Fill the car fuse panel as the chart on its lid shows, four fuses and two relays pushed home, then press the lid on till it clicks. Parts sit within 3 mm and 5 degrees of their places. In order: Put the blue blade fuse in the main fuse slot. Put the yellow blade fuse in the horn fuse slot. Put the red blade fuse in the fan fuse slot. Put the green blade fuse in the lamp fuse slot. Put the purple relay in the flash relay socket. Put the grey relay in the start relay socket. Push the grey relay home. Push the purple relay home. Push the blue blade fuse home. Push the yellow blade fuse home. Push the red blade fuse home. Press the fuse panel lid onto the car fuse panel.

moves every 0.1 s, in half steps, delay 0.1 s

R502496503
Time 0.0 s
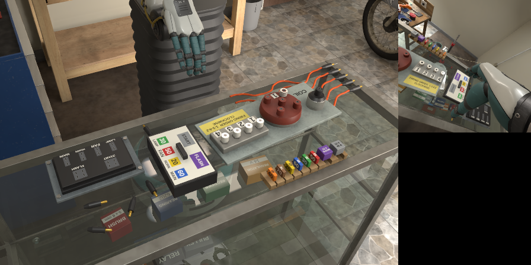C545 R500632444500600500539500408096t515488623i521606624m504606625r487607622l472604602e484646512

Rm500498500
Ri498500500m500481499r500489501l500498501
Ri496500500m500456485r500458494l502476507
Ri495500500m502445462r502437467l506446496
Rm502459456r503450448l507439468
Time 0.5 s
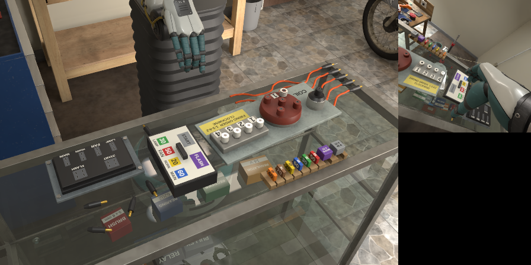C545 R500632444500600500539500408086t515488623i518605624m504572617r487577620l473589608e484646512

Ri498500500m502483469r502477457l505462455
Rl501489465
Rm500499494l500500486
Rm500500496r500500498l500502495
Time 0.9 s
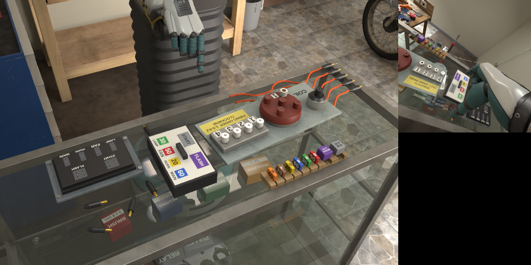C545 R500632444500600500539500408072t515488623i516605624m506544578r490539571l478538564e484646512

Rr500500498l500501497 B503503500
Rr500500498 B511509500
Rr500500498l501500499 B521518500
Rl501500499 B530525500
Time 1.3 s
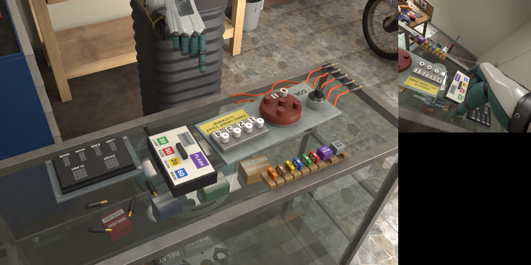C545 R502631443501600500539500408072t515488623i515605624m506544575r490539568l478539561e486646511

B535530500
Rr500501499 B537531500
B535530500
R490496504r500501499 B528524500
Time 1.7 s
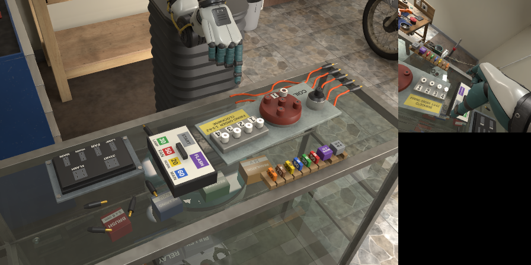C545 R523632433500600500539501408072t515488623i515605624m506544575r490540567l479539560e504646503

B520517500
B510508500
hold
hold
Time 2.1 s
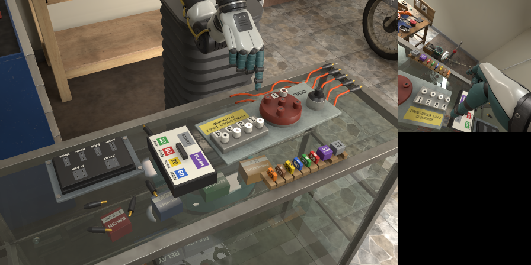C545 R530632429500600500539500408072t515488623i515606624m506544575r490540567l479539560e514646497

hold
hold
hold
hold
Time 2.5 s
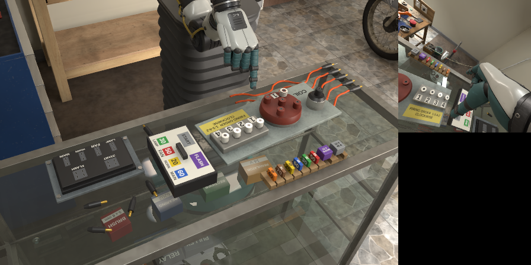C545 R529632429500600500539500408072t515488623i515606624m506544575r490540567l479539560e514646497

hold
hold
hold
hold
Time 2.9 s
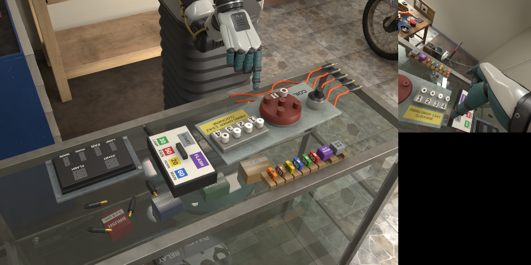C545 R529632429500600500539500408072t515488623i515606624m506544575r490540567l479539560e514646497

R516510495t500508502i500493502
R534524486t500512501i500489501
R550540478t500511501i500488501
R557548471500498500500t500511500i500488500
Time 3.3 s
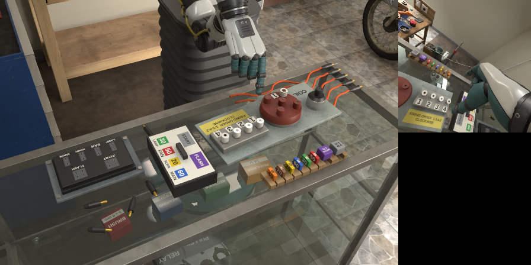C545 R534636427500600500539500408058t515497625i515596626m506544575r490540567l479539560e515647498

R562554468t500511500i500488500
R564556466497498499500t500511500i500488500
R566558465497498499500t500511500i500488500
R566558465t500510500i500495500
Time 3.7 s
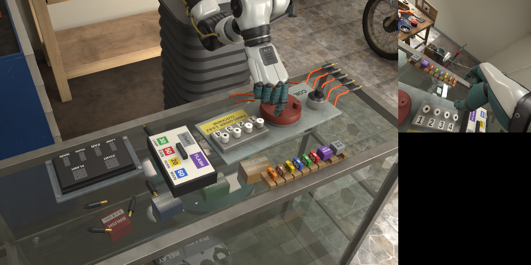C545 R547648419500600501541501409038t515510625i516581625m506544575r490540567l479539560e519647501

R566556465497498499500t500508500i500495500
R564560466t500503499i500494499m500500499r500500499
R557560471499498498500t501518496i502477495m500500497r500500497l500500498
R550556475499498498500t500505499i500494499m500500499r500500499l500499500
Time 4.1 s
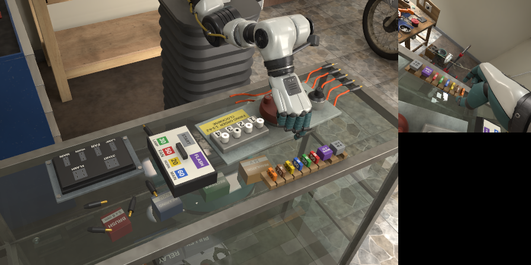C545 R562664410500600501542501409020t515522624i516568624m506544573r490540566l479539559e523642501

R537552484497498499500t501519496i501484496m500500498r500500498l500500498
R524548489t499492502i498512503m500500502r500500501l500500501
R511540495
R503528501
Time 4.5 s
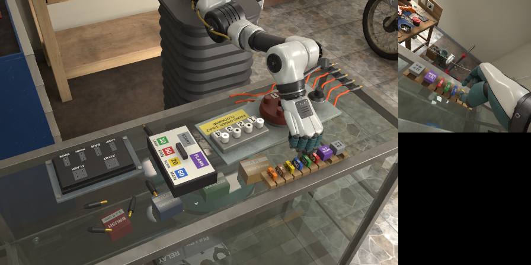C545 R568674407500600500543500410011t515528623i516565624m506544573r490540565l479539559e524639500

R499514503r500500501
R499502503500500500500
hold
hold
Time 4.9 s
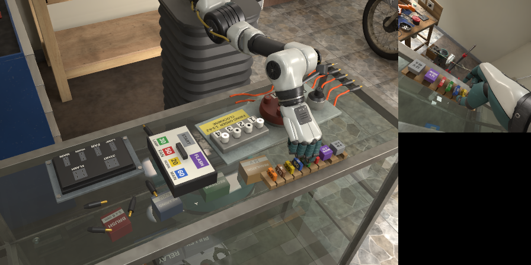C545 R567677407500600500543500410024t515520624i515573626m506544574r490540566l479539560e524640500

hold
hold
R500494504
R502492506
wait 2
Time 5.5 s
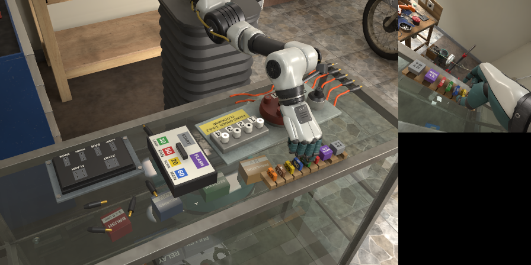C545 R568677407500600500543500410024t515520624i515573626m506544574r490540566l479539560e524640501

R502500503
R502512503
R501524502
R501530502
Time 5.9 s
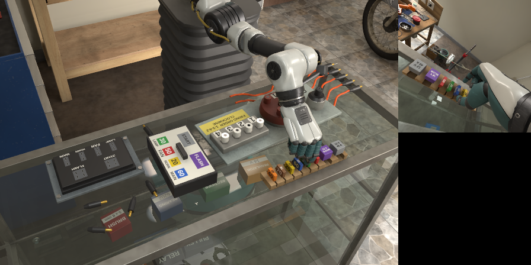C545 R568679407500600500543500410024t515520624i515573626m506544574r490540566l479539560e524641501

R501526502t500507500i500493500
R502518503
R500510504t500506500i500492500
R500504504t500505500i500492500
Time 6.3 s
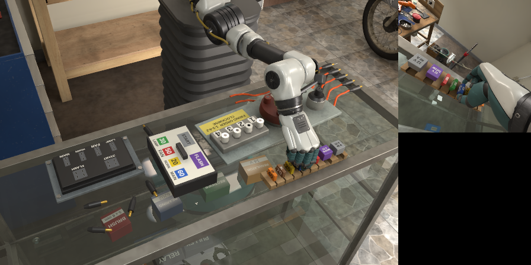C545 R568684407500600500543500410016t515525625i515568626m506544574r490540566l479539560e524641501

Rt501503499i501494498
Rt501510497i502489496m500500498r500500498l500500498
Rt502517495i503484494m500500497r500500497l501500497
Rt501519495i502484495r500500497
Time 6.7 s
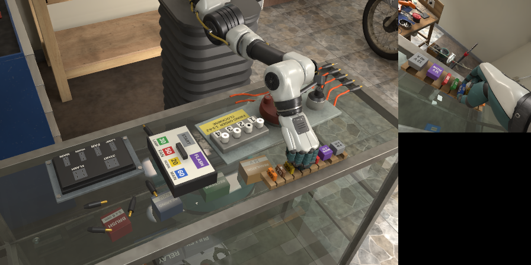C545 R568685407500600500543500410014t515526624i516565625m506544573r490540565l478539558e524642501

Rm500500497r500500497l501501497
R501494502t502518495m500500497r500500497
R501480502m500500497r500500497l500500498
R499464503m500500497r500500497l500500498
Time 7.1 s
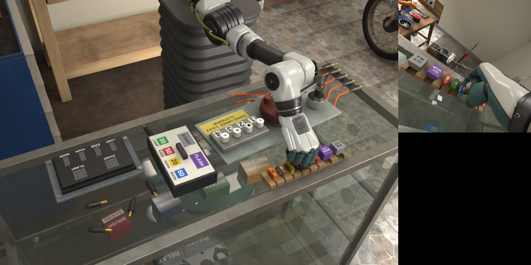C545 R568685407500600500543500410013t515527624i515565625m506544570r490540561l479540555e524642501

R500448504
R494438506m500500497r500501497l500501498
R474430504
R447430503m500500497l500501498
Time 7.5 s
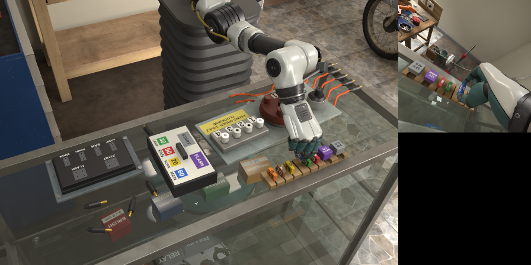C545 R565672407500600500543500410013t515527624i515565625m506544566r490541558l478541552e524641500

R418448502
R400466502t501517495m500501498r500501499l500501499
R392484502
R392492502
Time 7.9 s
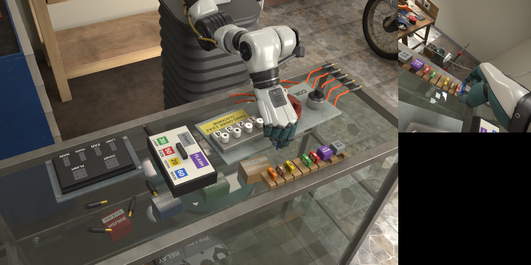C545 R548664407500600500543499410013t515527624i515565625m506545564r490541557l478542551e517646499

R391496503m500500499r499502499
R389496504
R391496503
R390496501
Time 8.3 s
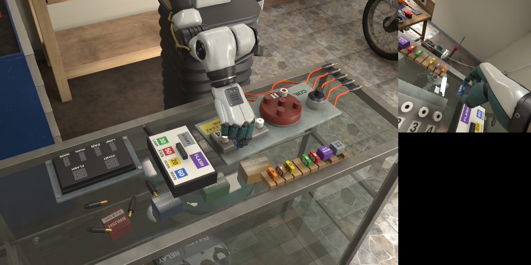C545 R524664407500600500543500410013t515527624i515565625m506545563r490543556l478542551e502654497

R390496501
R391496503
R391496503
R392496502
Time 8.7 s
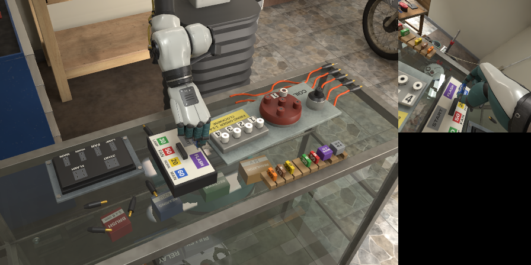C545 R497664407500600500543500410013t515527624i515565625m506545562r490543556l478542551e477658495

R391496503
R391496503
R390496501
R390496501
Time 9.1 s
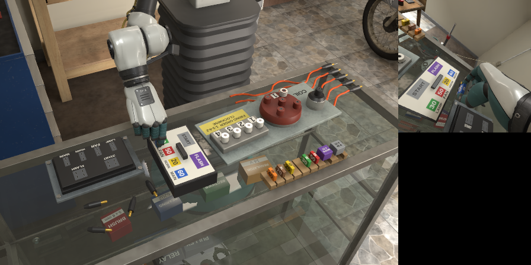C545 R476664407500600500543500410013t515527624i515565625m506545562r490543556l478542551e461657496

R389498504
R391496503
R394496501
R397496502
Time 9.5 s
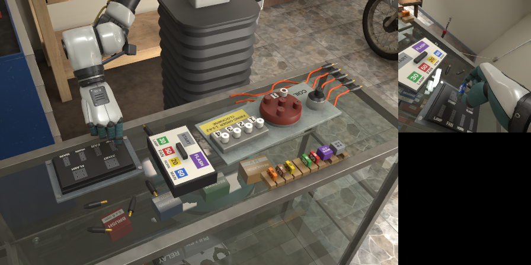C545 R452664407500600500543500410013t515527624i515565625m506545562r490543556l478542551e440651500

R405498503
R415500504
R427504504
R437508502
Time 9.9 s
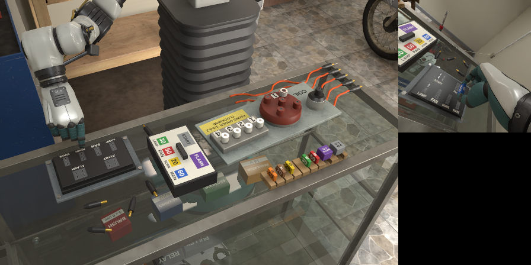C545 R432665407500600500543500410013t515527624i515565625m506545562r490543556l478542551e429643503

R453516501
R469522503
R486522504
R496520505
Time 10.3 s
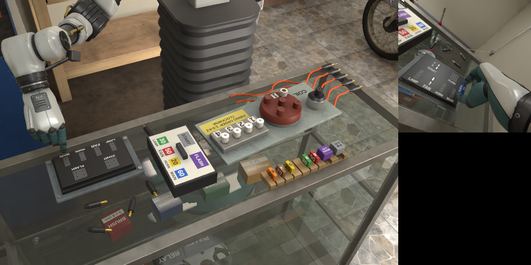C545 R422670407500600500543500410013t515527624i515565625m506545562r490543556l478542551e426640504

R502512503
hold
hold
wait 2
R502508503499500498500
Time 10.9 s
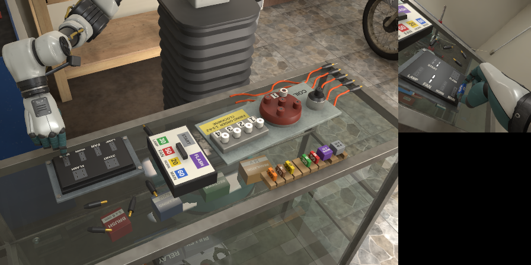C545 R422672407500600500543500410013t515527624i515565625m506545562r490543556l478542551e426641504

R504520502501498497500
R502520503
R502512503
R502508503
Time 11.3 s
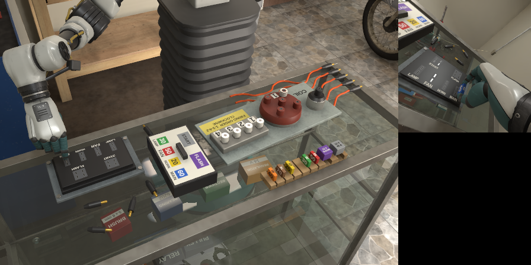C545 R422676407501600500544500410013t515527624i515565625m506545562r490543556l478542551e427642504

R502506503
R502504503
R502504503
R502504503
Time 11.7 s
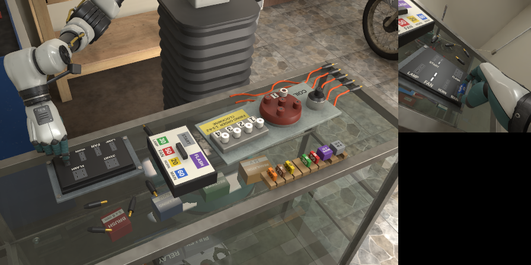C545 R422678407501600500544500410013t515527624i515565625m506545562r490543556l478542551e427643504

R503506505
hold
R502504503t500517495
hold
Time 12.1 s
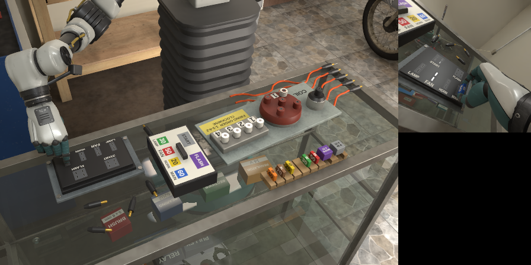C545 R422679407501600500544499410013t515527624i515565625m506545562r490543556l478542551e427643505

hold
R502508503t501521493i504479493m500500501
R502512503t503533487i506468486r500500501
R502516503t504539482i507462481
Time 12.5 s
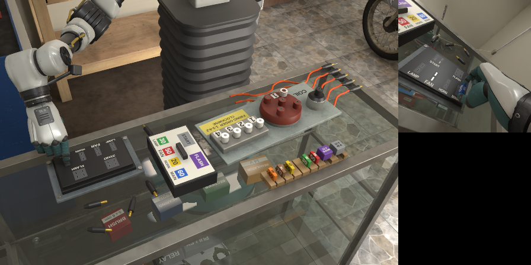C545 R422679407501600500544499410013t515527624i515565625m506545563r490543556l478542551e427643505

R502518503t504539482i507461480
R502518503r500500499
R504522502502500499500m500500499
hold
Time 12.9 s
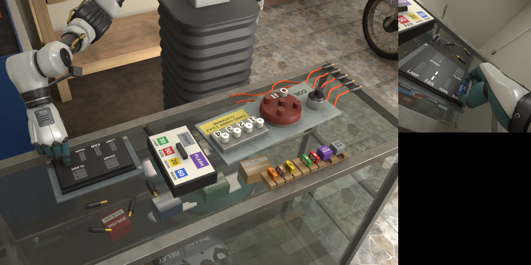C545 R422680407501600499544499410012t515529624i515565625m506545563r490543556l478542551e428644505

hold
hold
R503508501t502521494i503478493
R503498501t500501500i500500501
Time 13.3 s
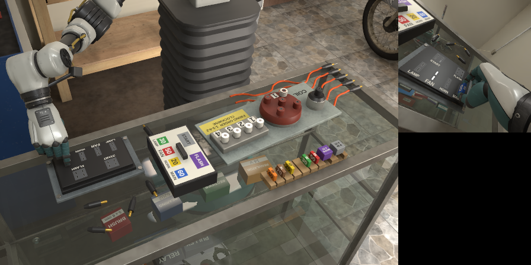C545 R422680407502600499543499410012t515529623i515565625m506545562r490543556l478542551e428644505

R503494501t500498500i500502500
R504488502t500501500i501500500
R505468504t500500499i500501499
R510448505t500498499i500504499
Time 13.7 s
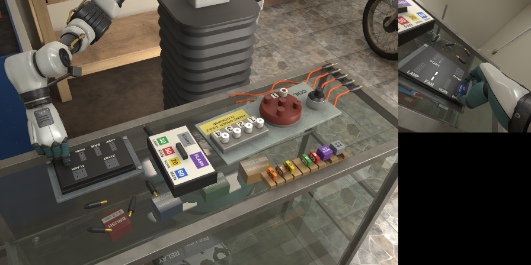C545 R422679407502600501544500410016t515525624i515567626m506545562r490543556l478542551e428643505

R538442504t500493500i500508500m500499505r500498504l501498502
R570450503t500494500i500506500m500499506r500499504l500499503
R595466501t500496501m500500506r500498507l501498506
R607482501m500500506l500499504
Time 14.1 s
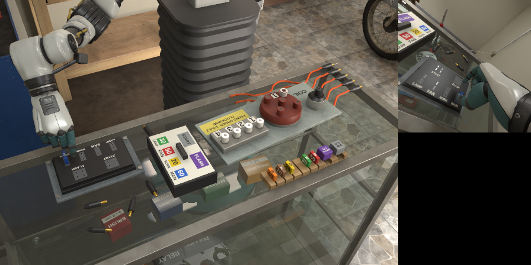C545 R432668407502600500544499410024t515520624i515574625m506544567r490541559l478540553e430644503

R609492500m500500506r500500504
R607496501t500501500r500500502l500500502
R608496502r500500502
R610496501
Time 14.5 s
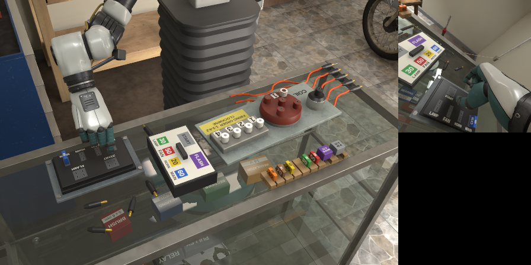C545 R452668406502600500543500410025t515519624i515574625m506544573r490541564l478539557e439650501

R607496501498500501500r500500501l501500501
R607496501r500500501l501500501
R608496502
R610496501
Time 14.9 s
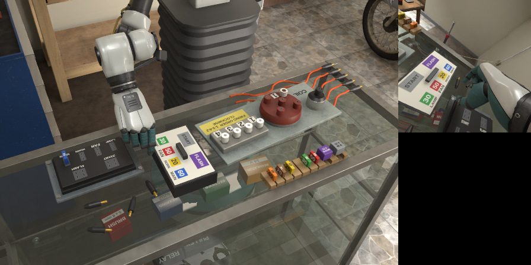C545 R476668406501600500543499410024t515520624i515574625m506544574r490540566l479539559e457657497

R607498501
R607496501
R608496502
R608496502
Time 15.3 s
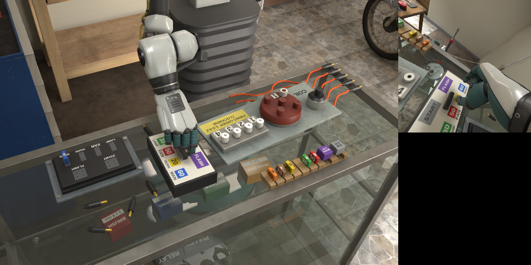C545 R499667405501600500543499410024t515520624i515574625m506544574r490540566l479539559e479658495

R609496500499500503500
R607496501
R608496502
R605496502
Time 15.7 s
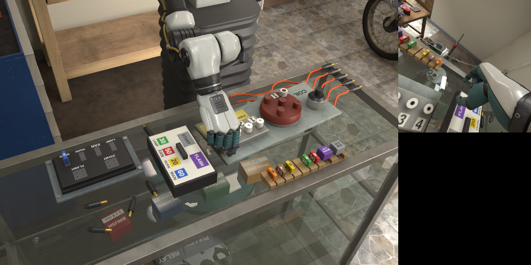C545 R522667405500600500543500410024t515520624i515574625m506544574r490540566l479539559e498655495

R610496501
R607498501
R601504502
R591510501
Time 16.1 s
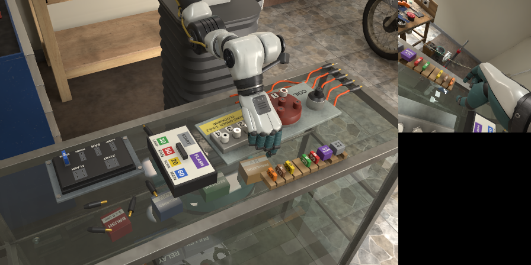C545 R548668404500600500544500410024t515520624i515574625m506544574r490540566l479539559e516644497

R572520502
R549528502
R525534503
R508530502
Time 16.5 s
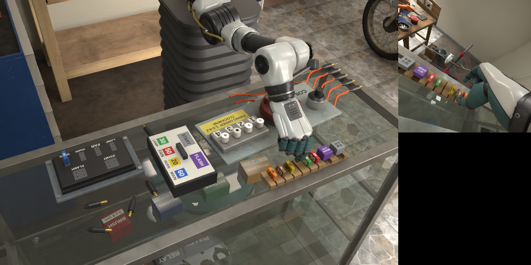C545 R561672404500600500544500410024t515520624i515574625m506544574r490540566l479539559e521640498

R500518504
R500504504
hold
hold
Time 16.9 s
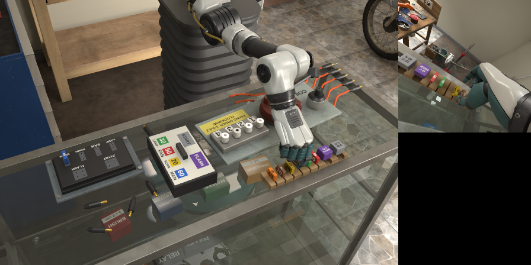C545 R562677404500600500543500410024t515520624i515574625m506544574r490540566l479539559e521641498

R500510504
R500524504
R499528503
R499524503t500505500i500496500
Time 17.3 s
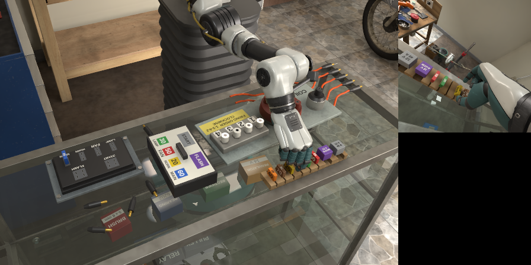C545 R562681404500600500544500410024t515520624i515574625m506544574r490540566l479539559e521641499

R500518504
R500510504i500496500
R501502502t500504500i500496500
Rt500504500i500496500
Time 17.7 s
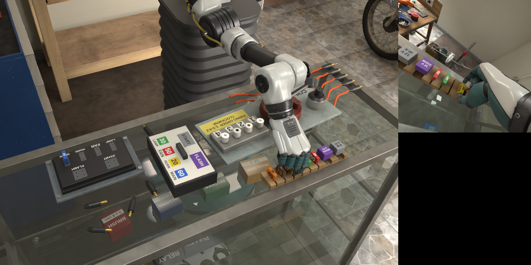C545 R562685404500600500543500410017t515525624i515570625m506544574r490540566l479539559e521643499

Ri500496500
Rt500499500i500499500
Rt501506499i501494499m500500499r500500499
Rt501513497i501488497m500500497r500500497l500500497
R500494504t502517495i502484495
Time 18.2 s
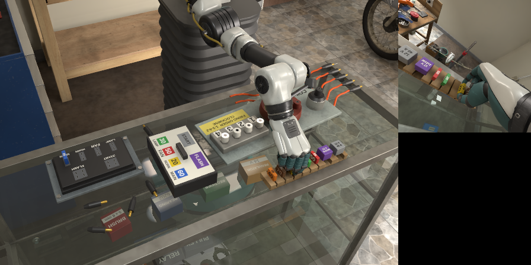C545 R562685404500600500543500410015t515526624i515568625m506544574r490540566l479539559e521642499

R500482504m500500497r500500497
R502466503t501517495i502483495m500500497r500500497l501501498
R500446504m500500497l501501498
R494436506m500500497r500500497l501501498
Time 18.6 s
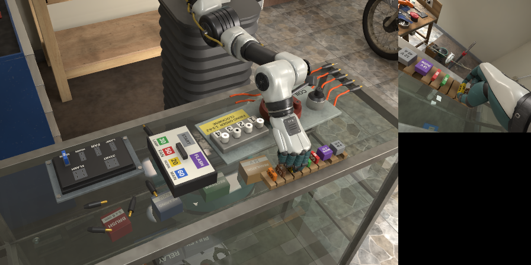C545 R562682404500600500543500410012t515528624i515567625m507544570r490540562l479540556e521642499

R473432506m500500497l500500498
R448432504m500500497r500501497l500500498
R419450507
R398466508m500500497r500501498l500501498
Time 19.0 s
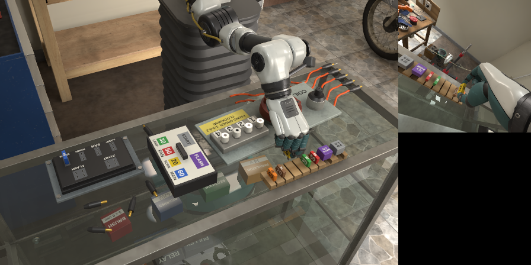C545 R556668404500600500543500410012t515528624i515566625m507544566r490540559l479540553e519642498

R390484510
R390492510m500501498r500501498
R392496509
R391496508
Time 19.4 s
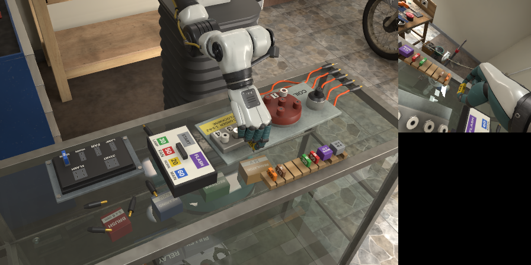C545 R530664406500600499543499410013t515528624i515566625m507545563r490542557l478541551e502653496

R389496509
R389496509
R389496509
R389496509500502500500
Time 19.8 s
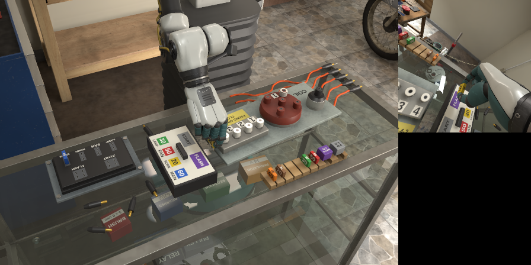C545 R510664407500600500544500410013t515528624i515566625m507545563r490542556l478541551e488658495

R392496509
R390496510
R392496509
R389496509
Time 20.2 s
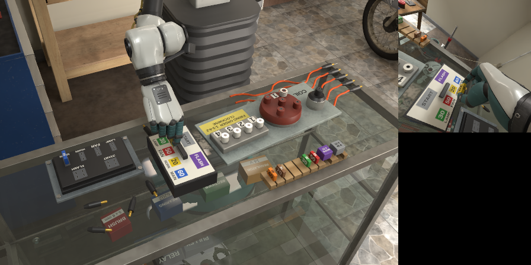C545 R485664409500600500543500410013t515528624i515566625m507545563r490542556l478541551e465659496

R391496508
R392496509
R395498510
R397498509
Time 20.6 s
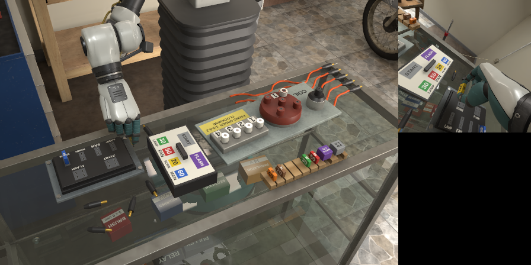C545 R458664410500600500543500410013t515528624i515566625m507545563r490542556l478541551e437651503

R406500508
R414506507
R429514507
R442522506
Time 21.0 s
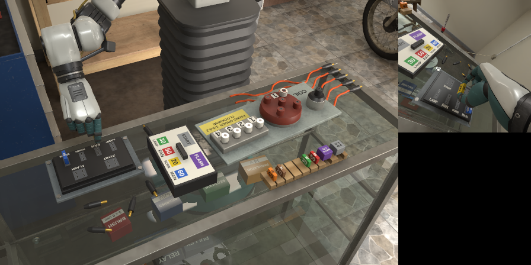C545 R440665411500600500543500410013t515528624i515566625m507545563r490542556l478541551e426645508

R464530504
R483534504
R497532502
R499524503
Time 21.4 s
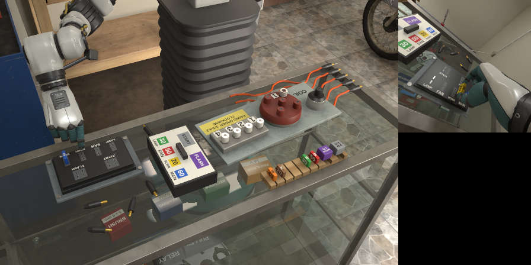C545 R431673412501600500543499410013t515528624i515566625m507545563r490542556l478541551e421644511

R502512503
hold
hold
hold
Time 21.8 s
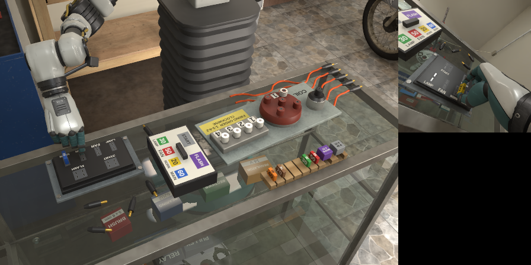C545 R431676412500600500543500410013t515528624i515566625m507545563r490542556l478541551e421644512

hold
hold
R504496502
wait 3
R501500502
R501504502499500498500
R501506502
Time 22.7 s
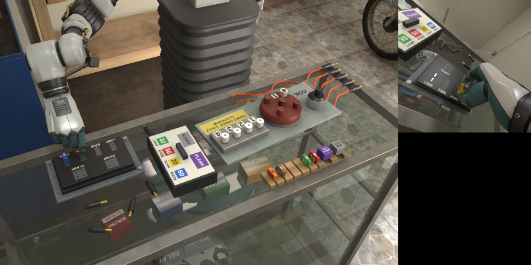C545 R431676412501600500543499410013t515528624i515566625m507545563r490542556l478541551e421645512

R502506503t500517495i503483495r499501499
R502504503
R502504503
R501504502
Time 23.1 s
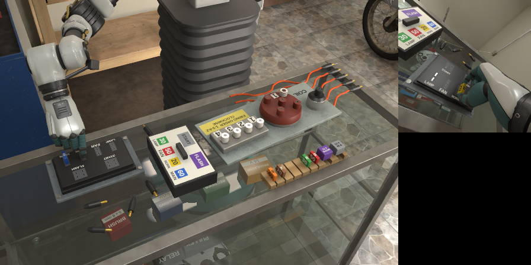C545 R431678412501600499543499410013t514528624i515567625m507545563r490543556l478541551e421645512

R501508502
hold
hold
hold
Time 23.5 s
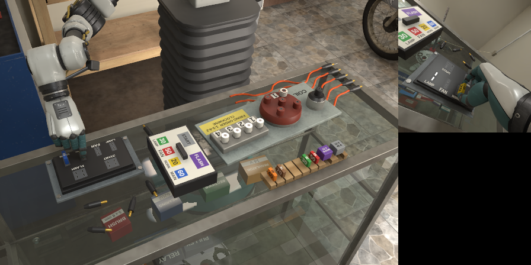C545 R431679412501600499543498410013t514528624i515566625m507545563r490543556l478541551e422645512

R502508503t503527490i504474490m500500501r500500501
R502514503t505538483i507463482
R501516502t505539482i507462481
R503520501r500501500
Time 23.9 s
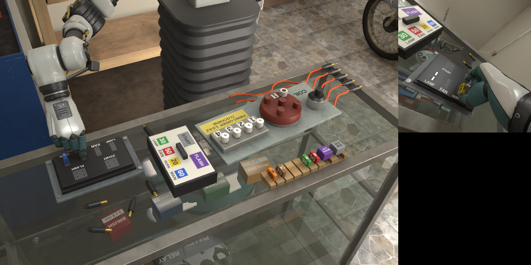C545 R431680412501600499543498410012t514529624i515566625m507545563r490543557l478541551e422646512

R503520501i507462481m500500499
R504522502
R503522501
hold
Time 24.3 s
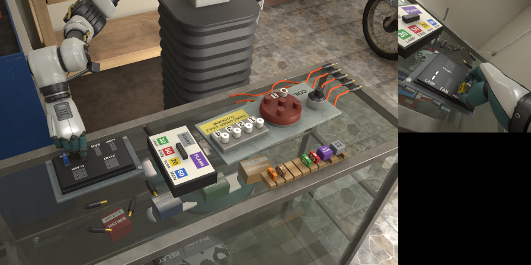C545 R431680412501600498543498410011t514530624i516567625m507545563r490543557l478541551e422646512

hold
hold
R504508502t503521493i503479493
R504498502t500501500i500499500
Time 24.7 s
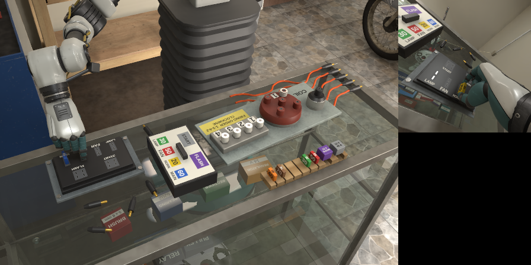C545 R431680412501600498543498410011t514530624i516567625m507545562r490543557l478541551e422646512

R503494501t500498500i500502500
R503488501t500500499i500501500
R507468503t500499500i500502500
R512446504t500496500i500504500m500500501
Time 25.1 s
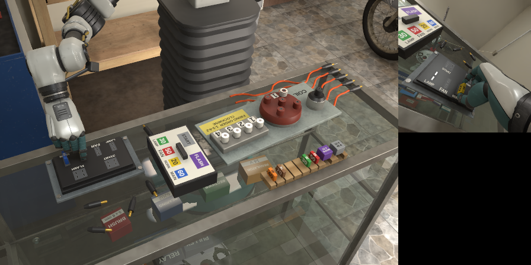C545 R431679412501600500543499410016t514527624i515569625m507545562r490543557l478541551e422646512

R543442504t500492500i500506500m500499505r500499502l501498503
R576452504t501494500i500503500m500498507r500497504l500498505
R602470504m500498508r500499503l500498504
R613482502m499500506r500497504
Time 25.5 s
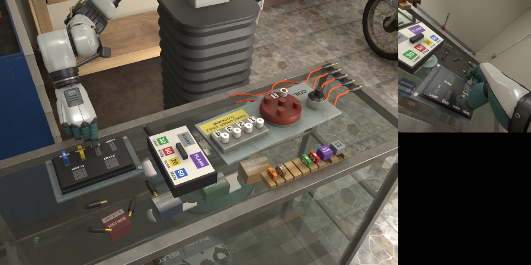C545 R442668412501600499543499410024t515520624i515574625m507543568r490541560l478539555e424645510

R617492501m499501504r500498504l501500502
R615496502
R615498502m500500502r500500502
R616496504r500500502l500500502
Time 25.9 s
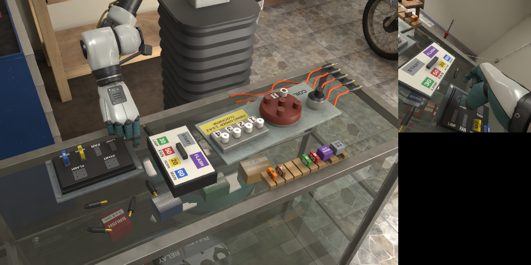C545 R467668412501600499543499410024t515520624i515573625m506544573r490539564l479539557e441656504

R616496504r500501502
R615496505l500500502
R612496505501500502500
R614496504
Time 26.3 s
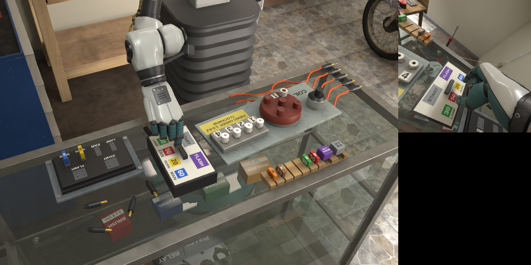C545 R491668412501600499543499410024t515520624i515573625m506543574r490540566l478539559e466663499

R614496504
R615498505
R614496504
R614496504
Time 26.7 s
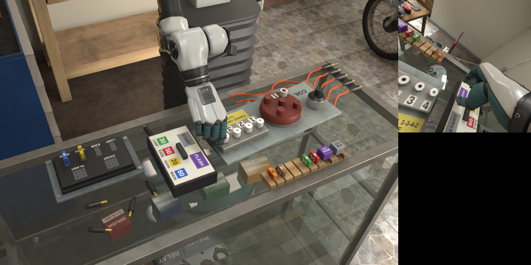C545 R516668412500600500543500410024t515520624i515573625m506543574r490540566l478539559e490662499

R614496504
R614496504
R614496504
R614498504
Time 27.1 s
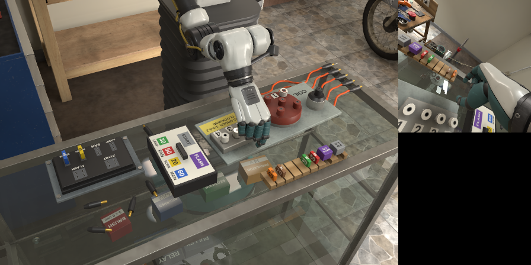C545 R543667412500600500543500410024t515520624i515573625m506543574r490540566l478539559e513654502

R614498504
R614498504
R605502504
R596508505500500500500
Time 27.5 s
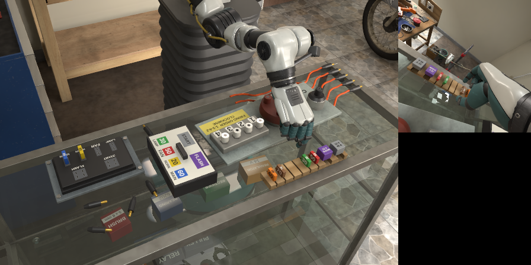C545 R565668412500600500543500410024t515520624i515573625m506543574r490540566l478539559e523646503

R577520506
R554530503
R528536503
R511530502
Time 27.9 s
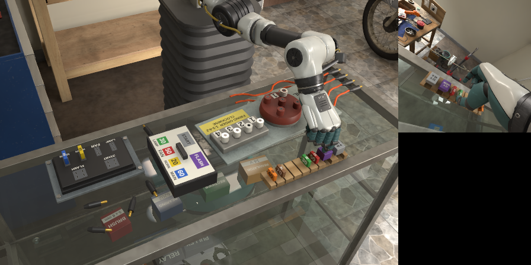C545 R580674412500600501543501410024t515520624i515573625m506543574r490540566l478539559e530635503

R500518504
R499504503
R499498503
hold
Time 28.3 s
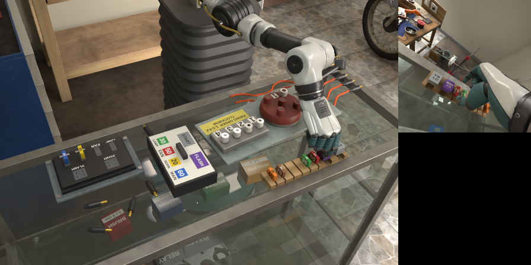C545 R580677412500600500543500410024t515520624i515573625m506543574r490540566l478539559e530636503

hold
hold
hold
R498496504
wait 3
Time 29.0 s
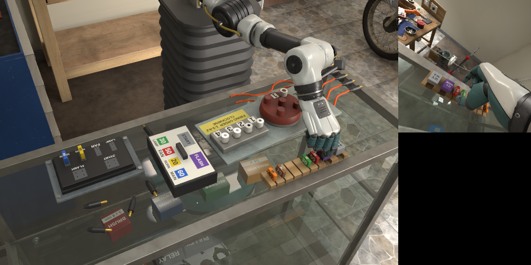C545 R579677412500600500543500410024t515520624i515573625m506543574r490540566l478539559e530636503

R500510504498498501500
R502522506
R502528506
R500524504t500504500i500496500
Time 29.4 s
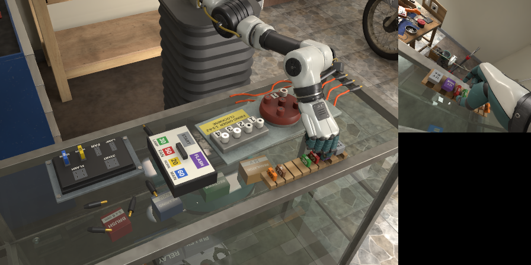C545 R579681413500600500544500410024t515520624i515573625m506543574r490540566l478539559e530638504

R499518503
R499510503
R502504503t500503500i500496500
Ri499496500
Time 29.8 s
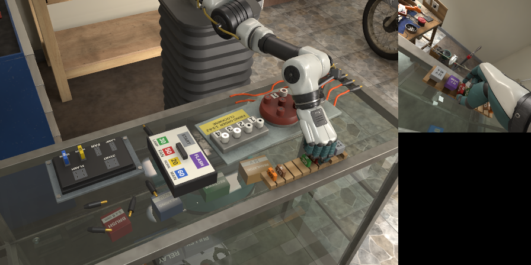C545 R579685413500600500544500410019t515523624i516570625m506543574r490540566l478539559e529638504

Rt499503500i499496500
R499496503i500496500
Rt500499500i500499500
Rt501505499i501493498m500500499r500500499l500500499
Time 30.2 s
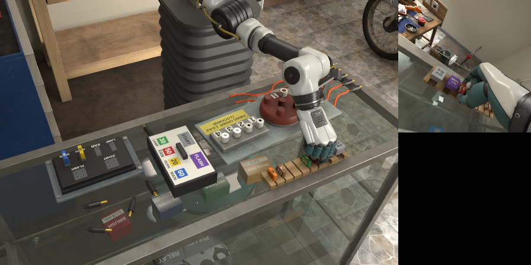C545 R580685413500600500543500410015t515525624i515567626m506543574r490540566l478539559e529638504

R500494504t502512497i502487496m500500497r500500497l501500497
R500482504t502517496i502484495
R500466504i502486496m500500497r500500497l501501497
R499448503i502485496m500500497r500500497l501501498
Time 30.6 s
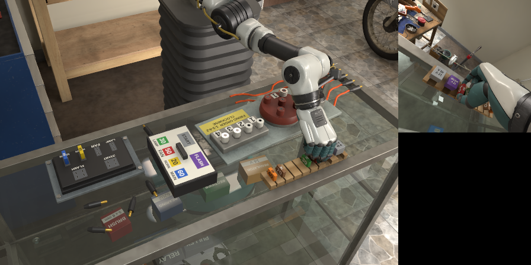C545 R579683413500600500543500410013t515526624i515565625m506543572r490540563l479539557e530638504

R495438503t501516496m500500497l500500498
R475432506m500500497r500500497l500500498
R451432505m500500497l500500498
R422448504i502485495m500500497r500501497l500501498
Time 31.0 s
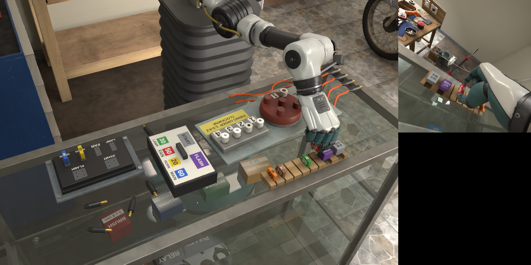C545 R577672413500600499543500410013t515526624i515565625m506543568r490540561l479540554e529638504

R403466505
R392484505m500500497r500501498l500501498
R391490503
R392496505
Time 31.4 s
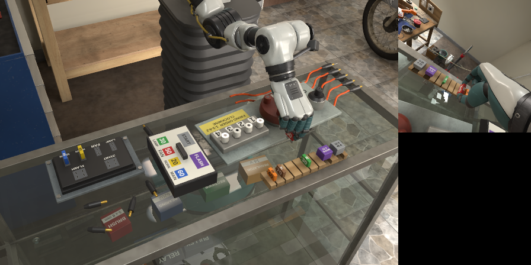C545 R558664413500600499543499410013t515526624i515565625m506543565r490541558l478541552e522648503

R393496507t502516496m500501499r499501499l500501499
R392496505
R392496505500502500500
R392498505m500501500r500502499
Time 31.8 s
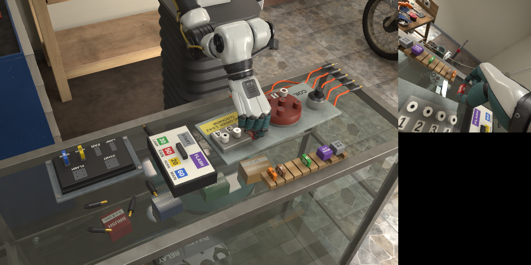C545 R531664414500600499543499410014t516526624i515565625m506544563r490542556l478542551e504659501

R394498505
R392496505
R393496504
R392496505
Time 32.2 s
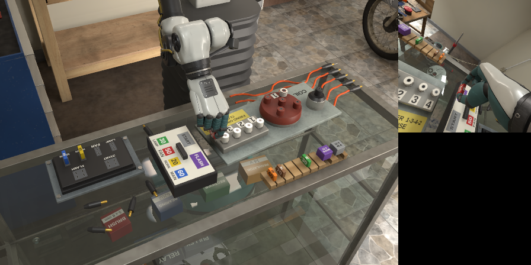C545 R511664414500600499543499410014t516526624i515565625m506545563r490543556l478542551e489662499

R393496507
R393496507
R393496504
R393496504500502500500
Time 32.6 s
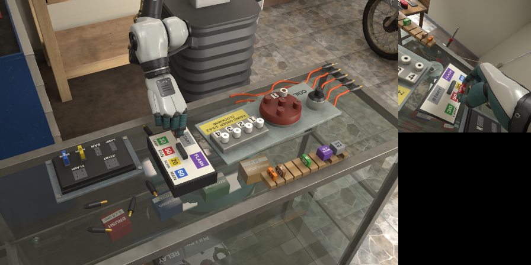C545 R487664415500600499543499410014t516526624i515565625m506545563r490543556l478542550e464663500

R394496505
R394496505
R399498505
R408502504
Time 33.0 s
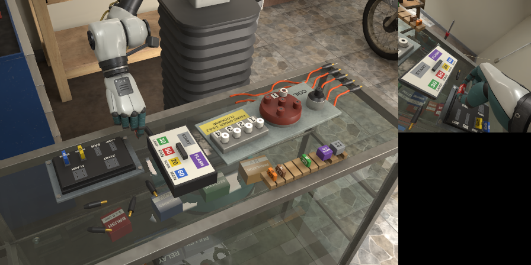C545 R461664416500600499542500409014t516526624i515565625m506545563r490543556l478542550e433653507

R418506505
R431514504
R446522504
R466532503
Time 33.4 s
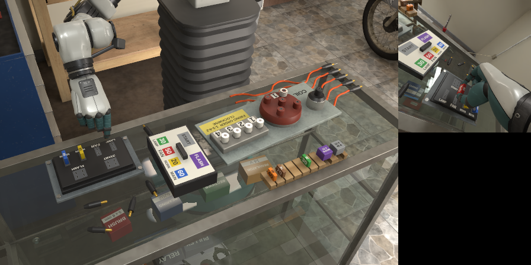C545 R446667416500600500542499409014t516526624i515565625m506545563r490543556l478542550e422645512

R482536502
R497532502
R501522502
R502512503
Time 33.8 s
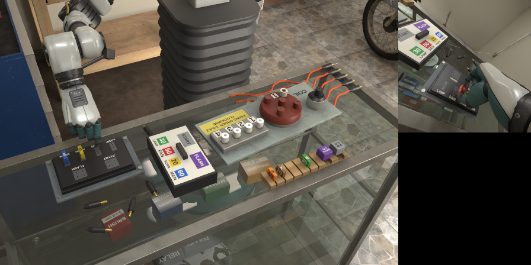C545 R440674416500600499542499409014t516526624i515565625m506545563r490543556l478542550e419645515

hold
hold
hold
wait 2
R503496501
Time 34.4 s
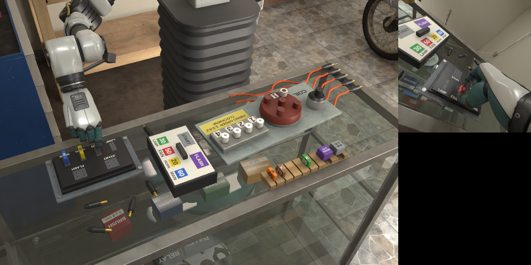C545 R440676416500600499542499409014t516526624i515565625m506545563r490543556l478542550e419645516

R504496500
Rt500516496
hold
hold
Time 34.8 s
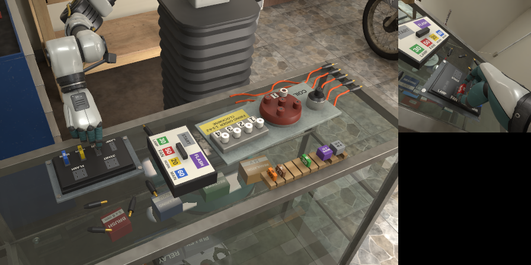C545 R441676416500600499542499409014t515526624i515565625m506545563r490543556l478542550e419646515

R501500502501496502500
R500504500502494503500
R502506499
R503504501
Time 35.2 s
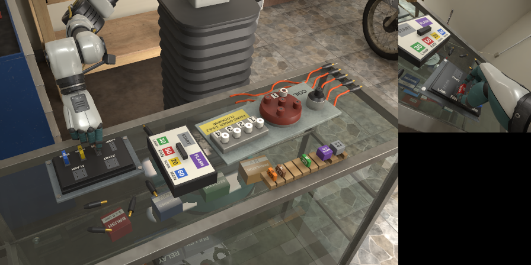C545 R440677416499600500544501410014t515526624i515565625m506545563r490543556l478542550e421647514

R502504503
R500504504
R500506504
R501510502
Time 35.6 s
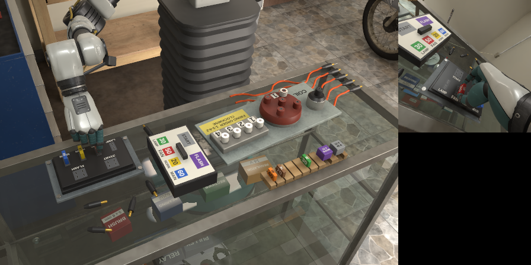C545 R441678416499600500544501410014t514527624i515565625m506545563r490543556l478542550e421647514

hold
hold
R501504502
hold
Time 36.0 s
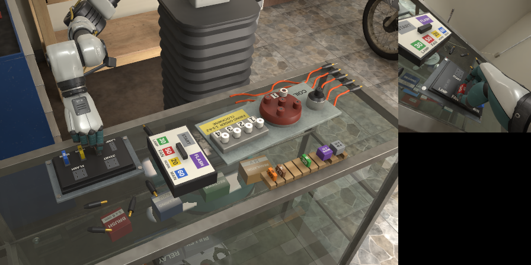C545 R440679416499600500544501410014t515527624i515565625m506545563r490543556l478542550e421648514

Rt502520494i503481494r500500501l500500501
R502508503t504532487i506470487m500500501
R501512502t505538483i507464482
R501516502t505539482i508462481
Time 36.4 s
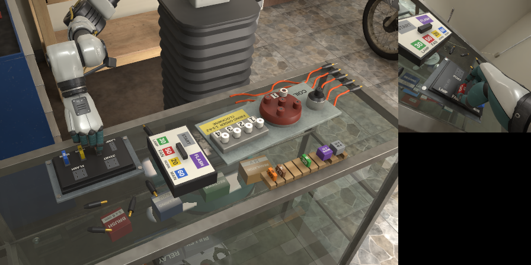C545 R440679416499600500544501410012t515528624i515565625m506545563r490543557l478542551e421648514

R503518501m500500499r500500499
R504520502
R503522501
hold
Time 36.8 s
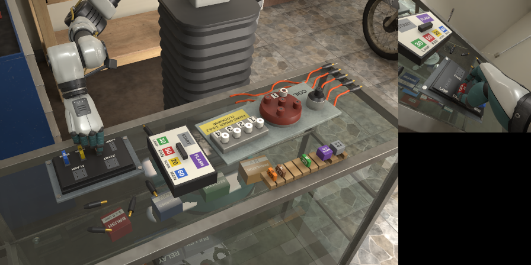C545 R440680416498600499544500410012t515528623i515565625m506545563r490543556l478542551e422649514

hold
hold
R503508501t502520494i504479493
R503498501t500501500i500500501
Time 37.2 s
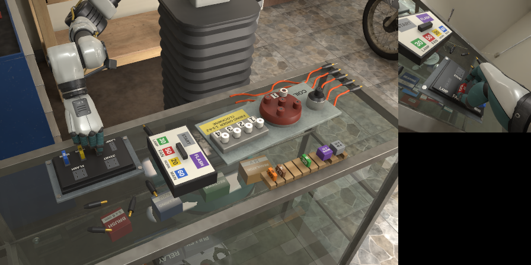C545 R440680416498600499544500410012t515528623i515565625m506545563r490543556l478542551e422649514

R503494501t500498500i500502500
R504488502t499500500i499500500
R504468502t500499499i500502499
R511448502t500497499i500504499
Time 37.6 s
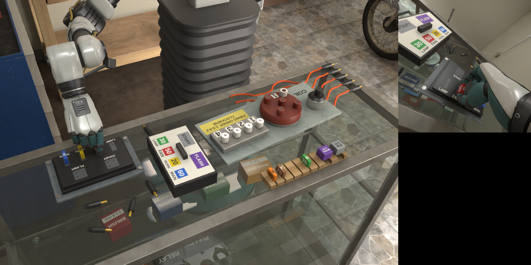C545 R440678416499600501544501410016t515525624i515568625m506545563r490543556l478542551e421647514

R542442502t500493500i500508500m500499505r500498504l501498503
R575450499t500494501i500505501m500499506r500499503l500499503
R600468498t500497501m500500506r500498507l501498505
R611484496m500500506r500500504l500500503
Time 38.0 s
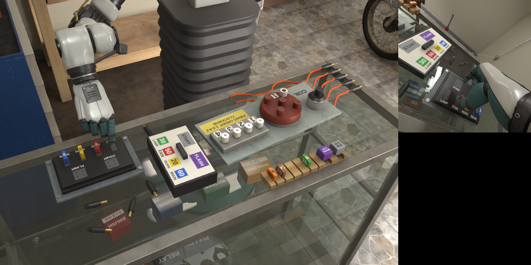C545 R451668415499600500544501410025t515519624i515574626m506544568r490542559l478541554e426649510

R614492496m500500505r500500504l500500503
R614494496m500499504r500500502l500500502
R610496499m500500502r500500502
R610498499
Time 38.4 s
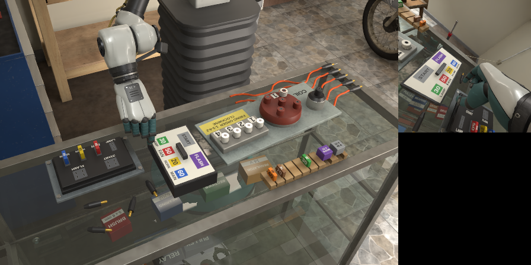C545 R475667414499600500544501410025t515519624i515574626m506543573r490541564l478540558e449659502

R610496499r500499501l501500501
R613496499499500498500r500499501
R613496499r500499501l501499501
R613496499
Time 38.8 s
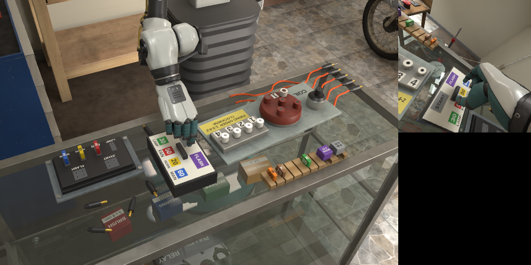C545 R502667413500600500544501410025t515519624i515574626m506544574r490540566l479540559e480663499

R612496497
R610498499
R610496499
R610496499
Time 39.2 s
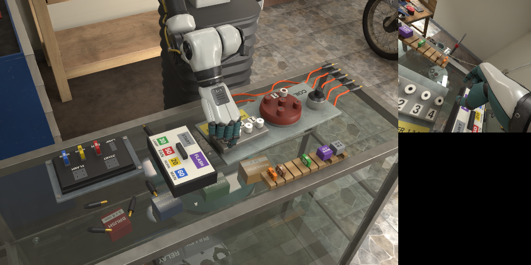C545 R523668412499600501544501410025t515519624i515574626m506544574r490540566l479539559e497660499

R610496499497502499500
R613496499
R613498499
R609498500
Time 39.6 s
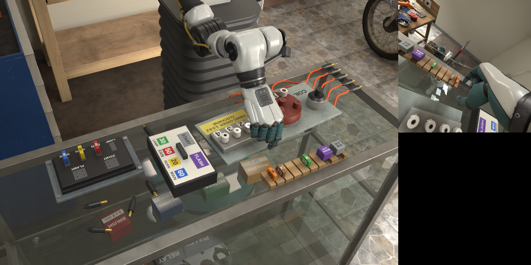C545 R547667411500600500544500410025t515519624i515574626m506544574r490540566l479539559e514653501

R602502499
R594508499
R574520500
R553530502
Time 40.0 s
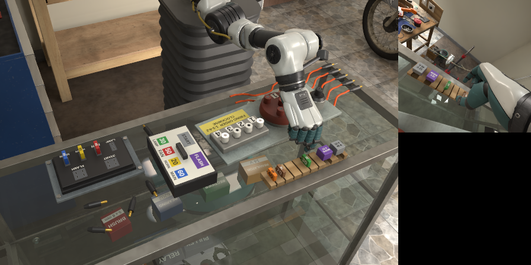C545 R569669410499600500544500410025t515519624i515574626m506544574r490540566l479539559e525641502

R527534502
R508532502
R501518502
R499506503
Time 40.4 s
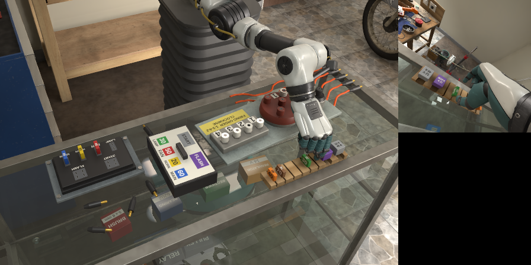C545 R574677409500600500544500410025t515519624i515574626m506544574r490540566l479539559e527638502

hold
R500496504
R500498504
R500510504
R500522504502500499500
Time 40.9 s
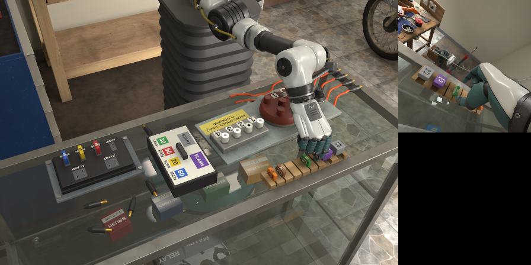C545 R574678410500600500544500410025t515519624i515574626m506544574r490540566l479539559e527639502

R500526504
R499524503t500505500i500494500
R499518503
R499510503t500505500i500493499
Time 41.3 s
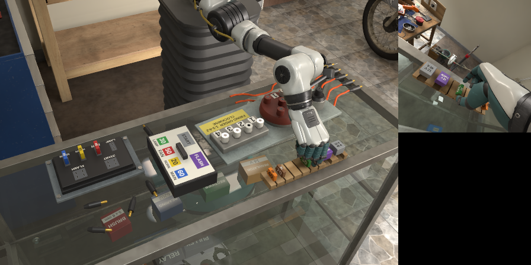C545 R574683410500600501543500410023t515520624i515573626m506544574r490540566l479539559e527640502

R500504504t500504500i500493499
Rt500504500i500494500
Rt500502500i500498500
Rt500508498i501493498m500500499r500500499l500500499
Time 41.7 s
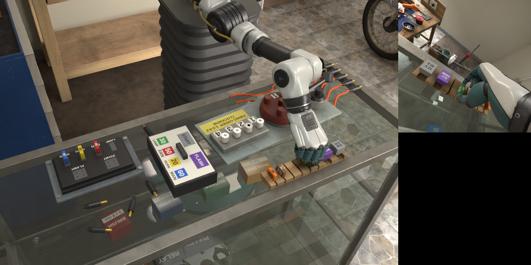C545 R574685410500600500543500410015t515525625i515566626m506544574r490540566l479539559e526640502

Rt501515496i502487495m500500497r500500497l500500497
Rt501517495i502485495l501500497
Rt501518495i502483495m500500497r500500497
Rm500500497r500500497l501501498
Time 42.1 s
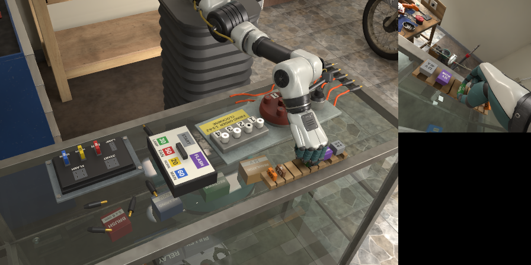C545 R574685410500600500543500410013t515527624i515565625m507544571r490540563l479539556e526640502

R500498504m500500497l500500498
R499498506m500500497r500500497l500500498
Rm500500497r500500497l500500498
hold
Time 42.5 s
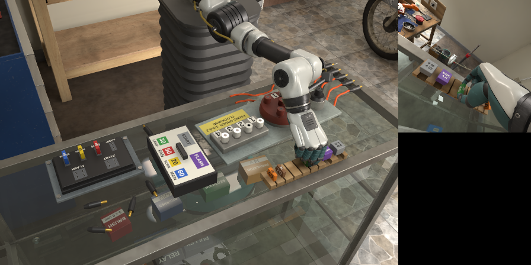C545 R573685410500600500543500410013t515526624i515565625m507544567r490540560l479539554e526641502

Rm500500497r500501498l500501498
hold
R501490502
R502476503m500501498r499501499l500501499
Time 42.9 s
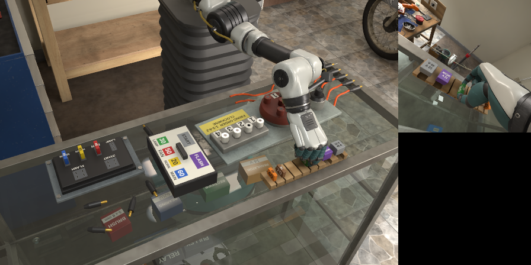C545 R573685410500600500543500410013t515526624i515565625m507544564r491540558l479540552e526641502

R500458504
R498442504
R486434504r500501499l500501499
R465430505
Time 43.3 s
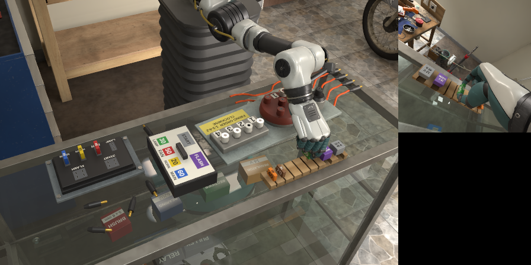C545 R573676410500600500544500410014t515526624i515565625m507545563r490541557l478541551e527640502

R439438508
R414454510
R400474511
R393488511
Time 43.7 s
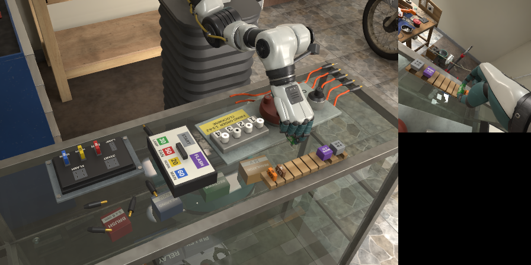C545 R558665411500600500543500410014t515526624i515565625m507545563r490542556l478542551e523645502

R396494512
R396496512
R396496512
R396498512
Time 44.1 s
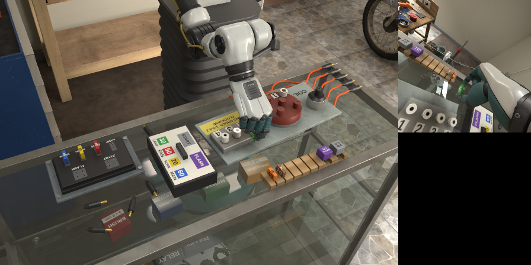C545 R532664413500600500543500410014t515526624i515565625m507545563r490542556l478542551e506657500

R393498511
R393496511
R395496510
R396496512
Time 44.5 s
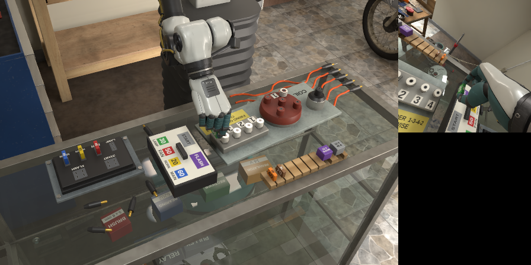C545 R512664415500600500544500410014t515526624i515565625m507545563r490542556l478542551e492662499

R396496512
R396496512
R395496510
R395496510
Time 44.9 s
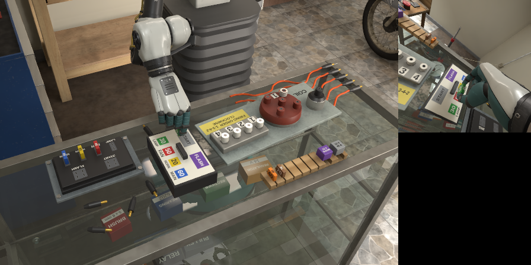C545 R489664417500600500544500410014t515526624i515565625m507545563r490542556l478542551e468664500

R398496511
R400498511
R408500511
R414504510
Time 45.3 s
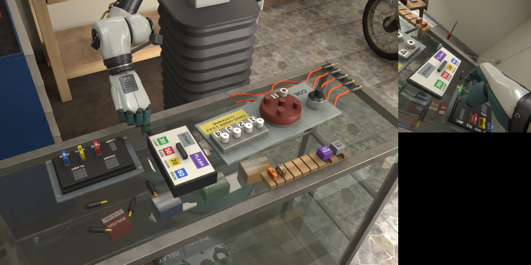C545 R464665419500600500544500410014t515526624i515565625m507545563r490542556l478542551e434655508

R425510509
R438518506
R456526505
R476532503
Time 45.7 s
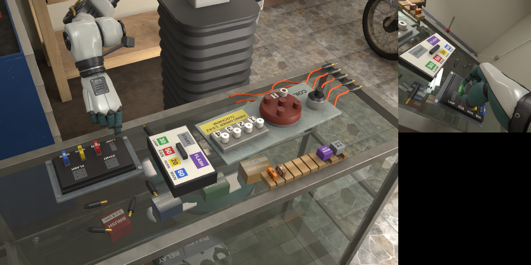C545 R451668420500600500544500410014t515526624i515565625m507545563r490542556l478542551e421647514

R492532503
R499526503
R501518502
R503506501
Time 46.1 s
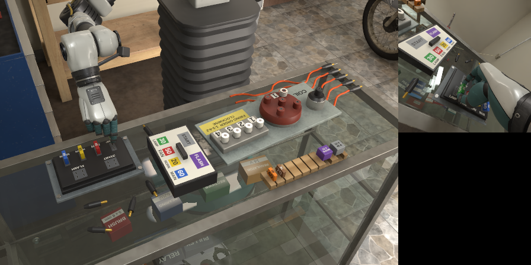C545 R449675420500600500543500410014t515526624i515565625m507545563r490542556l478542551e418647517

hold
hold
hold
hold
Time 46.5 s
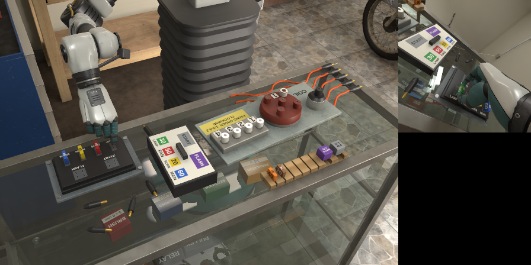C545 R449676420500600500543500410014t515526624i515565625m507545563r490542556l478542551e419647517

hold
R503496501
hold
hold
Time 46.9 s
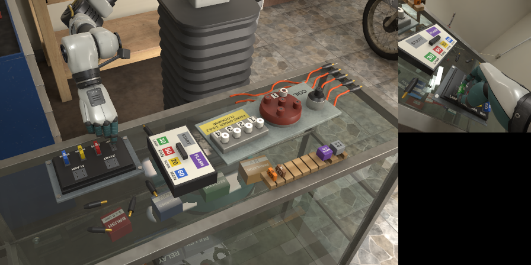C545 R449676420500600500543500410014t515526624i515565625m507545563r490542556l478542551e419648517

hold
R499498503491502494500t503517495r500501500
R500498504484502489500
R502496506487502491500
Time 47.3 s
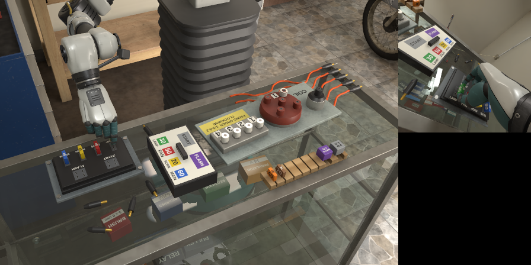C545 R449676420504600495543493410014t516526624i515565625m507545563r490543556l478542551e414643520

hold
hold
hold
Rt500517496
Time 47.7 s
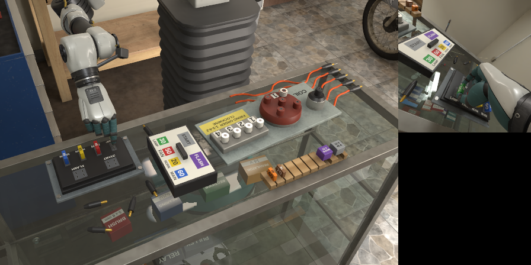C545 R449676420506600492542491410014t517526624i515565625m507545563r490543556l478542551e412641522

hold
R501500502498496501500
R501502502498492504500
R500504500499492503500
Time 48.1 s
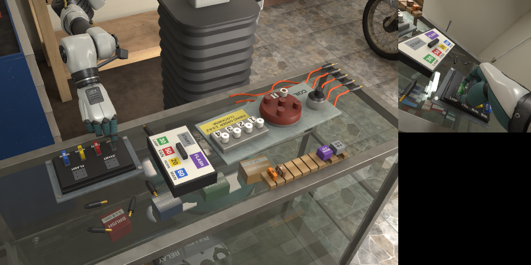C545 R449676420505600492544491411014t516526625i515565625m507545563r490543556l478542551e412641522

R502504499
R503506501
R502506503
R502506503
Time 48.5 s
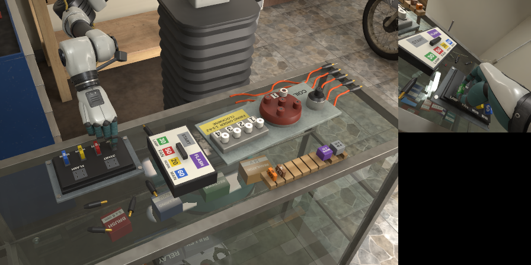C545 R449678420505600492546491412014t516526625i515565625m507545563r490543556l478542551e413643521

R501506502
R501506502
hold
hold
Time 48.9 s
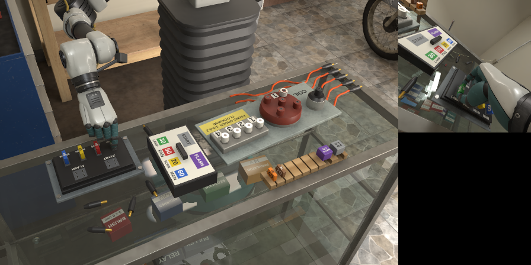C545 R449679420505600492546491412014t516526625i515565625m507545563r490543556l478542551e414644521

hold
hold
R502504503t501528490i505474490m500500501l500499501
R502508503t503539482i507463481
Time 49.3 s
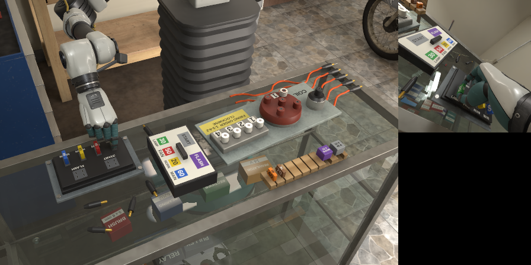C545 R449679420505600492546491412014t516526625i515565625m507545563r490543556l478542551e414644521

R501510502t503540481i506462480
R501514502i503461479l501500500
R501518502501500502500m500500499
R501520502
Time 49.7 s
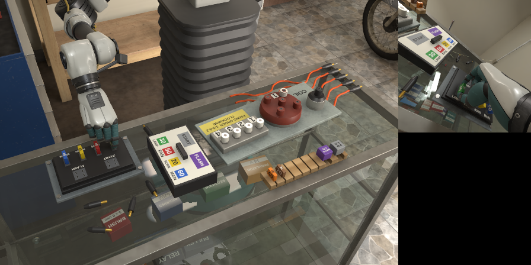C545 R449680420505600491546490412012t516528624i516565625m507545563r490543556l478541551e414645522

R500520500
hold
hold
hold
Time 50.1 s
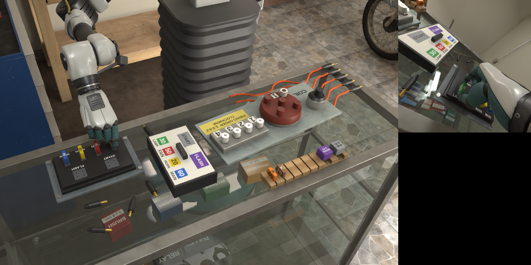C545 R449681420504600492546491412012t516529623i516565625m507545562r490543556l478541551e414645522

R503504498t502529488i505468486
R504496500t501511497i501489497
R503494498t500499500i500501500
R502490499
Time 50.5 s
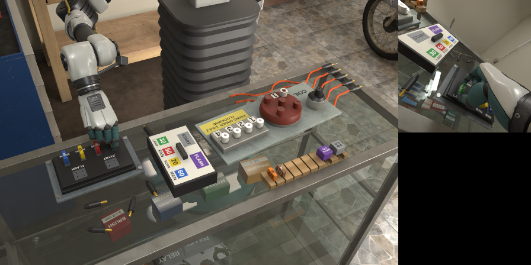C545 R449681420504600492546491412014t516527624i516566625m507545562r490543556l478541551e414646522

R503476501t500499500i500503500
R504462502t500498500i500504500
R504452502t500494500i500507500m500499505r500499502l500499501
R504446502t499494500m500499506r500498506l500498505
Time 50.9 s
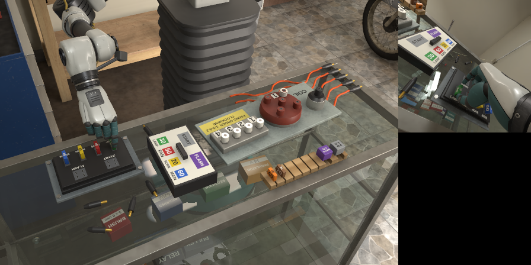C545 R449676420504600492546491412019t516524624i516570625m507545563r490543556l478541551e413643521

R501450502t499497500m500500506r500499504l500499504
R501462502i499501500m499500506r500499503l500499503
R501480502m499500505r500500502l500500502
Rm500499504
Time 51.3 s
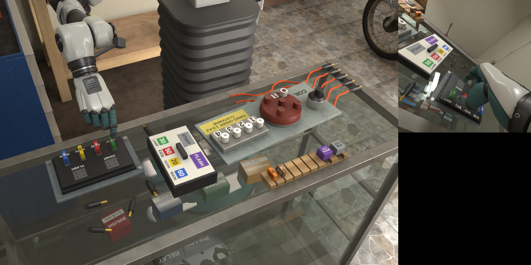C545 R449668420504600492546491412025t515520624i515574625m506544571r490541561l478540556e411637520

Rm500500502r500500502l501500502
Rr500500502
Rm500500501r500500502l501500502 B500500501
Rr500500502 B499500511
B498501526
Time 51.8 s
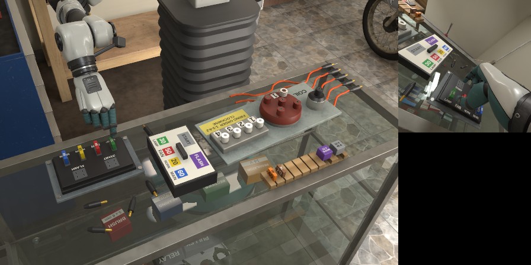C545 R451668419504600492547491412024t515520624i515574626m506543574r490541565l479539559e412636519

R503496501r500499501l500500501 B498501536
B498501534
B499501520
hold
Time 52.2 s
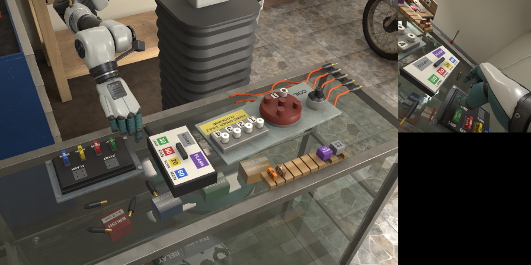C545 R466668415505600493555491417024t515520624i515574626m506543574r490540566l479539560e418637510

hold
R521496503500502500500 B500500500
R547496503501502502500
R578498503501502502500
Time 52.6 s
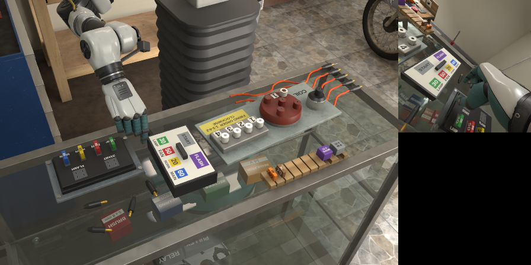C545 R469668415505600493554491416024t515520624i515574626m506543574r490540566l479539560e420639510

R594498502501504502500
R604496503503504501500
R605496502503504501500
R606496503501504502500
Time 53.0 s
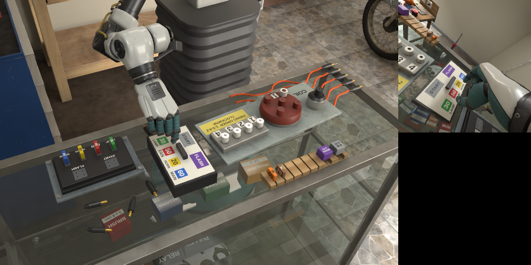C545 R489667415504600494552493415024t515520624i515574626m506543574r490540566l479539560e442658503

R608496505501504502500
R608496505502502503500
R605496504501502502500
R605496504501504502500
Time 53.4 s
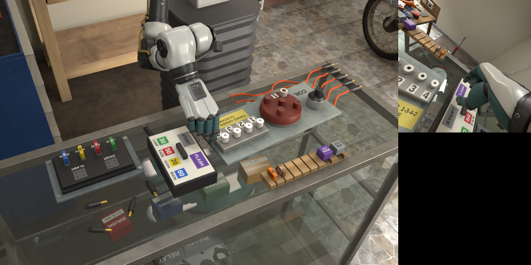C545 R514667415503600496550495414024t515520624i515574626m506543574r490540566l479539560e481667499

R603498506501504502500
R605496504501504502500
R605496504
R605496504501504502500
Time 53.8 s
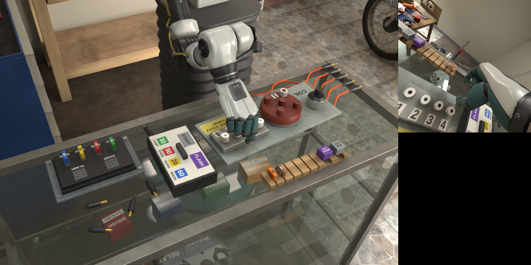C545 R537667415502600497548497412024t515520624i515574626m506543574r490540566l479539560e505663501

R605498504
R605496504500504500500
R605496504500504500500
R603496506501504502500
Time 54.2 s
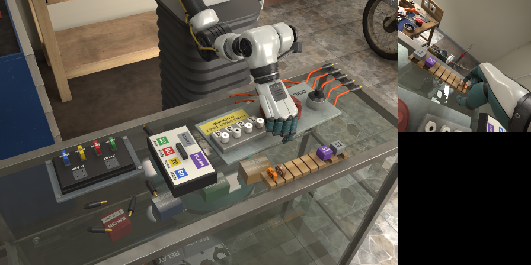C545 R556668416501600498546498411024t515520624i515574626m506543574r490540566l479539560e518657503

R603498506
R598502504500502500500
R589508505500502500500
R569518504500502500500
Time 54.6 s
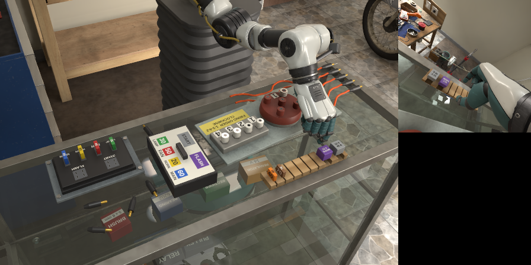C545 R578668416500600500544500410024t515520624i515574626m506543574r490540566l479539560e530646504

R550528504
R527532504
R509530504
R499518503
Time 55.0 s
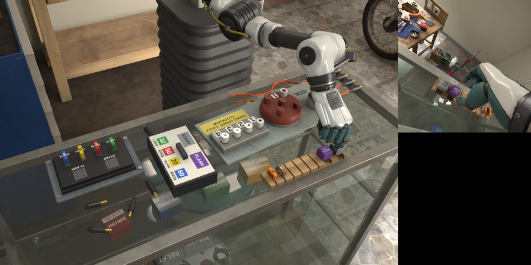C545 R587676416500600500543500410024t515520624i515574626m506543574r490540566l479539560e535641505

hold
hold
hold
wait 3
R499496506
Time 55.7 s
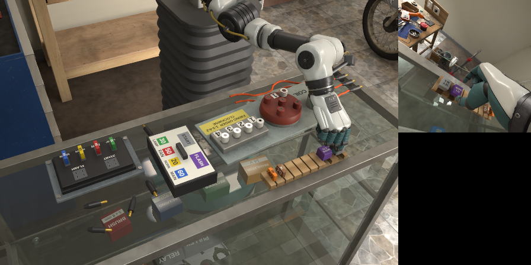C545 R587677416500600500543500410024t515520624i515574626m506543574r490540566l479539560e534641505

hold
R500496504
hold
R501498502
R501508502
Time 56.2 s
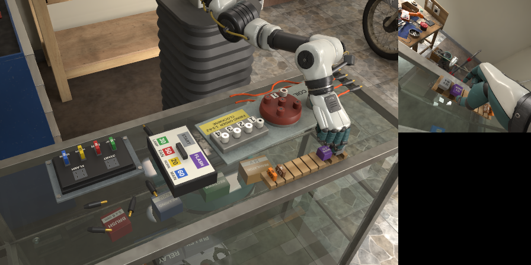C545 R587677416500600500543500410024t515520624i515574626m506543574r490540566l479539560e534642505

R501520502
R501528502
R501524502t500504500i500494500
R499518503
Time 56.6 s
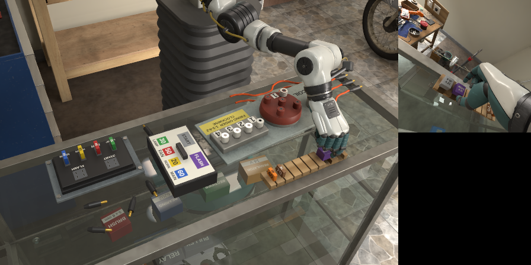C545 R587682416500600500543500410024t515520624i515574626m506543574r490540566l479539560e534642505

R500510504i500494500
R500504504t500503501i500494500
R500500504t500503501i500494500
Rt500504500i501494500
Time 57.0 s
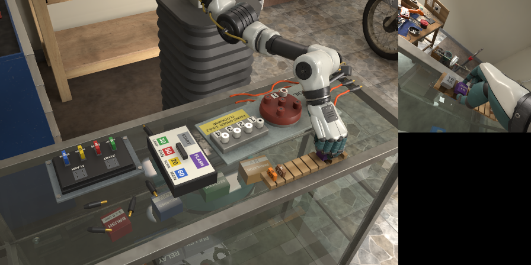C545 R587684416500600500543500410016t515524625i515567626m506543574r490540566l479539560e534643505

Rt500502499i500497499
Rt500508498i501492498m500500499r500500499l500500499
Rt501515496i502486495m500500497r500500497l500500497
Rt502519495i503483494l501500497
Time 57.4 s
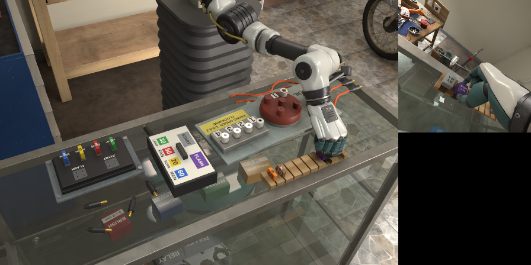C545 R587684416500600500543500410014t515525624i515564626m506543574r490540565l479539559e534643505

R501482502m500500497r500500497
R501464502m500500497r500500497l501501498
R499444503m500500497l500500498
R493436504m500500497r500500497l500500498
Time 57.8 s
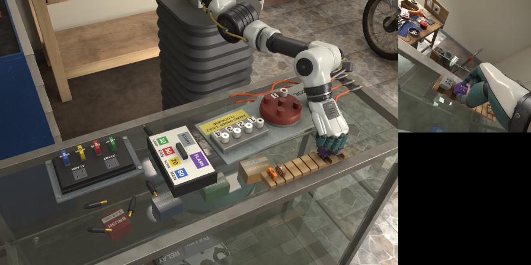C545 R587678416500600500543500410013t515526624i516563625m507544569r490540561l479540555e534642505

R471430499m500500497r500500497l500500498
R445434495
R417452493i502484495m500500497r500501498l500501498
R399470491
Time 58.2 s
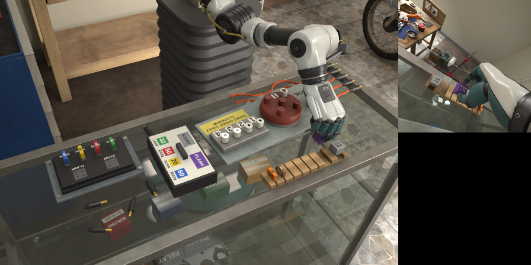C545 R578667415500600499543499410013t515526624i516563625m507544566r491540558l479540553e533642504

R394486489
R391492489m500501498r499501499l500501499
R391496489
R391496489
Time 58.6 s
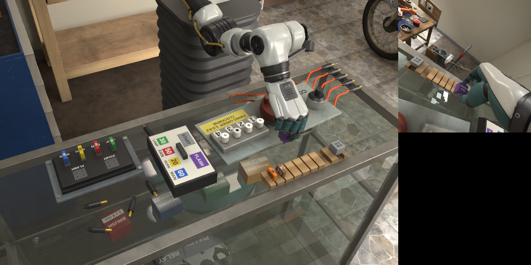C545 R555664412500600499543499410013t515526624i515564625m507544564r490541557l478541552e521651500

R391496489r500501499l500500499
R391496489
R391496489
R391496489
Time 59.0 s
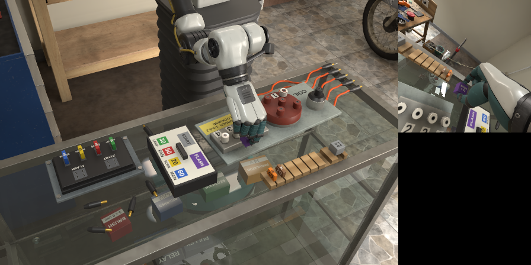C545 R528664409500600499543500410013t515526624i515564625m507545563r490542556l478542551e500658495

R393496488
R391496489
R392496490
R392496490
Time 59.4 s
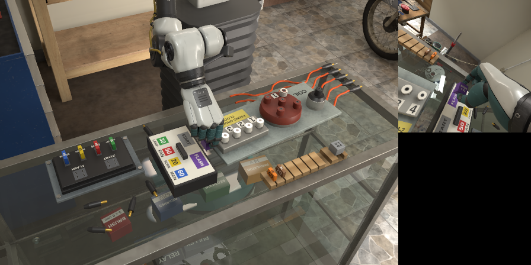C545 R507664406500600500543500410013t515526624i515564625m507545563r490542556l478542551e484659493

R391496489
R391494489
R391496489
R391496489
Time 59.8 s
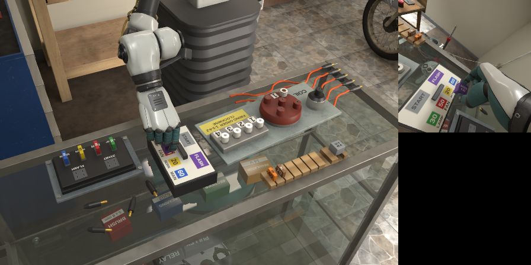C545 R480664403500600500543500410013t515526624i515564625m507545563r490542556l478542551e456654493

R393496488
R394496489
R394496489
R398496489
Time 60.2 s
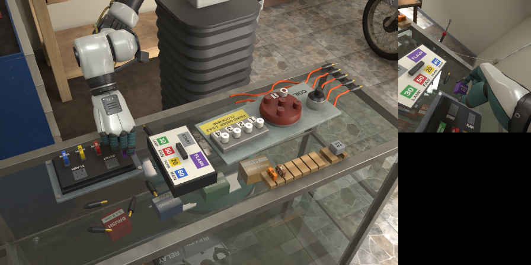C545 R460664400500600500543500410013t515526624i515564625m507545563r490542556l478542551e444648495

R406500491
R415504493
R427512494
R443520496
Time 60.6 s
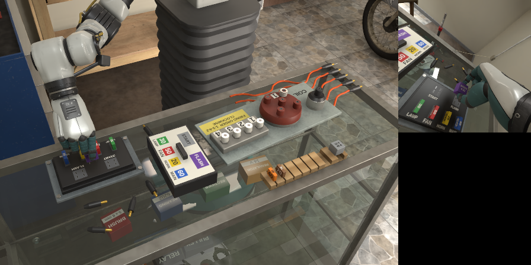C545 R440666397500600500543500410013t515526624i515564625m507545563r490542556l478542551e436640495

R464528499
R482532502
R495530503
R500522504
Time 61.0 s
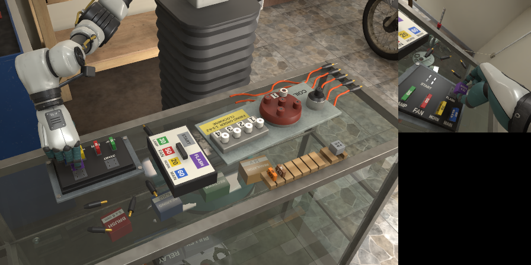C545 R432673396500600500543500410013t515526624i515564625m507545563r490542556l478542551e436639495

R503510505
hold
hold
R500496504
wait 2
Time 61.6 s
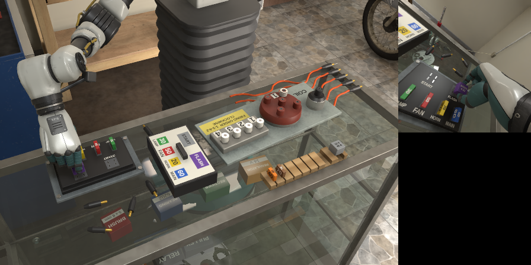C545 R432675396500600500543500410013t515526624i515564625m507545563r490542556l478542551e436640495

R502500506502500499500
R502504506
R503506505
R502504503
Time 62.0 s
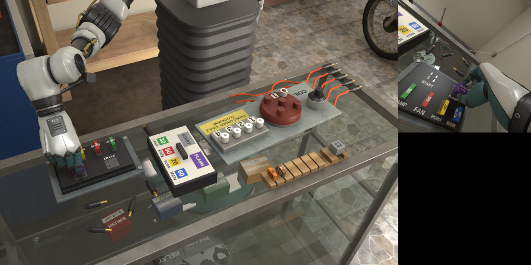C545 R432677397501600501543500410013t515526624i515564625m507545563r490542556l478542551e436640495

R500504504
R502502506
R502504506
R500506504
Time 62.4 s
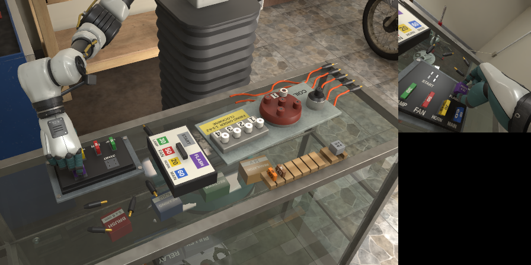C545 R432678397501600500543500410013t515526624i515564625m507545563r490542556l478542551e436641495

R502506503
hold
hold
R502510503t504528490i505474489m500500501r500501500l501500501
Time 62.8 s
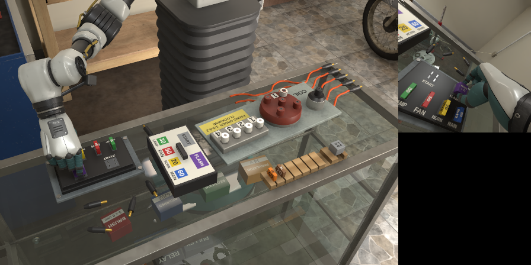C545 R432678397501600500543500410013t515526624i515564625m507545563r490542556l478542551e437641495

R502514503t505539482i507463480
Rt505540482i508462480
Rm500501499
Rl500500499
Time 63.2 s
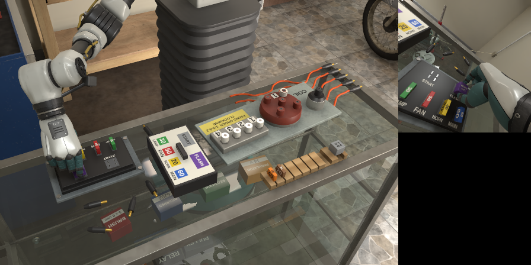C545 R432679397501600500543500410012t516528624i515563625m507545563r490543556l478542551e437641495

hold
R502510503
R502514503
R502518503
R502520503502500499500
R502522503
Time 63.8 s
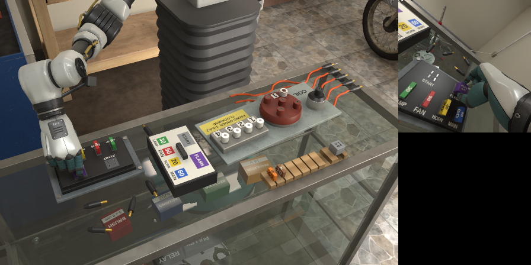C545 R432679397501600500543499410012t516528624i515563625m507545563r490543556l478542551e437641495

R502522503
hold
R504522502
hold
R504520502t503531488i506470486
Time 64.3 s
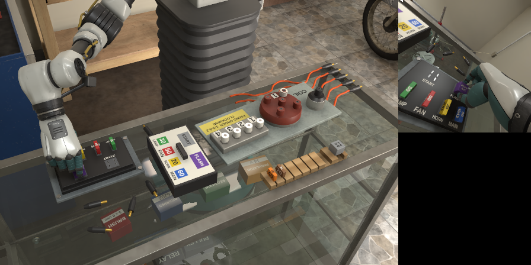C545 R432679397501600499543499410012t516528624i515564625m507545563r490543556l478542551e437641495

R502510503t501511497i502489497
R502498503t500499500i500501500
R504494502t500497500i500503500
R504486502t500499500i500500499
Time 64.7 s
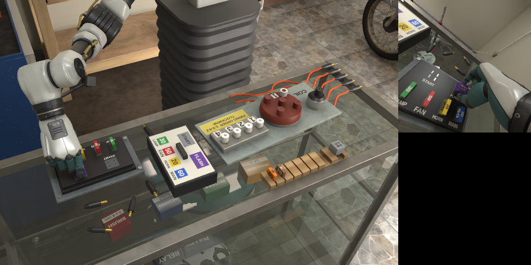C545 R432679397501600501543500410015t516526624i515565625m507545563r490543556l478542551e437641495

R506468506t500499500i500502500
R512448507t500494500i500507500m500499503r500499502l500499501
R541446512m500499506r500498504l500498505
R573454515t500496500i500505500r500499503l500499504
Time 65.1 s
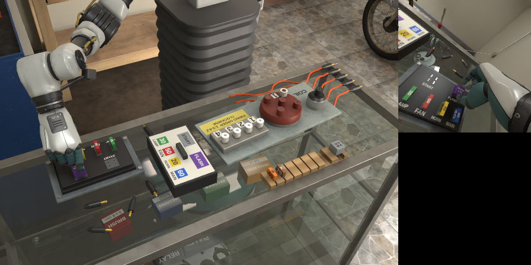C545 R436671397501600500543500410023t516520624i515571625m507544566r490542558l478540552e436640495

R597472519m500500506r500499506l501498504
R604484519m500500505l501499504
R609494518m500499505r500499505l501500504
R607496520t500501500r500500502
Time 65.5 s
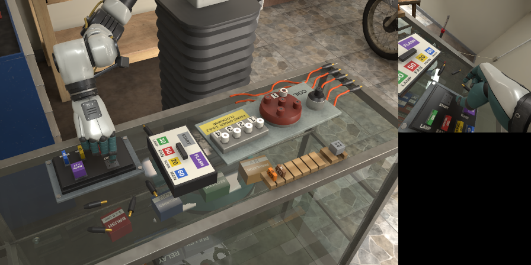C545 R455667400501600500543500410025t516519624i515573625m507544572r490541563l479539557e438645496

R609498518i500501500r500500502
R609496518l500500501
R609496518
R607496520
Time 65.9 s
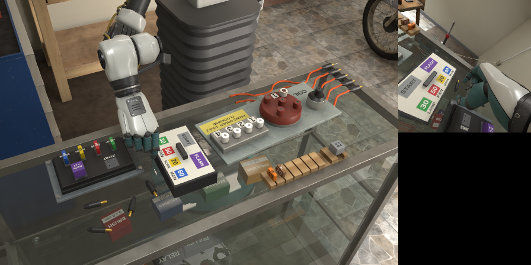C545 R478668403501600500543500410024t516520624i515574625m507543574r490540566l479539559e450654495

R607496520
R609496518
R609496518
R606496518
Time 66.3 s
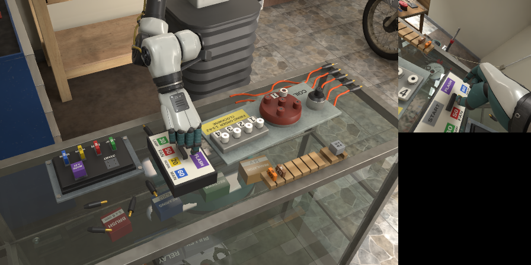C545 R504668407501600501543500410024t516520624i515574625m507543574r490540566l479539560e476661494

R606496518
R607498520
R607496520498500501500
R607496520
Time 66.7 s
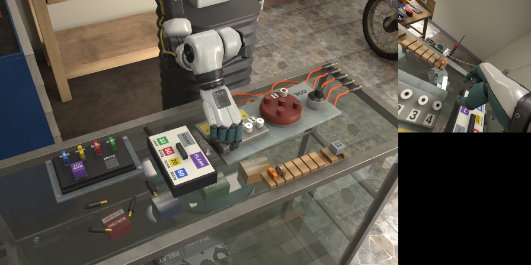C545 R527668410501600500543500410024t516520624i515574625m507543574r490540566l479539560e498661496

R607496520
R607498520
R607496520
R609496518
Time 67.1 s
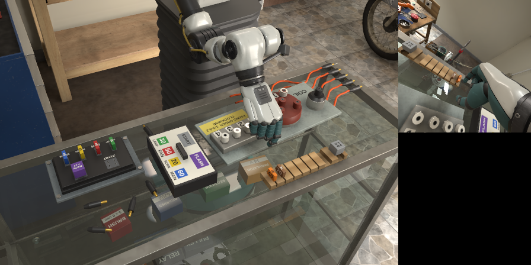C545 R547668413500600500543500410024t516520624i515574625m507543574r490540566l479539560e512658500

R607496520
R607496520
R609496518
R604498519
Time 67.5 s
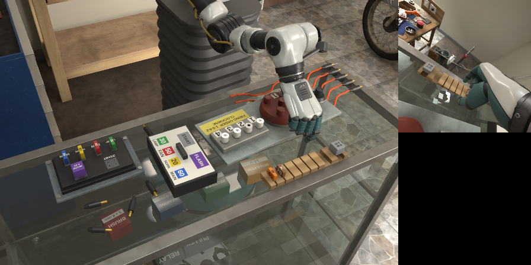C545 R571668417500600500543500410024t516520624i515574625m507543574r490540566l479539560e527651504

R599502518
R591508516
R572518513
R554526513
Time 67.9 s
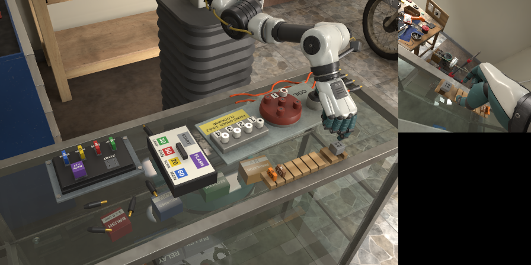C545 R593670420500600500543500410024t516520624i515574625m507543574r490540566l479539560e538637506

R529532508
R509530504
R499518503
hold
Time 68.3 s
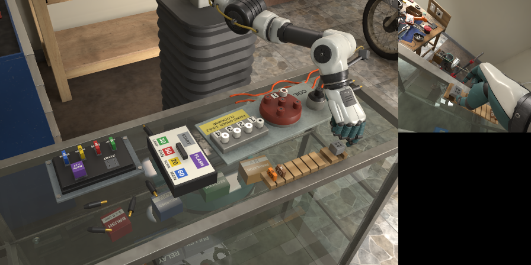C545 R596677421500600500543500410024t516520624i515574625m507543574r490540566l479539560e539636507

hold
R499508503
R499522503
R498528504
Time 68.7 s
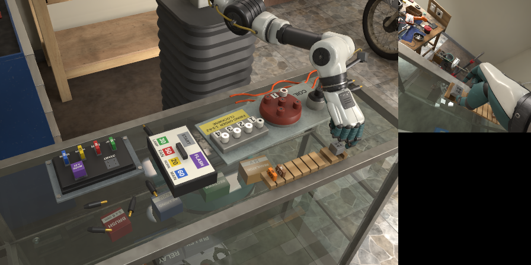C545 R596679421501600500543500410024t516520624i515574625m507543574r490540566l479539560e538637507

R499524503t499504500i500496500
R499518503
R500510504498500501500t500504500i500496500
R500504504t500504500i500496500
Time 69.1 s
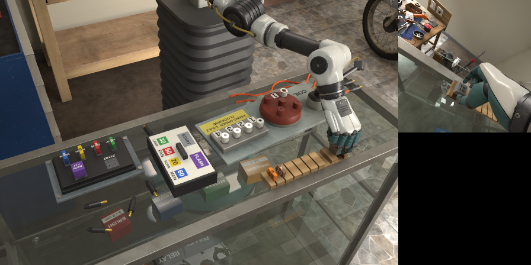C545 R596684420500600500543500410019t515524624i515570625m507543574r490540566l479539560e538638507

R500502504i500496500
Rt500503500i500496500
Rt500503500i500496500
Rt500500499i500499500
Rt501506499i501494499m500500499r500500499l500500499
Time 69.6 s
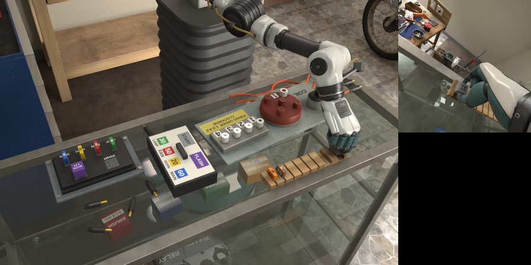C545 R596684420500600500543500410014t515526624i515567625m507543574r490540566l479539560e538638507

R500494504t501513497i502488497m500500497r500500497l500500497
R500484504t501517496i502484495l501500497
R500472504t501515496m500500497r500500497
R500458504t501516496i502483495m500500497r500500497l501501498
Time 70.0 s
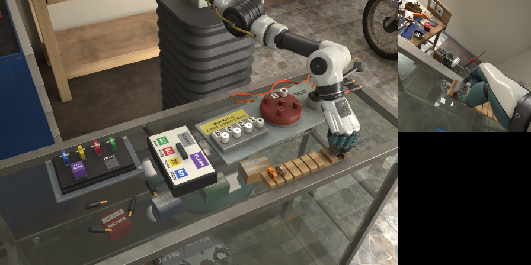C545 R596684420500600500543500410012t515528624i516566625m507543571r490540564l479539557e538638507

R502448503m500500497l500500498
R502438503m500500497r500500497l500500498
R499432503m500500497r500500497l500500498
R499438503
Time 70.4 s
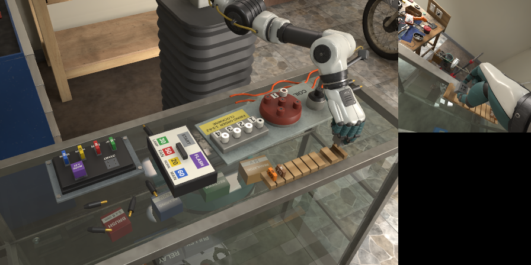C545 R596674420500600500543499410012t515528624i515565625m507543568r490540561l479540555e539636507

R499454503m500500497r500501497l500501498
R500472504
hold
Rm500501498r499501499l500501499
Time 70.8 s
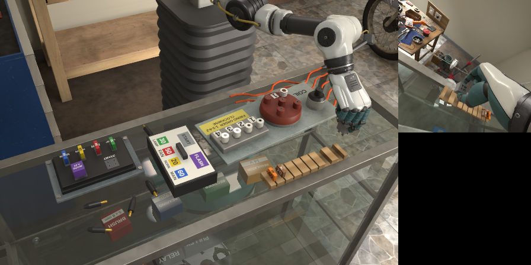C545 R596664420500600499543499410012t515528624i515565625m507544564r491541557l479541552e540632506

hold
B500500499
Rr500502499 B500497492
B501492480
B502485465
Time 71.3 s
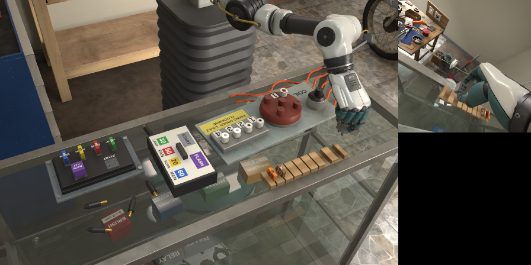C545 R595664420500600499542500409012t515528624i515565625m507544563r490542556l478542551e539632506

B502480452
R491498496502500499500 B502476442
B502473434
B502471429
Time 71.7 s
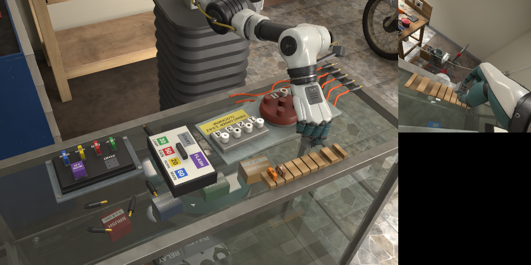C545 R565664406500600500530500405012t515528624i515565625m507545563r490543556l478542551e521632499

R499494506 B502470428
B502471430
B502473434
B502477443
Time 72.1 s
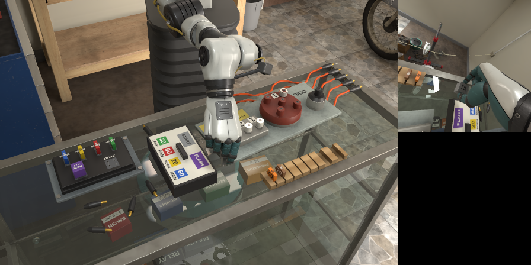C545 R514664394500600500508500400012t515528624i515565625m507545563r490543556l478542551e492632494

B502482454
B502487466
B501492480
hold
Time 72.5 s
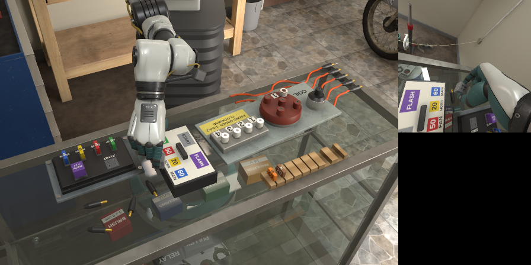C545 R479664392500600500494500400012t515528624i515565625m507545563r490543556l478542551e472632494

hold
hold
hold
hold
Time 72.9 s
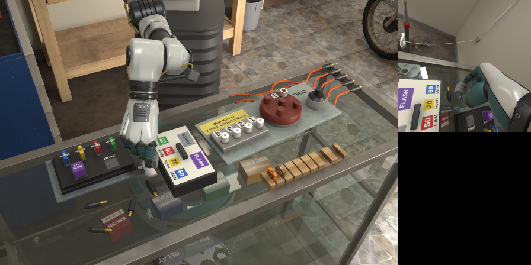C545 R478664392500600500493500400012t515528624i515565625m507545563r490543556l478542551e471632494

hold
hold
hold
hold
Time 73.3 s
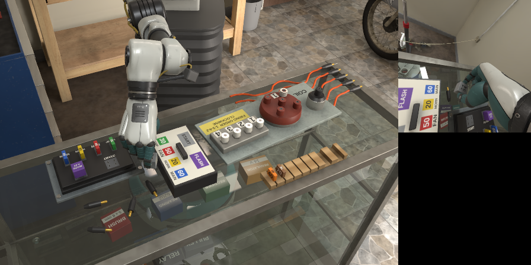C545 R477664392500600500493500400012t515528624i515565625m507544563r490543556l478542551e470632494

R486500511500488500500
R465504523500476500500
R443508534500470500500
R433510540498470501500
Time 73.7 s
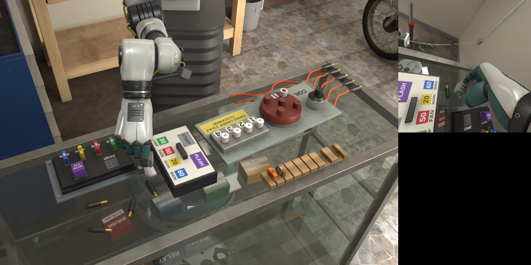C545 R473665394500600500501500400012t515528624i515565625m507544563r490543556l478542551e468637495

R433512540500470500500
R438512537500470500500
R448512531500472500500
R456516528500472500500
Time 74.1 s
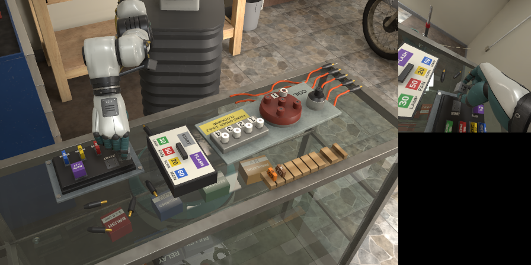C545 R459668401500600499523499403012t515528624i515565625m507544563r490543556l478542551e459649498

R469518522500474500500
R477522517500478500500
R489522509
R498518504
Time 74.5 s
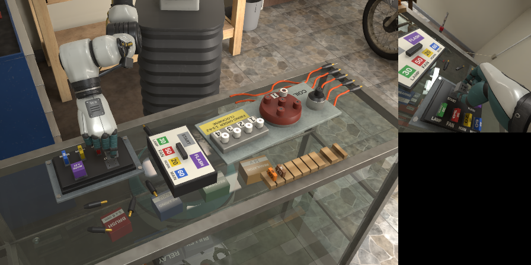C545 R451673406500600499542499409012t515528624i515565625m507544563r490543556l478542551e451654500

R503508501
R504500502501500502500
R502496503
hold
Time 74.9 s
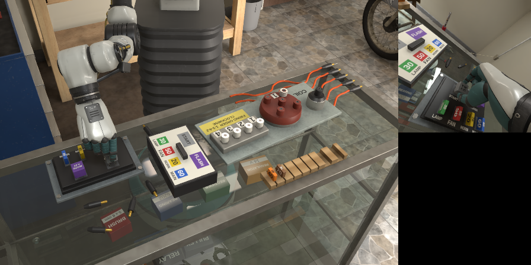C545 R451676406500600499543500410012t515528624i515565625m507544563r490543556l478542551e450655500

hold
R503500501
R502504499499498498500
R502506499
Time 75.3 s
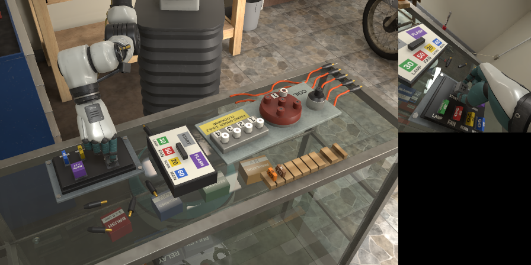C545 R451676406500600500543500410012t515528624i515565625m507544563r490543556l478542551e450655500

R501504502
R502504503
R502504503
R504506502
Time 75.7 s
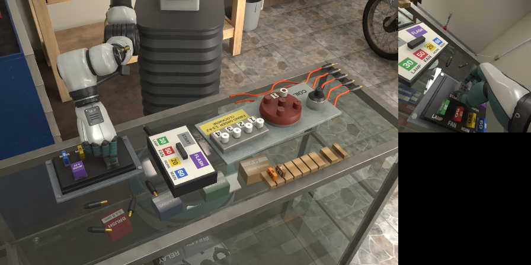C545 R450678406501600499544499410012t515528624i515565625m507544563r490543556l478542551e450655501

R502508503
hold
hold
hold
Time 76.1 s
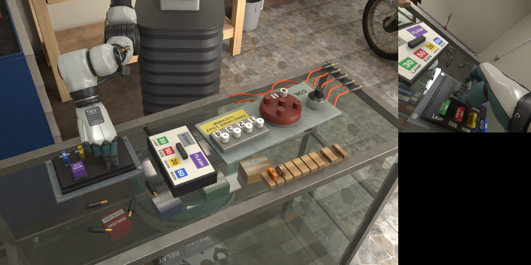C545 R450678406501600499544499410012t515528624i515565625m507544563r490543556l478542551e450656501

R501508502t502527490i505474490m500500501r500499501
R501512502t504538482i507463481
R504516502t504539481
R505520504i502462480r500501499
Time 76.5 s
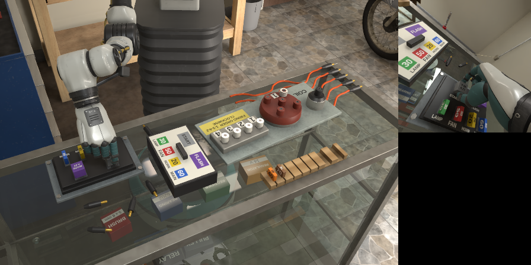C545 R450679406500600498543498410011t516529624i518565625m507544563r490542557l478542551e449655501

R504520502m500501499
R504522502t504538482i506462480
hold
R503522501503500501500
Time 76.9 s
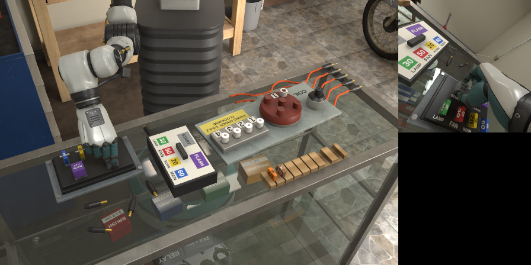C545 R450679406500600498543498410011t515529623i516565625m507545563r490543556l478542551e450656501

hold
hold
R502510503t503530488i504470487
R502498503t501511497i501489497
R503494501t500499500i499501500
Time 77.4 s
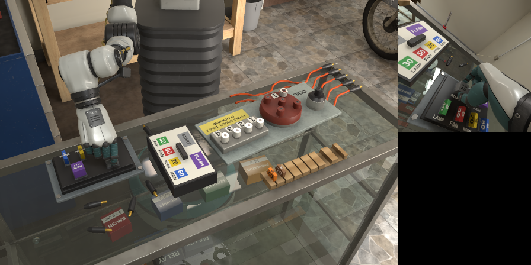C545 R450679406500600498543498410011t515529623i517565625m507545562r490543556l478542551e450656501

R504488502
R502470503t500498500i500503500
R502452503t500496500i501504500m500500501r500500501
R501448502t500490500i500509500m500499505r500500503l500499504
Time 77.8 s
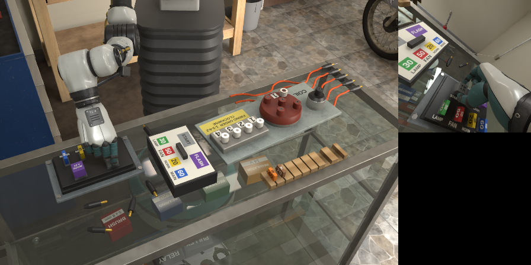C545 R450677406500600499543499410016t515526624i516568625m507545562r490543556l478542551e450655500

R499456503t500492500i499507500m500499506r500498506l500499503
R499474503t500496500i499504500m499500506r500496505l501498506
Rm499500506r500498505
Rm500499505r500499504l500500503
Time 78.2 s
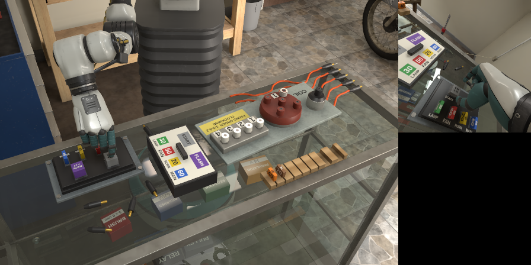C545 R450669406500600499543499410027t515518624i515575625m506545569r490540562l479540556e449652498

Rm500499504l500500502
hold
Rt515507501i500511500m500500507r500500502
Rt540526494i502532496m498510531r499500517l501498505
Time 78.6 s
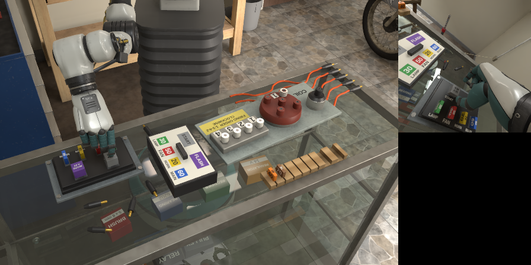C545 R450669406500600499543499410027t515518624i515575625m506544574r490540565l479539559e449652498

Rt551547478i505550485m497553551r496526549l497506529
Rt537562462i509552474m498597529r491577547l488541544
Rt502563455i509531481m500597494r493598516l476575525
Rt490540470i506514489r496574487l482572499
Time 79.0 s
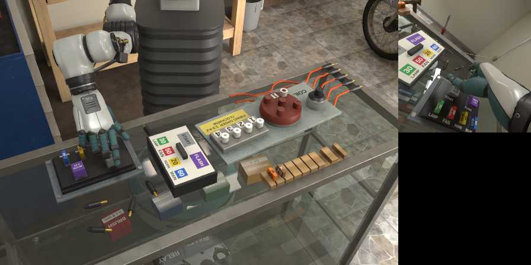C545 R450669406500600499543499410033t571562605i520625612m503595628r486566616l475546590e449652498

Rt487517488i503506494m501511492l495543483
Rt495501501i498494506m500491507r500509492l501509493
Rt495487510i491464523m499456520r501480512l502497502
Rt489473513i490430527m500414500r504430513l506464514
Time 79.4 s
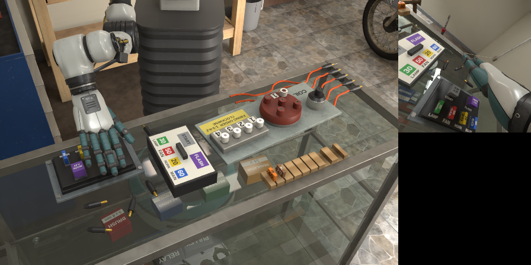C545 R450669406500600499543499410027t560601576i526639601m504645610r482640603l459617590e449652498

Rt478461508i495421515m502411464r507405480l515431497
Rt468456495i500445501m503444453r506428452l516432468
Rt476469494i501475497m502483469r503471453l505460458
Rt485482496i500495499r501496478l505490472
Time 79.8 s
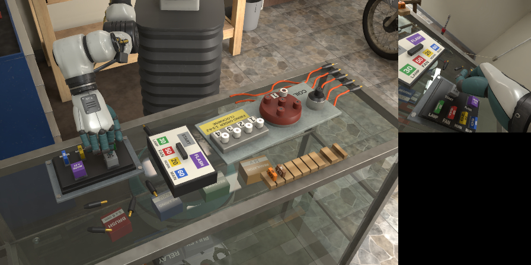C545 R450669406500600499543499410000t537563587i517557627m505546588r489544590l472548589e449652498

Rt494495498i499501500m500499494r501500492l504500491
Rt497497498i500498500l502500497
R501506502i501496499m500500496
R501516502
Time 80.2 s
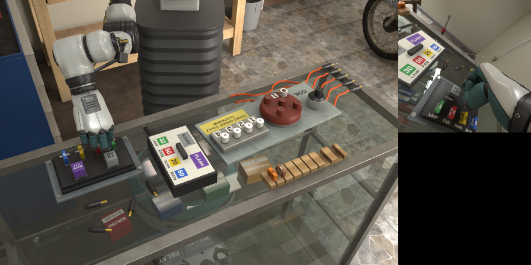C545 R450669406500600499543499410000t522545582i517551625m506544576r490540566l478539561e449652498

R502524503
R504522502
R503522501
R500522500
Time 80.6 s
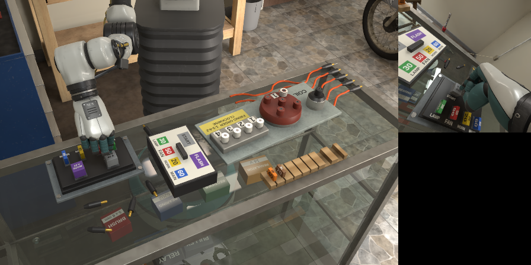C545 R450674406500600499543499410000t521544581i517548625m506544574r490540566l478539560e449654500

R500522500
R499530503503500501500
R498540504
R498546504i499503501
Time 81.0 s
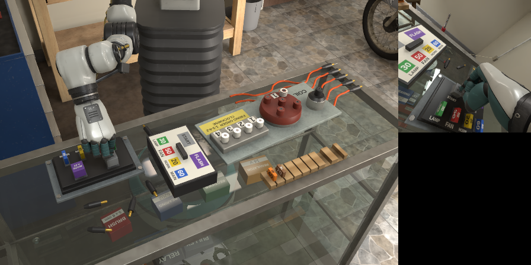C545 R450676405501600498543498410000t521544581i518546624m506544574r490540566l478539560e449654500

R498540504i499504501
hold
Rt500501500i498508503
Ri498510503
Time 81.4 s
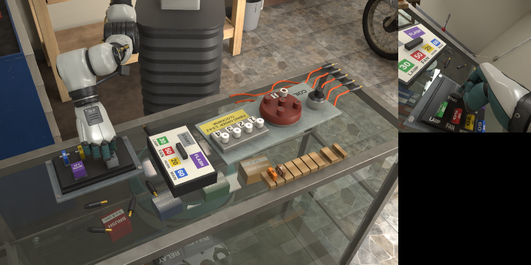C545 R450677404501600497543497410000t521543581i518543623m506544574r490540566l478539560e449654500

R497534507
R496518505i498510503
R496500505i497511503
R496484500
R491470496
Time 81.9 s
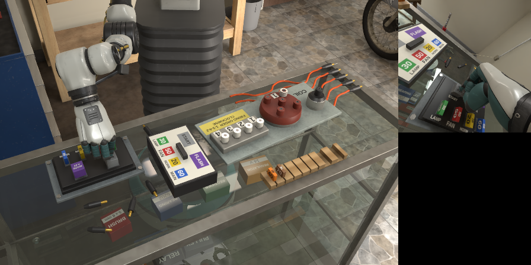C545 R450677405501600499543499410000t521544581i517546624m506544574r490540566l478539560e449654500

R468466487i499502501
R443474477i500499500
R427488471i500498499
R429502470
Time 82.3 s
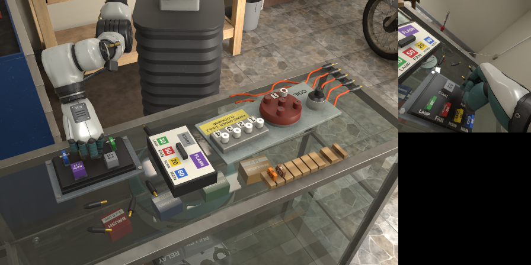C545 R440672401500600500543500410000t521544581i517550625m506544574r490540566l478539560e441646495

R454510480
R483512492
R502516499i500502501
R504518502
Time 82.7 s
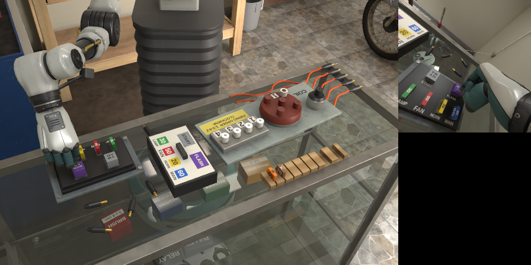C545 R432674397501600500543500410000t521544580i518546624m506544574r490540566l478539560e438641493

R502520503
R499528503
R499538503i499504501
R499546506
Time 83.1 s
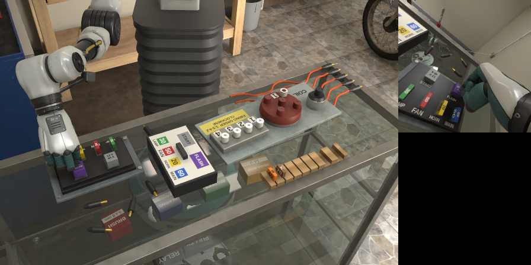C545 R432676396501600498543498410000t521544580i518544623m506544574r490540566l478539560e438641493

R499544506i499504501
R499538506i499505502
Ri499506502
Ri499507502
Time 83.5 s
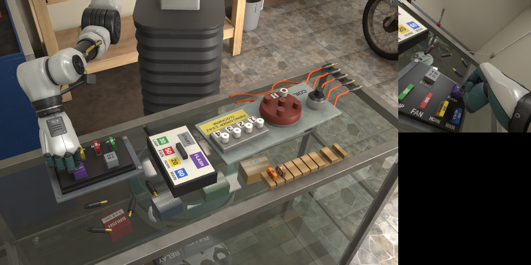C545 R432677396501600497543497410000t521543581i518542622m506544574r490540566l478539560e437641493

R497534507
R497518507i498509503
R499498506i498510503
R497482507i498509503
R494468509i498509503
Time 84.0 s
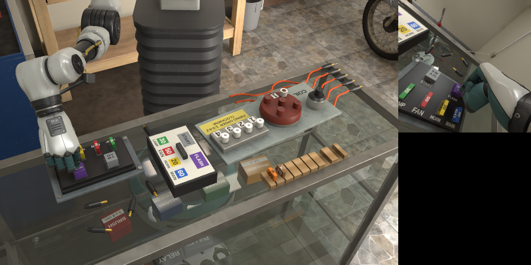C545 R432677396501600500543499410000t521543581i518545624m506544574r490540566l478539560e437641493

R481466526i499503501
R468474546i500498499
R461492551i501496499
R466502543
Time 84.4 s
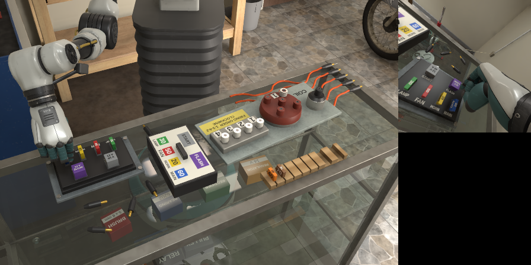C545 R427672401500600500543500410000t521544581i517551625m506544574r490540566l478539560e434646496

R478514526
R490520511
R499520503
R503518501
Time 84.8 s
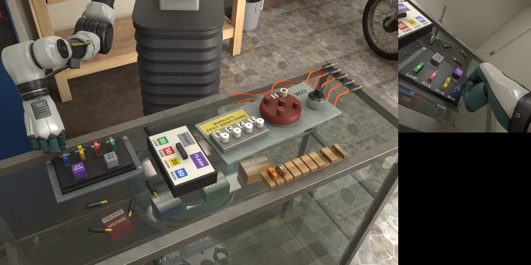C545 R421675407500600500543500410000t521544581i517548625m506544574r490540566l478539560e430652500

R503516501
R499522503
R499530503i499503501
R498538504
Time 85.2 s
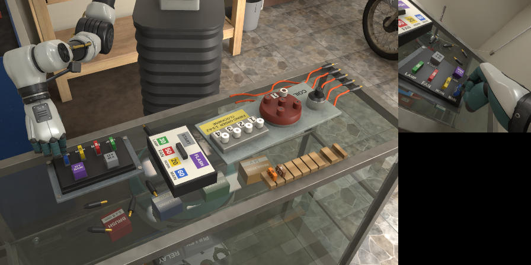C545 R422676406501600498543498410000t521544580i518545624m506544574r490540566l478539560e430652500

Ri499505502
hold
R499528506
hold
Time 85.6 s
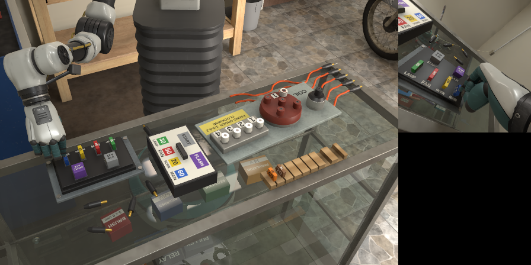C545 R422678406501600498543498410000t521544580i518544623m506544574r490540566l478539560e430652500

R500526504
R500514504i498507502
R500498504
R502480503i498507502
R508462505i498507502
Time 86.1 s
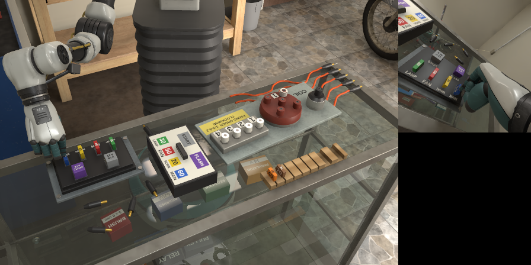C545 R421677406501600500543500410000t521544580i517547624m506544574r490540566l478539560e430652500

R526460514i499503501
R539474525i500499500
R544492524
R539502520
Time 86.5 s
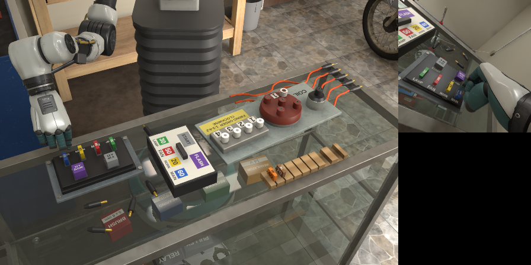C545 R426672409500600499543499410000t521544581i517549625m506544574r490540566l478539560e432653500

R525512513
R510520505
R503520501
R501520502
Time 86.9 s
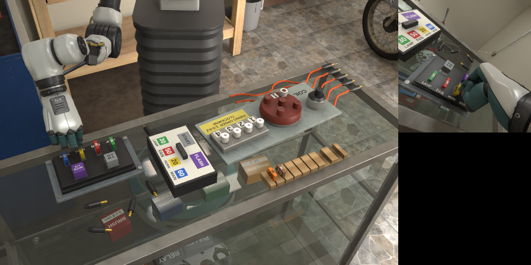C545 R431675411500600500543500410000t521544581i517548625m506544574r490540566l478539560e435657503

R503516501
R501524502
R501532502
R498538504
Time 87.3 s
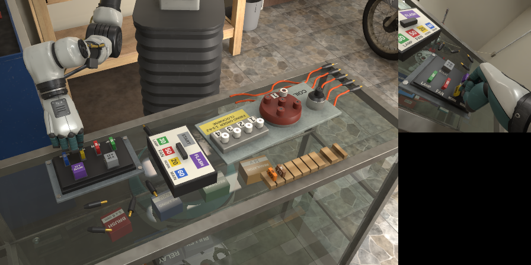C545 R431676410501600498543498410000t521544581i518545623m506544574r490540566l478539560e435658503

hold
R497536507i499505502
Ri499506502
Ri499507503
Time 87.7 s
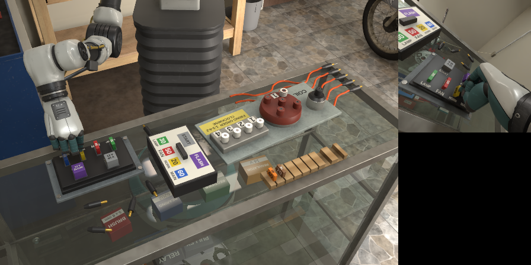C545 R431678410501600498543498410000t521544580i518543623m506544574r490540566l478539560e435658503

R500524507i499508503
R500514507
R500498504i498509503
R503480505
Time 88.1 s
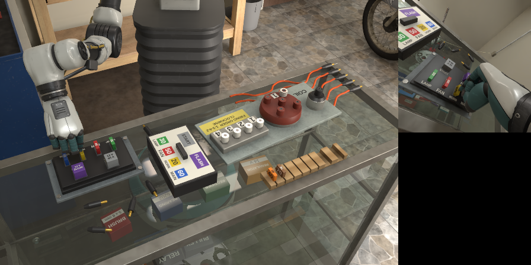C545 R431677411501600499543499410000t521544581i518547624m506544574r490540566l478539560e435658503

R509464506i498508502
R523462514i500499500
R538474523i501496499
R542490525
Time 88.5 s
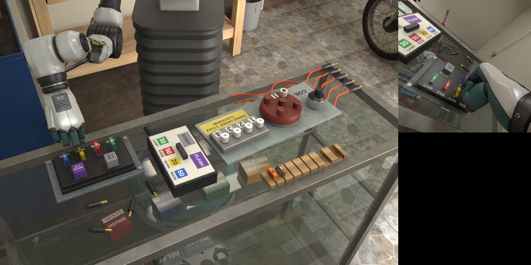C545 R435672413500600500543500410000t521544581i517550625m506544574r490540566l478539560e438658503

R536502522
R523514514i500499500
R510520505
R503520501
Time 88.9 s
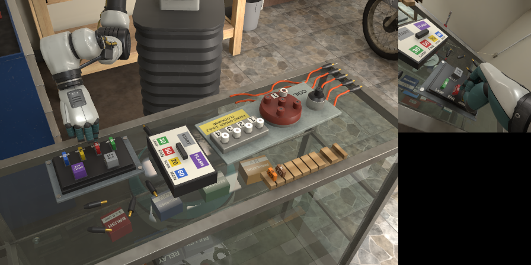C545 R440674416500600500543500410000t521544581i517548625m506544574r490540566l478539560e442661505

R503518501
R503516501
R502522503i500501500
R500530504i500501500
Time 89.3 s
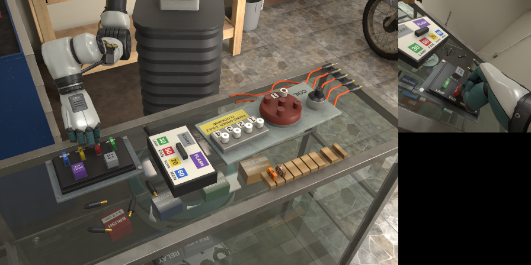C545 R440676415501600499543498410000t521544581i518546624m506544574r490540566l478539560e442662506

R500536504i500501500
R499536506
hold
Ri499506503
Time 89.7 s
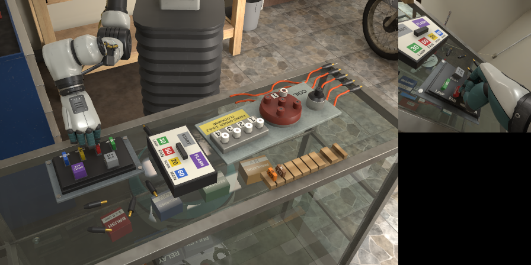C545 R440677414501600497543497410000t521544581i519541621m506544574r490540566l478539560e442662506

hold
Ri498507503
R500538507i498508503
R500542507i498509503
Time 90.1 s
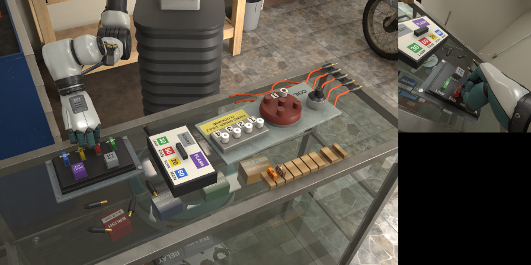C545 R440678415501600498543498410000t521544580i518541622m506544574r490540566l478539560e442663506

Ri498510504
Ri498512504
Ri497513504
hold
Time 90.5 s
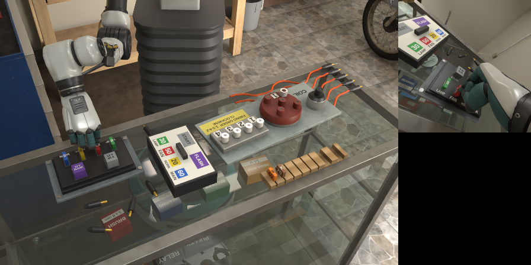C545 R440678415501600498543498410000t521544580i518542622m506544574r490540566l478539560e442663506

R499534503
R499526503507500503500i497513503
R499516503i497514504
R501496502
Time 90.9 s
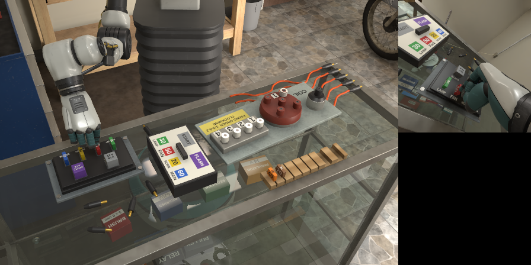C545 R440678416500600499543499410000t521543580i518544623m506544574r490540566l478539560e442662506

R503472501500500500500i497515504
R513446499i497514503
R526432500i500499500
R538450504i501493498
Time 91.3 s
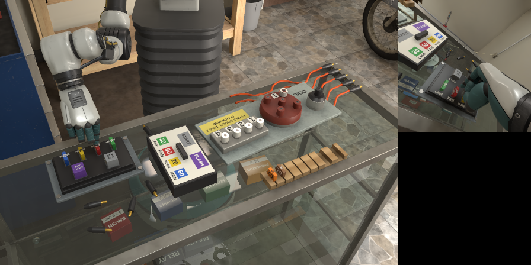C545 R441671415500600500543500410000t521544581i516557627m506544574r490540566l478539560e443661504

R541476505i501492498
R527494502
hold
hold
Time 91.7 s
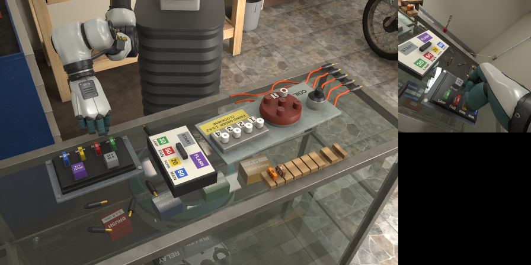C545 R447667415500600500543500410000t521544581i517548625m506544574r490540566l478539560e448658503

hold
hold
R504496502
Rt500500502i500503501
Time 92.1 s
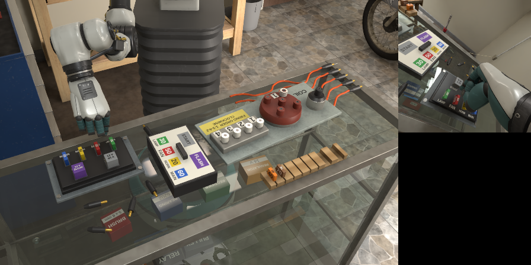C545 R447667415500600500543500410000t521544581i517548625m506544574r490540566l478539560e448658503

Rt499498517i498517504
Rt497481538i498537504
Rt495453540i498548499
Rt496450524i500540495l501500500
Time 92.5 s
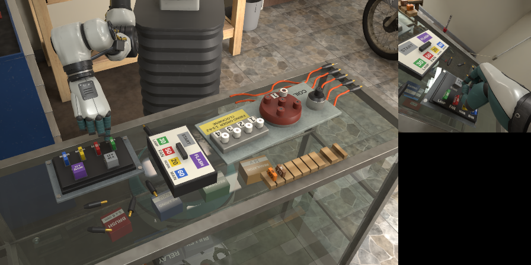C545 R447667415500600500543500410022t518526618i515583629m506544574r490540566l478539560e448658502

Rt497463505
Rt499483498
hold
Ri500501500
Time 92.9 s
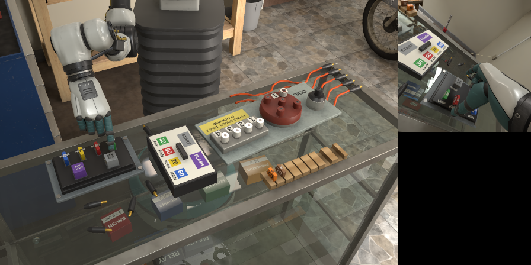C545 R447667415500600500543500410070t515489623i515605624m506544574r491540566l479539560e448658502

Rt500499500 B498501505
B494503518
B489505536
B484507550
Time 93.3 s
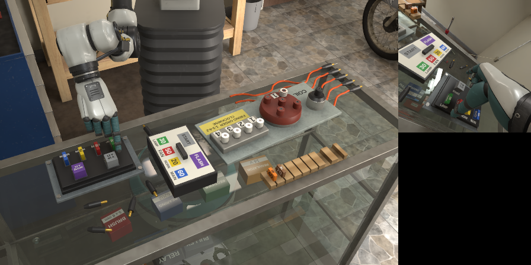C545 R453667415500600500546500411072t515488623i515606624m506544574r491540566l479539560e450658503

B481509557
B482509556
B485507547
B490504531
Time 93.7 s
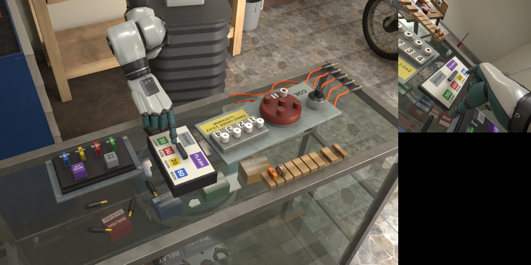C545 R485666420500600499561499421072t515488623i515606624m506544574r491540566l479539560e466658505

hold
hold
hold
hold
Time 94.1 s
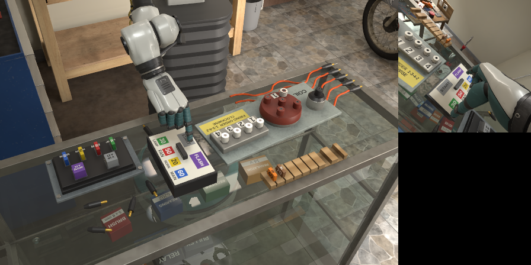C545 R490667420500600500563500423072t515488623i515606624m506544574r491540566l479539560e470658506

hold
hold
hold
hold
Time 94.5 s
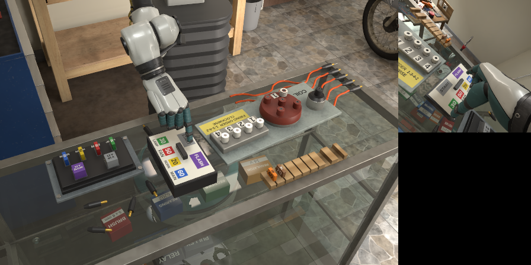C545 R490667421500600500563499423072t515488623i515606624m506544574r491540566l479539560e470658506

hold
hold
R504498500500502500500t500503501i500497501
R515506486500516500500t500514502i500483502
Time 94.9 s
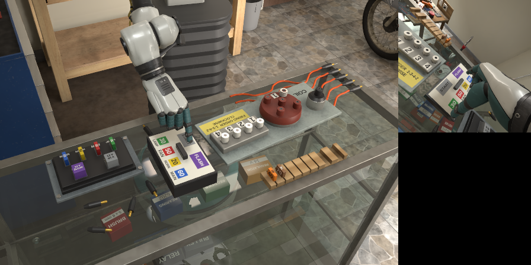C545 R490667420500600500563500423072t515488623i515606624m506544574r491540566l479539560e470658506

R524514471500530500500t500513501
R527516468500534500500t500512500i500487500
R523512473499528503500t500509499i500497499
R512504485498516501500t500505500i500497500
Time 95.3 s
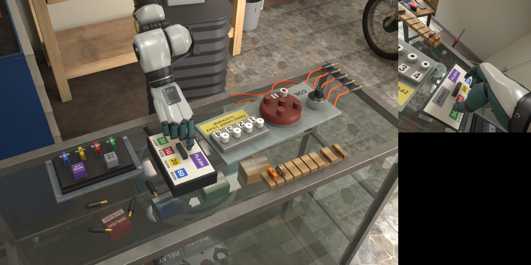C545 R494670414500600500547500412048t515503625i515588625m506544574r491540566l479539560e474656506

R503498498t500505500i500495500l500500499
R499496503500502500500t500511500i500487500m500500498r500500498l500501498
Rt500504500i500496500m500500499r499500500l500500499
Rt500498500i500504500m500500501
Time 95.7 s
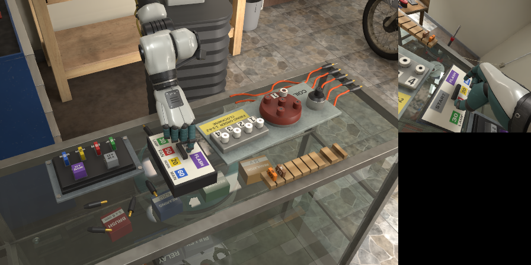C545 R495671413500600500542500409034t515513624i515579625m506544573r490540565l479539559e476655506

Rm500500501r500500501l500500501
hold
R500504504
R497518502
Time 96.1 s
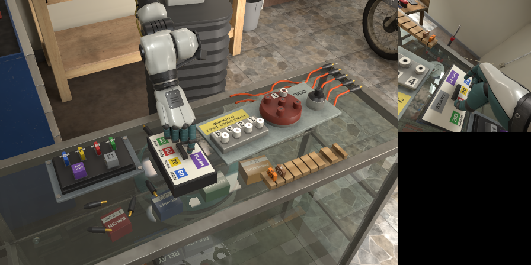C545 R495671413500600500542500409041t515508625i515585625m506544574r490540566l478539560e476654505

R497528502
R499530503
R501524502t500506500i500495500
R501516502
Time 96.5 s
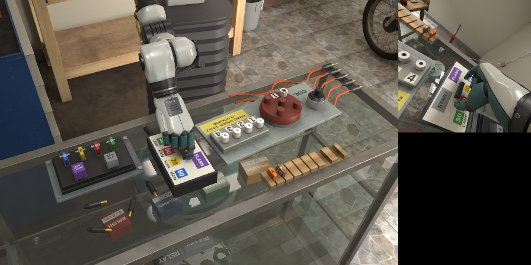C545 R494677413500600500542500409041t515508624i515585625m506544574r490540566l478539560e476657507

R502510503i500495500
R502504503t500504500i500495500
R502500503i500495500
Rt500503500i500495500
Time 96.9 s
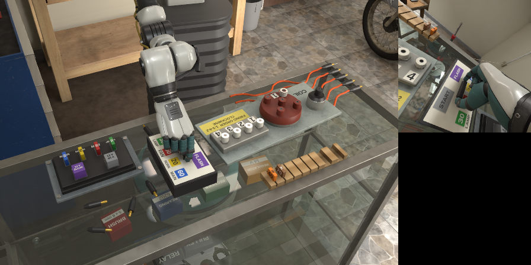C545 R494680413500600500542500409031t515515625i515578625m506544574r490540566l478539560e475658508

Ri500497500
Rt501511498i501488498m500500498r500500498l501500498
Rt501520496i502480496m500500497r500500497
R501492502t501523495i502478495m500500497l501500497
R501486502t501524495i502476495m500500497r500500497
R501476502m500500497r500500497l501500497
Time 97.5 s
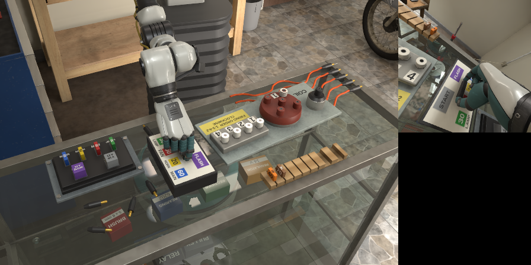C545 R494680413500600500542500409028t515517624i515576625m506544571r490540563l479539557e475658508

R502468503m500500497r500500497
R502462503t502524495m500500497r500500497l500500498
R502456503m500500497r500500497l500500498
R502450503500506500500
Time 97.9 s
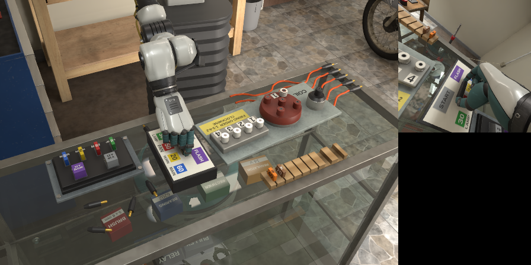C545 R494673413500600500542500409028t515517624i514575625m506544567r491540559l479539554e476655506

R501444502500516500500m500500497r499501498l500501498
R497444502500526500500
R489446502498534501500
R477454501498538501500m500501498r500501499l500501499
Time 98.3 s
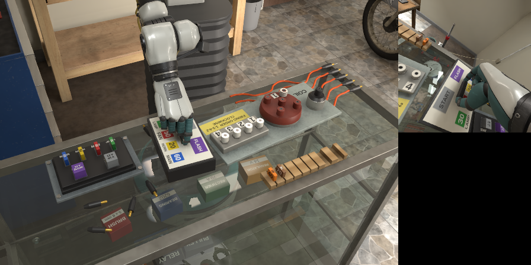C545 R494664412500600500532500405028t515517624i514575625m506544564r490541557l479540552e478652504

R464464499500538500500
R454476498500538500500
R450488496501538502500t501524495r500502499l500501499
R450494496501538502500
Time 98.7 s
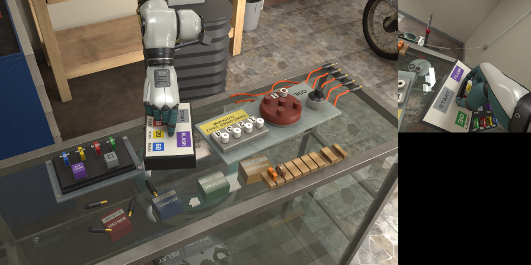C545 R487657412500600500504500400029t515517624i514575625m506545562r490541556l478541551e478650503

R451494498500538500500
R451494498498538501500
R450496499498538501500
R448496497500540500500
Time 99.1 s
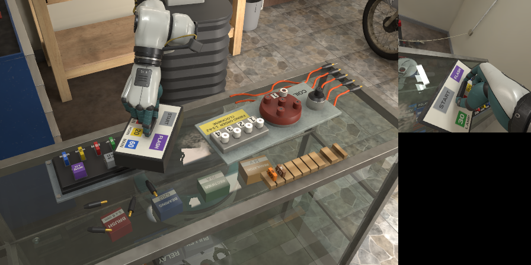C545 R475656411500600500476500403029t515517624i514575625m506545562r490543556l478542550e476650502

R448496497500540500500
R450496496501538502500
R451496498501538502500
R451494498500538500500
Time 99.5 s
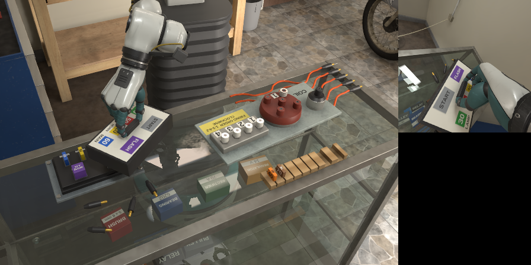C545 R463657409500600500446500416029t515517624i514575625m506545562r490543556l478542550e471647499

R450494499500538500500
R450496499501538502500
R450496496499538503500
R450498496498538501500
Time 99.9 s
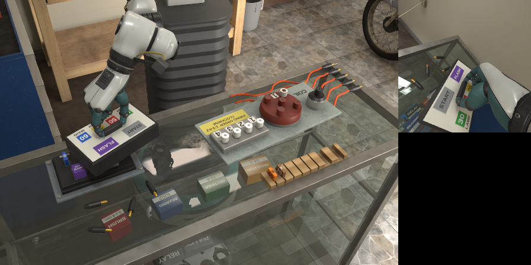C545 R453656408500600501427500432029t515517624i514575625m506545562r490543556l478542550e468644497

R454502498500538500500
R460508500500530500500
R471514499500516500500
R482518502
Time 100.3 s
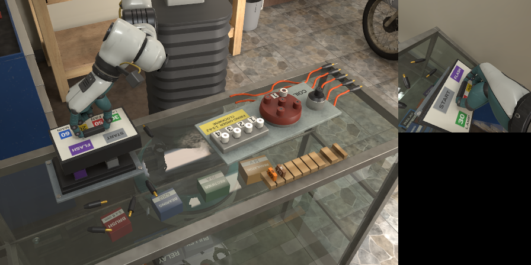C545 R443658407500600500411500454029t515517624i514575625m506545562r490543556l478542550e464639494

R492520503
R499518503
R502514503
R502508503
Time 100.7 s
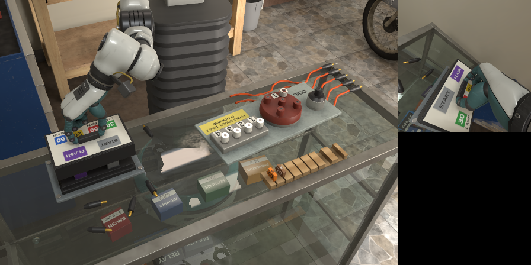C545 R440663407500600500410500456029t515517624i514575625m506545562r490543556l478542550e462641494

hold
hold
hold
R499502506
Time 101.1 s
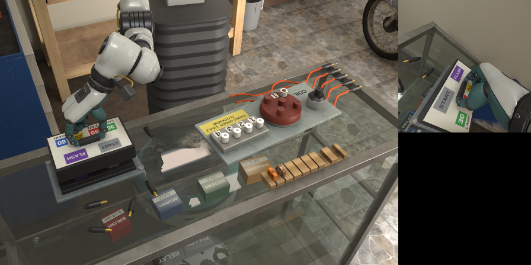C545 R440664407500600500410500456029t515517624i514575625m506545562r490543556l478542550e462642495

R495512508499500503500
R497518507t500524495i504476494
R500516504
R502516503
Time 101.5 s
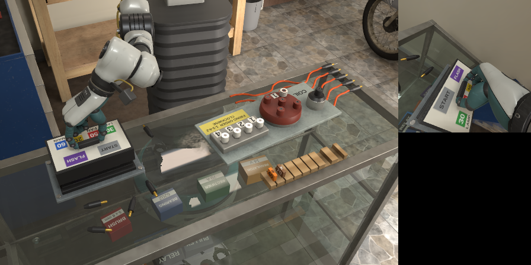C545 R439668408499600500410499456029t513517624i515576625m506545562r490543556l478542550e462645496

R502514503
R502512503
R502508503
R502508503t504524495
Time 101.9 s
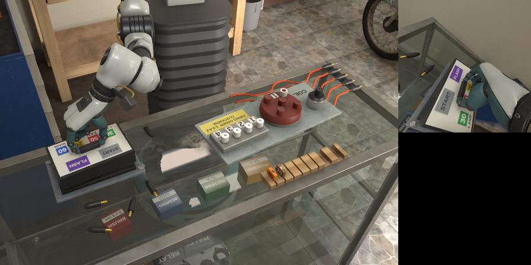C545 R439671408499600500410499456029t512517624i516575625m506545562r490543556l478542550e462646496

R502512503
R502516503
R501518502
hold
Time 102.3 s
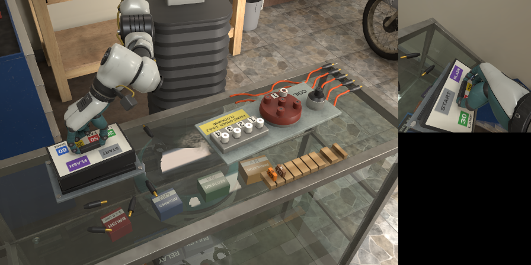C545 R439672407499600499410499456029t512517624i516575625m506545562r490543556l478542550e462646496

R502518503
Rt505524495i502477494
hold
R502514503
R502498503
R502480503
R502468503
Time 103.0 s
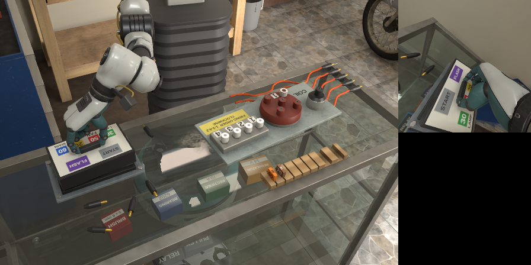C545 R439671408499600500410499455029t513516624i515575625m506545562r490543556l478542550e462645496

R502462503
R503474508
hold
R502494503
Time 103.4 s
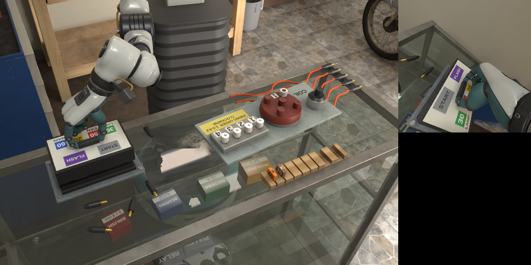C545 R439666407499600500410499456029t515516624i515575625m506545562r490543556l478542550e462644495

hold
R501496502
R501498502502500499500
R499500503502502499500
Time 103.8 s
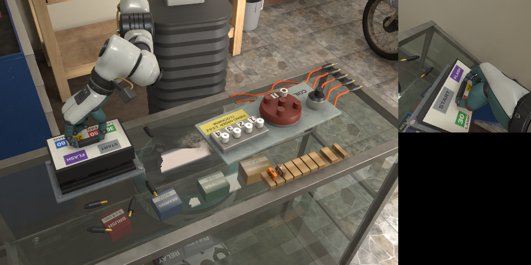C545 R439666407499600500410499456029t515516624i515575625m506545562r490543556l478542550e462643495

R499506503
R500512504
R502516503
R502514503
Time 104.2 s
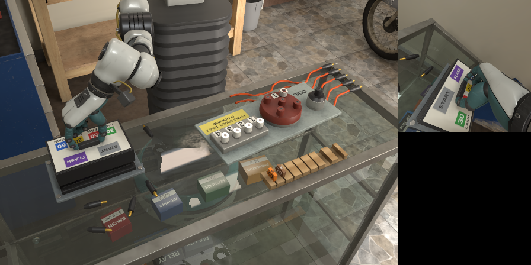C545 R439669407499600501410500456029t515516624i515575625m506545562r490543556l478542550e462644495

R502514503
R502510503
R502506503
R502504503
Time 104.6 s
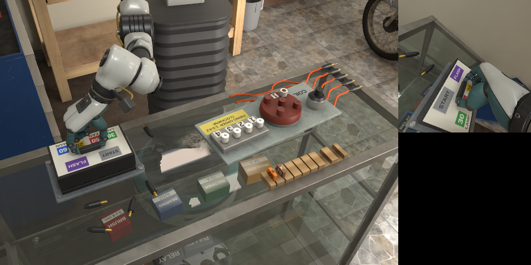C545 R439672407499600501410500456029t515516624i515575625m506545562r490543556l478542550e462645496

R502504503
R502504503
hold
hold
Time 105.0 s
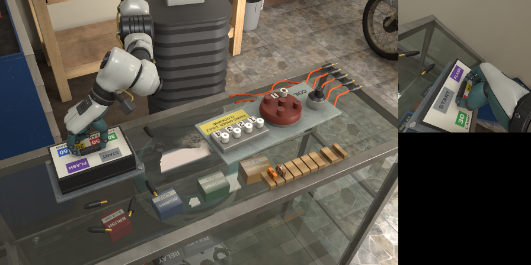C545 R439674407499600501410500456029t515516624i515575625m506545562r490543556l478542550e462646496

R501508502
R501514502
R500518504
R500524504
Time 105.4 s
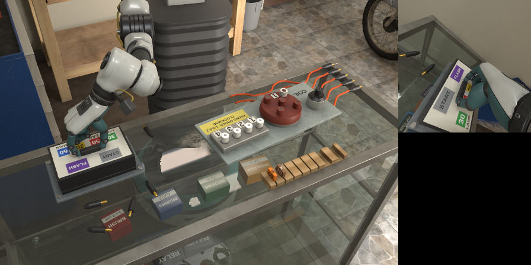C545 R439674407499600500410500456029t515516624i515575625m506545562r490543556l478542550e462645496

R502530503
R502536503
R502540503
R502544503
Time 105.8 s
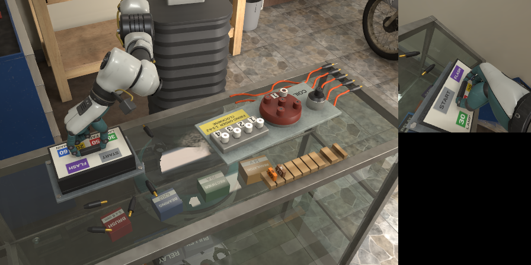C545 R439674407500600499410499456029t515516624i515575625m506545562r490543556l478542550e461646496

hold
hold
R502530503
R502514503
R502502503
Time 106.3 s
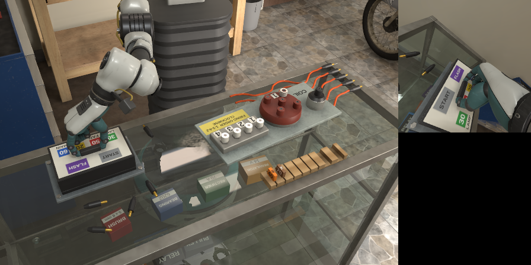C545 R438674407500600499410500456029t515516624i515575625m506545562r490543556l478542550e461646496

R502492503
R502488503
R502488503
hold
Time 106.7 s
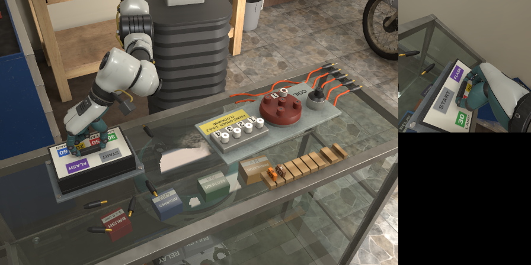C545 R438674407500600502410500456029t515516624i515575625m506545562r490543556l478542550e461645496

hold
R502492503t501513498i501488498
R502494503t500499500i500499500
Rt500498500i500502500
R502490503t500496500i500504500
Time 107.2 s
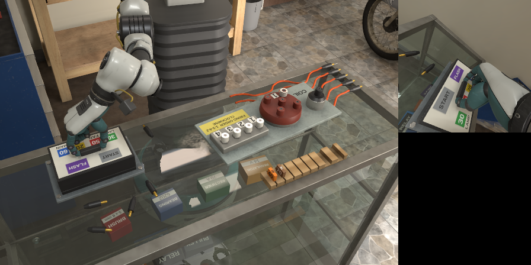C545 R438674407499600501410500456031t515514624i515576625m506545562r490543556l478542550e462646496

R502478503t500491500i500510500m500499503r500499502l500499501
R502466503i500510500m500498507r500497503l501498505
R502450503t500495500i500507500m500499509r500498506l500499504
R504438507r500499504l501499506
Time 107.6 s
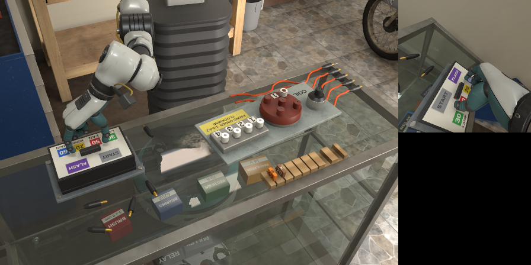C545 R439667407499600501410500456044t515506624i515587625m506543569r490540559l478540554e462643495

R514428510m500500505
R526428514m500500503r500500502l501499504
R532442517r500500502l500500502
R531462518r500500502l500500501
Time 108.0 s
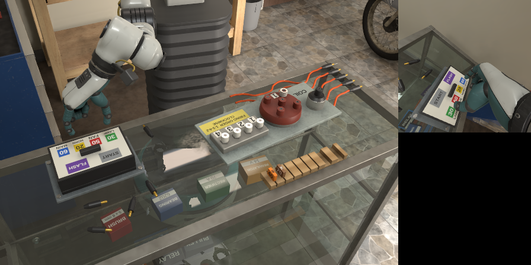C545 R442654409500600501410500456045t515506624i515587625m506543574r490540562l479539558e464639494

R520480513r500500502l500500501
Rr500500502
Rr500500502
hold
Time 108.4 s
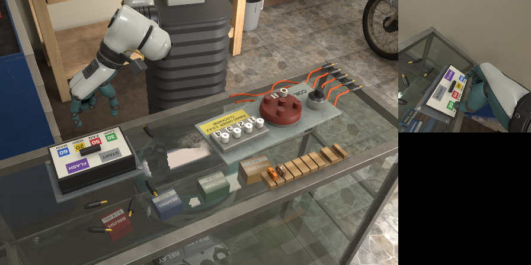C545 R445651411499600501410500456045t515506624i515587625m506543574r490540565l478539560e466638494

hold
hold
hold
hold
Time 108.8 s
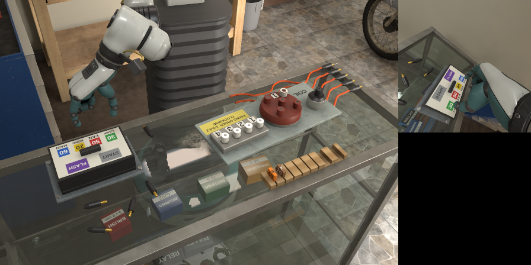C545 R445651411499600501410500456045t515506624i515587625m506543574r490540566l478539560e466638494

hold
hold
hold
hold
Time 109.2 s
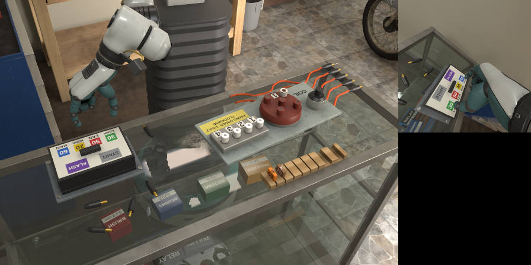C545 R445651411499600501410500456045t515506624i515587625m506543574r490540566l478539560e466638494

done
